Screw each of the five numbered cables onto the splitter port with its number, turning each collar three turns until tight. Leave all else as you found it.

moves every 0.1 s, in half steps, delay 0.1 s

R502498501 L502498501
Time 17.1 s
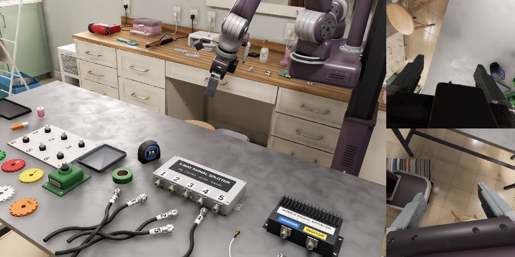C528 R550612633480578442402481509094e591507652 L520605525484592536464528411094e565494522

L502498491497496505500
L500498475495490512500
L497498459491486519500
R504498499 L495498450483482523500
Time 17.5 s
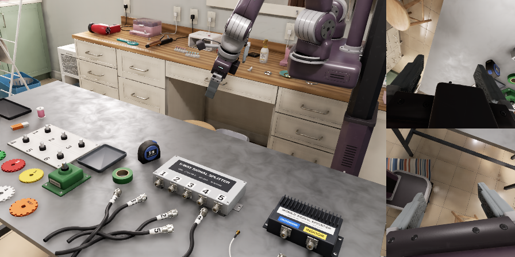C528 R550612633480579442402481509094e591507652 L520605520474592531468522408094e568494521

L495500443477482523500
L494498439473484522500
L495498435469488516500
L495498435464492512500
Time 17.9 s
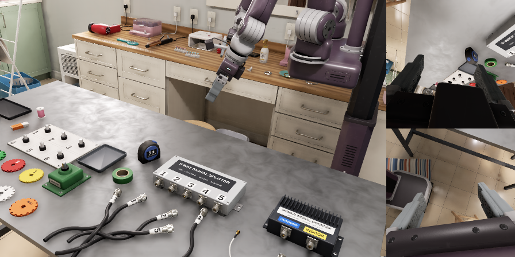C528 R550612633480579442402481509094e591507652 L518605509459590514476504403094e573495522

L495498435463496508500
L497496435461502502500
L498494436462508498500
L497496441465514495500
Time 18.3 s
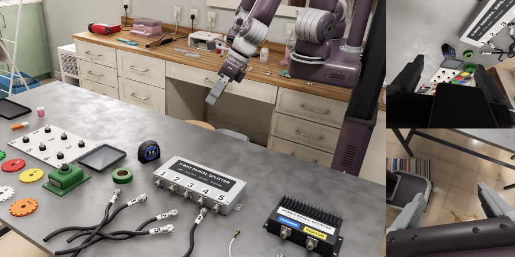C528 R550612633480579442402481509094e591507652 L517605494456589487475474407094e577498524

L496496445467520492500
L497496451470522489500
L496496455472524489500
L497496457475528490500
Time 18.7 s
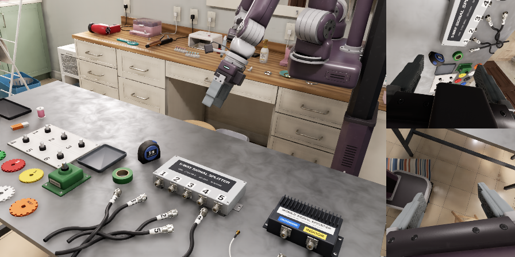C528 R550612633480579442402481509094e591507652 L515605483459588475459458419094e574499521

L497494459477530490500
L499494463479530489500
L497496466479528489500
L497496466481530491500
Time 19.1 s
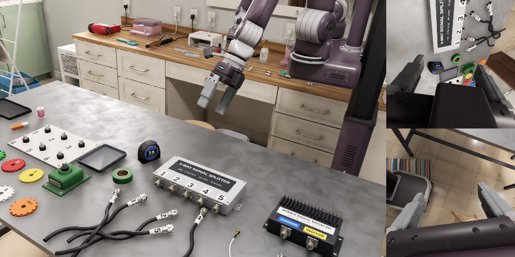C528 R550612633480579442402481509094e591507652 L514604476459587471441451436094e573499519

L497496466481530491500
L498496468480530489500
L498494468480530489500
L498494468480530489500
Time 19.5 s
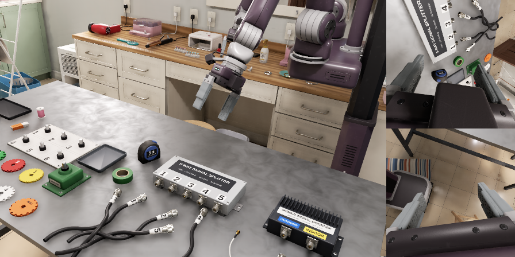C528 R550612633480579442402481509094e591507652 L513604467459585468423449461094e571501514

L498496469480530489500
L498496469480528489500
L500496467480528487500
L498496468480530487500
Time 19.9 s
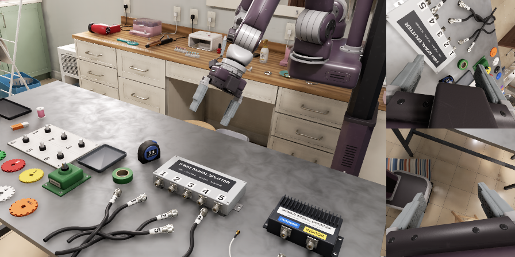C528 R550612633480579442402481509094e591507652 L512604461459585465414452483094e570502512

L498496468482530486500
L498496469482528486500
L498496469480528487500
L498494468479528485500
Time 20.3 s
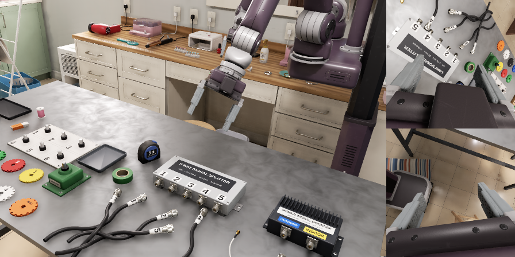C528 R550612633480579442402481509094e591507652 L511604454460584463409461509094e568503508

L498494468479528485500
L498498468479526485500
L498496468479526485500
L498496469481526482500
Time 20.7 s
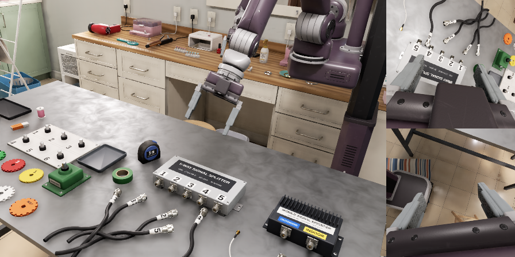C528 R550612633480579442402481509094e591507652 L509603446461582458410476536094e563501501

L498496468481526482500
L498498468481526482500
L497496472481524484500
L498496478486520485500
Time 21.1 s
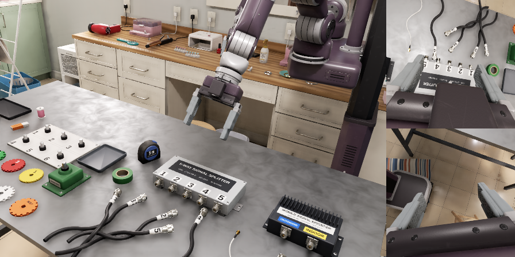C528 R550612633480579442402481509094e591507652 L508603440463581455416492553094e560501498

L500496485489514490500
L500496494495506495500
hold
hold
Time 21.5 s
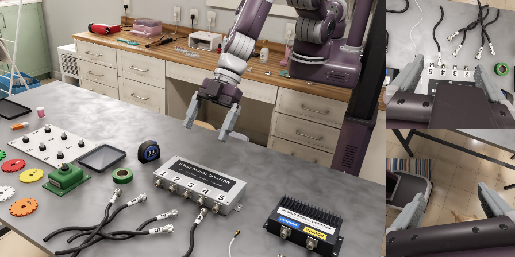C528 R550612633480579442402481509094e591507652 L508603438465581453420500560094e559502497

hold
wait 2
L504494501
hold
hold
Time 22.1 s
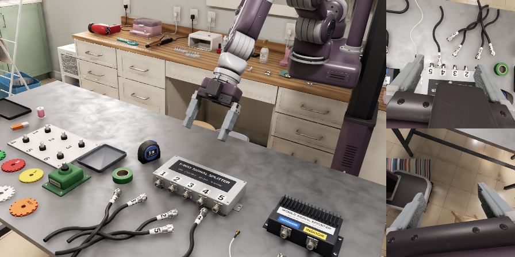C528 R550612633480579442402481509094e591507652 L507602438465581453420500560094e559502497

hold
R502504501 L504502501
R502514501e500514500 L504512501e499514498
R502526501e500528500 L504526501e500528500
R502538499e500538500 L502538501e500540500
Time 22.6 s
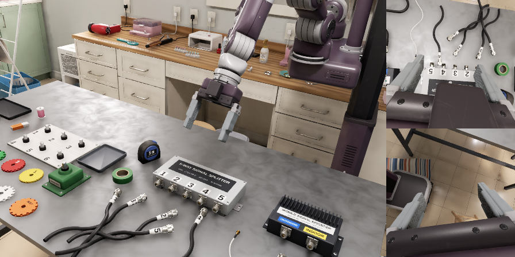C528 R550615633480579442402481509094e590510652 L508605438465581453420500560094e559505496

R502548499e496548501 L502546501e497548497
R502548501e496548501 L502548501e497548497
R502542501e500544500 L504542501e499544498
R502538501e502540499 L504538501e500542500
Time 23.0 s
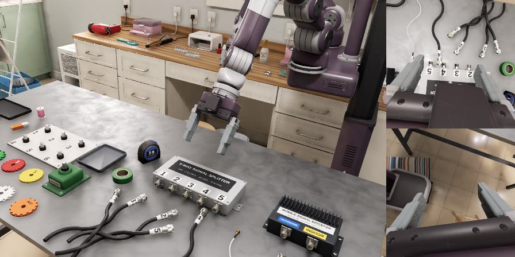C528 R549625633480579441402481509094e590520653 L508615438465581453420500560094e559514496

R504542501e500542500 L504542501e499544498
R504540501e500542500 L502540501e500544500
R502540499e500542500 L502540499e500544500
R502542499e500544500 L502540501e500544500
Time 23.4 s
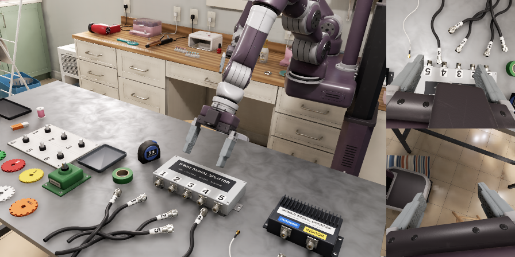C528 R550634633480579442402481509094e590529653 L508624438465581453420500560094e559524496

R502542501e500544500 L504540501e500544500
R502542501e500544500 L502542501e500544500
R502542501e500544500 L502542501e499544498
R502536499e501538498 L502534501e500540500
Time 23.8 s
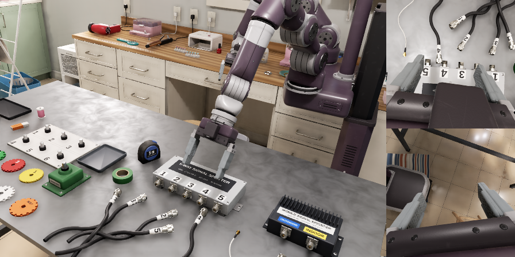C528 R550643633480579441402481509094e590538653 L508633438465581453420500560094e559533496

R502522499e505528497 L504522499e505530505
R502508501
hold
hold
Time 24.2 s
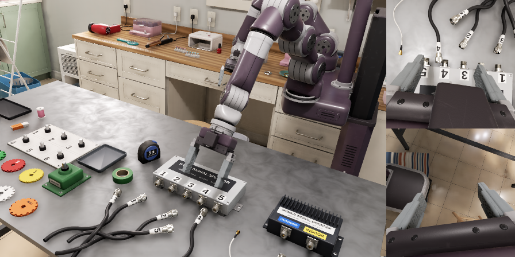C528 R550647633480579442402481509094e591542652 L508638438465581453420500560094e560537497

hold
hold
L503502495502498499460
L503506487503494497460
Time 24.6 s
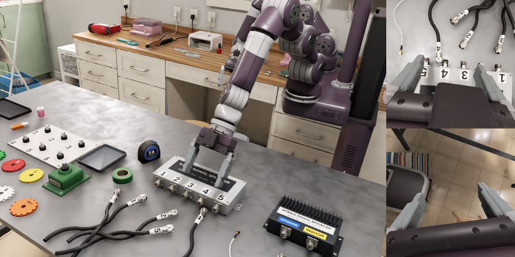C528 R550647633480579442402481509094e591542652 L508638437465581453420500560094e559537496

L502508483505494497460
R502500499e500502500 L499508482505494497471e490518486
L498508478505492497500e496524491
L501510479507492496500
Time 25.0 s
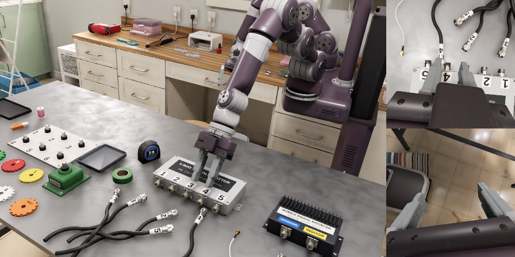C528 R550648633480579441402481509094e591542652 L508641434469583454417500556028e558541494

L498502476509492496500
L498512478509492496500
L498520468509490496500
L499526457513486493500
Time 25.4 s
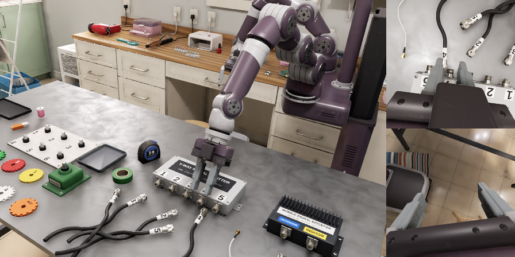C528 R550647633480579442402481509094e591542652 L507643429475587457414500551028e556546490

L499528459511486495500
L500522469507490496500
L502512483
hold
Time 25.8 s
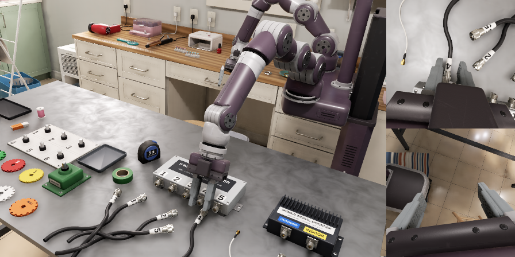C528 R550647633480579442402481509094e591542652 L506648421481591462410500544028e554554486

hold
hold
hold
L502498499
L503496495498498501500
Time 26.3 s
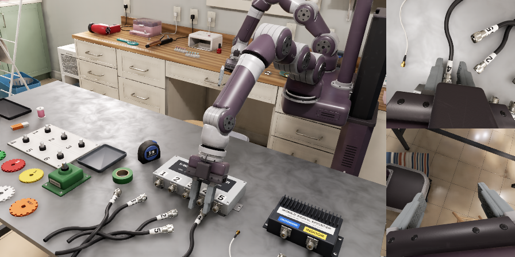C528 R550647633480579442402481509094e591542652 L506649420482591462410500544028e554555485

L506492490494496500500
L506488484490496501500
L505486480488496501500
L502482477484496502500
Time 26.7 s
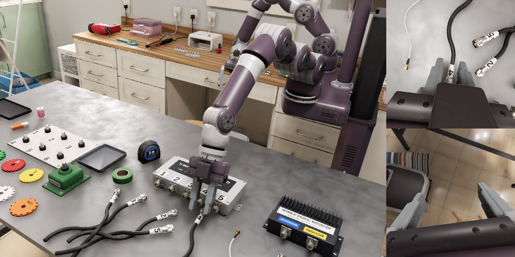C528 R550647633480579442402481509094e591542652 L507647417483588456409503541028e554555485

L499478473480498503500
L493476473481498505500
L487474474480500510500
L480472478481502513500
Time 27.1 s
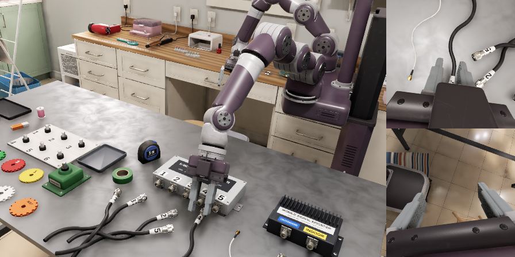C528 R550648633480579442402481509094e591542652 L505643411480580444408504539028e554555486

L473470484483506515500
L469472494486508516500
L466478503490512517500
L462484512496514518500
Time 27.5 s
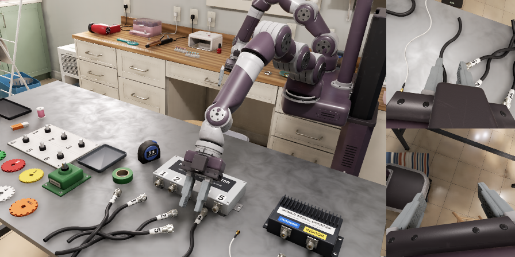C528 R550648633480579442402481509094e591542652 L499638410470572438410499543028e554554486

L462490522502516516500
L465496530507518513500
L470504537511518511500
L477510539517516508500
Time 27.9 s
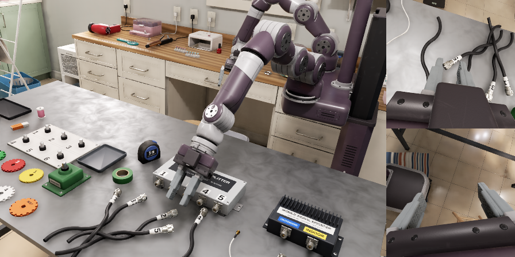C528 R550648633480579442402481509094e591542652 L490638416454571446417488554028e554553487

L487514539519514501500e500500494
L501518535521510494500e500502494
L516526529524506488500e500506494
L528526519521500484500e500508494
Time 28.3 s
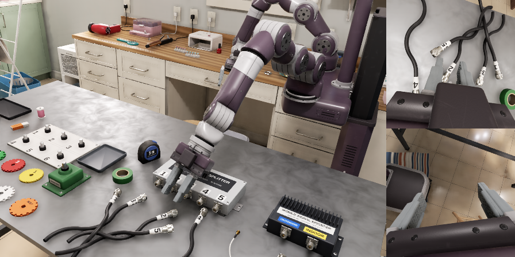C528 R550648633480579441402481509094e591542652 L489642423453579461421482558028e554554487

L539522508516494481500e501508496
L546518500511490479500e501508496
L548512493506488478500e501506496
L546506488503486479500
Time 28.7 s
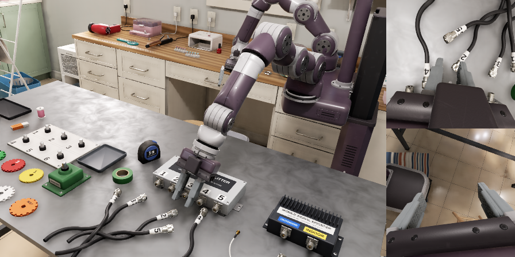C528 R550647633480579442402481509094e591542652 L498646423467588466415489552028e554555486

L544504486500486484500e499504498
L536502488498488486500e499504498
L526498489497490488500e500504500
L517496493e500502500
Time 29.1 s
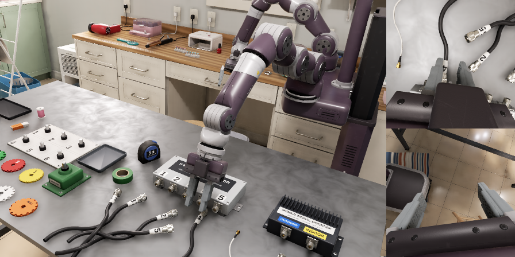C528 R550647633480579442402481509094e591542652 L505647420480591463410499544028e554555485

L510498497e500502500
Le513538517
Le513538517
Le513538517
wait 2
L503510503500498500500
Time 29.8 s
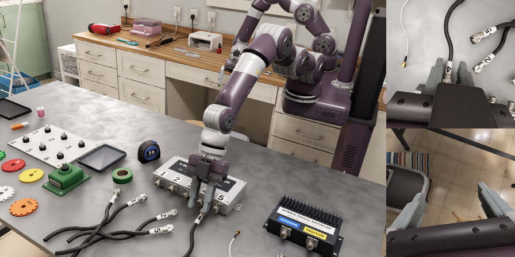C528 R550648633480579442402481509094e591542652 L506647420481591462410500544028e554555485

L501522504
L501532504
L501534502
L502534501498500501500
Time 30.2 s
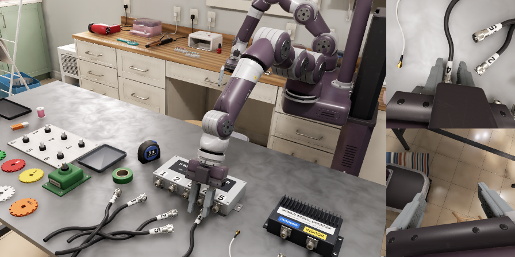C528 R550648633480579442402481509094e591542652 L506654420482591462410500543028e553559484

L503528503
L502520501
L502514501
L502506501500500500500
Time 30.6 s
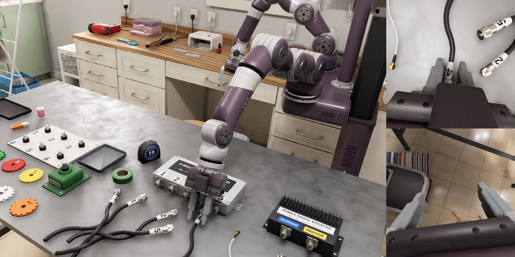C528 R550648633480579442402481509094e591542652 L506659421482591462410500543028e552562484

L502500501
hold
L502496499500500500472
L502496499
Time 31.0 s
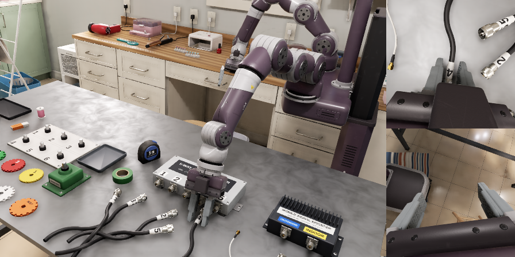C528 R550648633480579442402481509094e591542652 L506660421482591462410500543026e552563483

hold
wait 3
L492490492500504500500
L481482482500508500500
L474472486500512500500
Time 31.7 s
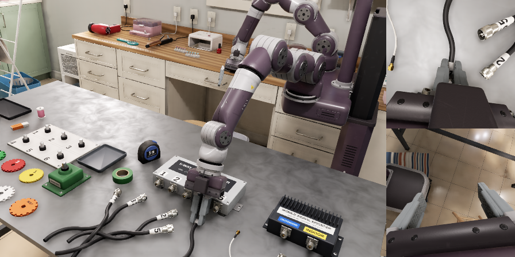C528 R550648633480579442402481509094e591542652 L504659419482591462411501545011e552564483

L472466495499514502500
L479472506499512502500
L489486511498508501500
hold
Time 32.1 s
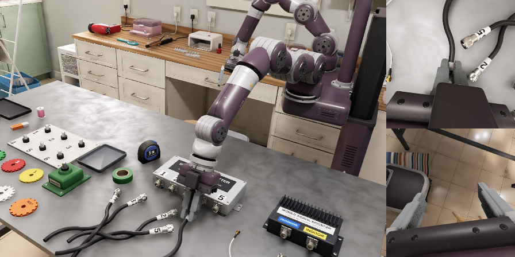C528 R550648633480579442402481509094e591542652 L499654418478590463414500552011e551564483

L501498502500502500500
hold
hold
hold
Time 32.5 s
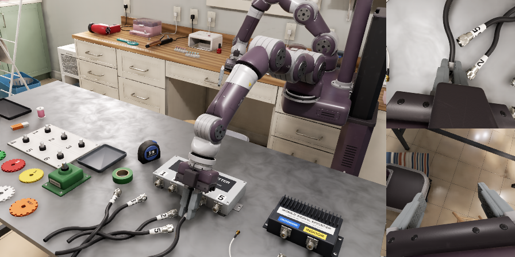C528 R550648633480579442402481509094e591542652 L499654419478591464415501553011e551563484

L506498509
L510500514
L510500514
L509496510
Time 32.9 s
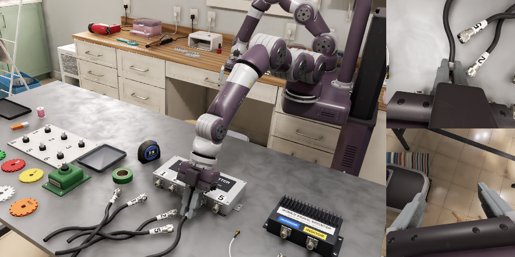C528 R550648633480579442402481509094e591542652 L500654421478590464415501553011e551562484

L508496508
L506496507
L506498507
L506496507
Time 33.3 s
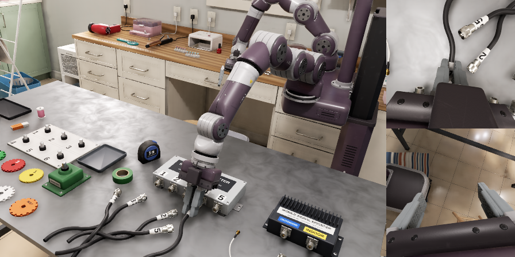C528 R550648633480579442402481509094e591542652 L501654423477590464416501554011e551560485

hold
hold
hold
L505498503500500500516
hold
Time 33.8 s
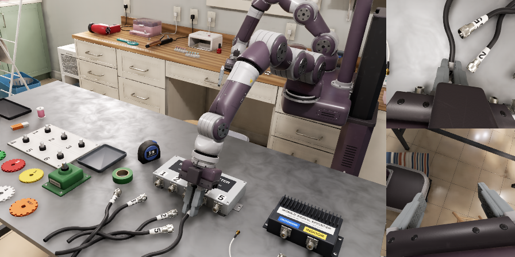C528 R550648633480579442402481509094e591542652 L501654423477590464416501554011e552559485

hold
hold
L509498510
L516496523
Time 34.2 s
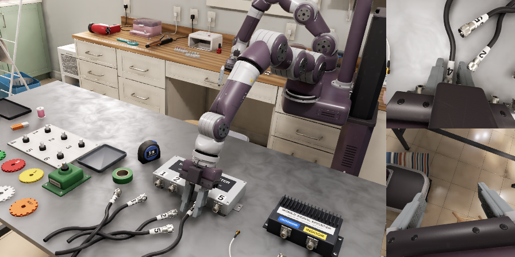C528 R550648633480579442402481509094e591542652 L501654423477590464416501554027e552559485

L518492530
L518492528502500501500
L513496517
hold
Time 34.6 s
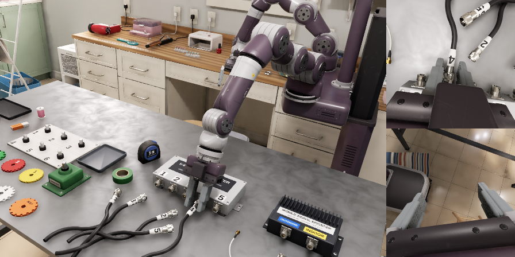C528 R550648633480579442402481509094e591542652 L504653428477590464416500554027e553554487

hold
hold
L493496504499500498496
L486496508
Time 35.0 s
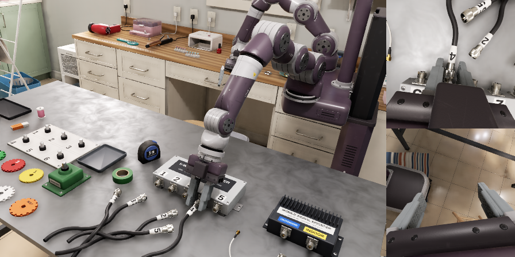C528 R550648633480579442402481509094e591542652 L505653429477591465416500554027e553554487

L487502507
L487510506
L489516505
L487520507
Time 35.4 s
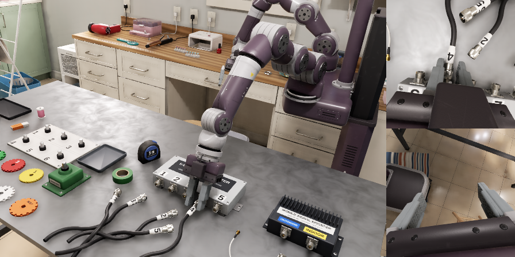C528 R550647633480579442402481509094e591542652 L504654429479591464416501554025e551556487

L487522507
L491518504
L505510497
L519508487
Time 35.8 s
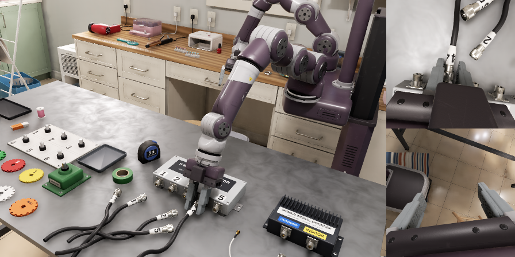C528 R550647633479579442402481509094e591542652 L504657429478591464416501554025e551558486

L521500486
L518488491
L519480493
L519478493
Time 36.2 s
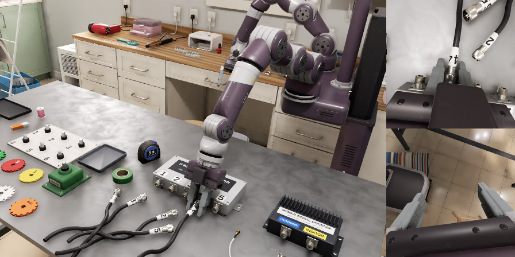C528 R549648633480579442402481509094e591542652 L505657428477591464416500554025e553556486

L517476495
L514474496
L500484506
L485494514
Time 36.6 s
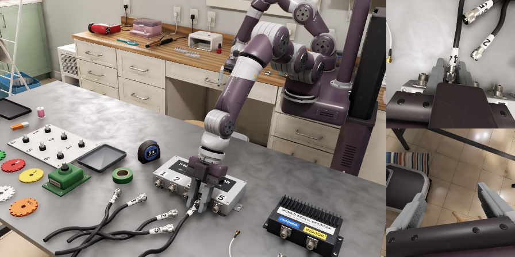C528 R549648633480579441402481509094e591542652 L505653428477591465416499554025e553554487

L483502515
L486512510
L489518507
L487522507
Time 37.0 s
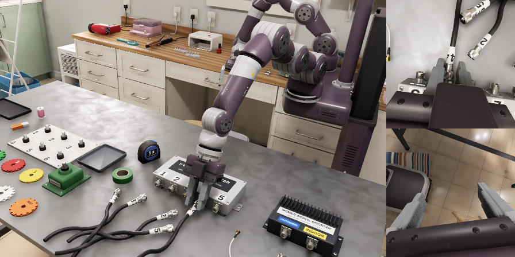C528 R550647633480579442402481509094e591542652 L504654429478591464415501553025e552555487

L487520507
L491518506
L505512497
L520508489
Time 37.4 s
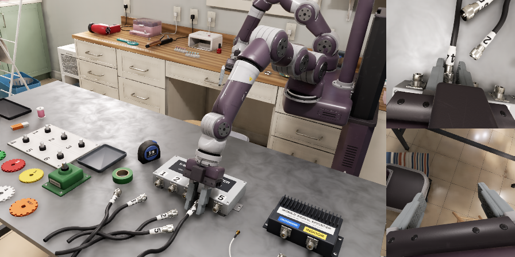C528 R550647633479579442402481509094e591542652 L504657429478591464416501554025e551557486

L522500488
L518486491
L518480491
L517478493
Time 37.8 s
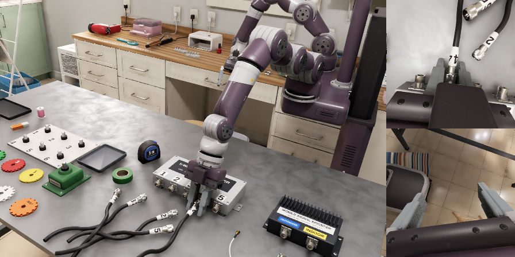C528 R549648634480579442402481509094e591542652 L505657428478591464416501554025e552556486

L517476493
L514474496
L499484504
L485492514
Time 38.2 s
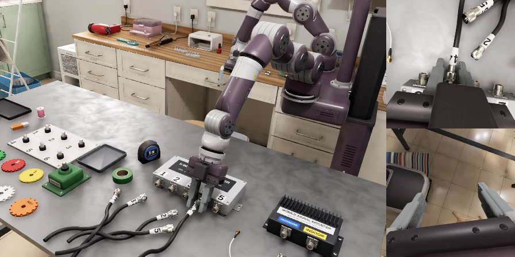C528 R549648633480579441402481509094e591542652 L505653428477591465416499554025e553554487

L483502513
L486510510
L487518507
L488520509
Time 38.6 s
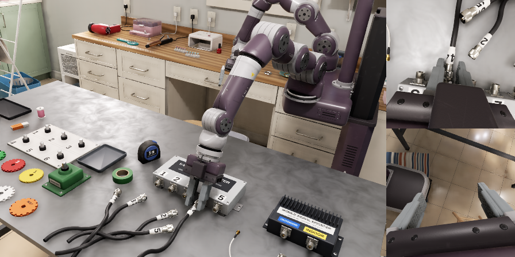C528 R550647633480579442402481509094e591542652 L504654429478591464416501554025e551556487

L489520507
L491518506
L505512497
L520508489
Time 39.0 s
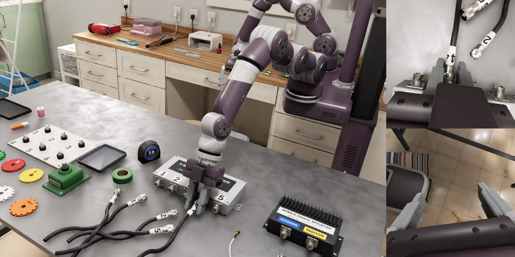C528 R550647633479579442402481509094e591542652 L504657429478591464416501554026e551557487

L522500488
L518488491
L518480491
L519476493
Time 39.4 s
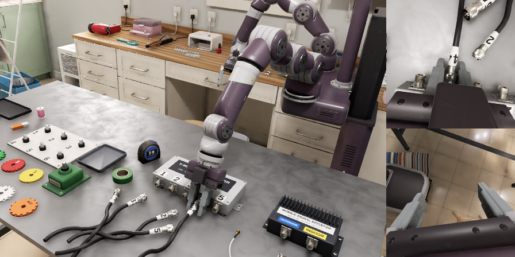C528 R549648633480579442402481509094e591542652 L505657428478591464416500554025e553556486

L517476493
L514476496
L499482504
L485492514
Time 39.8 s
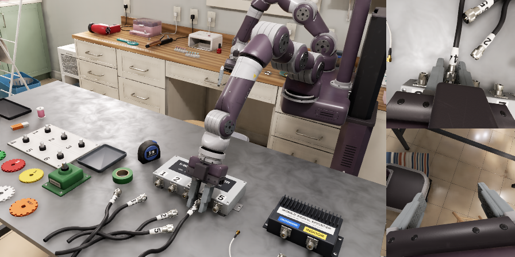C528 R549648633480579442402481509094e591542652 L505654428477591465416500554026e553554486

L483502513
L486510510
L489518507
L487520507
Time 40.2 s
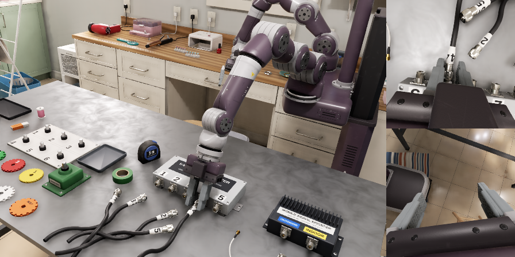C528 R550647633480579442402481509094e591542652 L504654429478591464416501554025e551555487

L487520507
L491516506
L507510496
L520508489
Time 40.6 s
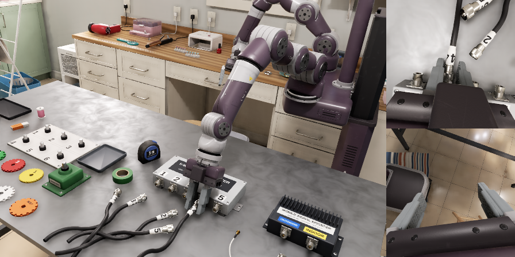C528 R550647633479579442402481509094e591542652 L504657429478591464416501554025e551557486

L522500488
L518486491
L518478491
L519478493
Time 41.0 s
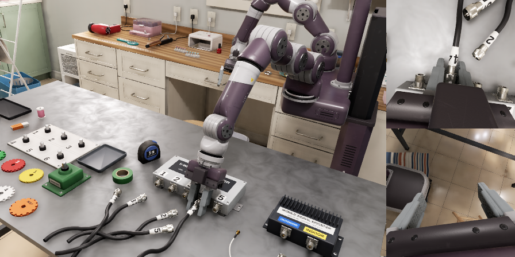C528 R549648633480579442402481509094e591542652 L505657428478591464416500554025e553556486

L517478493
L514476496
L500482506
L487492514
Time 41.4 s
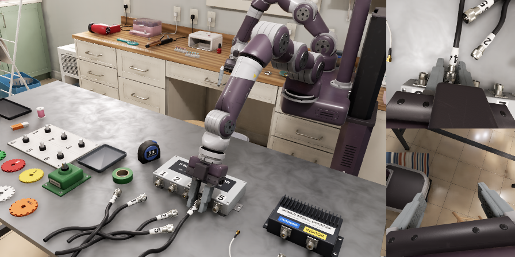C528 R549648633480579441402481509094e591542652 L505654428477591465416499554025e553553487

L485502512
L486510510
L487518507
L487520507
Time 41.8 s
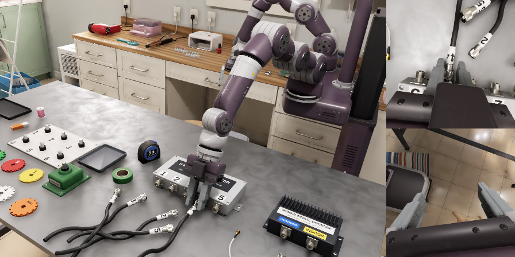C528 R550647633480579442402481509094e591542652 L504654429478591464416501554025e551555487

L489520507
L493518506
L508510498
L520508490
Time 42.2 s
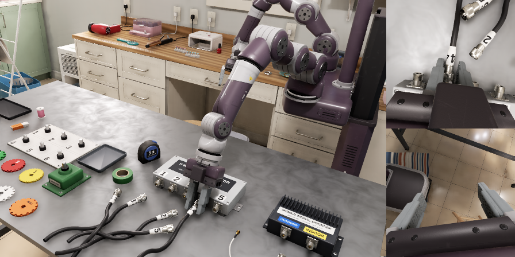C528 R550647633479579442402481509094e591542652 L504657429478591464416501554025e551557487

L522498490
L518482491
R506496498 L518474491
L515472494
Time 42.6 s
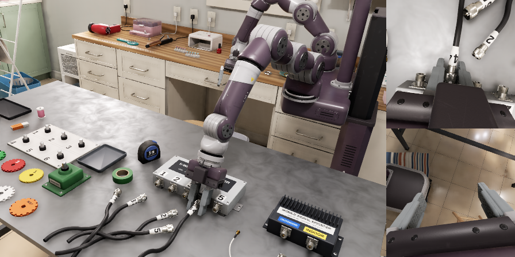C528 R549648633480579442402481509094e591542652 L505656428478591464416500554025e553555486

L508476498
L500484500
L498490501
L500494500
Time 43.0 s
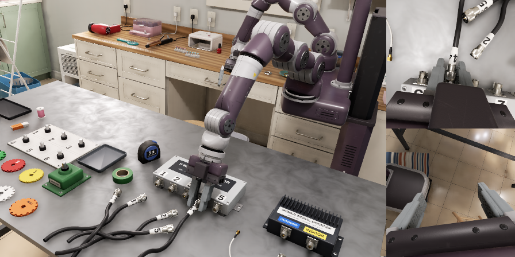C528 R550647633480579442402481508094e591542652 L505653428477591465416500554024e553554487

L500494500
L500496500
R502498499 L501496502
L494496508
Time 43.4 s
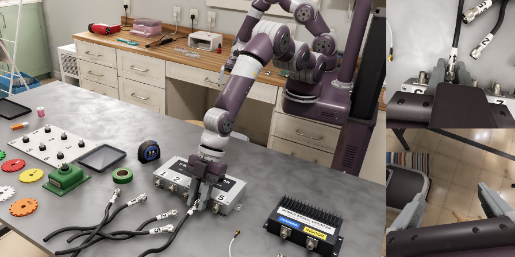C528 R550647633480579442402481509094e591542652 L505653428478591464416500554023e553554487

L487496512
L488502509
L489510507
L487518507
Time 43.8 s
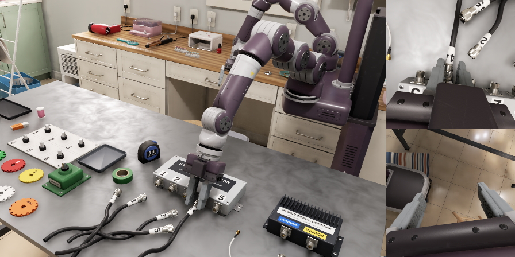C528 R550647633480579442402481509094e591542652 L504653429479591464416501553025e552554488

L487522507
L487522507
L491518504
L505512497
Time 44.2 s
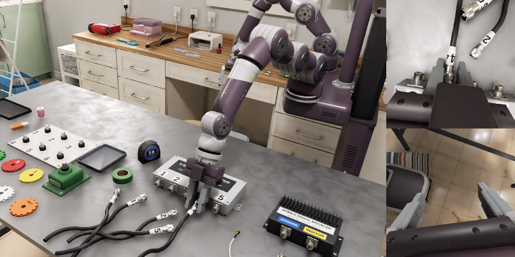C528 R550647633479579442402481509094e591542652 L504657429479591464416502554026e551557487

L520508489
L524500488
L519488493
L519480493
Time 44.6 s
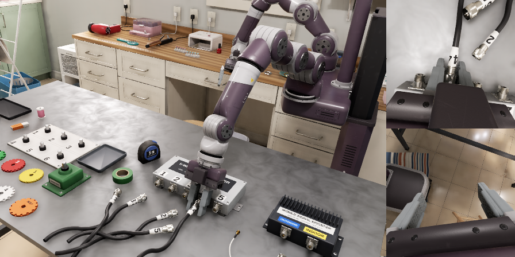C528 R549648634480579442402482509094e591542652 L505657428478591464416501554025e552556486

L517478493
L517476493
L514476496
L499484504
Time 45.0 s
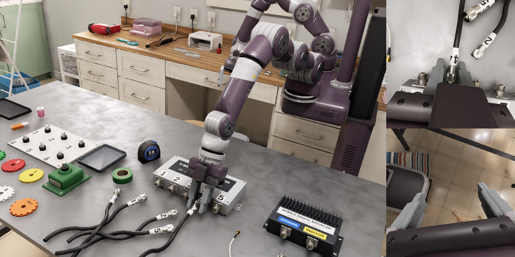C528 R549648633480579442402481509094e591542652 L505655428477591465416500554026e553554486

L485492514
L483502515
L486512510
L487518507
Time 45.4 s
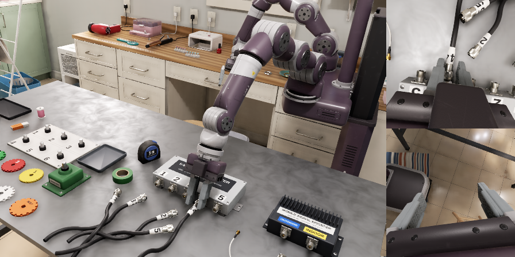C528 R550647633480579442402481508094e591542652 L504654429478591464415501553025e552554487

L488520509
L490520509
L491518506
L506510498
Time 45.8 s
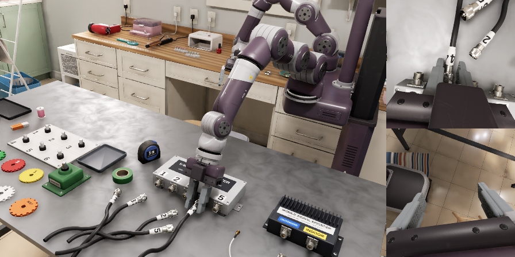C528 R550647633479579442402481509094e591542652 L504657429479591464416502554026e551557487

L520508489
L522500488
R502498499 L518488491
R506496498 L518480491
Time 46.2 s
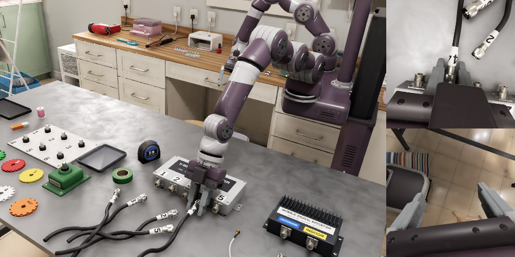C528 R549648634480579442402481509094e591542652 L505658429478591464416501554024e552557486

L517478493
R506498498 L517474493
L515472494
L508478498
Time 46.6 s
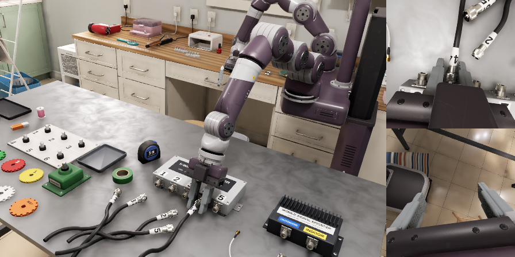C528 R549648633480579442402481509094e591542652 L505655428477591465416500554026e553554486

L498486501
L498492501
L498496501
hold
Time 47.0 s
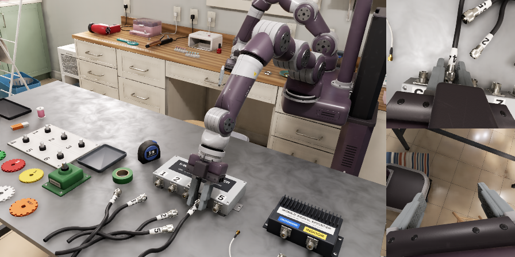C528 R550647633480579442402481509094e591542652 L505653428477591465416500554024e553553487

hold
hold
hold
L501498504
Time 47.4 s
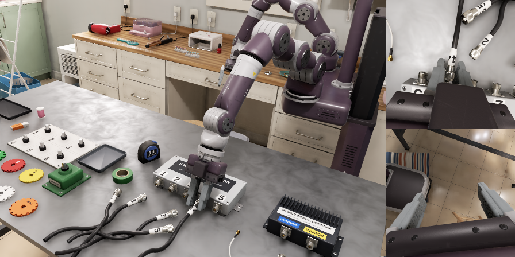C528 R550648633480579442402481509094e591542652 L504653428478591464416500554023e553554487

hold
hold
R502498499
hold
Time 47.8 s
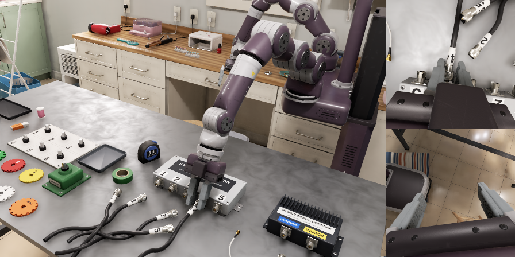C528 R550648633480579442402481509094e591542652 L504653429478591464416501554023e553554487

L502498499
L497498505
L490498511
L489502513
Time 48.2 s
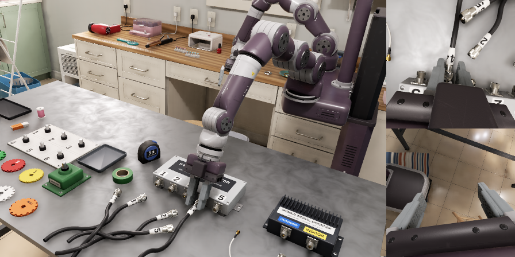C528 R550647633480579442402481509094e591542652 L504653429478591464416501554025e552554488

L490508511
L490516511
L489524511
L488522509
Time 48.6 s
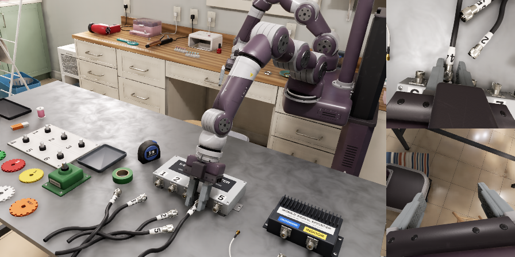C528 R550647633479579442402481509094e591542652 L504655429479591464416502554026e551556487

L488522509
L499518502
L514512492
L524506488
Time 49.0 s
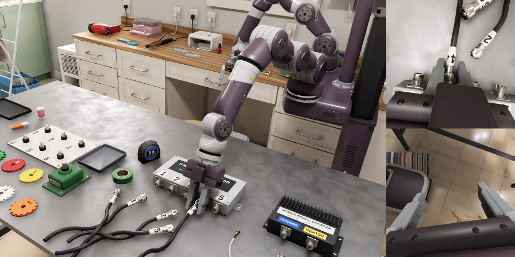C528 R550647633479579442402481509094e591542652 L504657429478591464416501554024e551557487

L518494491
L519486493
L519478493
L517476493
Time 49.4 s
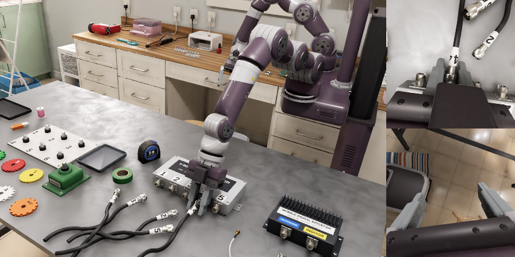C528 R549648633480579442402481509094e591542652 L505657428477591464416500554026e553555486

L515474494
L509474496
L502482499
L498490501497500495500
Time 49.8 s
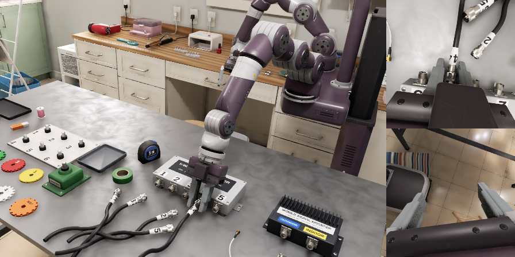C528 R549648633480579441402481509094e591541652 L505654428477591465416500554025e553554486

L499496502492500486500
L501500502489498476503
L502504501486498471500
L502502501483500467500
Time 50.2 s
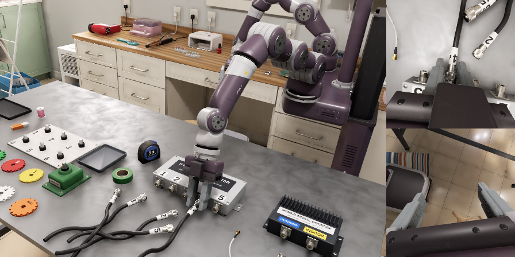C528 R550647633480579442402481509094e591542652 L505654429491591459417516553027e549556489

L503502503483500465500
L504500501484498469500
L504500501485498473500
L506500500489498480500
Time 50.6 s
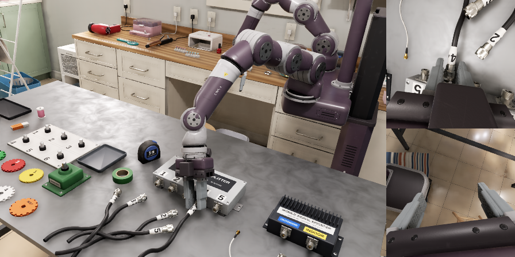C528 R550648633480579442402481509094e591542652 L505655429511585448423540549027e542563493

hold
hold
hold
L502496501500500500473
hold
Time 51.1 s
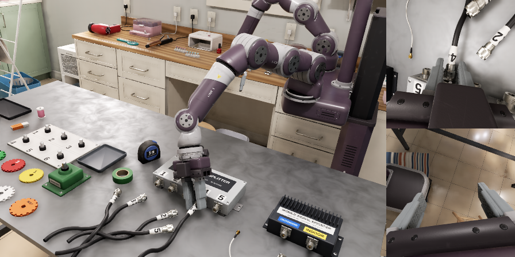C528 R550647633480579442402481509094e591542652 L506655429515583446424544548027e541564494

hold
hold
L502498499503500505500
L500498500507500513500
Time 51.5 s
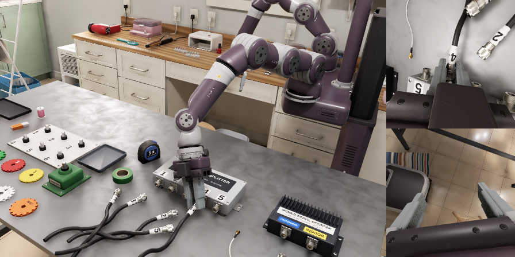C528 R550647633480579442402481509094e591542652 L506655429514584447424543548019e541564493

L500498500511500520500
L501498502515500525500
L501498502518500528500
L501498502518500528500
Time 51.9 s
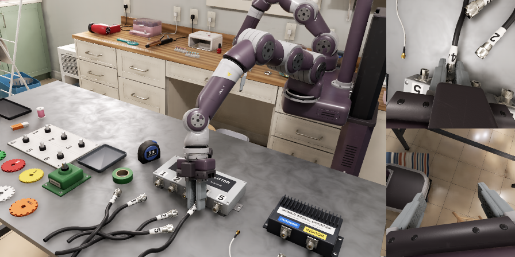C528 R550647633480579442402481509094e591542652 L505655429499590456418525552019e546559490

L501498502518500528500
L501498502518500528500
L501498502518500530500
L501500502516498531500
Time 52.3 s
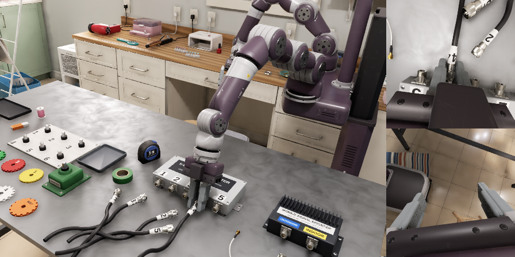C528 R550647633480579442402481509094e591542652 L505655429480593469416500554019e552556486

L501500502516498529500
L501498502517500526500
L501498502517500526500
L501496502518500528500
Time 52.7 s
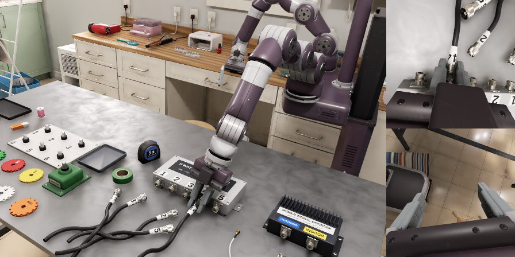C528 R550647633480579442402481509094e591542652 L505655429463591480418478553019e557556483

L501496502515500527500
L501496502514500523500
L501496502510500516500
hold
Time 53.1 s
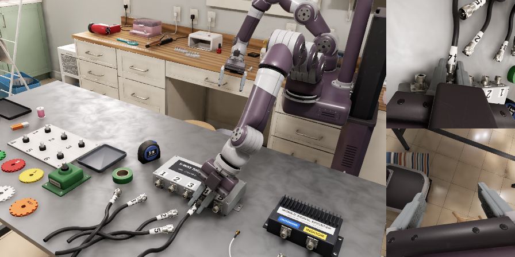C528 R550647633480579442402481509094e591542652 L504655430447584490424458549019e562558478

hold
hold
L501498502501500502510
L501498502501498502508
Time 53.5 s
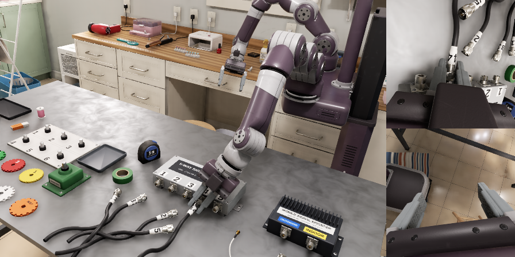C528 R550647633480579442402481509094e591542652 L504655430446584490424457549029e562558477

L502500501500498500500
L504496499
L509480496
L512460491
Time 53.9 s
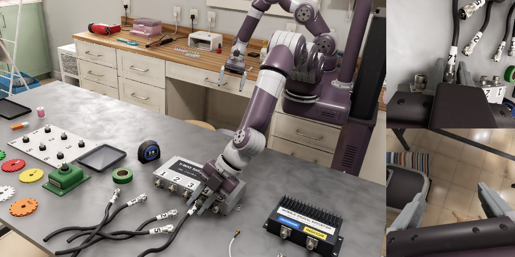C528 R550648633480579442402481509094e591542652 L504654429446584490424457548027e563557478

L496448493494498500500
L471448499485496498507
L440462514478494495500
L419478523476492494500
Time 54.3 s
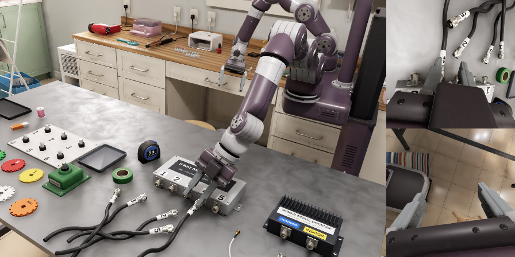C528 R550647633480579442402481509094e591542652 L499645429448583481422463550034e560551483

L416492526476490494500
L426498524478492495500
L433502522482494494500
L441502520484494496500
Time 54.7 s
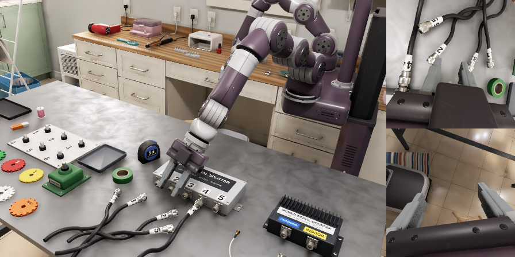C528 R550648633480579442402481509094e591542652 L482644434453581465417474550034e549553491

L447502518485496500500
L449502518485496500500
L443504519485494498500
L425504522481492497500
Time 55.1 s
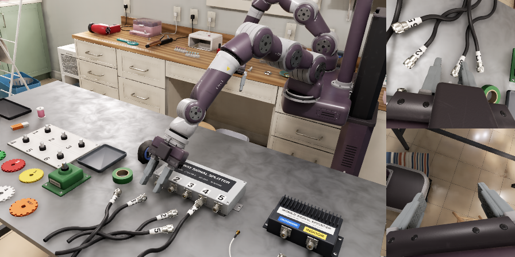C528 R550647633480579442402481509094e591542652 L470646438456578456416481550034e541559497

L414506525478492495500
L417506524478492495500
L431504520481494497500
L448502516485494498500
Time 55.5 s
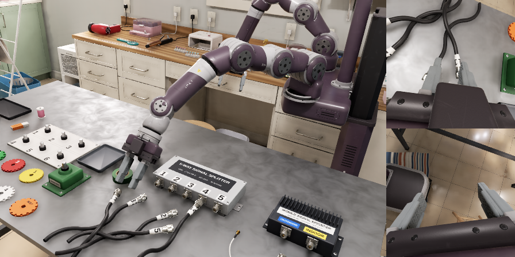C528 R549648633480579442402481509094e591542652 L453648443461572443413491548034e531574504

L468502513490496501500
L487500507
L499498502498500501500
hold
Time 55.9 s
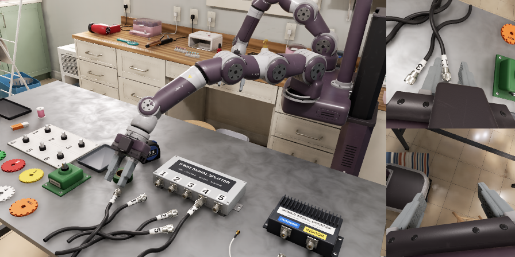C528 R550647633480579442402481509094e591542652 L448648445462569439412493546034e529581507

hold
hold
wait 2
L506496498
hold
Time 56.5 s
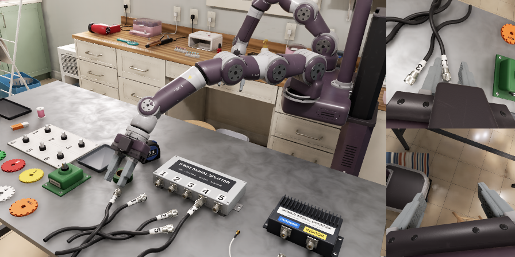C528 R550647633480579442402481509094e591542652 L448648444462569439412493547034e529582507

hold
L504498501
hold
L504498501
L505510503
L508524506
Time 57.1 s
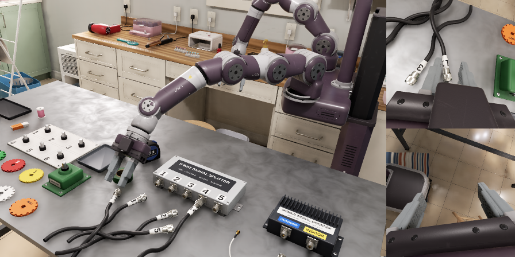C528 R550647633480579442402481509094e591542652 L448648444462569439412493547034e529582507

L505536505
L501536504
L501530502
L501520502
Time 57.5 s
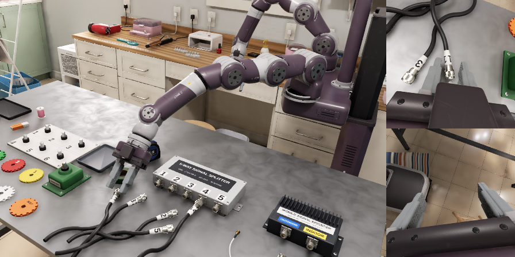C528 R550647633480579442402481509094e591542652 L449655445463570439412494547034e528587507

L502510501
hold
hold
L504496501501502502466
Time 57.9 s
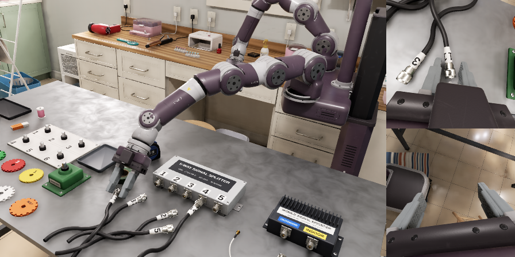C528 R550647633480579442402481509094e591542652 L449659445463570439412494547034e528590507

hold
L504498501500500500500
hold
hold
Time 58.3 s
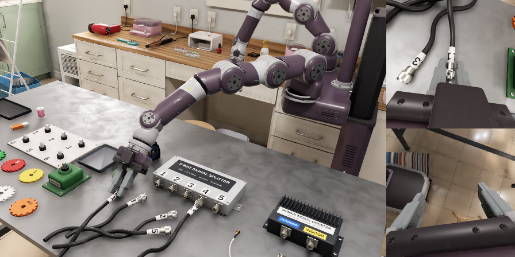C528 R550647633480579442402481509094e591542652 L449659445462570439412493547019e528589507

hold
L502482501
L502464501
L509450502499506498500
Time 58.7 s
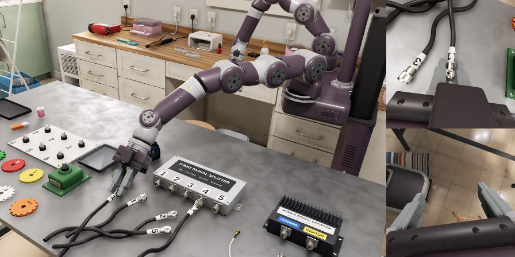C528 R550648633480579442402481509094e591542652 L449657445462569439412493547019e528589507

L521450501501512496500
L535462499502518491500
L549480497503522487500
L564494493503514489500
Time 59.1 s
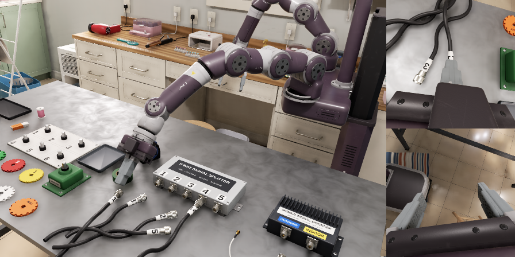C528 R550647633480579441402481509094e591542652 L454648445459572444418498557000e532571504

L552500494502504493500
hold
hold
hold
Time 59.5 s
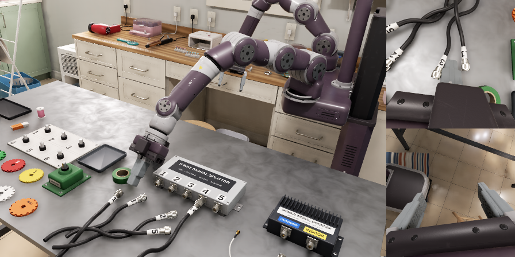C528 R550648633480579442402481509094e591542652 L460648444460574446419499559000e534566503

L490498501498498501532
L473500501498496501500
L461504502498494501500
L455506502499494502500
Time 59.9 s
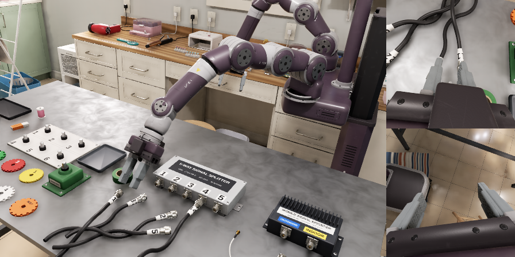C528 R550647633480579442402481509094e591542652 L457649444461573444418500557032e533569504

L461516502497496503500
L473528501497496503500
L488534501498498501500
L496530501
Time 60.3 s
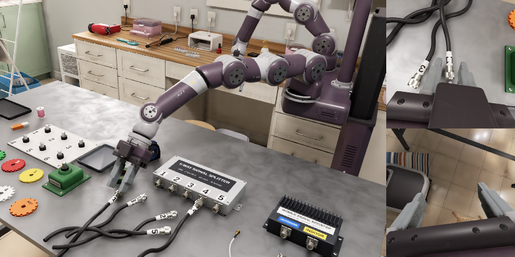C528 R550647633480579442402481509094e591542652 L449655444463572442416500554032e529587506

L501522502
L502514501
L504506501
hold
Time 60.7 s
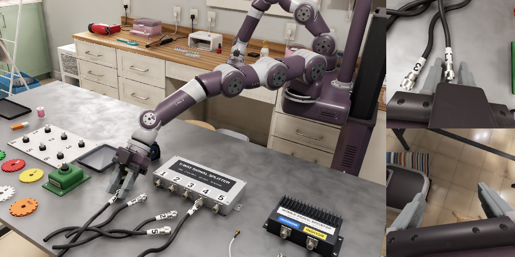C528 R550647633480579442402481509094e591542652 L449659444463572442416500554032e529592506

hold
L502496501500500500468
hold
L502498501
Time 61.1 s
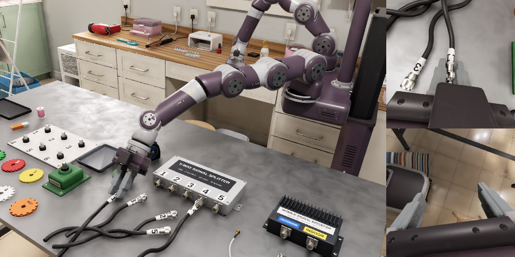C528 R550647633480579442402481509094e591542652 L449659444463572442416500554019e529592506

hold
hold
hold
L505488503501506502500
L509478504500510500500
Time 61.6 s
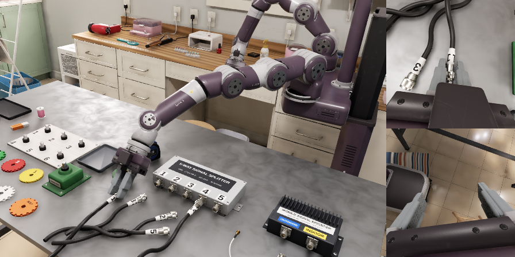C528 R550648633480579442402481509094e591542652 L449659444462572442416500555019e529590505

L519458503502510499500
L533446501503508497500
L559456497507502496500
L583480494509498494500
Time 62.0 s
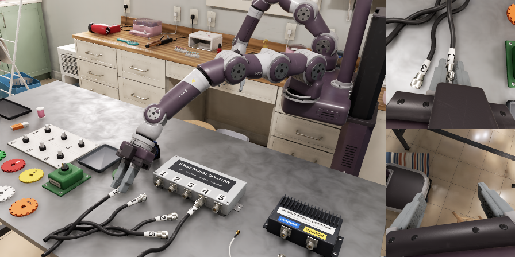C528 R550648633480579442402481509094e591542652 L453651444459573446420500560019e532572503

L585496492505492497500
L574504491501486498500
L553512498499488498500
L533514506
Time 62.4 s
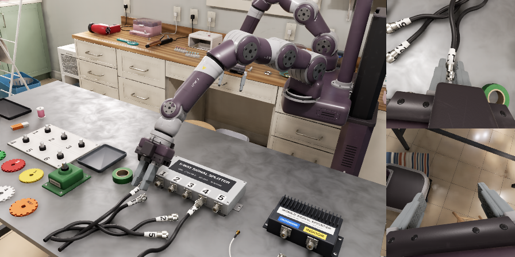C528 R550647633480579442402481509094e591542652 L469651442464576446417500555019e537563502

L516508506500496500500
hold
hold
hold
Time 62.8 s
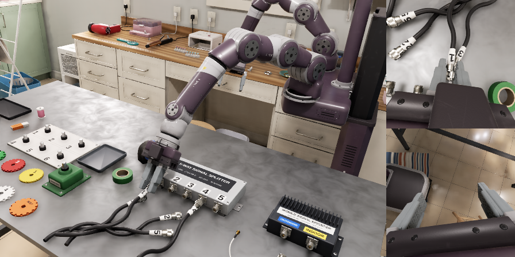C528 R550648633480579442402481509094e591542652 L471652443465576445416500554019e537563502

hold
hold
hold
L511502511502502499500
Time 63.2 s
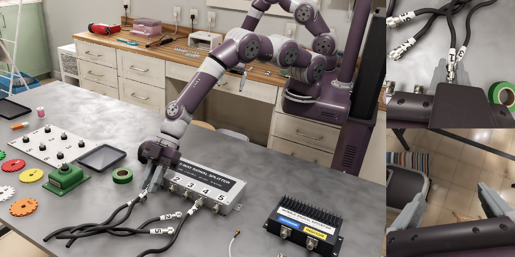C528 R550647633480579442402481509094e591542652 L471653443465576445416500554019e537563502

L516506523502504499500
L516502521500504500500
L512500513
L508498508
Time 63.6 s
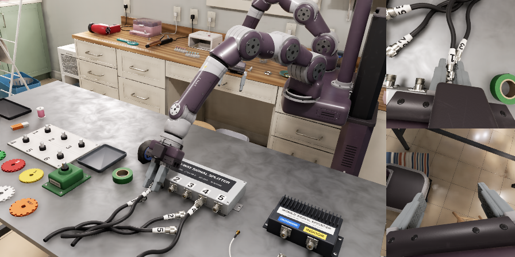C528 R550647633480579442402481509094e591542652 L473654447464576446417500556019e538561503

L508498506
L508496508
L508498508
hold
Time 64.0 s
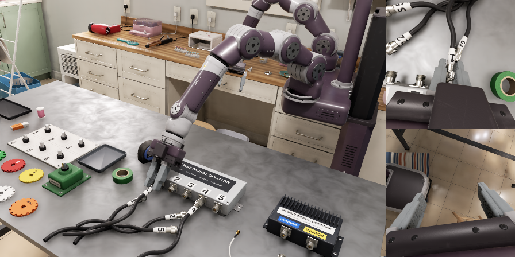C528 R550648633480579442402481509094e591542652 L474654447464576446417500556019e538560503

hold
L505498505500500500510
L505498505500500500504
L505496503
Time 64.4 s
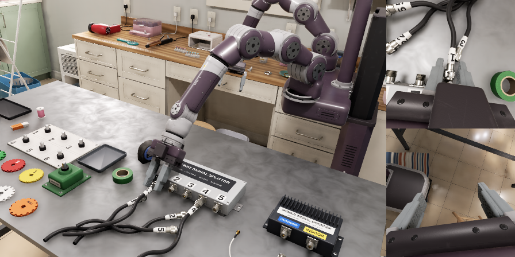C528 R550647633480579442402481509094e591542652 L474654448464576446417500555029e538560504

L504498499501500498500
L504498499509500494500
L504496499514498490500
L504496501519498487500
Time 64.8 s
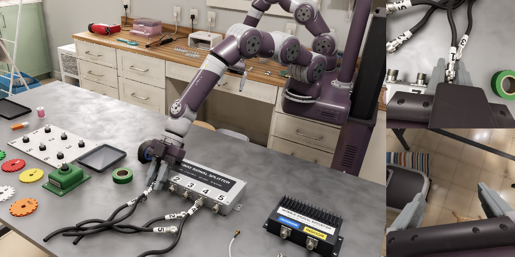C528 R550647633480579442402481509094e591542652 L474654448468580450416501555023e537559503

L505496503523498486500
L505496503524498488500
L503496503520498489500
L503498503513500493500
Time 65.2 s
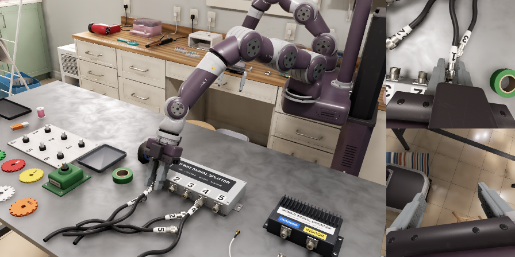C528 R550647633480579442402481509094e591542652 L475653448477590463416500554023e537562500

hold
hold
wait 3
L501496502
hold
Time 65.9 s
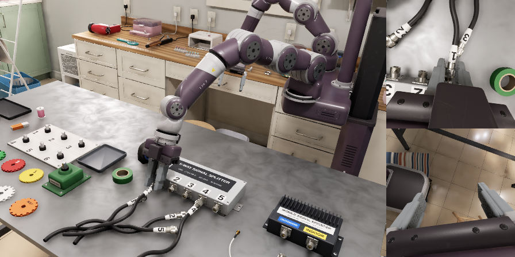C528 R550647633480579442402481509094e591542652 L475653448478591465416500554023e537563500

hold
hold
L492496502
L485498506
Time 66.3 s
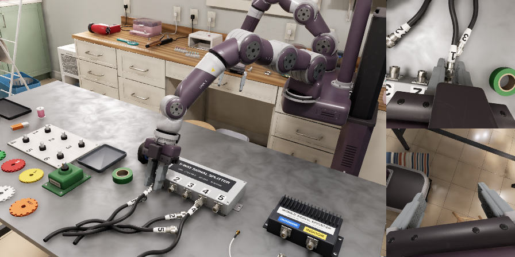C528 R550647633480579442402481509094e591542652 L474653448478591465416500554023e537563500

L485502506
L487510506
L487518506
L487520506
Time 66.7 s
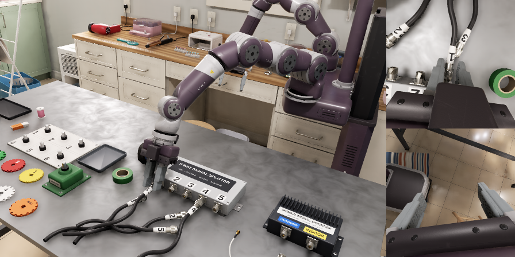C528 R550647633480579442402481509094e591542652 L474654448479591464416502553025e536566500

L487520507
L491516506
L506510500
L520508490
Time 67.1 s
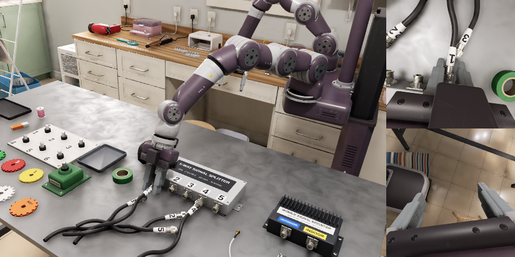C528 R550647633479579442402481509094e591542652 L474657448478591464416501554023e536567499

L524502489
L520490490
L521482492
L519480493
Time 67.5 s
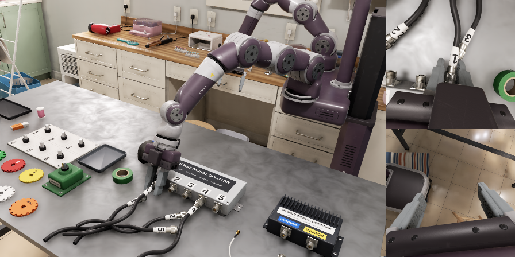C528 R549648633480579442402481509094e591542652 L475656447477591465416500554025e537564499

L517478493
L515478496
L501482504
L487494514
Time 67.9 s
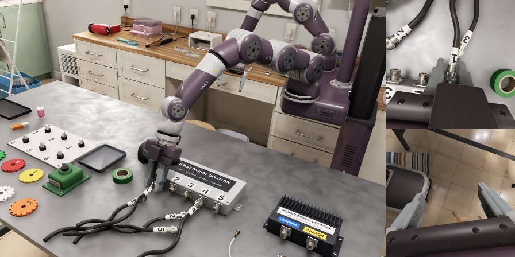C528 R550647633480579441402481509094e591541652 L474653447477591465416499554023e538562499

L485504514
L487512512
L488518509
L488520509
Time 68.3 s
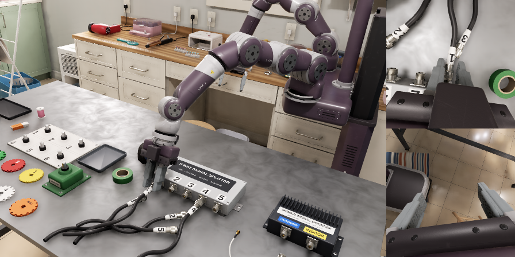C528 R550647633480579442402481509094e591542652 L474655448479591464416501553024e536565500

L488520509
L491518506501500504500
L506510498
L520508490
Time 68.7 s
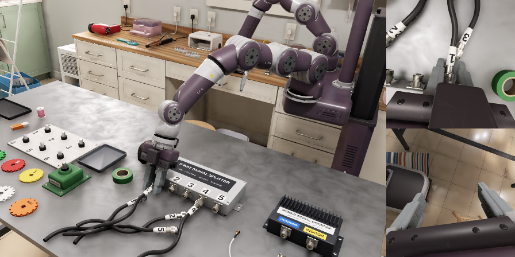C528 R550647633479579442402481509094e591542652 L474657448478591464416500554023e536567499

L522502490
L520490490
L518480491
L519478493
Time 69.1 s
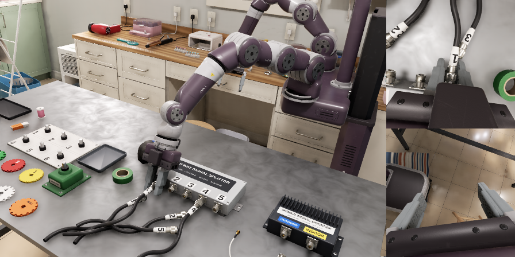C528 R549648633480579442402481509094e591542652 L475656447477591465416499554025e537564499

L517478493
L515478494
L501486504
L487492512
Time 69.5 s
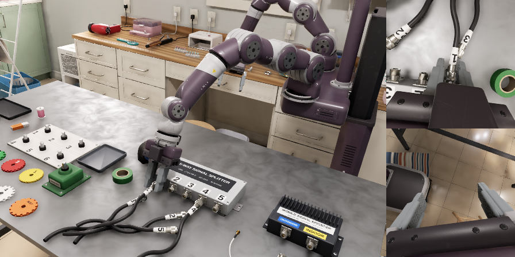C528 R549648633480579441402481509094e591541652 L475654447477591465416499554023e538562499

L483502513
L487512512
L490518511
L488520509
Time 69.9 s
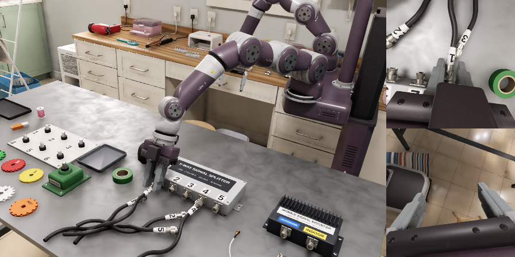C528 R550647633480579442402481509094e591542652 L474655448478591464415501553025e536566500

L490518509
L491516506
L506512498
L520508490
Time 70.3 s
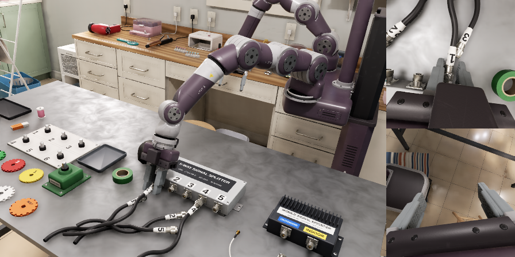C528 R550647633479579442402481509094e591542652 L474657448478591464416501554024e536568500

L522502490
L520488490
L518482491
L518478491
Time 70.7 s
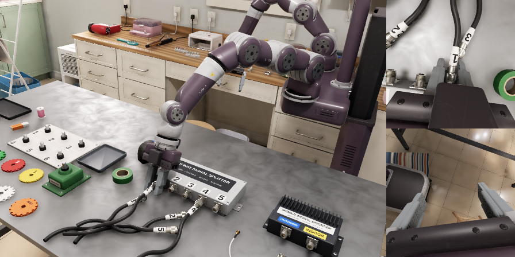C528 R549648634480579442402481509094e591542652 L475657448477591465416500554024e537565499

L517478493
L513478494
L501486504
L487492512
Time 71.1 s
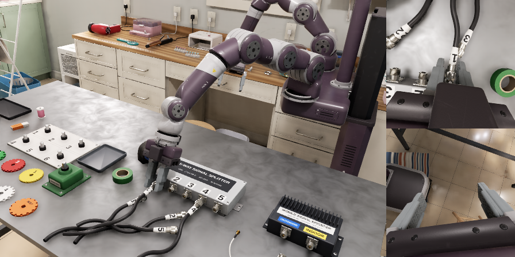C528 R549648633480579441402481509094e591541652 L475654448477591465416499554023e538562499

L483502513
L487512512
L490518509
L488518509
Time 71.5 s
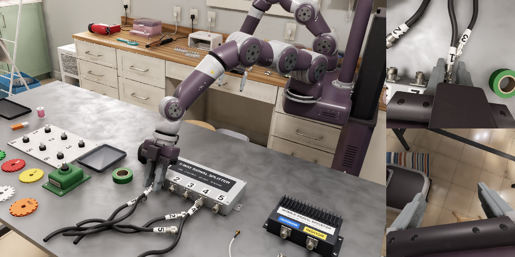C528 R550647633480579442402481509094e591542652 L474655448478591464415501553025e536566500

L488518509
L492516508
L506510498
L520508490
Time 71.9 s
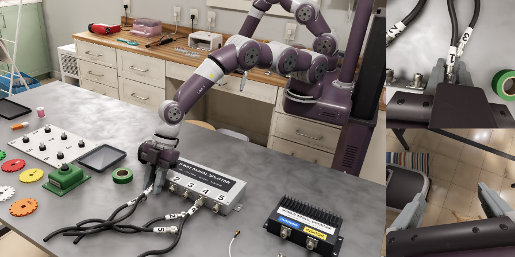C528 R550647633479579442402481509094e591542652 L474657448478591464416501554024e536567500

L522500490
L520490490
L518482491
L518478491
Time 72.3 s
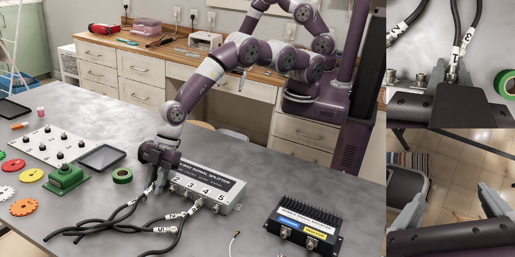C528 R549648634480579441402481509094e591542652 L475657448477591465416500554025e537565499

L517476493
L513476494
L501484504
L487494512
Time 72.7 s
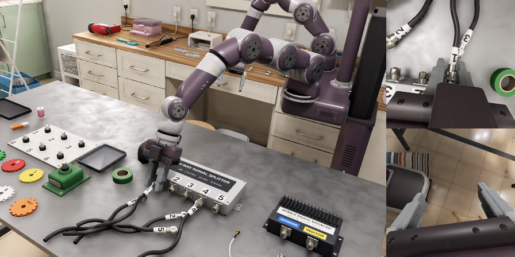C528 R549648633480579441402481509094e591541652 L475653448477591465416499554024e538562499

L485502512
L486510510
L490518509
L488520509
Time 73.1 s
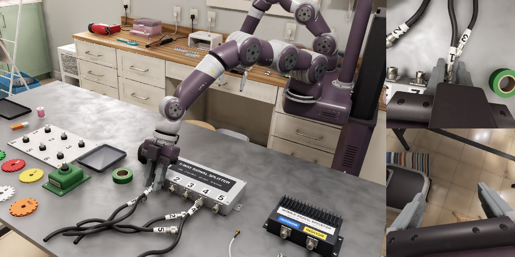C528 R550647633480579442402481509094e591542652 L474655448478591464415501553024e536566500

L490520509
L492516508
L506510498
L522508490
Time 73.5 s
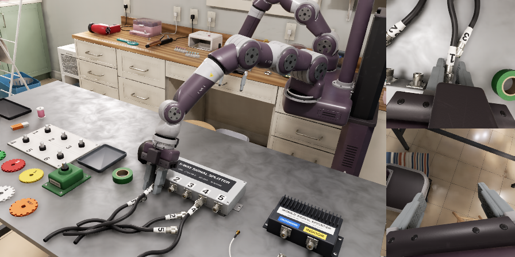C528 R550647633479579442402481509094e591542652 L474657448478591464416501554023e536567500

L522498490
L520484490
L518476491
L517472493
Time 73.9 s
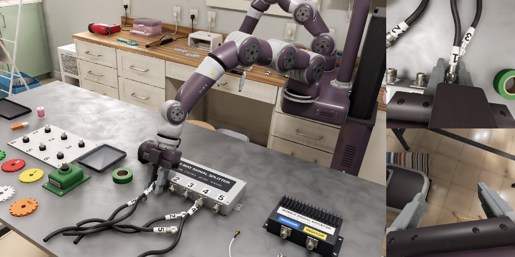C528 R549648633480579442402481509094e591542652 L475656448477591465416499554025e537564499

L508476498
L500486500
L500494500
L500496500
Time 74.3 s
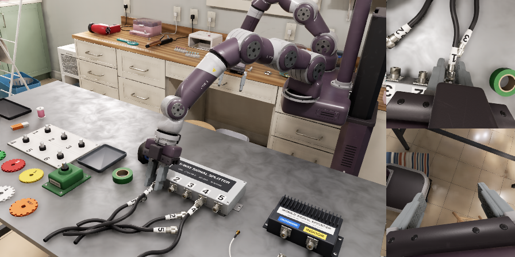C528 R550647633480579442402481508094e591542652 L475653448477591465416499554023e538563499

L501498502
hold
L502498501
hold
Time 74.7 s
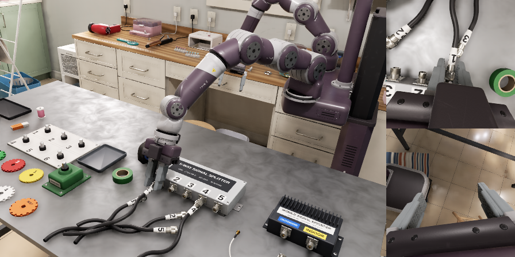C528 R550647633480579442402481509094e591542652 L474653448477591465416500554023e537563499

hold
L501498502
hold
hold
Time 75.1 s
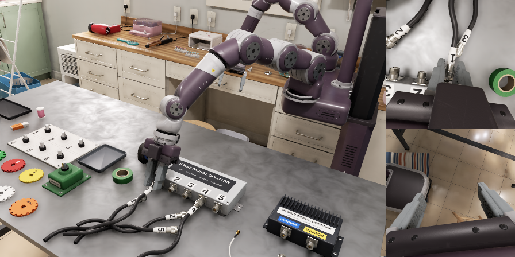C528 R550647633480579442402481509094e591542652 L474653448477591465416500554023e537563500

hold
L496496507
L489498513
L487502514
L489510511
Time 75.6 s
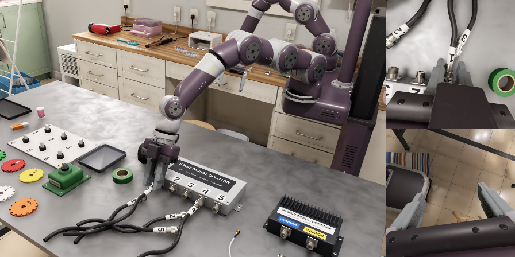C528 R550647633480579442402481509094e591542652 L474653448478591464415501553024e536564500

L489518511
L487522512
L487520512
L490516509
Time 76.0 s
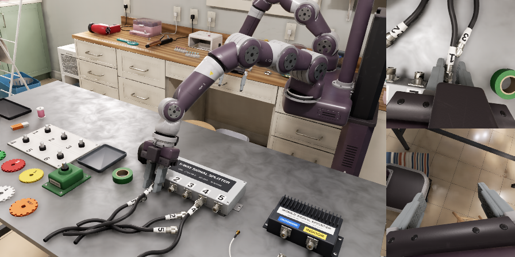C528 R550647633479579442402481509094e591542652 L474657448479591464415501553025e536567500

L506510498
L520508490
L522502490
L519490493
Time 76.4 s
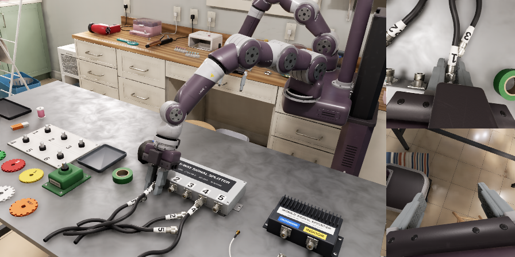C528 R549648634480579442402481509094e591542652 L475658448477591465416500554024e537565499

L518482491
L516478492
L515476494
L511476495
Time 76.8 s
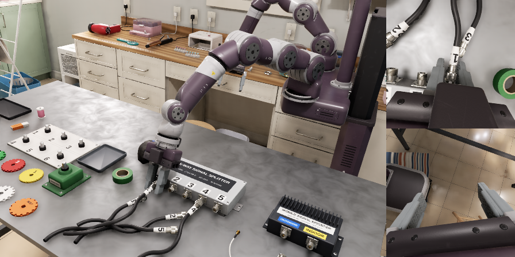C528 R549648633480579442402481509094e591542652 L475656448477591465416499554025e538563499

L499484504
L485492512
L481502513
L487512512
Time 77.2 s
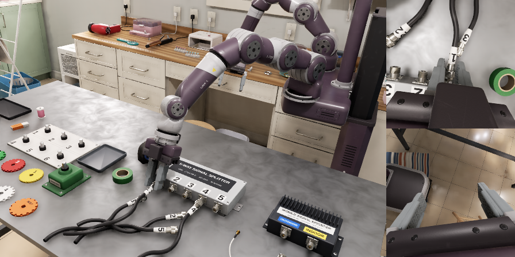C528 R550647633480579442402481508094e591542652 L474653448477591465415500553024e537564500

L489516511
L487520512
L486520510
L490516509
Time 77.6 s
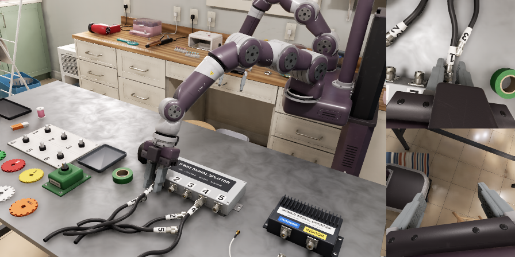C528 R550647633479579442402481509094e591542652 L474657449479591464416501554025e536567500

L504510499
L518508491
L520502490
L518490491
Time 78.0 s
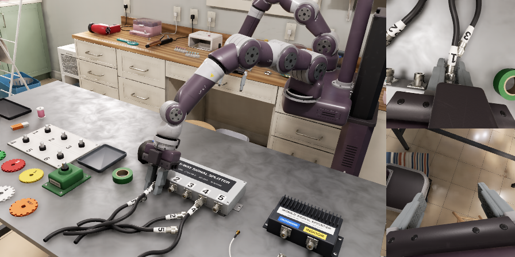C528 R549648634480579442402481509094e591542652 L475658448477591465416500554024e537565499

L519482493
L517478493
L515478494
L514478496
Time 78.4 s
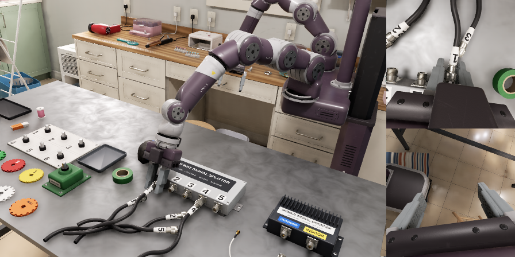C528 R549648633480579442402481509094e591542652 L475655448477591465416499554025e538562499

L499484504
L485492514
L481502515
L487512512
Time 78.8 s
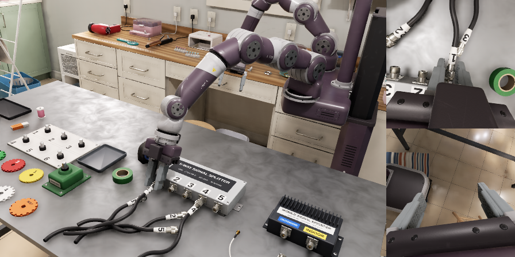C528 R550647633480579442402481508094e591542652 L474653448477591465415499553023e537563500

L488518509
L486520510
L486520510
L490518509
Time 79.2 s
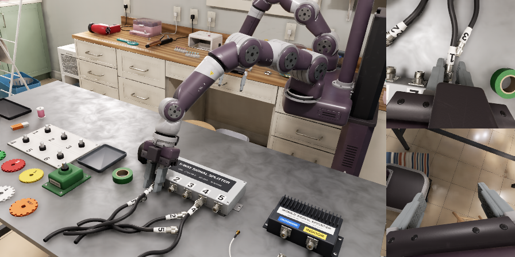C528 R550647633480579442402481509094e591542652 L474656449479591464415501553025e536566500

L504510499
L518508491
L520504490
L518490491
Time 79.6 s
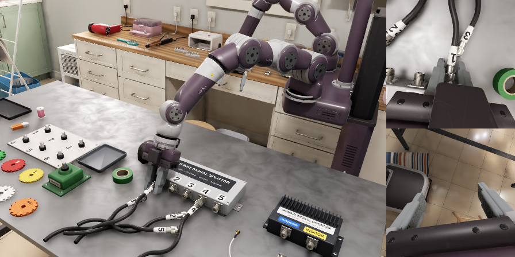C528 R550648634479579442402481509094e591542652 L475658448478591464416500554023e536566499

L516482492
L516478492
L515476494
L513476494
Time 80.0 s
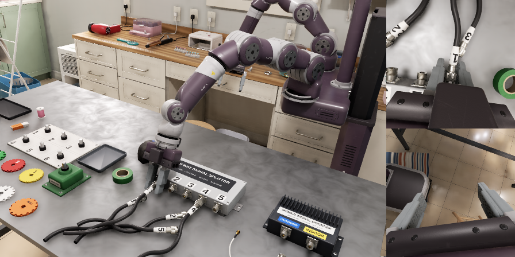C528 R549648633480579442402481509094e591542652 L475655448477591465416499554025e538563499

L506482498
L498490501
L499494502
L499498502
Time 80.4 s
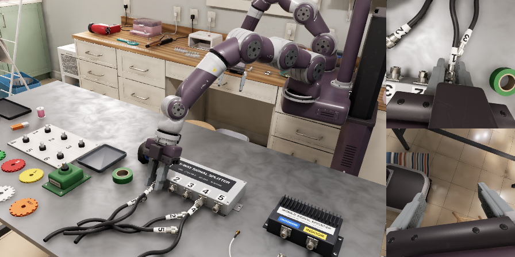C528 R550647633480579442402481509094e591542652 L475653448477591465416499554023e538563499

L501498502
hold
L499496504
L492498510
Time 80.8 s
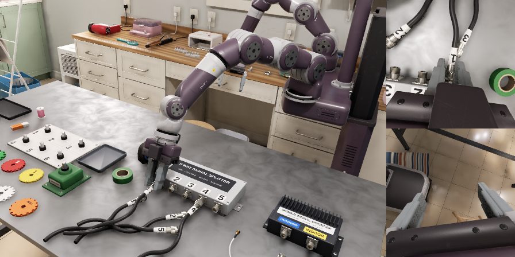C528 R550647633480579442402481509094e591542652 L474653448477591465416500554023e537563500

L489500513
L489504511
L487512512
L487520512
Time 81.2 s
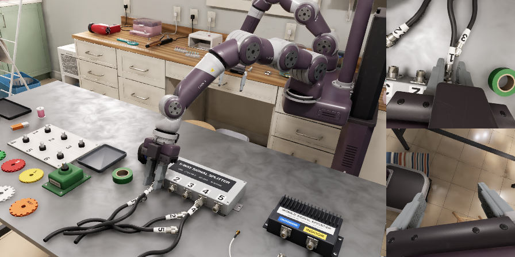C528 R550647633480579442402481509094e591542652 L474653449479591464415501553025e536565500

L487522512
L486520510
L489518507
L504510499
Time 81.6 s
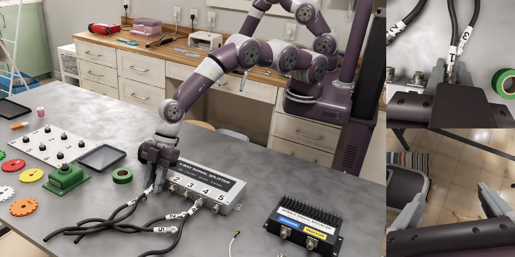C528 R550647633479579442402481509094e591542652 L474657449479591464416502554025e536567500

L518510491
L522504488
L518490491
L518482491
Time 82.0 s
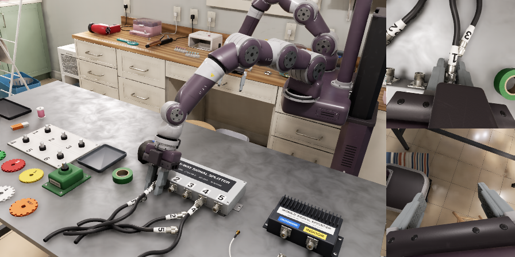C528 R549648634480579442402482509094e591542652 L475658448477591465416500554024e537565499

L516480492
L515476494
L513472494
L508482498
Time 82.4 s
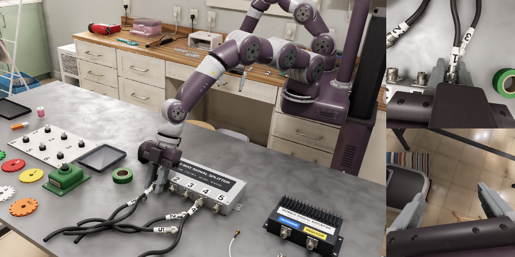C528 R549648633480579442402481509094e591541652 L475655448477591465416499554025e538562499

L501492502499500496500
L501500502495500489500
L501502504493498481503
L503508503493498475500
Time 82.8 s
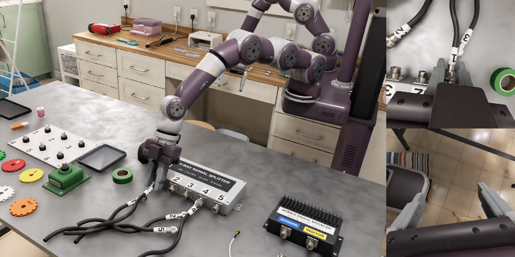C528 R550647633480579442402481509094e591542652 L475653448479591464416502554023e537564500

L503508503494500477500
L501502504494500485500
L501498504
L503496503
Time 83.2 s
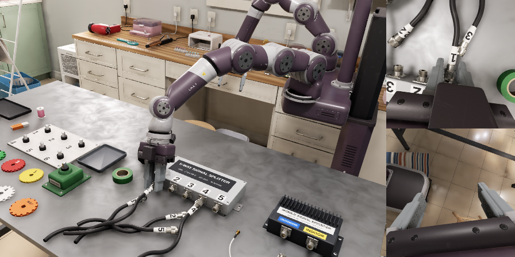C528 R550648633480579442402481509094e591542652 L475655449494591460417517553026e533571502

L506498500500500500474
hold
hold
hold
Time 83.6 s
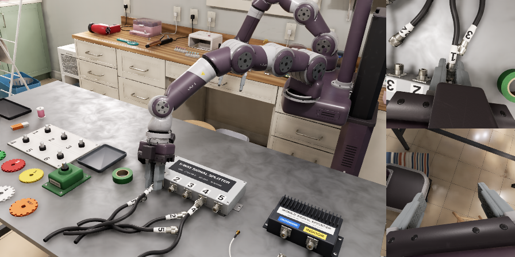C528 R550647633480579442402481509094e591542652 L475655449494591460417518553019e533571502

L502498499501500502500
L500498500506500509500
L500498500511500518500
L499500502515500527500
L499500502518500530500
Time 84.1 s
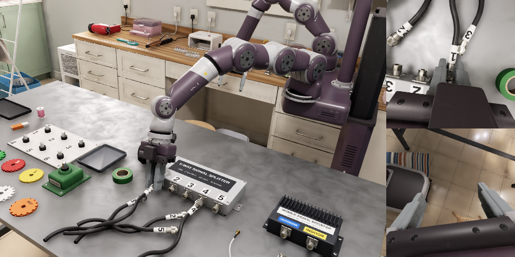C528 R550647633480579441402481509094e591542652 L475655449486593465416507554019e536567500

L499500502521500532500
L499500502521500532500
L499500502518500530500
L499498502518498530500
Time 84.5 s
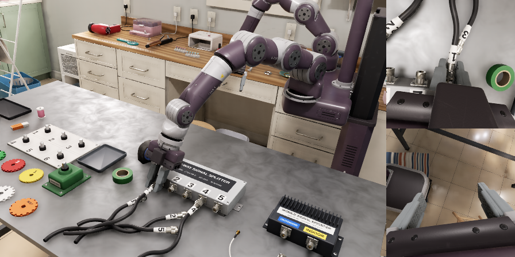C528 R550647633480579442402481509094e591542652 L475655449467592478417483553019e540563496

L501498502518498530500
L501496502518500530500
L501494502515500527500
L500494500514500521500
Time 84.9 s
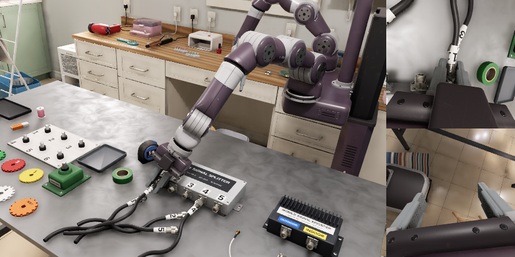C528 R550647633480579442402481509094e591542652 L474656449445583491425455548019e546563490

L500494500508500514500
hold
hold
hold
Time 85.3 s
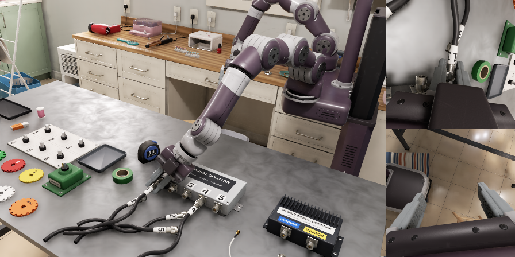C528 R550647633480579442402481509094e591542652 L474655449439579495428447546019e548564489

L502496501501500502510
L502496501500500500508
hold
L504496499
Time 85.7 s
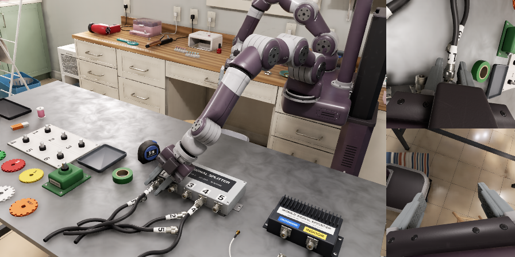C528 R550647633480579442402481509094e591542652 L474655449439579495428447546027e548563489

L509482494
L517464487
L525452479496506499500
L528452472493512496495
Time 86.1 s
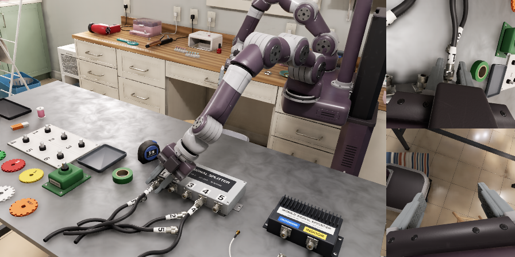C528 R550648633480579442402481509094e591542652 L476651447439579495428448546027e550559488

L523462469487520491500
L519478470482524488500
L516490473480528487500
L516496473480528487500
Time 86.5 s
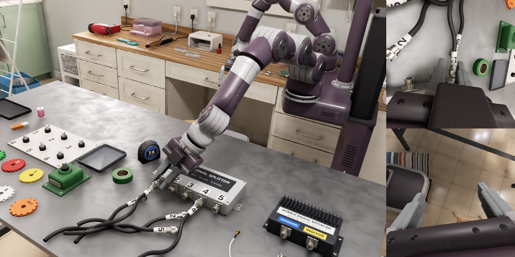C528 R550647633480579442402481509094e591542652 L480644441443582495434458562022e552558486

L517500471480526487500
L517502469480526489500
L517506469480526489500
L517510469480528487500
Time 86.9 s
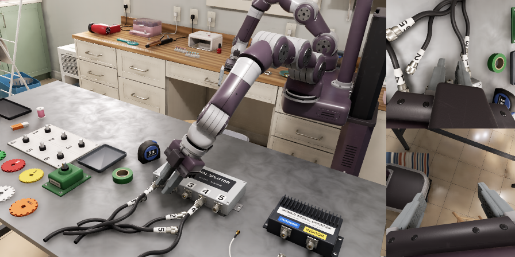C528 R550647633480579442402481509094e591542652 L483645434450586494445473579022e552562483

L517510469480528487500
L517508469480526489500
L516508473481522491500
L514506476483520492500
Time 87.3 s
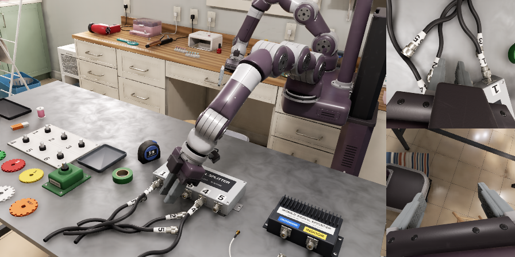C528 R550647633480579442402481509094e591542652 L486648428456590491461490591022e552568481

L511504480488516493500
L509504487490512494500
L507500494
L504498499
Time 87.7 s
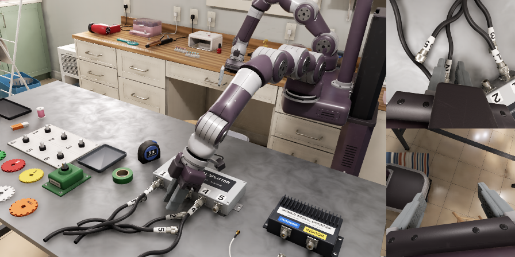C528 R550647633480579442402481509094e591542652 L488649424459591488471499596022e552570480

hold
L502498501500500500500
L502500501
L499512502500502500500
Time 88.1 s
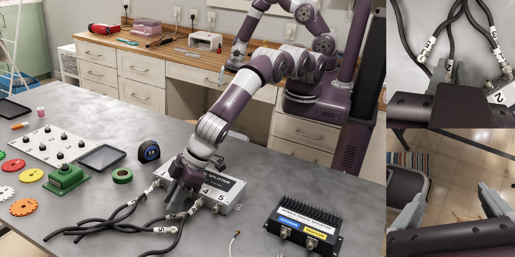C528 R550647633480579442402481509094e591542652 L488649424460591488471500596022e552570480

L497526503
L499536502500502500500
L502536501
L502528499
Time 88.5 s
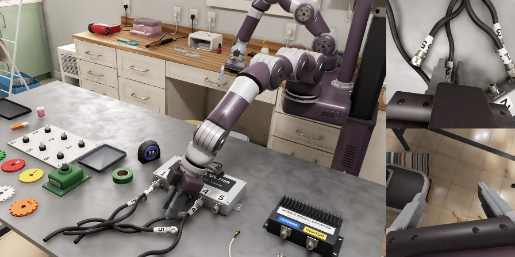C528 R550648633480579442402481509094e591542652 L487656424460591489473500596022e551576479

L502520499498500501500
hold
hold
L502496501
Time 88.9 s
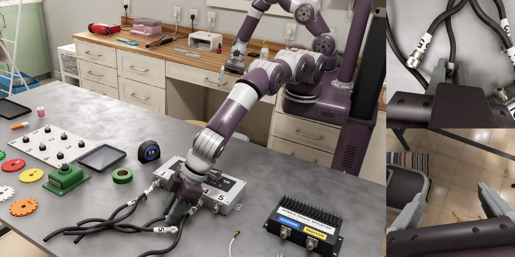C528 R550647633480579442402481509094e591542652 L487659424460591488473500596022e551578479

L502498501500500500478
hold
hold
hold
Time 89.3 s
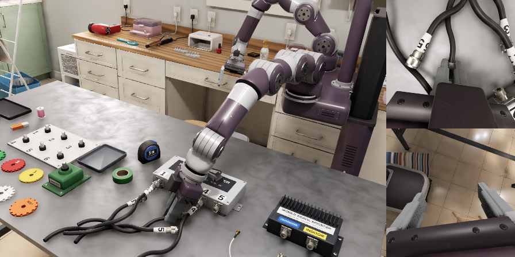C528 R550647633480579442402481509094e591542652 L487659424460591488473500596011e551578479

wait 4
L504496499
hold
hold
hold
L498496501500492500500
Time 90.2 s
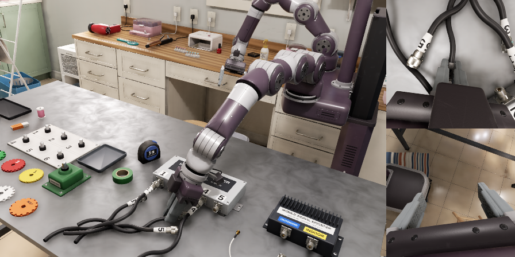C528 R550647633480579442402481509094e591542652 L487659424460591488473500596011e551578479

L494496502501486502500
L488496503500480500500
L485496504500474500500
L483496505498468501500
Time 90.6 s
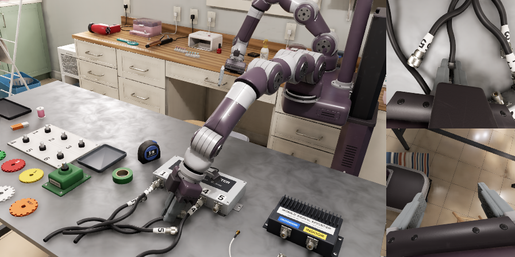C528 R550647633480579442402481509094e591542652 L485659424462591484462500593011e549578481

L481494505499466502500
L481494507501464502500
L483496507500464500500
L487496507498464501500
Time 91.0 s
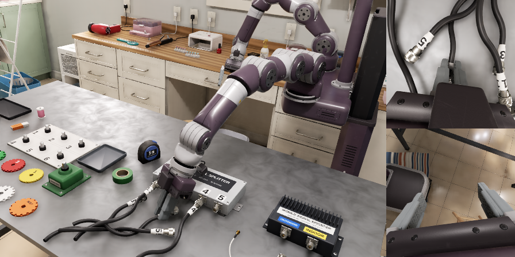C528 R550647633480579442402481509094e591542652 L481659425466591475440500580011e545578485

L490496509498464501500
L490494511500464500500
L493492512500464500500
L493480514500472500500
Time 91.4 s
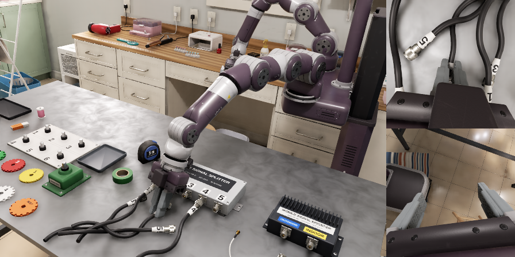C528 R550647633480579442402481509094e591542652 L478659427474591467422500563011e541579488

L498468515502482499500
L505472519504492499500
L510484522503498497500
L509496518503500497500
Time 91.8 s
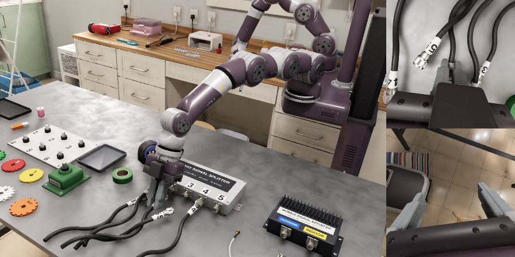C528 R550647633480579442402481509094e591542652 L478654431479592466415500553011e540574491

L504496509
hold
hold
hold
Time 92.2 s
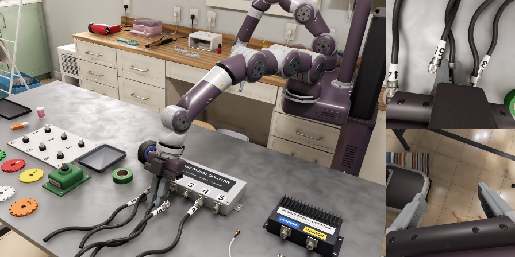C528 R550647633480579442402481509094e591542652 L478654432480592467416500553011e540573491

hold
hold
hold
hold
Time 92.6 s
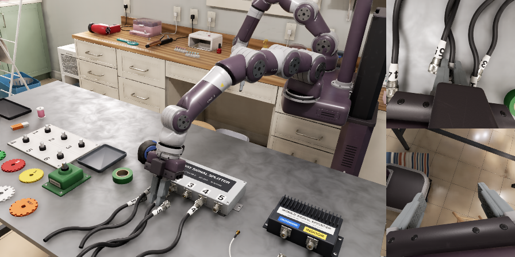C528 R550647633480579442402481509094e591542652 L478654432480592467416500554011e540573491

hold
L508496506
L511496510
L509496510
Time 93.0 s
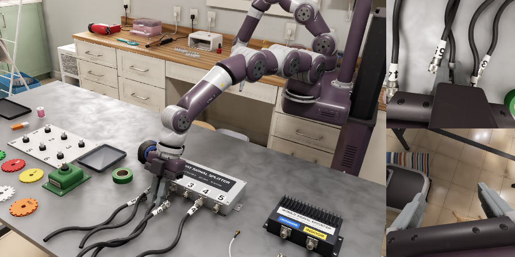C528 R550647633480579442402481509094e591542652 L479654433480592467416500554011e541571491

L506496509
L506498509
L506496509
L506496509
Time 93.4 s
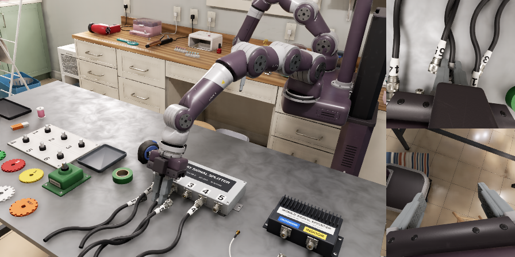C528 R550648633480579442402481509094e591542652 L480655435480592467416500554011e541569492

L506496509
L505496505
L505496503500500500500
hold
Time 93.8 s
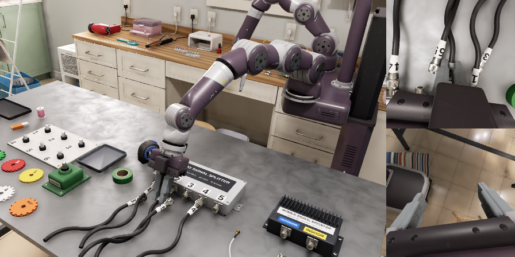C528 R550648633480579442402481509094e591542652 L480654435479592467416500554011e541568492

hold
L504498501500500500516
L504498499
hold
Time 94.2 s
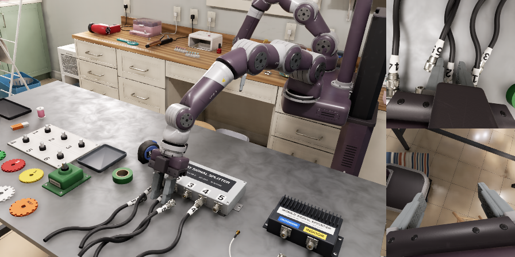C528 R550647633480579442402481509094e591542652 L481654435479592467416500554027e541568492

L502496501
L509496512498500501500
L517494525497500503500
L521492532495500503500
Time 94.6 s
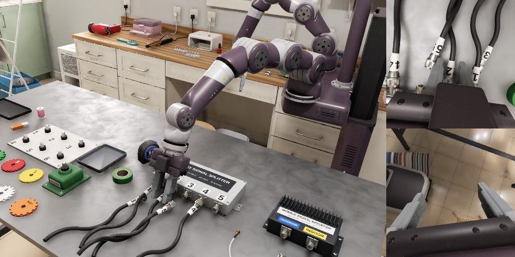C528 R550648633480579442402481509094e591542652 L482654438478592466416500554027e542565494

L520492530497500503500
L513494519499500502500
hold
hold
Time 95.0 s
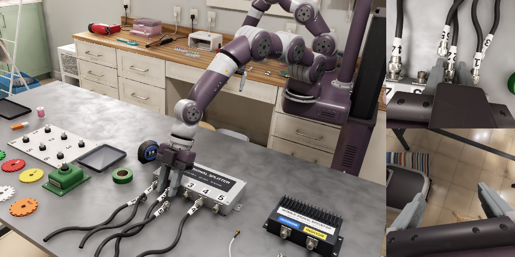C528 R550648633480579442402481509094e591542652 L484653442477590464416500554027e543560496

hold
hold
hold
hold
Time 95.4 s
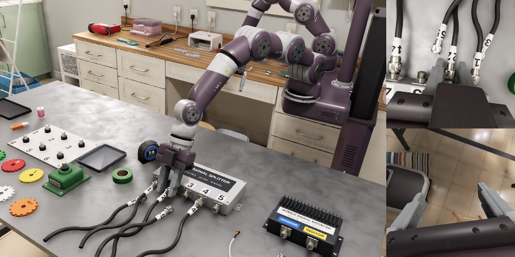C528 R550647633480579442402481509094e591542652 L484653442477591465416500554027e543559496

L495498503500500500496
L487498507499500498500
L487504507
L489510507
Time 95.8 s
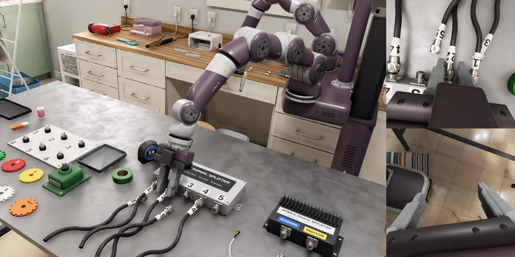C528 R550647633480579442402481509094e591542652 L484654442479591464416501554025e542561496

L489516505
L489522507
L489520507
L493516504
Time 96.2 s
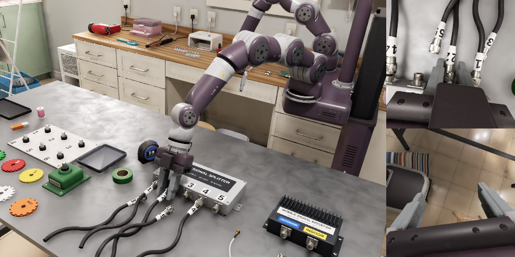C528 R550647633480579442402481509094e591542652 L484657442479591464416502554025e541564496

L507510494
L523508486
L523500486
L520488490
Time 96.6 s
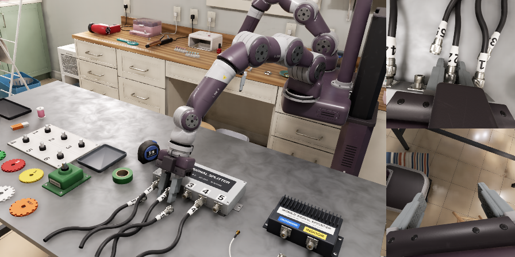C528 R549648634480579442402482509094e591542652 L484658441477591464416501555025e542563495

L520480490
L520478490
L518478491
L515474494
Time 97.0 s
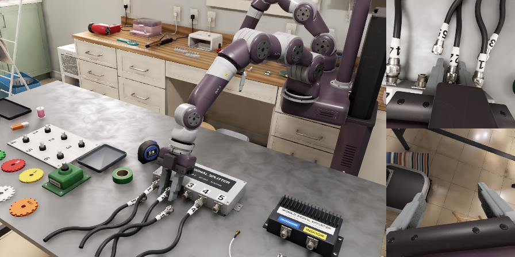C528 R549648633480579442402481509094e591542652 L485655441477591465416500554026e543560495

L501482504
L487492512
L485502512
L487510512
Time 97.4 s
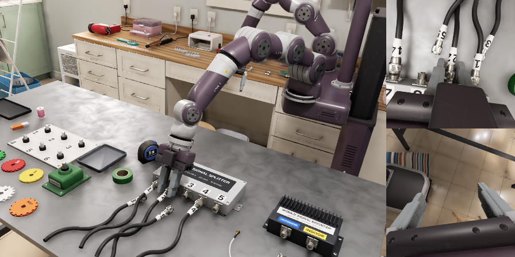C528 R550647633480579442402481508094e591542652 L484654441478591465416500554024e542561496

L490516509
L490518509
L489518507
L493516506
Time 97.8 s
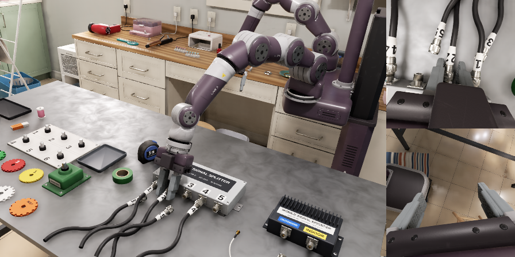C528 R550647633480579442402481509094e591542652 L484657442479591464416502554025e541563496

L507510496
L522508488
L522500488
L520488490
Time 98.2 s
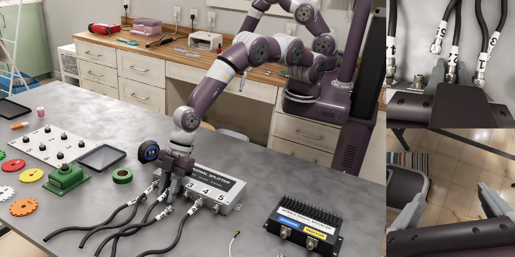C528 R549648634480579442402482509094e591542652 L484658441478591464416501555024e542563495

L520480490
L520478490
L519478493
L515476496
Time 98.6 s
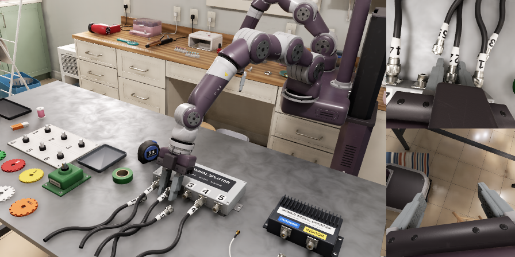C528 R549648633480579442402481509094e591542652 L485655441477591465416500554026e543560495

L501484504
L487492512
L485500512
L487510512
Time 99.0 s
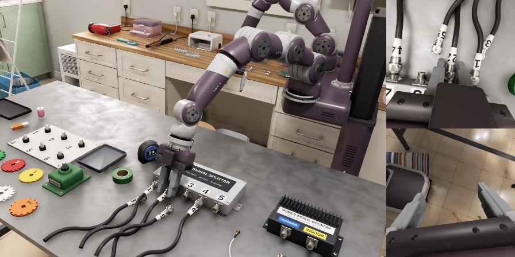C528 R550647633480579442402481508094e591542652 L484654442478591464416500554024e542561496

L490516509
L490518509
L489520507
L493518506
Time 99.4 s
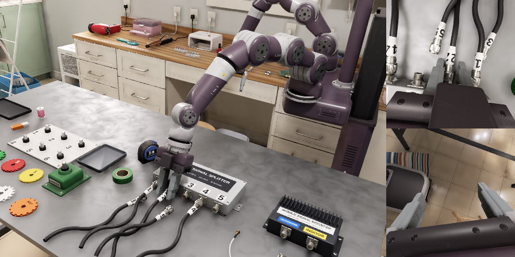C528 R550647633479579442402481509094e591542652 L484657442479591464416502554026e541564496

L507510496
L522508488
L522500488
L520488490
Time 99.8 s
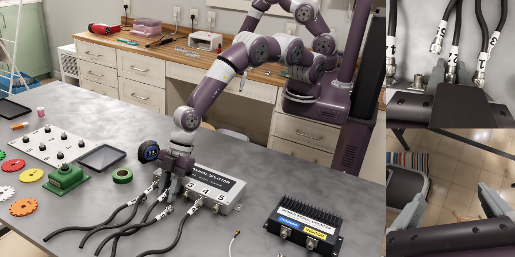C528 R549648634480579442402482509094e591542652 L484658441478591464416501555024e542563495

L520480490
L520478490
L517478493
L513476494
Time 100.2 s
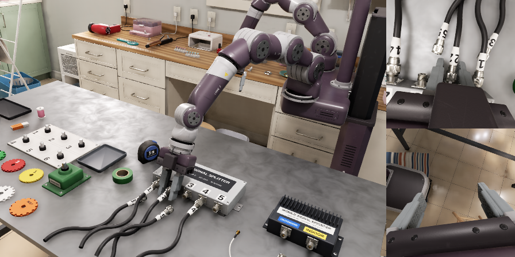C528 R549648633480579442402481509094e591542652 L485655441477591465416500554026e543560495

L501482504
L487490512
L485502512
L487510512
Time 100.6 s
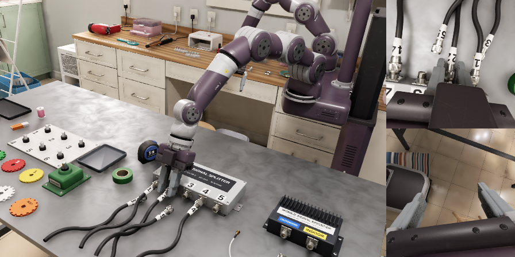C528 R550647633480579442402481508094e591542652 L484654442478591464416500554024e542561496

L490518509
L490518509
L489518507
L493516506
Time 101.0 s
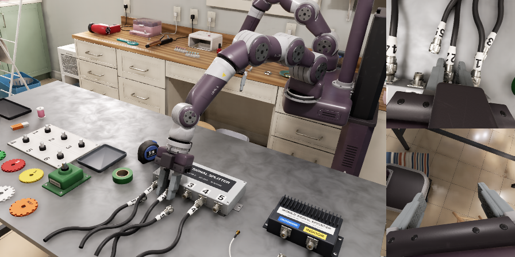C528 R550647633479579442402481509094e591542652 L484657442479591464416502554026e541564496

L507510496
L522508488
L524500488
L520488490
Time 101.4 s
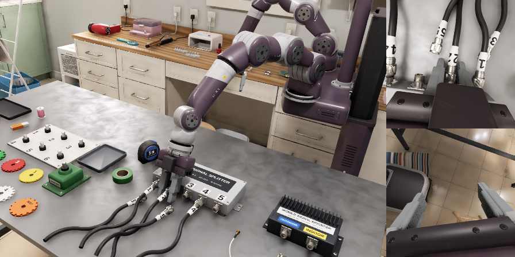C528 R549648634480579442402481509094e591542652 L485658441478591464416501555025e542563495

L520480490
L518478491
L519478493
L515476494
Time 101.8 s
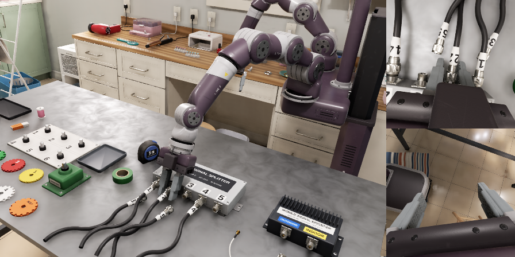C528 R549648633480579442402481509094e591542652 L485656441477591465416500554026e543561495

L501482504
L487490512
L485502512
L487510512
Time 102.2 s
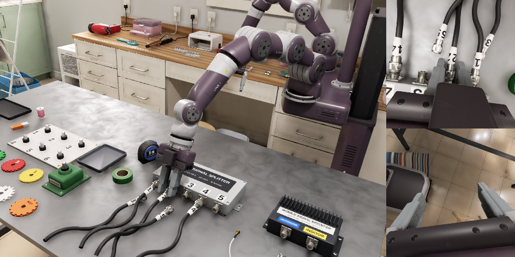C528 R550647633480579442402481508094e591542652 L484654442478591464416500554024e542561496

L490516509
L490520509
L489518507
L493516506
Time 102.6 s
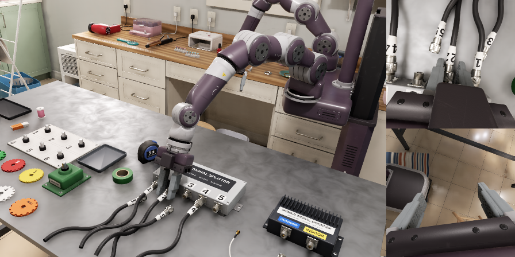C528 R550647633479579442402481509094e591542652 L484657442479591464416502554025e541564496

L507510496
L522508488
L524498488
L520484490
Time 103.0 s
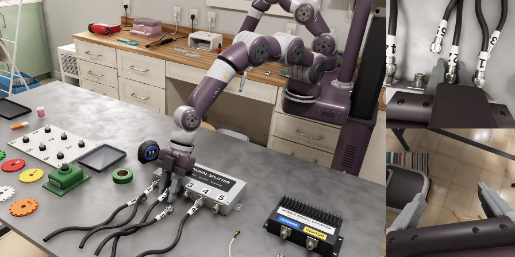C528 R549648634480579442402482509094e591542652 L485658442478591464416501555025e542563495

L520474490
L517472493
L510476497
L500484500
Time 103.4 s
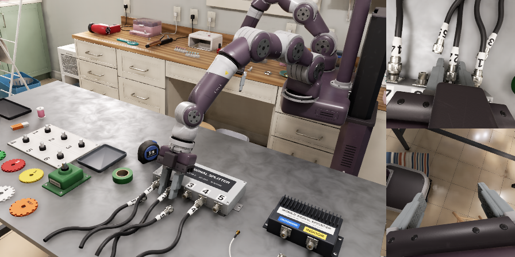C528 R549648633480579442402481509094e591542652 L485654441477591465416500554025e543559496

L500492500
L502494499
L500496500
hold
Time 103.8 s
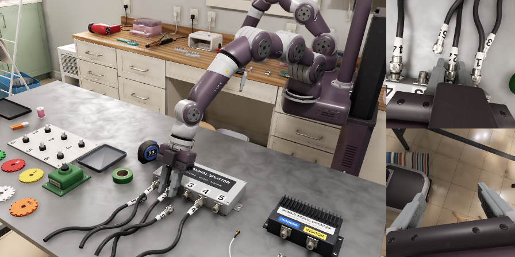C528 R550647633480579442402481509094e591542652 L485654441478591465416500554023e543560496

hold
hold
L502496501
hold
L501496502
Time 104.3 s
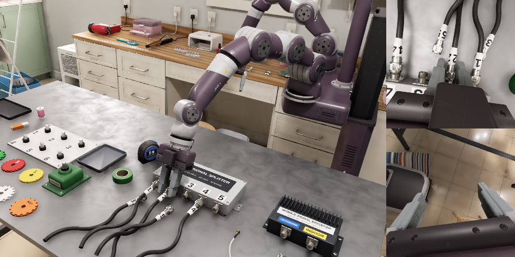C528 R550647633480579442402481509094e591542652 L485653441478591464416501554023e543560496

hold
L502496501
hold
hold
L494498508
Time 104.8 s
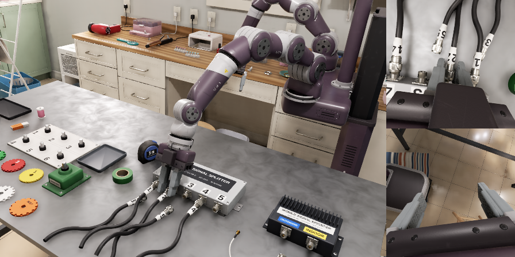C528 R550647633480579442402481509094e591542652 L484653442478591464416501554023e543560496

L487500514
L489504511
L490510511
L490518509
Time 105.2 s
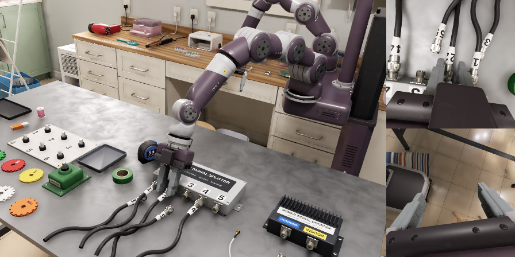C528 R550647633480579442402481509094e591542652 L484654442479591464416502554025e542561497

L490522509
L490522509
L491516506
L508512498
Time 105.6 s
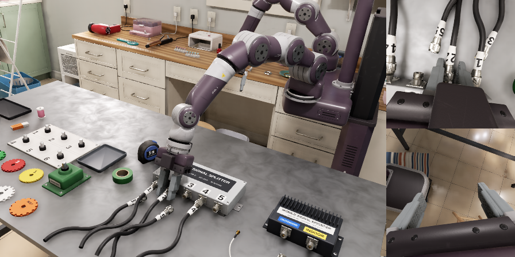C528 R550647633479579442402481509094e591542652 L484657442479591464416502554025e541564496

L522508488
L522500488
L518488491
L518480491
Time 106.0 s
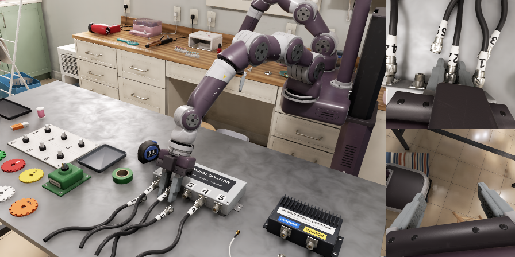C528 R549648634480579441402481509094e591542652 L485657441477591464416501554025e543562495

L519480493
L517478493
L514476496
L500484506
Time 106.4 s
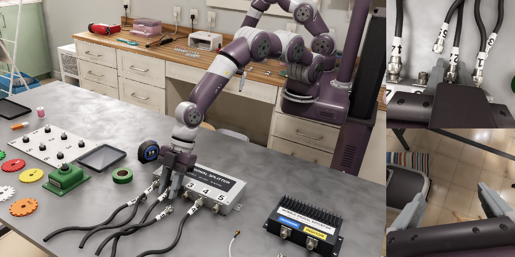C528 R549648633480579441402481509094e591542652 L485654441477591465416500554026e543560495

L485494514
L483504515
L486512510
L488516509
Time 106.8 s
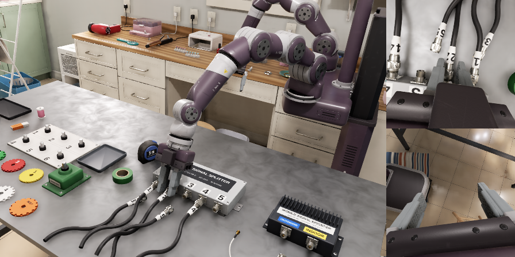C528 R550647633480579442402481509094e591542652 L484654442478591464416501554025e542561496

L488518509
L489520507
L491518506
L505510497
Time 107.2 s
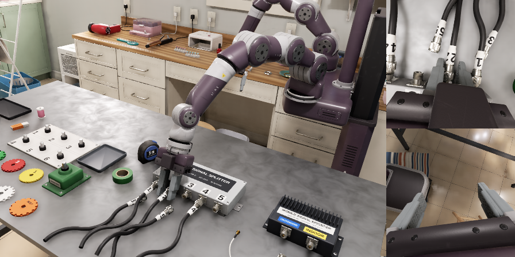C528 R550647633479579442402481509094e591542652 L484657442479591464416502554026e541564496

L520508489
L522500488
L518488491
L518480491
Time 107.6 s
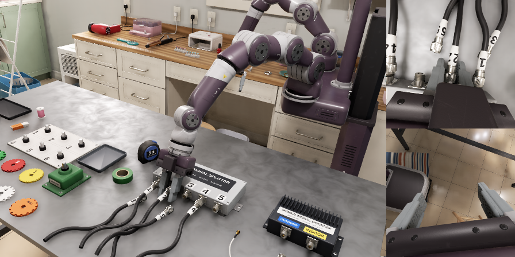C528 R549648634480579442402481509094e591542652 L485657442477591464416501554024e543562495

L519478493
L517476493
L513472494
L506478498
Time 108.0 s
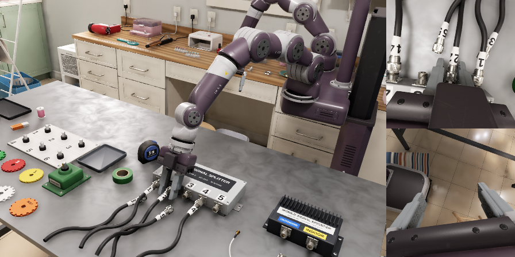C528 R549648633480579441402481509094e591542652 L485654441477591465416500554026e544559496

L501490502
L499496502496500491500
L501500502493500483503
L502502501490498478500
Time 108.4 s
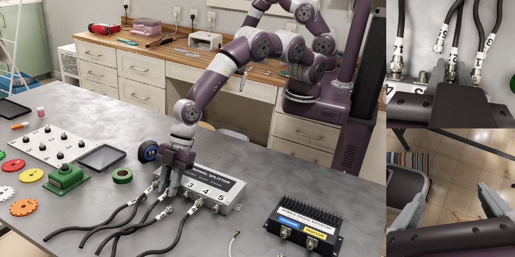C528 R550647633480579442402481509094e591542652 L485653441482591463416506554027e542561497

L502504501488498476500
L501502504487500474500
L503502505489500474500
L505502503490498478500
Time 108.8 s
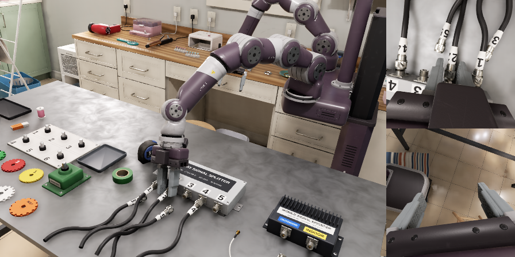C528 R550648633480579442402481509094e591542652 L485655442499589455419525552027e537568500

L506502498491498482500
L504500499493500489500
hold
hold
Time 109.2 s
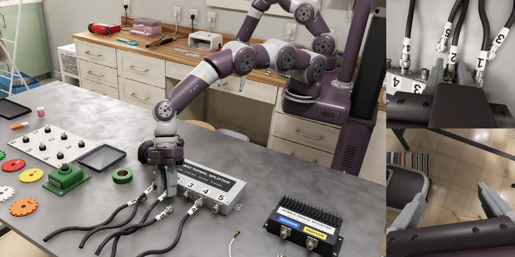C528 R550647633480579442402481509094e591542652 L485655442507587451421535551027e534572501

L504496501500500500473
hold
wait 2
L502498501501500502500
L502498501504500509500
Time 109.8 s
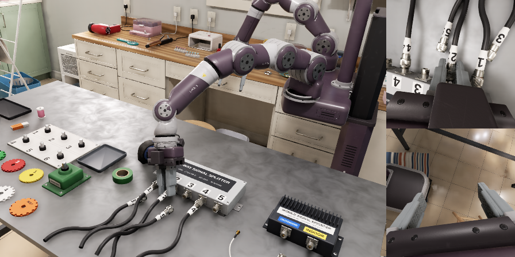C528 R550648633480579442402481509094e591542652 L485655442507587451421535551019e534572501

L501498502510500516500
L501498502514500523500
L501498502517500526500
L501498502518500528500
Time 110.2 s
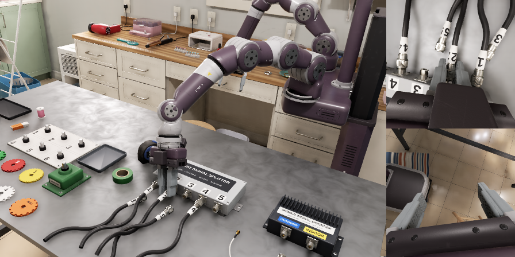C528 R550647633480579442402481509094e591542652 L485655442495591458418520553019e538566498

L501498502518500528500
L501498502518500528500
L501498502518500528500
L501496502518500528500
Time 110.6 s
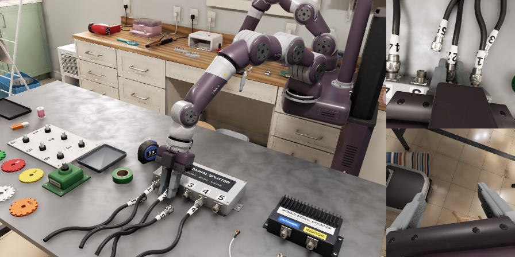C528 R550647633480579442402481509094e591542652 L485655442479593469416499554019e543562495

L501496502518500528500
L501494502518500528500
L501494502517500526500
L502494501517500526500
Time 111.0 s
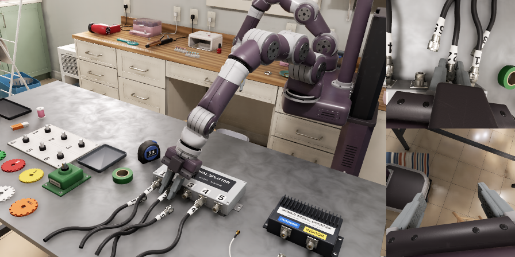C528 R550647633480579442402481509094e591542652 L484656443459590482419474552019e548560490

L501494502518500528500
L501494502515500525500
L502494501511500520500
L502494501507500513500
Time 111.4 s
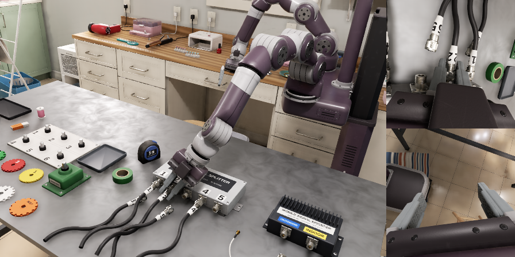C528 R550647633480579442402481509094e591542652 L484655443442581493426451547019e554564486

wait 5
L504494499
hold
hold
L504496499500500500510
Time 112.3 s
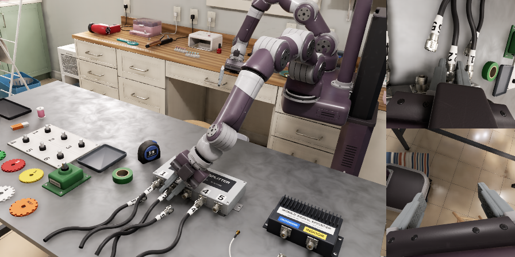C528 R550648633480579442402481509094e591542652 L484655443439579495428448546019e555564486

L504496499500500500508
L504498501
L504496501
L509482496
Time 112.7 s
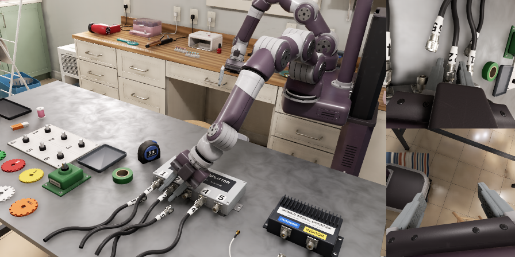C528 R550647633480579442402481509094e591542652 L484655443439579495428448546027e555564486

L517464487
L521450476495502497500
L518448468489504490495
L505462465483506484500
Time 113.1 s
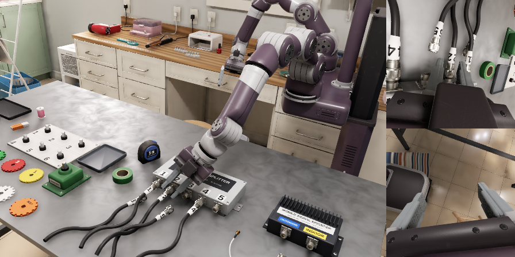C528 R550648633480579442402481509094e591542652 L487649440440579494428449547027e557560485

L495484464478508479500
L486502464475510476500
L486510462475510476500
L488512464476508479500
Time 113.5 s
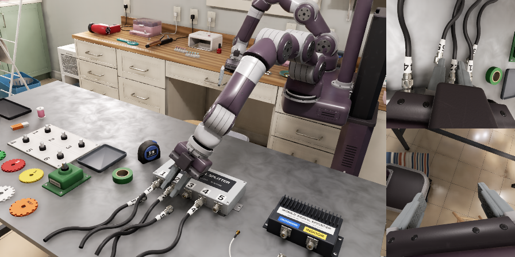C528 R550648633480579442402481509094e591542652 L486645432451586485425467558022e554559485

L491512467479506483500
L493510475482504486500
L493508483487502489500
L498504492492502494500
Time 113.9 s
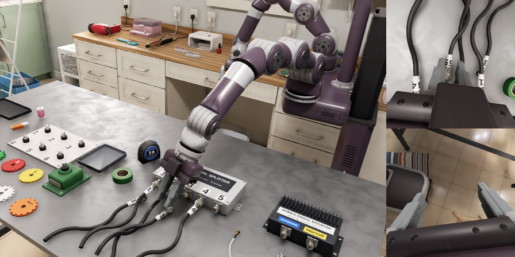C528 R550647633480579442402481509094e591542652 L484648425461589475425486565022e549566485

hold
hold
hold
hold
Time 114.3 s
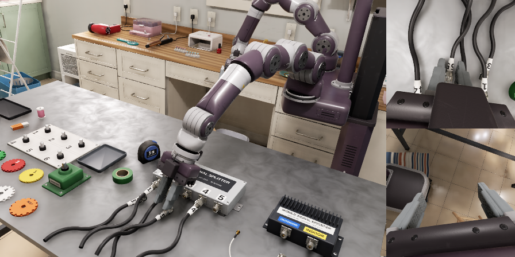C528 R550647633480579442402481509094e591542652 L483649424464589472426490566022e548568485

hold
L501500502
L501500502
hold
hold
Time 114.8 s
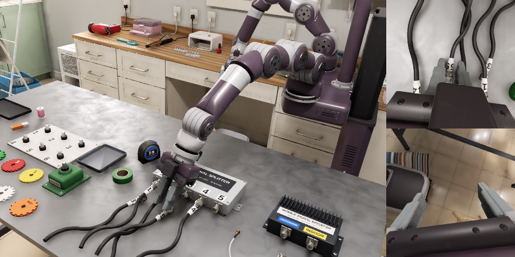C528 R550647633480579442402481509094e591542652 L483649424464589472426490566022e548568485

L499512502501500502500
L496528501
L497538503
L499538502
L501530504
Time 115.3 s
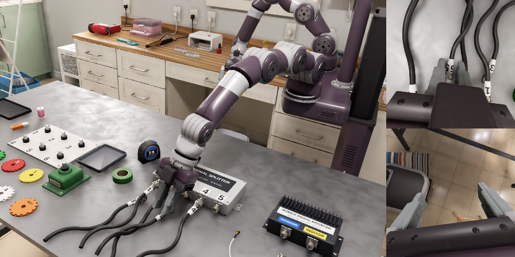C528 R550647633480579442402481509094e591542652 L482655424463589472426490566022e547574485

L501520504
hold
hold
hold
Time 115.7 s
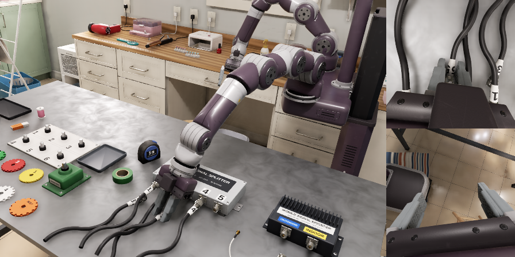C528 R550647633480579442402481509094e591542652 L481660425463589472426490566022e547576484

L502498499501500502478
hold
hold
hold
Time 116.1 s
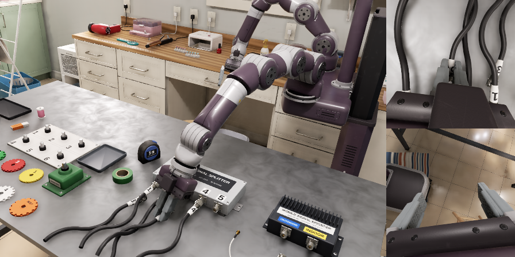C528 R550647633480579442402481509094e591542652 L481660424462589473426489566012e547576484

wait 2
L507496502500508500500
L511496501500514500500
L515494500500522500500
L519492501500528500500
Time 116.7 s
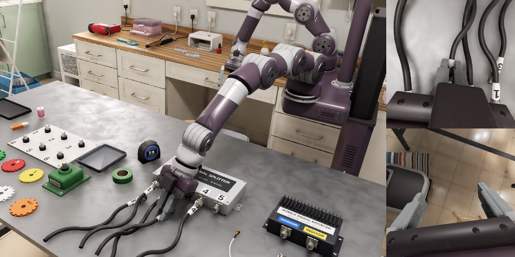C528 R550648633480579442402481509094e591542652 L482660425461589475431489571012e548576483

L521478503500532500500
L523460500498530501500
L524438496497514503500
L527426491495494503500
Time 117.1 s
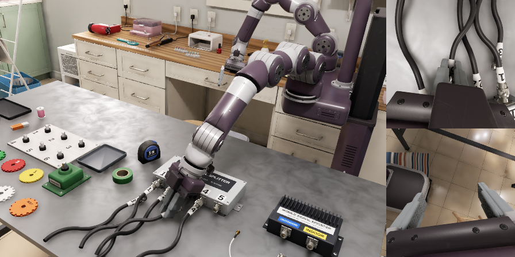C528 R550647633480579442402481509094e591542652 L486654424456588483447490584012e553569482

L535440483489480507500
L545466476486472508500
L556486471487468506500
L560494470494466500500
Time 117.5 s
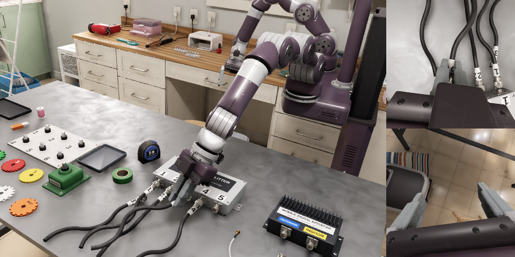C528 R550648633480579442402481509094e591542652 L494644420455584470435493576012e557558484

L558502470500466492500
L555510473507468486500
L547524481507474486500
L539536490505482488500
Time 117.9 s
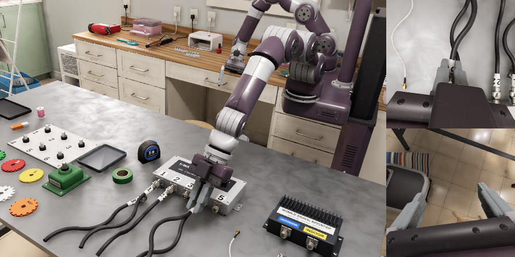C528 R550647633480579442402481509094e591542652 L505646414469587462420497559012e558557482

L524536498502490493500
L513530503
L505516505
L503504503
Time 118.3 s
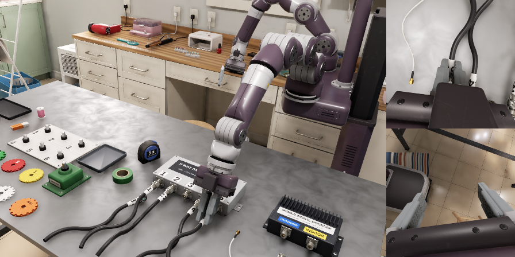C528 R550647633480579442402481509094e591542652 L509654414475589462416500554012e558561481

hold
hold
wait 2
L503498505
L507498511
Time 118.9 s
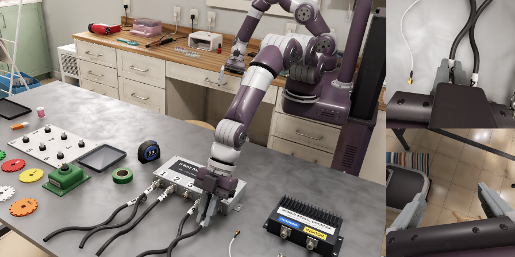C528 R550647633480579442402481509094e591542652 L509654414475589462416500554012e558561481

L507498511
L506498509
L506498507
L506498509
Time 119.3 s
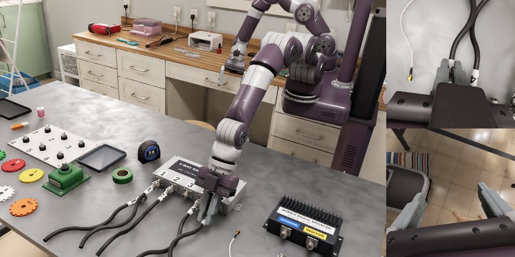C528 R550648633480579442402481509094e591542652 L510654416475589462416500554012e558560482

L508496508
L508496506
L505498505
hold
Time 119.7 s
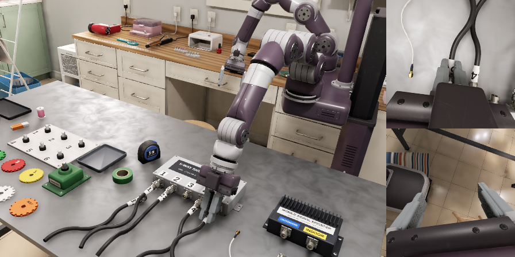C528 R550647633480579442402481509094e591542652 L511654417475589461416500554012e558558482

hold
hold
L502498501500500500515
L502498499
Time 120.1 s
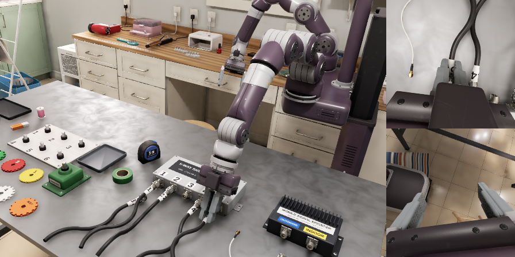C528 R550648633480579442402481509094e591542652 L511654417475589462416500554021e558558482

hold
hold
L507496511502498499500
L514494521503498497500
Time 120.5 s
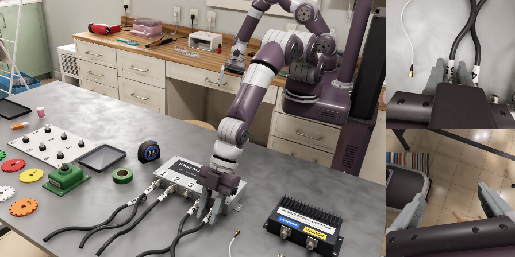C528 R550647633480579442402481509094e591542652 L512654418475589462416500554027e558558483

L519492526503500497500
L517494525503500497500
L512496515
hold
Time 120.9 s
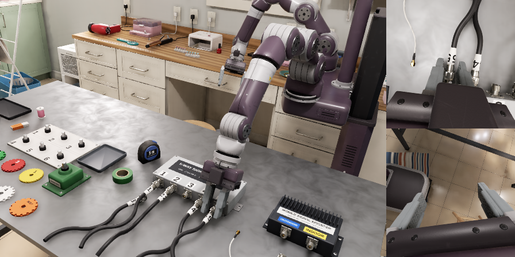C528 R550647633480579442402481509094e591542652 L514653422477590464415500553027e559554485

hold
hold
hold
hold
L493498504502500499496
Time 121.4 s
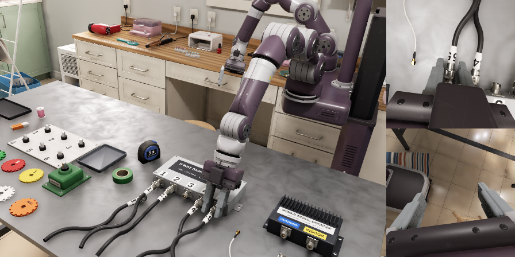C528 R550647633480579442402481509094e591542652 L515653422477590464416500553027e559554484

L486498508
L486504508
L487510507
L487518506
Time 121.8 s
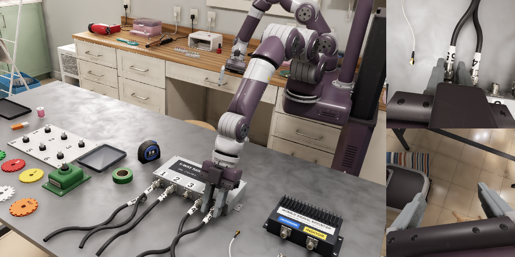C528 R550647633480579442402481509094e591542652 L514654422479591464415501553024e558556485

L486522508
L487522507
L491518506
L506512498
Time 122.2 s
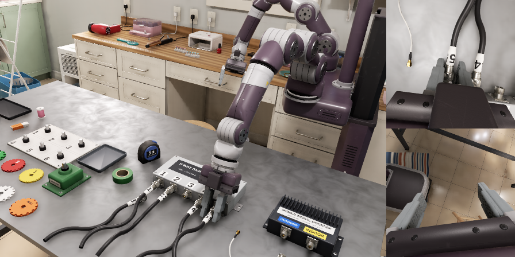C528 R550647633479579442402481509094e591542652 L514657422478591464416501554025e558558484

L520508490
L522500490
L518490491
L518482491
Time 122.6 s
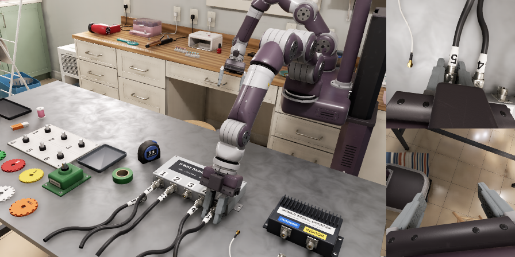C528 R549648634480579442402481509094e591542652 L515657421478591465416500554024e559557483

L519478493
L517476493
L514474496
L499482504
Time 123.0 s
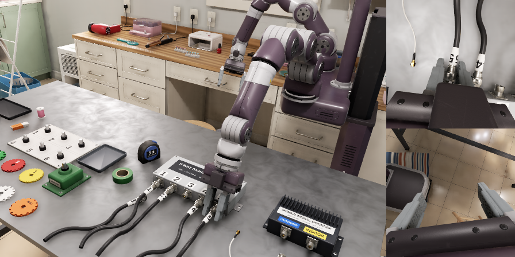C528 R549648633480579441402481509094e591542652 L515654421477591465416499553025e560555483

L485490514
L483500513
L486510510
L488518509500502500500
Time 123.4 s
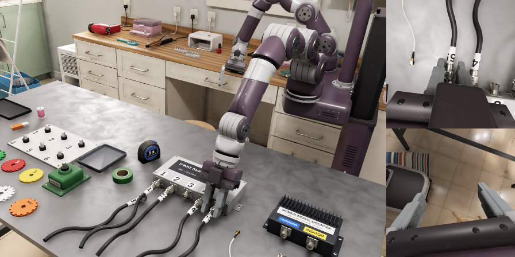C528 R550647633480579442402481509094e591542652 L514654422478591464415500553024e559556484

L488522509
L488522509
L491520506
L506512498
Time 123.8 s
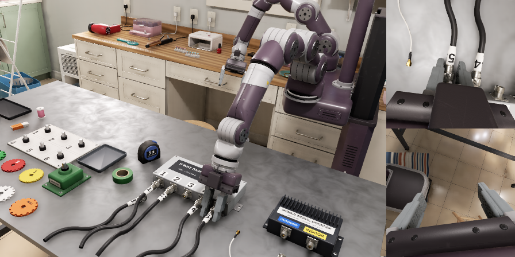C528 R550647633479579442402481509094e591542652 L514657422478591464416501554025e558558484

L520508489
L520500489
L518488491
L518482491
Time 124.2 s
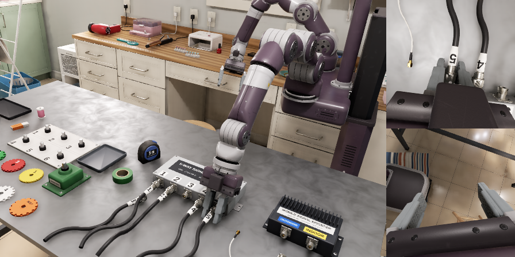C528 R549648634480579442402481509094e591542652 L515657422478591465416500554024e559557483

L519480493
L517476493
L514474496
L499482504
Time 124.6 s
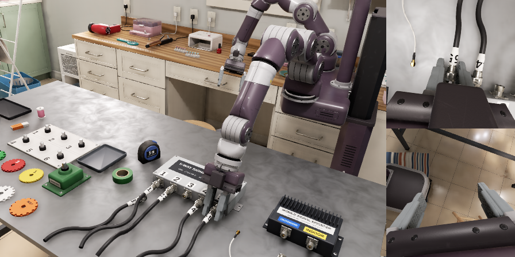C528 R549648633480579441402481509094e591542652 L515654421477591465416499554025e560555483

L485492514
L485502514
L486510510
L487518507
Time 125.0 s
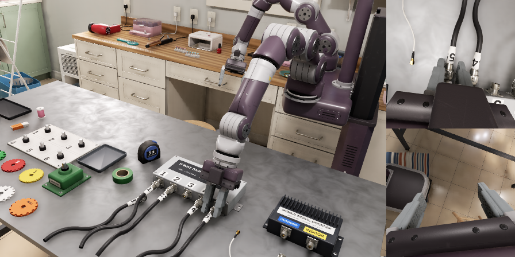C528 R550647633480579442402481508094e591542652 L514654422478591465416500553024e559555484

L487520507
L488520509
L491518506
L506512498
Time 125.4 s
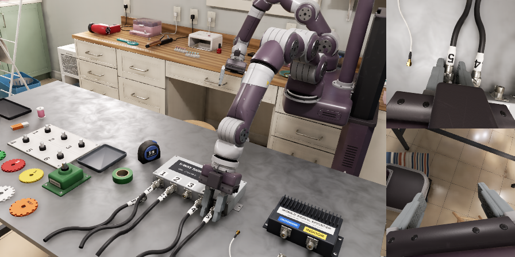C528 R550647633479579442402481509094e591542652 L514657422478591464416501554025e558558484

L520510490
L522502490
L518488491
L518480491
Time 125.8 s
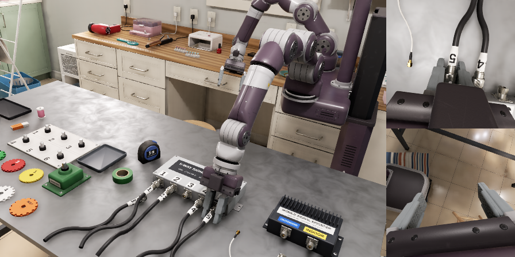C528 R549648634480579442402481509094e591542652 L515657422478591465416500554024e559557483

L519476493
L517476493
L514476496
L499482504
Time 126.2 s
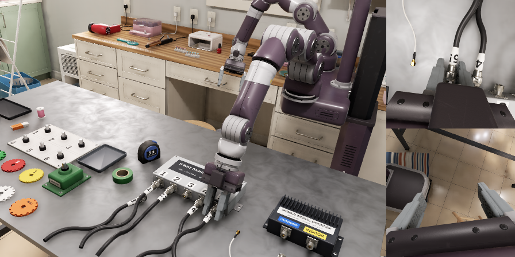C528 R549648633480579442402481509094e591542652 L515654422477591465416499554025e560555483

L485492514
L483502513
L486512510
L488518509
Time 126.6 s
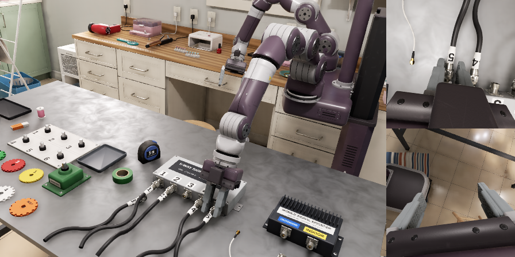C528 R550647633480579442402481509094e591542652 L514654422478591465416500554024e559555484

L488520509
L487520507
L491518506
L505512497
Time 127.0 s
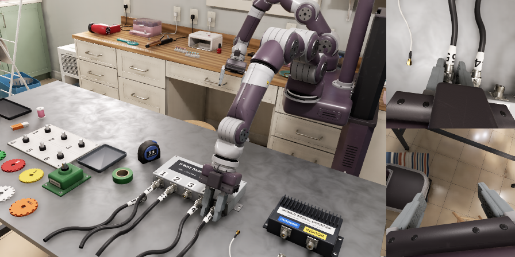C528 R550647633479579442402481509094e591542652 L514657423478591464416501554025e558557484

L520508489
L520500489
L518488491
L518482491
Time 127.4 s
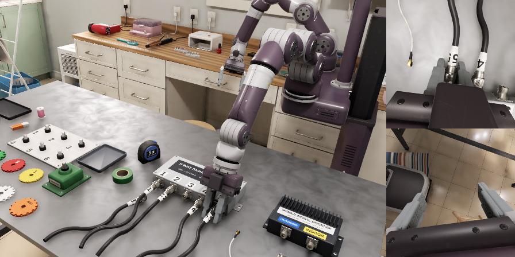C528 R549648634480579442402481509094e591542652 L515657422478591465416500554024e559557483

L519478493
L517476493
L514474496
L499482504
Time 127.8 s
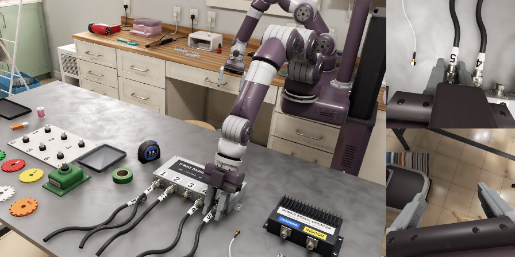C528 R549648633480579441402481509094e591542652 L515654422477591465416499554025e560555484

L485492512
L485502512
L486512510
L488518509
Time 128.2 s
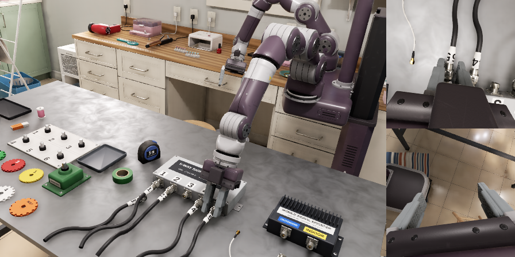C528 R550647633480579442402481509094e591542652 L514654423478591465416500554024e559555484

L488520509
L488520509
L491518506
L505512497
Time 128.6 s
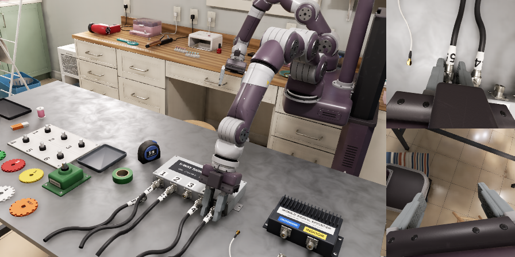C528 R550647633479579442402481509094e591542652 L514657423478591464416501554025e558557484

L520508489
L520498489
L518484491
L518474491
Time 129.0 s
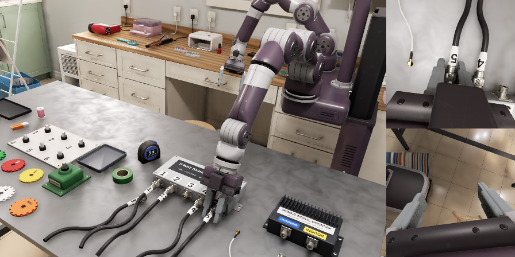C528 R549648634480579442402481509094e591542652 L515657422478591465416500554024e559557483

L517472493
L508476498
L501484502
L500490500
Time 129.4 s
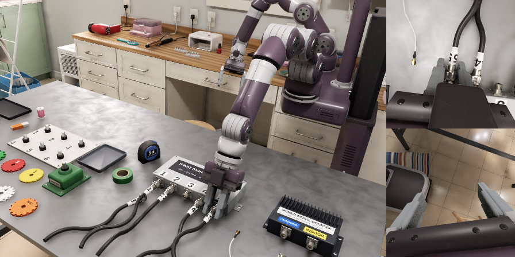C528 R550647633480579441402481508094e591542652 L515654422477591465416499554024e560555484

L500494500
L500496500
L500496500
hold
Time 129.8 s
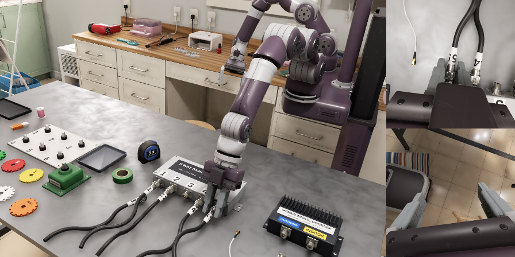C528 R550647633480579442402481509094e591542652 L515653422477591465416500554023e560555484

hold
L501498502
L499498504
L492498510
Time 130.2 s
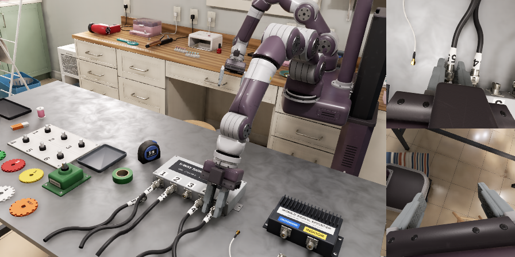C528 R550647633480579442402481509094e591542652 L514653422477591465416500554023e559555484

L489502513
L489508513
L490514511
L489522511
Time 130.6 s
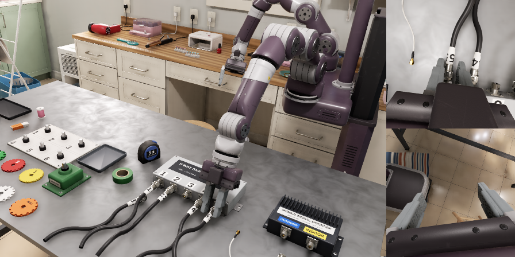C528 R550647633480579442402481509094e591542652 L514654423478591464416501554025e559555485

L489522511
L489520511
L499516504
L515512494
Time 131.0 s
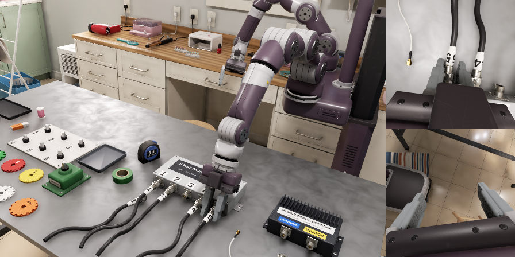C528 R550647633479579442402481509094e591542652 L514657423478591464416501554024e558558484

L524508489
L518494491
L518484491
L518478491
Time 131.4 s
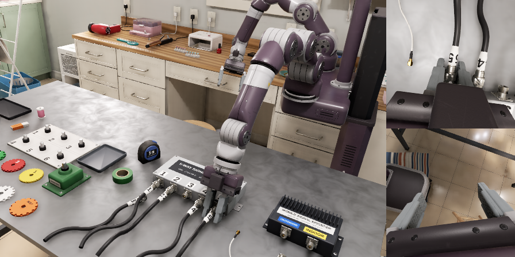C528 R549648633480579441402481509094e591542652 L515657422477591465416500554025e559557483

L517478493
L517474493
L508478500
L492488510
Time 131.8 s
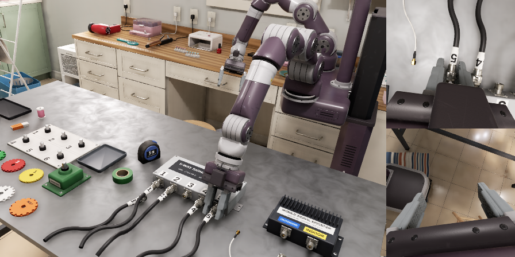C528 R549648633480579441402481509094e591542652 L515654422477591465416499554024e560554484

L483498515
Re500502500 L483506513e482504501
L489514507
L487522507
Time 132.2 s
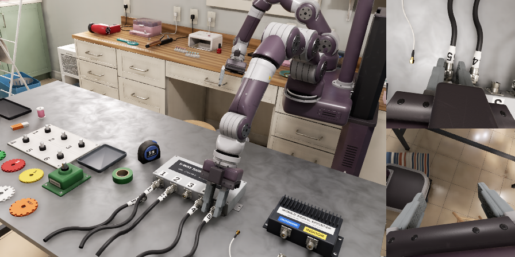C528 R550647633480579442402481509094e591542652 L514654423478591465415500553024e559554484

L487522507
L488520509
L497514503
L514510492
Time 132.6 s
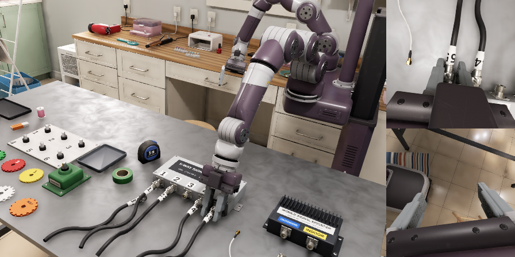C528 R550647633479579442402481509094e591542652 L514657423478591464416501554024e558557483

L522506488
L520494489
L516484492
L518478491
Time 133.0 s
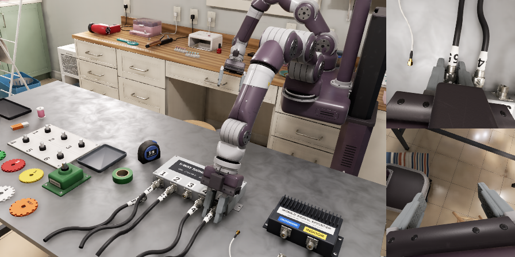C528 R549648634480579442402481509094e591542652 L515657422477591465416500554024e559556483

L517478493
L517476493
L512478497
L502486499
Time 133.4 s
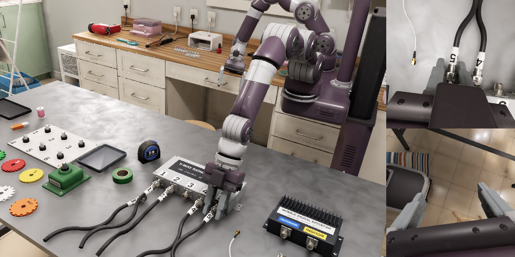C528 R549648633480579442402481509094e591542652 L515655422477591465416499554025e560554483

L498490501497500495500
L499494502492500486503
L502498501488500476503
L502502501486500471500
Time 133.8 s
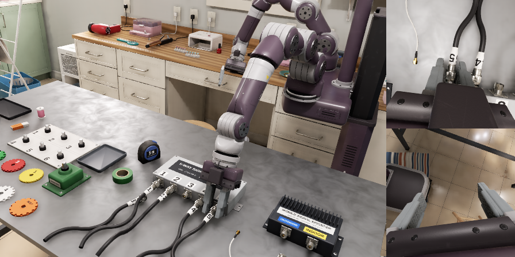C528 R550647633480579442402481509094e591542652 L515654422485591461416509554026e557555485

L501504502483498467500
L503504503483498465500
L504500501483498467500
L506500500487498473500
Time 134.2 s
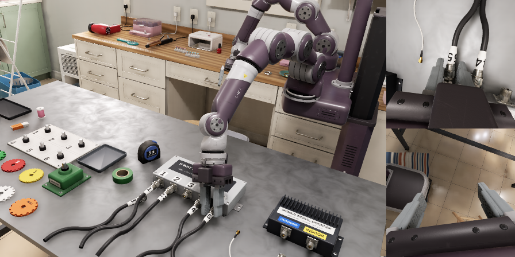C528 R550648633480579442402481509094e591542652 L515655422507587451421535551026e550560489

L506500498491498482500
L504498499496500491500
L504498501
hold
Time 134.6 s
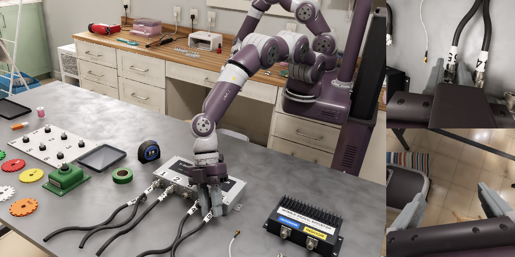C528 R550647633480579442402481509094e591542652 L516655422514584447424544549026e547563490

L502498501498500501474
hold
hold
hold
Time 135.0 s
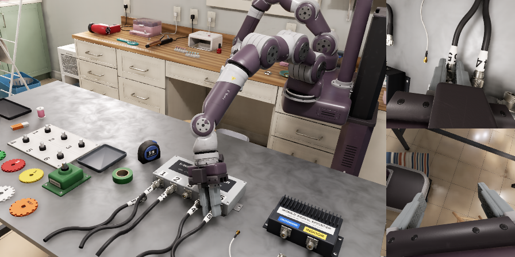C528 R550648633480579442402481509094e591542652 L516655422514583447424544549019e547563490

L502498501503500503500
L502498501507500513500
L502498501513500519500
L502500501517500525500
L502498501517500526500
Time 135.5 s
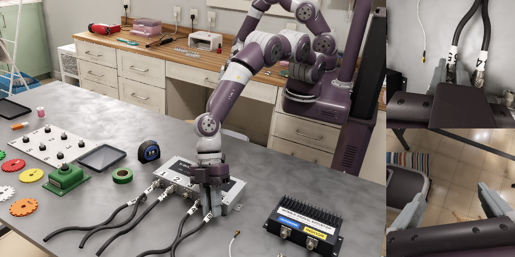C528 R550648633480579442402481509094e591542652 L515655422506588453421533551019e551560488

L502498501518500528500
L501498502518500528500
L503498503516498529500
L502498501515498527500
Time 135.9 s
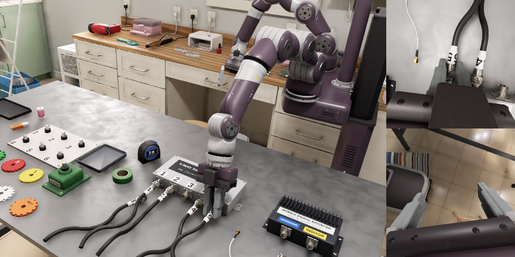C528 R550647633480579442402481509094e591542652 L515655423486593465416508554019e557556484

L503498503517500526500
L503498503518500528500
L503498503518500528500
L503498503517500526500
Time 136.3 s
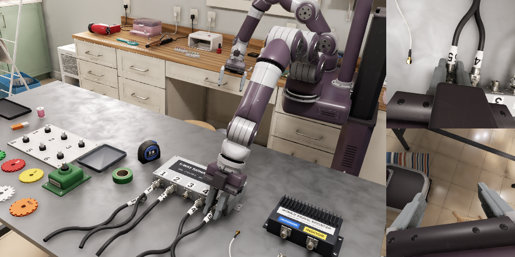C528 R550647633480579442402481509094e591542652 L515655423467592477417483553019e563557480

L503496503517500526500
L503496503517500526500
L502494501514500523500
L502494501510500516500
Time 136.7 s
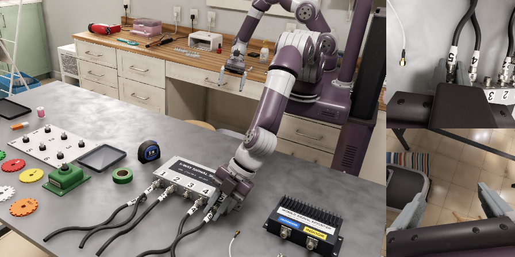C528 R550647633480579442402481509094e591542652 L514655423450586488422462550019e569560476

hold
L502496501
L502496501501500502500
hold
hold
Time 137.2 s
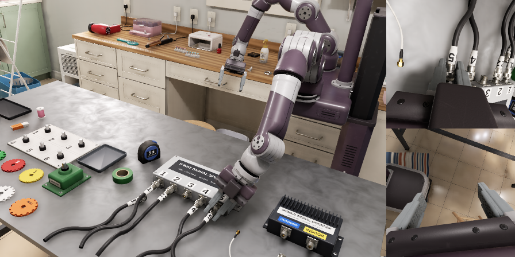C528 R550647633480579442402481509094e591542652 L514655423446584490424457548019e569561476

L502496501501500502510
L502496501501500502508
hold
L504496501
L509482496
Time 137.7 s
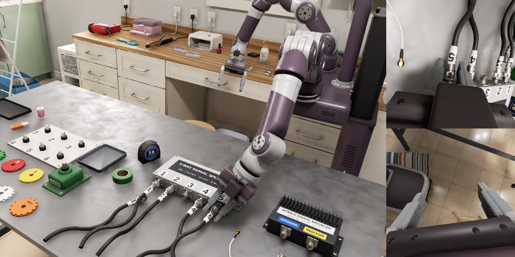C528 R550647633480579442402481509094e591542652 L514655423446583490424456548027e570560475

L510464489
L495450489494498500500
L471446493487496497497
L437460504481494497500
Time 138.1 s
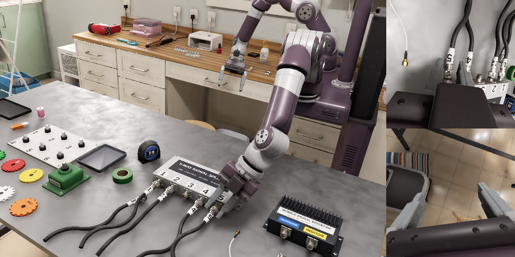C528 R550647633480579442402481509094e591542652 L514647421446583487424458549027e569555478

L410476513477492498500
L399492518476490496500
L397498519476490496500
L405504517479492497500
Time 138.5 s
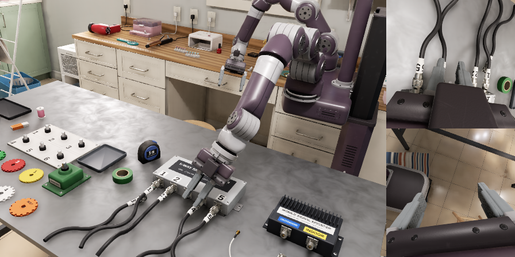C528 R550648633480579442402481509094e591542652 L495644424450582471419468550024e557555485

L415506516481494499500
L421506515481494499500
L426504516484494500500
L427504515484496500500
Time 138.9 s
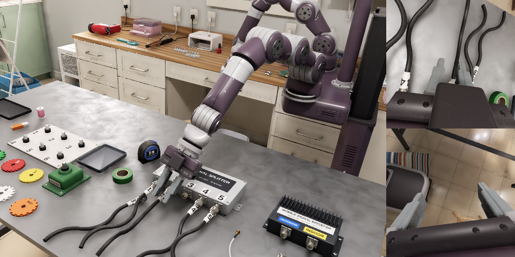C528 R550647633480579442402481509094e591542652 L477645427453578458417477550024e545561490

L427506513484496500500
L424506512483494498500
L435504511483494498500
L449502509485494500500
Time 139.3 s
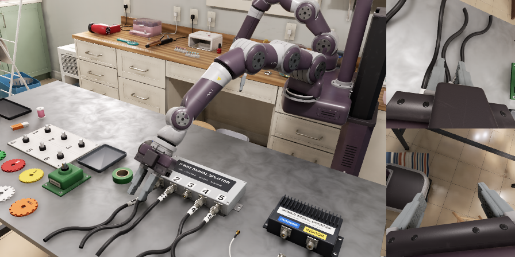C528 R550647633480579442402481509094e591542652 L461647430456573448415484550024e537573496

L469500506
L488498501
L498498501498500501500
hold
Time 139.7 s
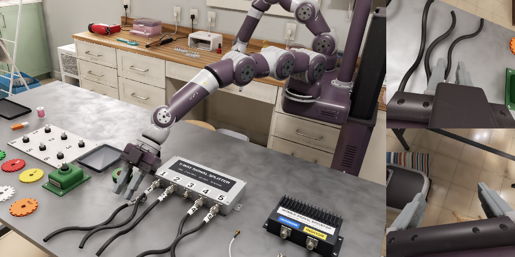C528 R550647633480579442402481509094e591542652 L455647430457571444414486549024e534579497

hold
L502500501
L502512501
L501526502501498502500
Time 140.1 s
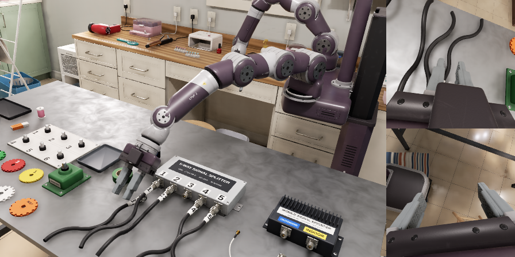C528 R550648633480579442402481509094e591542652 L455648431457570444414486549024e534580498

L499534502
L499536504498498501500
L499528502
L499520502
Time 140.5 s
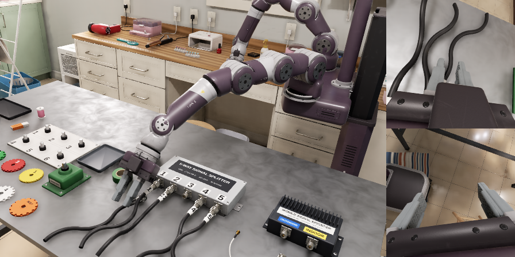C528 R550647633480579442402481509094e591542652 L455655431457570443413486548024e534587498

L498508507500504500500
L493500512500506500500
L488496516500510500500
L486498518501512498500
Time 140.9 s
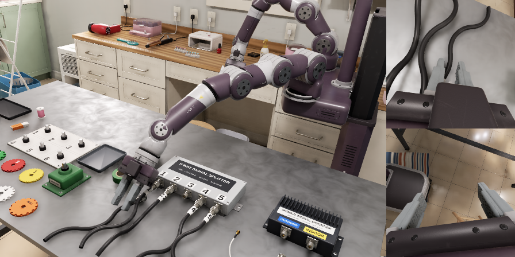C528 R550647633480579442402481509094e591542652 L453658433456570444414486550024e533591499

L486498518501512498500
L490496517499510498500
L502498516502508491500
L515498517503508487512
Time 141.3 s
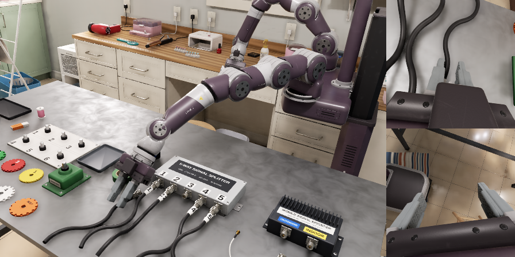C528 R550648633480579442402481509094e591542652 L450658436454572448418488557024e533591499

L524498519504508482500
L526498520505508480500
L524498519506506482500
L518498514503506489500
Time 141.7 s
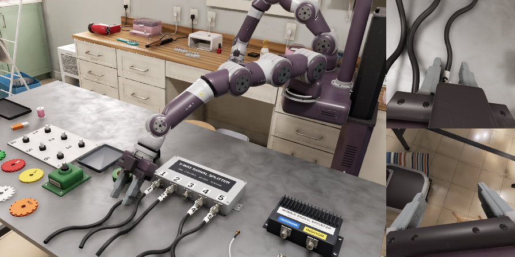C528 R550648633480579442402481509094e591542652 L454659440461579453421497561036e532586500

L512496507502504493500
hold
L504496501
hold
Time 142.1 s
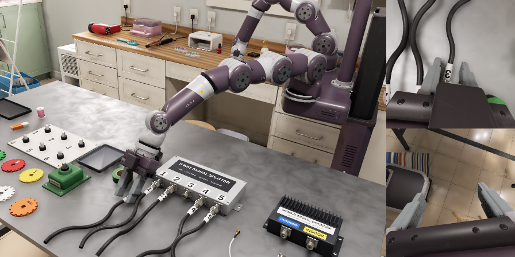C528 R550648633480579442402481509094e591542652 L455659441463581455422500563036e532585500

L502498501500500500488
L507498502
L511500503501500498500
L511498503
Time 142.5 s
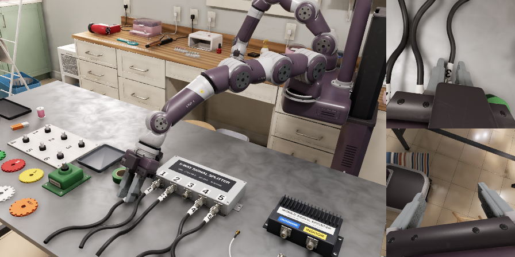C528 R550648633480579442402481509094e591542652 L456659441464582455422500563024e532584499

L507498502
hold
L502498501500500500476
hold
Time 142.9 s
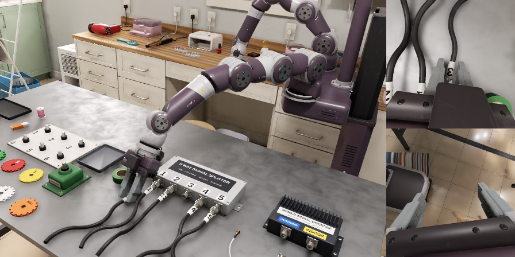C528 R550648633480579442402481509094e591542652 L457659441464582455422500563024e533584499

hold
hold
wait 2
L504480501
L504460501
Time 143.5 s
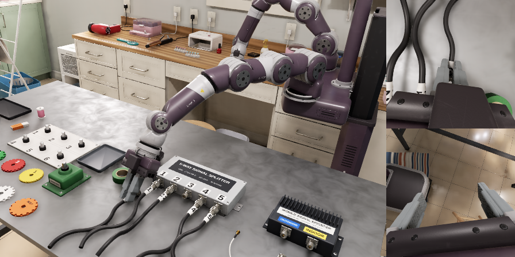C528 R550648633480579442402481509094e591542652 L457659441464582455422500563011e533584499

L506436500
L514428496499498502500
L542438479489494507500
L571458463484492510500
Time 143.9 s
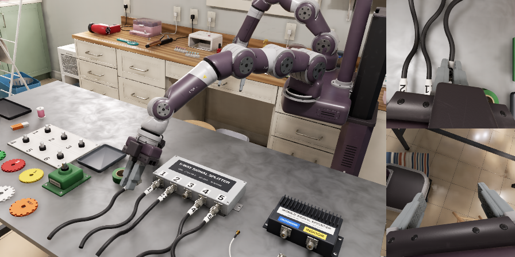C528 R550648633480579442402481509094e591542652 L460646439463579452421501561011e535569499

L586476457488492509500
L590488456495490505500
L590502456505490497500
L586514459514490490500
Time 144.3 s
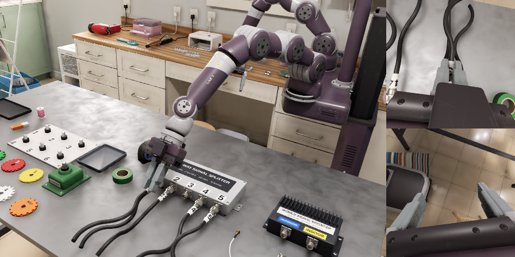C528 R550647633480579442402481509094e591542652 L476643430462575446418500557011e542559497

L567530470514494490500
L544540486511496493500
L524538498
L509528504
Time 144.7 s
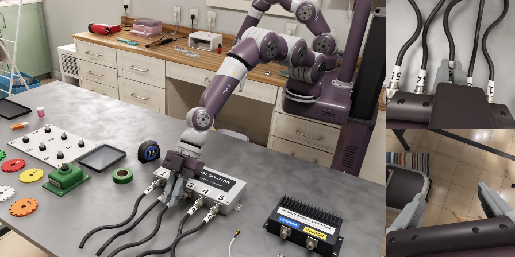C528 R550647633480579442402481509094e591542652 L488651425469582452415500553011e546560490

L505514505
L503504503
hold
hold
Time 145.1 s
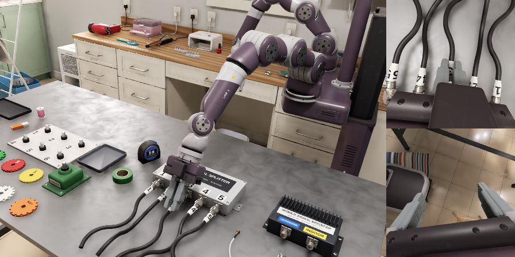C528 R550648633480579442402481509094e591542652 L488653426469582452415500553011e546561490

hold
L502496501
hold
L504494499
hold
L502496501
hold
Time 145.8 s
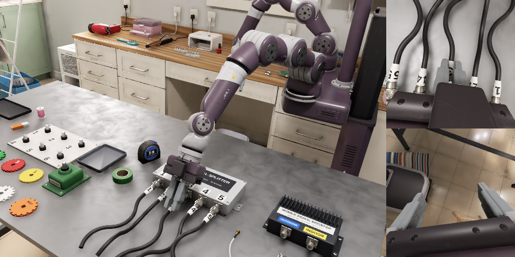C528 R550647633480579442402481509094e591542652 L489653425469582452415500553011e546561490

hold
hold
L506500507
L509502512
L510500514
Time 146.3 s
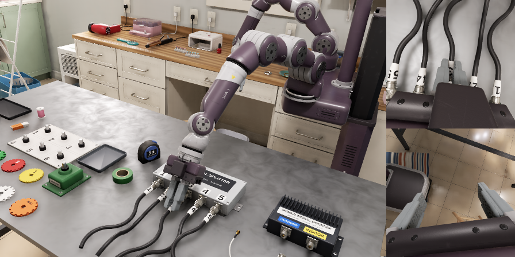C528 R550648633480579442402481509094e591542652 L489653426469582452415500553011e546561490

L509498512
L506498509
L506498507
L506496507
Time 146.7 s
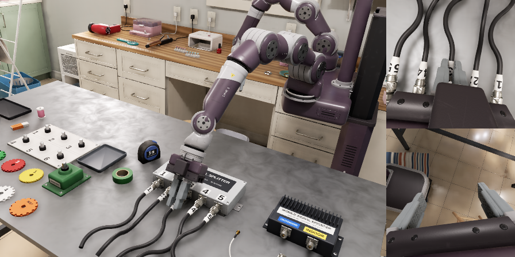C528 R550648633480579442402481509094e591542652 L490654428469582452415500553011e547560491

L506496509
hold
hold
hold
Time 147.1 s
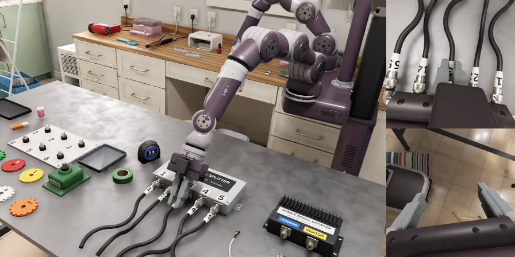C528 R550647633480579442402481509094e591542652 L491654429469582451415500553011e547559492

hold
hold
L502498499500500500516
L501498498
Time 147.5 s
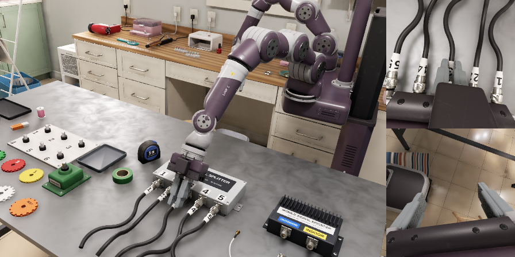C528 R550648633480579442402481509094e591542652 L491654429469582452415500553027e547559492

hold
L502496501502500499500
L509496512507500494500
L519496524516500490500
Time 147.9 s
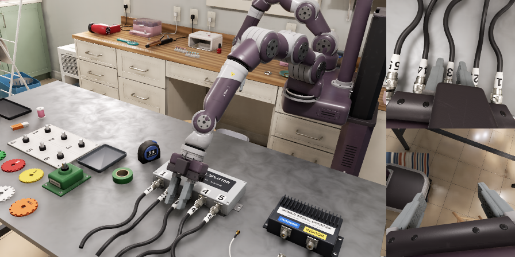C528 R550647633480579442402481509094e591542652 L491654429470583452415500553027e547559491

L520496530520500489500
L520498530520502489500
L513498519513502493500
L506498509
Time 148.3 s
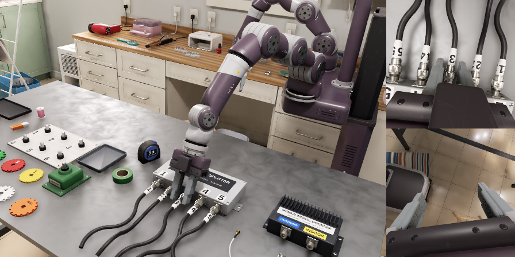C528 R550648633480579442402481509094e591542652 L495653435477590464416500554027e547556491

hold
hold
L493496506502498499496
L486498508
L487504507
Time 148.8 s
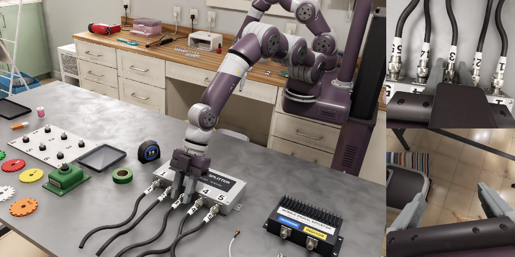C528 R550647633480579442402481509094e591542652 L494653435478591465415501553024e547556492

L487510507
L487518506
L487522506
L487520506
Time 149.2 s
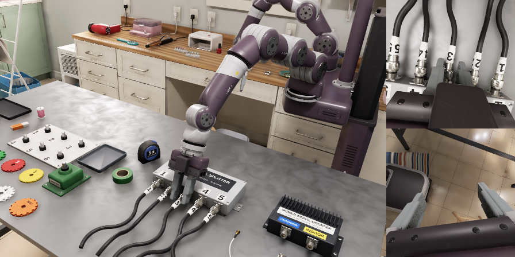C528 R550647633479579442402481509094e591542652 L494655435479591464415501553025e546558491

L491516506
L506510498
L520508490
L524500488
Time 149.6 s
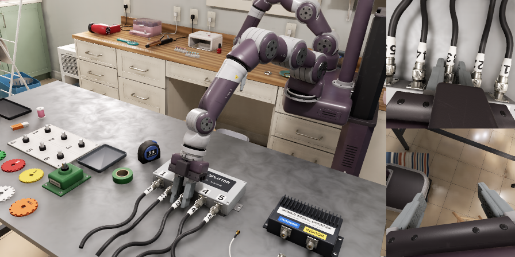C528 R550647633479579442402481509094e591542652 L494658435478591465416501554024e546560490

L518488491
L518482491
L517480493
L517476493
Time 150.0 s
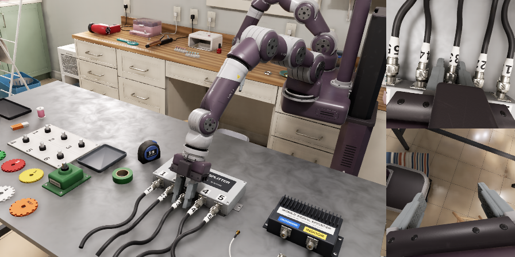C528 R549648633480579442402481509094e591542652 L495656434477591465416500554026e547557490

L514474496
L499482504
L485494512
L483502513
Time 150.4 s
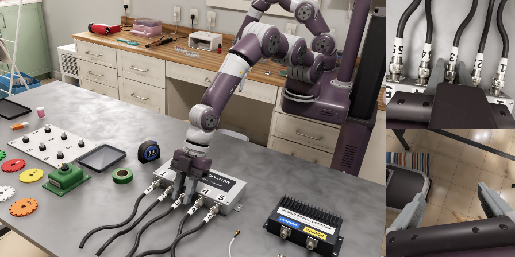C528 R550647633480579441402481508094e591542652 L495653435477591465415499553023e547556491

L486510510
L488516509
L488520509
L488520509
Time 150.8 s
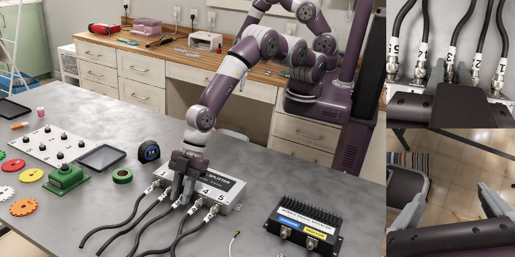C528 R550647633480579442402481509094e591542652 L494655435479591465415501553025e546558491

L491518506
L506510498
L520508489
L522502488
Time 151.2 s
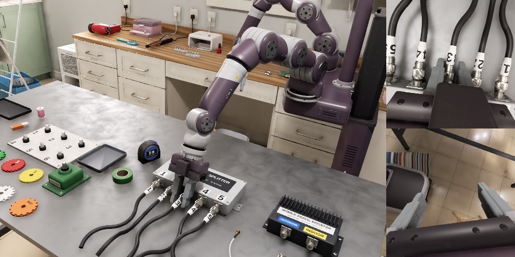C528 R550647634479579442402481509094e591542652 L494658435478591465416501554023e546559490

L518488491
L518480491
L519478493
L517478493
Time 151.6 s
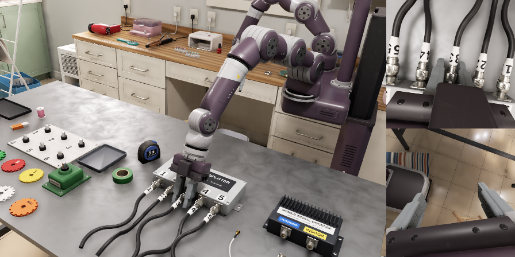C528 R549648633480579442402481509094e591542652 L495656434478591465416500554026e548557490

L514476496
L499484504
L485492514
L483502513
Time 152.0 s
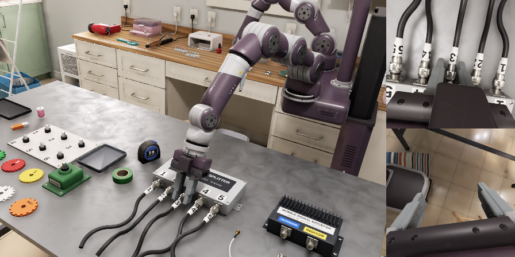C528 R550647633480579442402481508094e591542652 L495653435477591465415499553023e547556491

L486512510
L488518509
L488520509
L488518509
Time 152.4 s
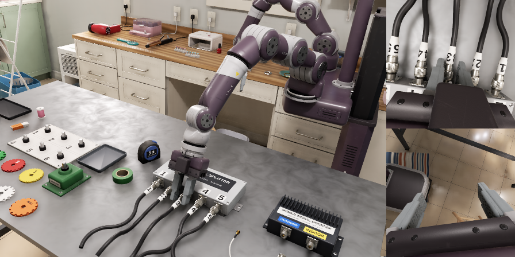C528 R550647633480579442402481509094e591542652 L494656435479591464415501553025e546559491

L491518506
L506512498
L520508489
L522500490
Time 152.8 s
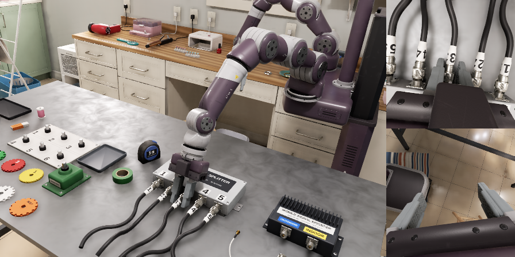C528 R550647634479579442402481509094e591542652 L494658435478591465416501554024e546559490

L518488491
L518480491
L518478491
L517476493
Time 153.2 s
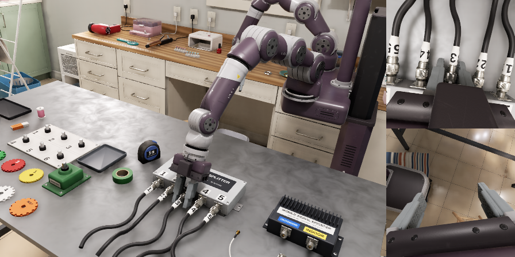C528 R549648633480579442402481509094e591542652 L495656435478591465416500554026e548557490

L513476494
L499484504
L485492512
L483502513
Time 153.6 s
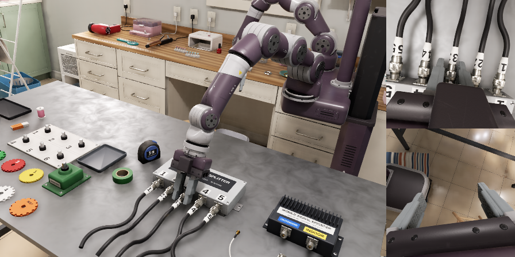C528 R550647633480579442402481508094e591542652 L495653435478591465415499553023e547556491

L484510510
L488516509
L488520509
L488520509
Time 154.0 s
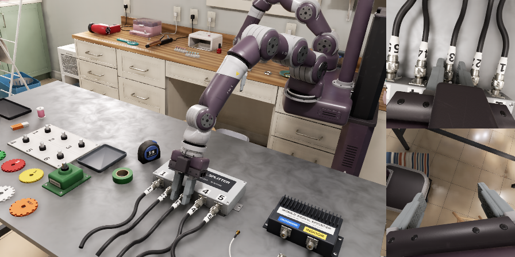C528 R550647633480579442402481509094e591542652 L494656436479591464415501553025e546559491

L491518506
L506510498
L520508489
L522502490
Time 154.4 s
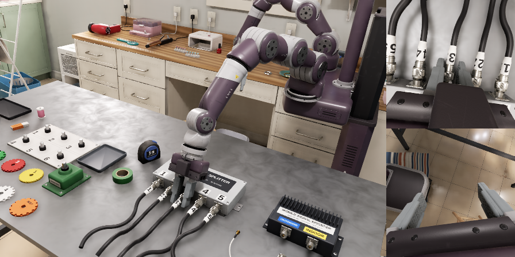C528 R550647634479579442402481509094e591542652 L494658435478591464416501554023e546559490

L518488491
L518480491
L519478493
L517478493
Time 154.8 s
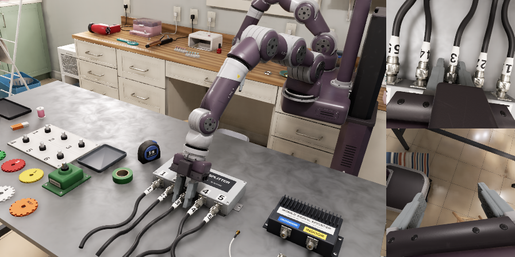C528 R549648633480579442402481509094e591542652 L495656435478591465416500554026e548557490

L514478496
L499482504
L485490514
L483502513
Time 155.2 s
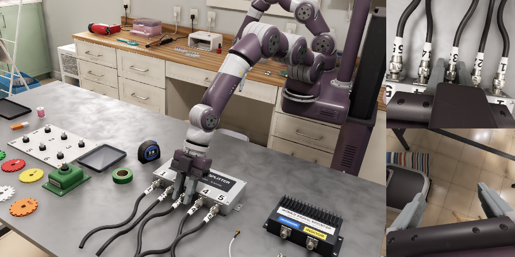C528 R550647633480579442402481508094e591542652 L495653435478591465415499553023e547556491

L486512510
L488518509
L488520509
L488520509
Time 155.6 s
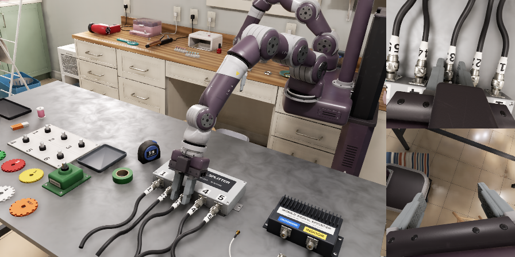C528 R550647633480579442402481509094e591542652 L494656436479591464415501553026e546559491

L491518506
L506512498
L520508490
L522500490
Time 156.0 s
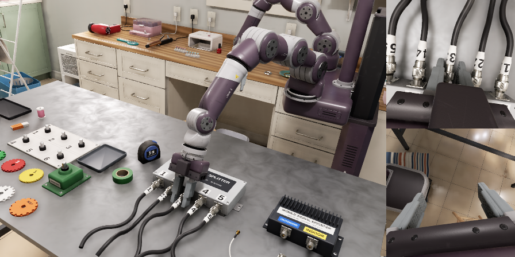C528 R550647633479579442402481509094e591542652 L494657435478591464416501554024e546559491

L518484491
L518474491
L515472494
L508478498
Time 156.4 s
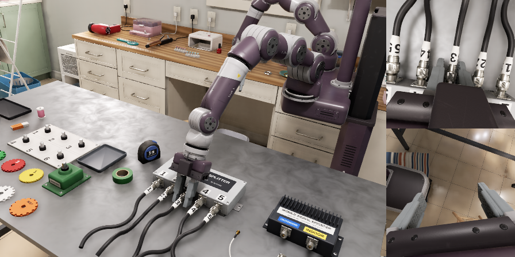C528 R549648633480579442402481509094e591542652 L495655435477591465416500554026e548556491

L498486501
L498492501
L500494500
L501496502
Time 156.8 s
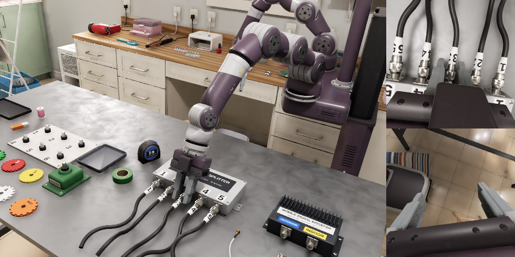C528 R550647633480579442402481509094e591542652 L495653435478591465415500553024e548556491

hold
hold
hold
L501498502
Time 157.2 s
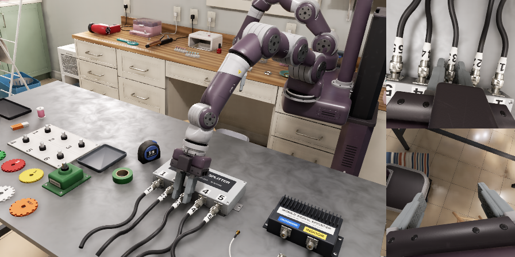C528 R550647633480579442402481509094e591542652 L495653435478591465415500553023e548556491

hold
L501498502
hold
hold
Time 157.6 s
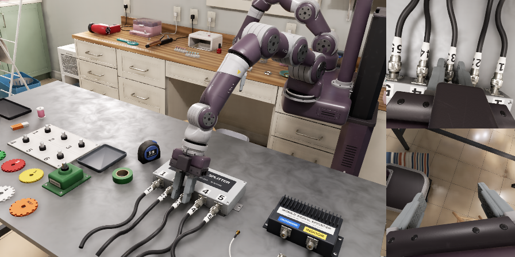C528 R550648633480579442402481509094e591542652 L494653435478591465415500553023e547556491

hold
L493498506
L487500512
L487504512
L488510509
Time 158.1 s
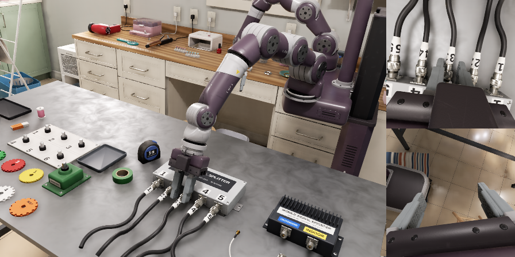C528 R550647633480579442402481509094e591542652 L494653436479591464415501553025e546557492

L486518510
L486522510
L486522510
L489518507
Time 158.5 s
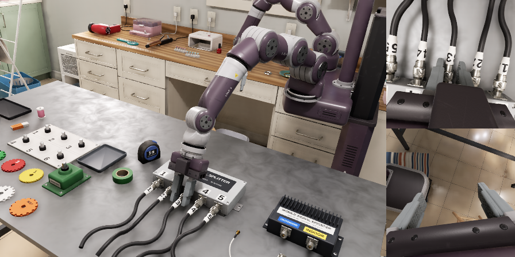C528 R550647633479579442402481509094e591542652 L494657436479591464415502553026e545559491

L504512499
L518510491
L522502488
L516488492
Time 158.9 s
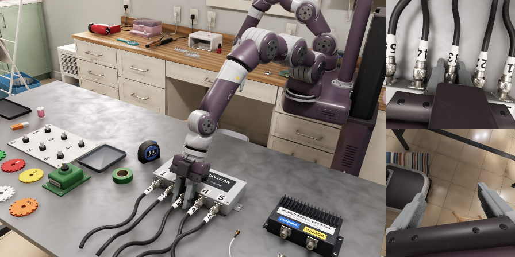C528 R549648634480579442402481509094e591542652 L495658435478591465416501554024e547559490

L516480492
L517478493
L515478494
L512476497
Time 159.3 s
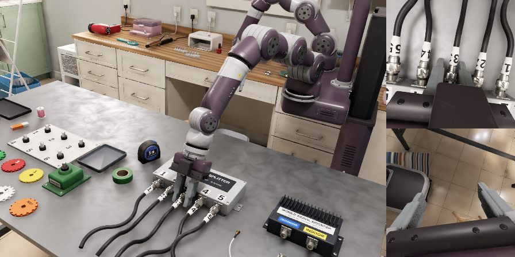C528 R549648633480579442402481509094e591542652 L495655435477591465416500554025e548556491

L497482505
L483492515
L481504515
L486512510
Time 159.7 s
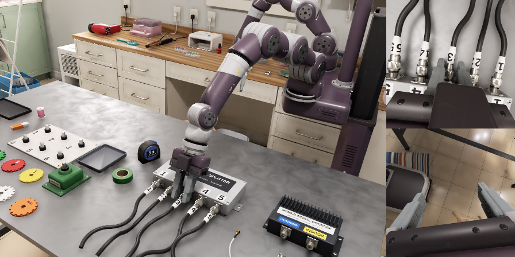C528 R550647633480579442402481508094e591542652 L494654436478591465415500553025e547557492

L486518510
L486520510
L486520510
L489518507
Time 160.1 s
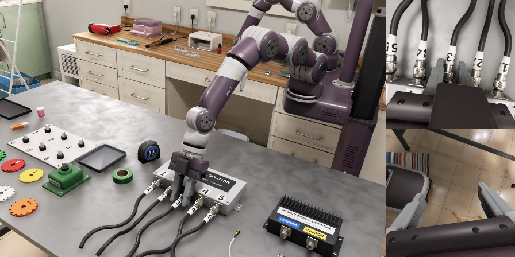C528 R550647633479579442402481509094e591542652 L494657436479591464416501554026e546559491

L504512499
L518510491
L520502490
L516488492501500502497
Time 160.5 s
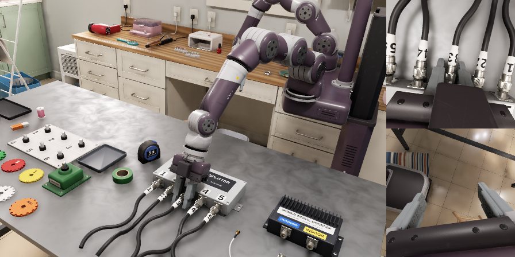C528 R550648634480579442402481509094e591542652 L495658435478591465416501554024e546559491

L516480492
L516476492
L517478493
L515478494
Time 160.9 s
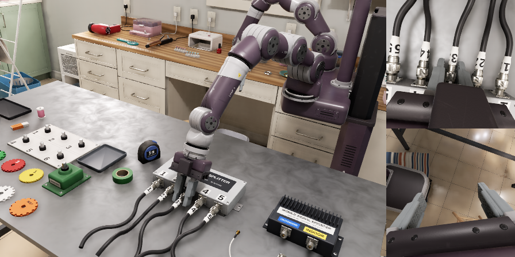C528 R549648633480579442402481509094e591542652 L495655435477591465416499554023e548556491

L508486498499498498500
L498492501
L498496501
L498496501
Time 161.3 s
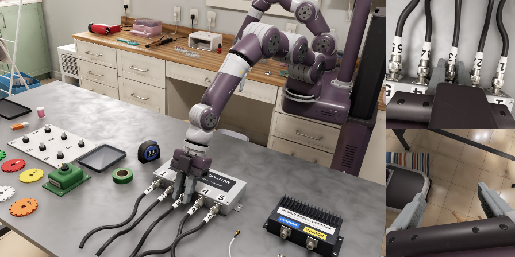C528 R550647633480579442402481508094e591542652 L495653435477591465415499553022e548556491

hold
L501498502500500500503
hold
L501496502
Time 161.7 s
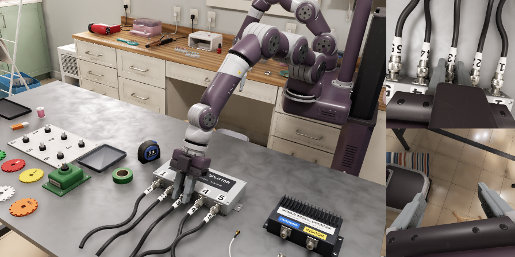C528 R550648633480579442402481509094e591542652 L494654435478591465415500553024e547556491

L501496502
L495496505
L490498511
L489502511
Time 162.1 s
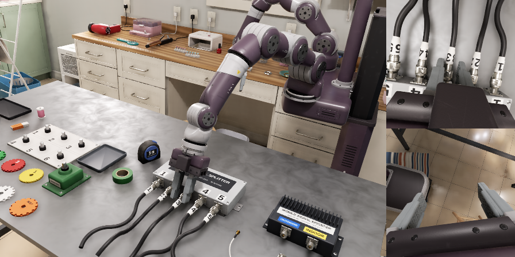C528 R550647633480579442402481509094e591542652 L494653436478591465415500553026e547556492

L489510511500500500497
L489516511501500502500
L487522512
L487522512
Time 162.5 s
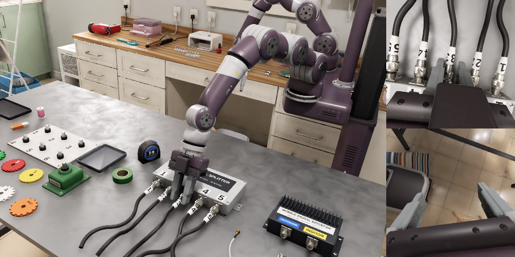C528 R550647633479579442402481509094e591542652 L494656436479591464415501553026e546558492

L490520509
L504514499
L518508491
L522502488
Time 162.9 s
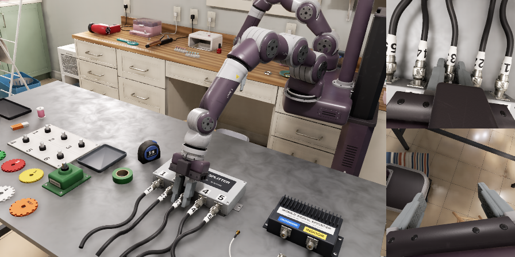C528 R550648634479579442402481509094e591542652 L495658435478591465416500554023e546559491

L516490492
L516484492500500500500
L517480493
L515474494
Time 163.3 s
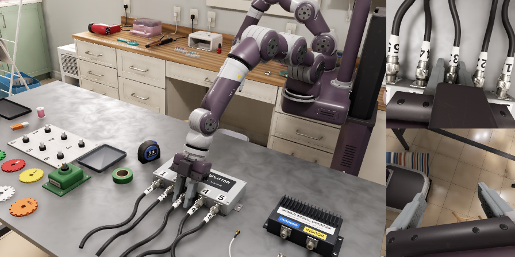C528 R549648633480579442402481509094e591542652 L495656435478591465416500554025e548557491

L513472494
L506482498
L499488502
L499496502495498489503
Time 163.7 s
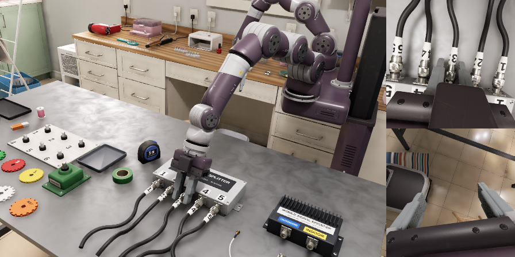C528 R550647633480579442402481509094e591542652 L495653435477591465416499554023e548556491

L499500502490498480503
L501504504487500473500
L501502504484500469500
L503502503483500465500
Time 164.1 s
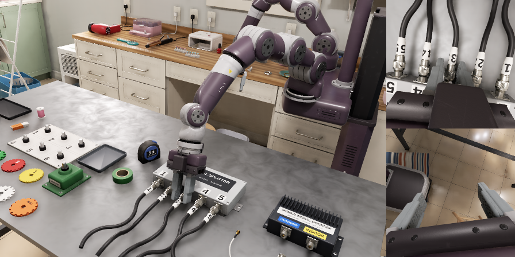C528 R550648633480579442402481509094e591542652 L495654435493590457417519553026e543560494

L504500501483498465500
L508500498484498471500
L506500498488498478500
L504500501493500487500
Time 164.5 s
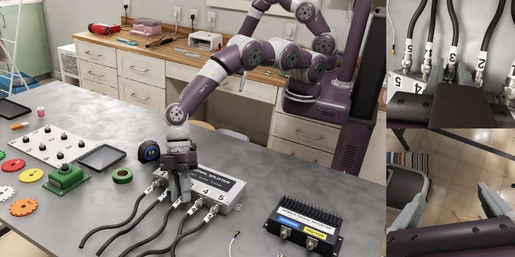C528 R550647633480579442402481509094e591542652 L495655435512585448423541549026e537568498

L502498501497500495500
hold
L502496501500500500474
hold
hold
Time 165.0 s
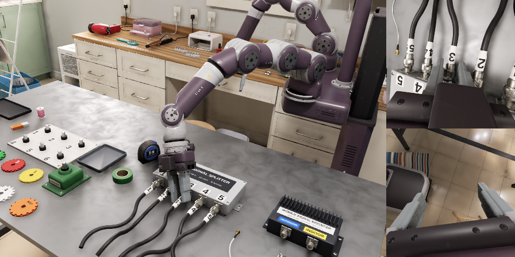C528 R550647633480579442402481509094e591542652 L495655435514584447424544548026e536569498

hold
hold
hold
L502498501501500502500
L501498502504500509500
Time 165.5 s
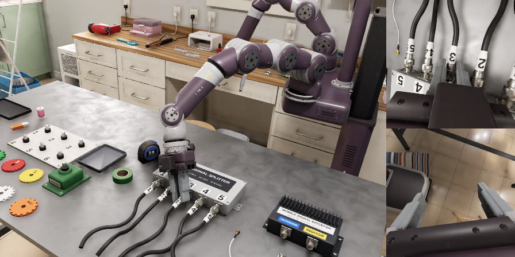C528 R550647633480579442402481509094e591542652 L495655435515583447424544548019e536569498

L501500502510500516500
L501500502514500523500
L501500502517500526500
L501500502518500528500
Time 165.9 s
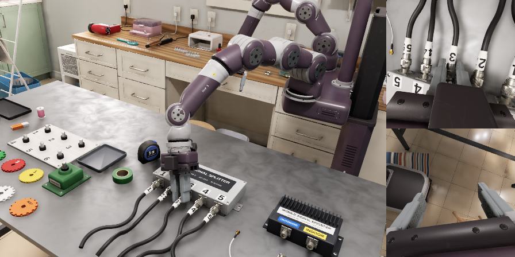C528 R550647633480579442402481509094e591542652 L495655435506588452420533551019e539565496

L501500502518500528500
L499500502518500528500
L499500502518498528500
L499500502518498528500
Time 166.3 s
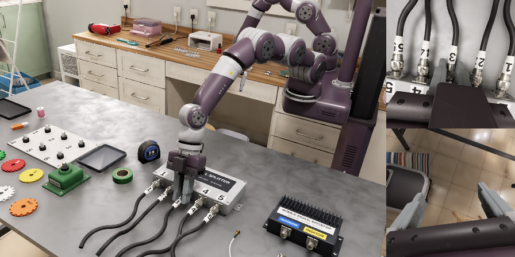C528 R550647633480579442402481509094e591542652 L495655436487593465416508554019e545560492

L499498502518500528500
L499496502515500527500
L499496502515498527500
L499496504518498528500
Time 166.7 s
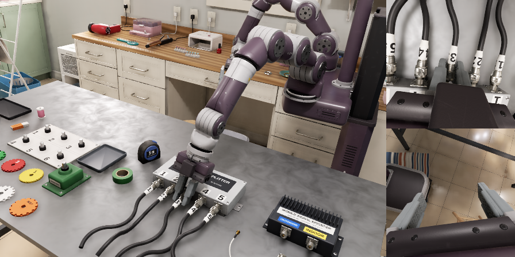C528 R550647633480579442402481509094e591542652 L495655436465591478417481553019e552557487

L499496504518500528500
L499496502515500525500
L499494502513500519500
L501494502507500511500
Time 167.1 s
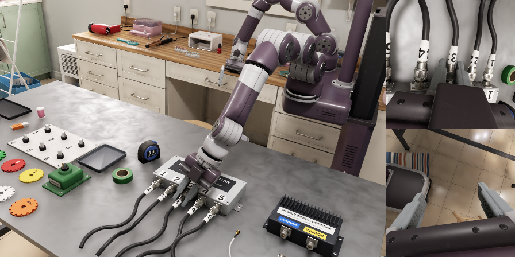C528 R550647633480579442402481509094e591542652 L494655436450586488422462550019e556559483

hold
hold
hold
L501496502501498502510
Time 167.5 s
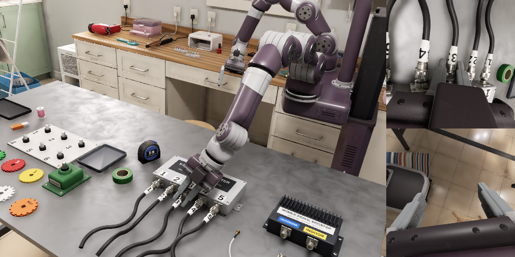C528 R550647633480579442402481509094e591542652 L494655436447584490424457548019e557559482

L501496502501498502508
hold
L502496499
L507482494
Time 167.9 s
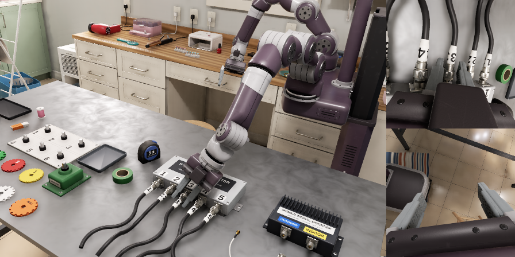C528 R550648633480579442402481509094e591542652 L494655436446584490424457548027e557559482

L514464490498502501500
L516448492491504498500
L515442496482504496500
L511442503474506495500
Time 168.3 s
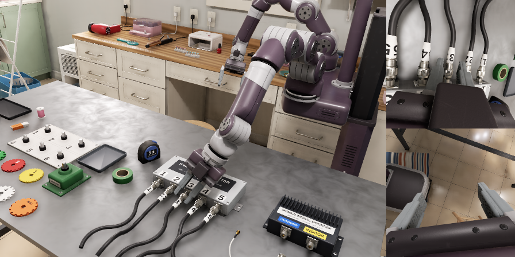C528 R550647633480579442402481509094e591542652 L496647434446583487424459551027e560552485

L509446510469508492500
L510446516466508490500
L513444519467508492540
L517442526467508492540
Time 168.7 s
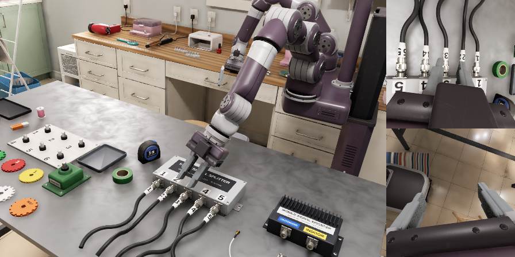C528 R550648633480579442402481509094e591542652 L498636436449581471426476562027e562541494

L520442530469508492540
L520446530473508493528
L517458526478506495500
L515470519484504496500
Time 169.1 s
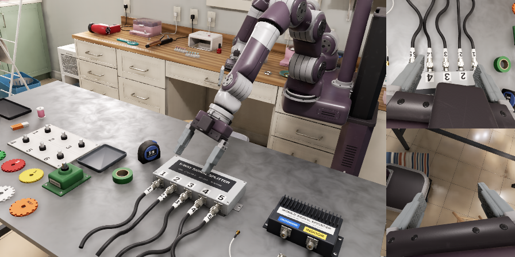C528 R550648633480579442402481509094e591542652 L501624442451576457429494570094e568535506

L510478514489502497500
L506488507
hold
hold
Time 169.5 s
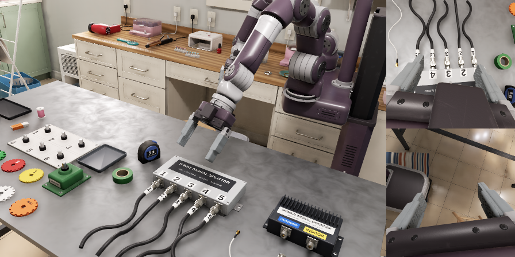C528 R550648633480579442402481509094e591542652 L503621444451573452430500571094e569533509

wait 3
L504498501
hold
L504496499
hold
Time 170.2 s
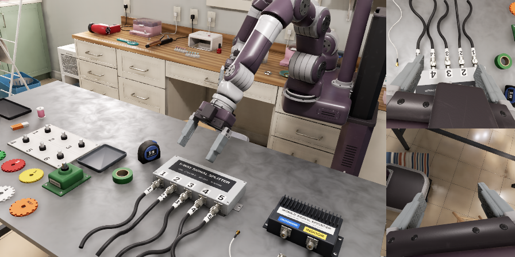C528 R550648633480579442402481509094e591542652 L503621444452574453430500571094e569533509

hold
hold
hold
hold
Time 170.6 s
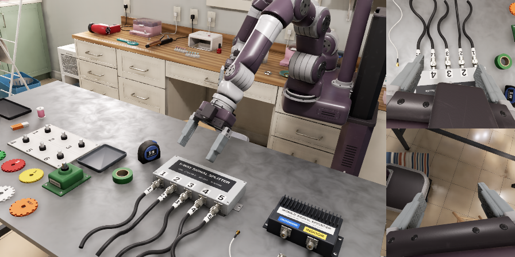C528 R550648633480579442402481509094e591542652 L503621444452573453430500571094e569533509

hold
hold
hold
hold
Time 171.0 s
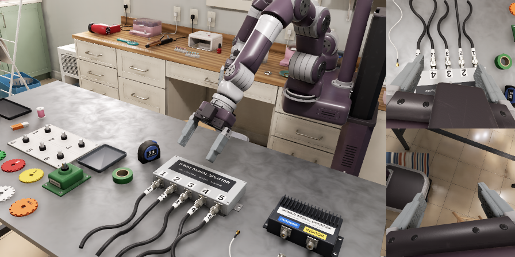C528 R550648633480579442402481509094e591542652 L503621444452573453430500571094e569533509

done
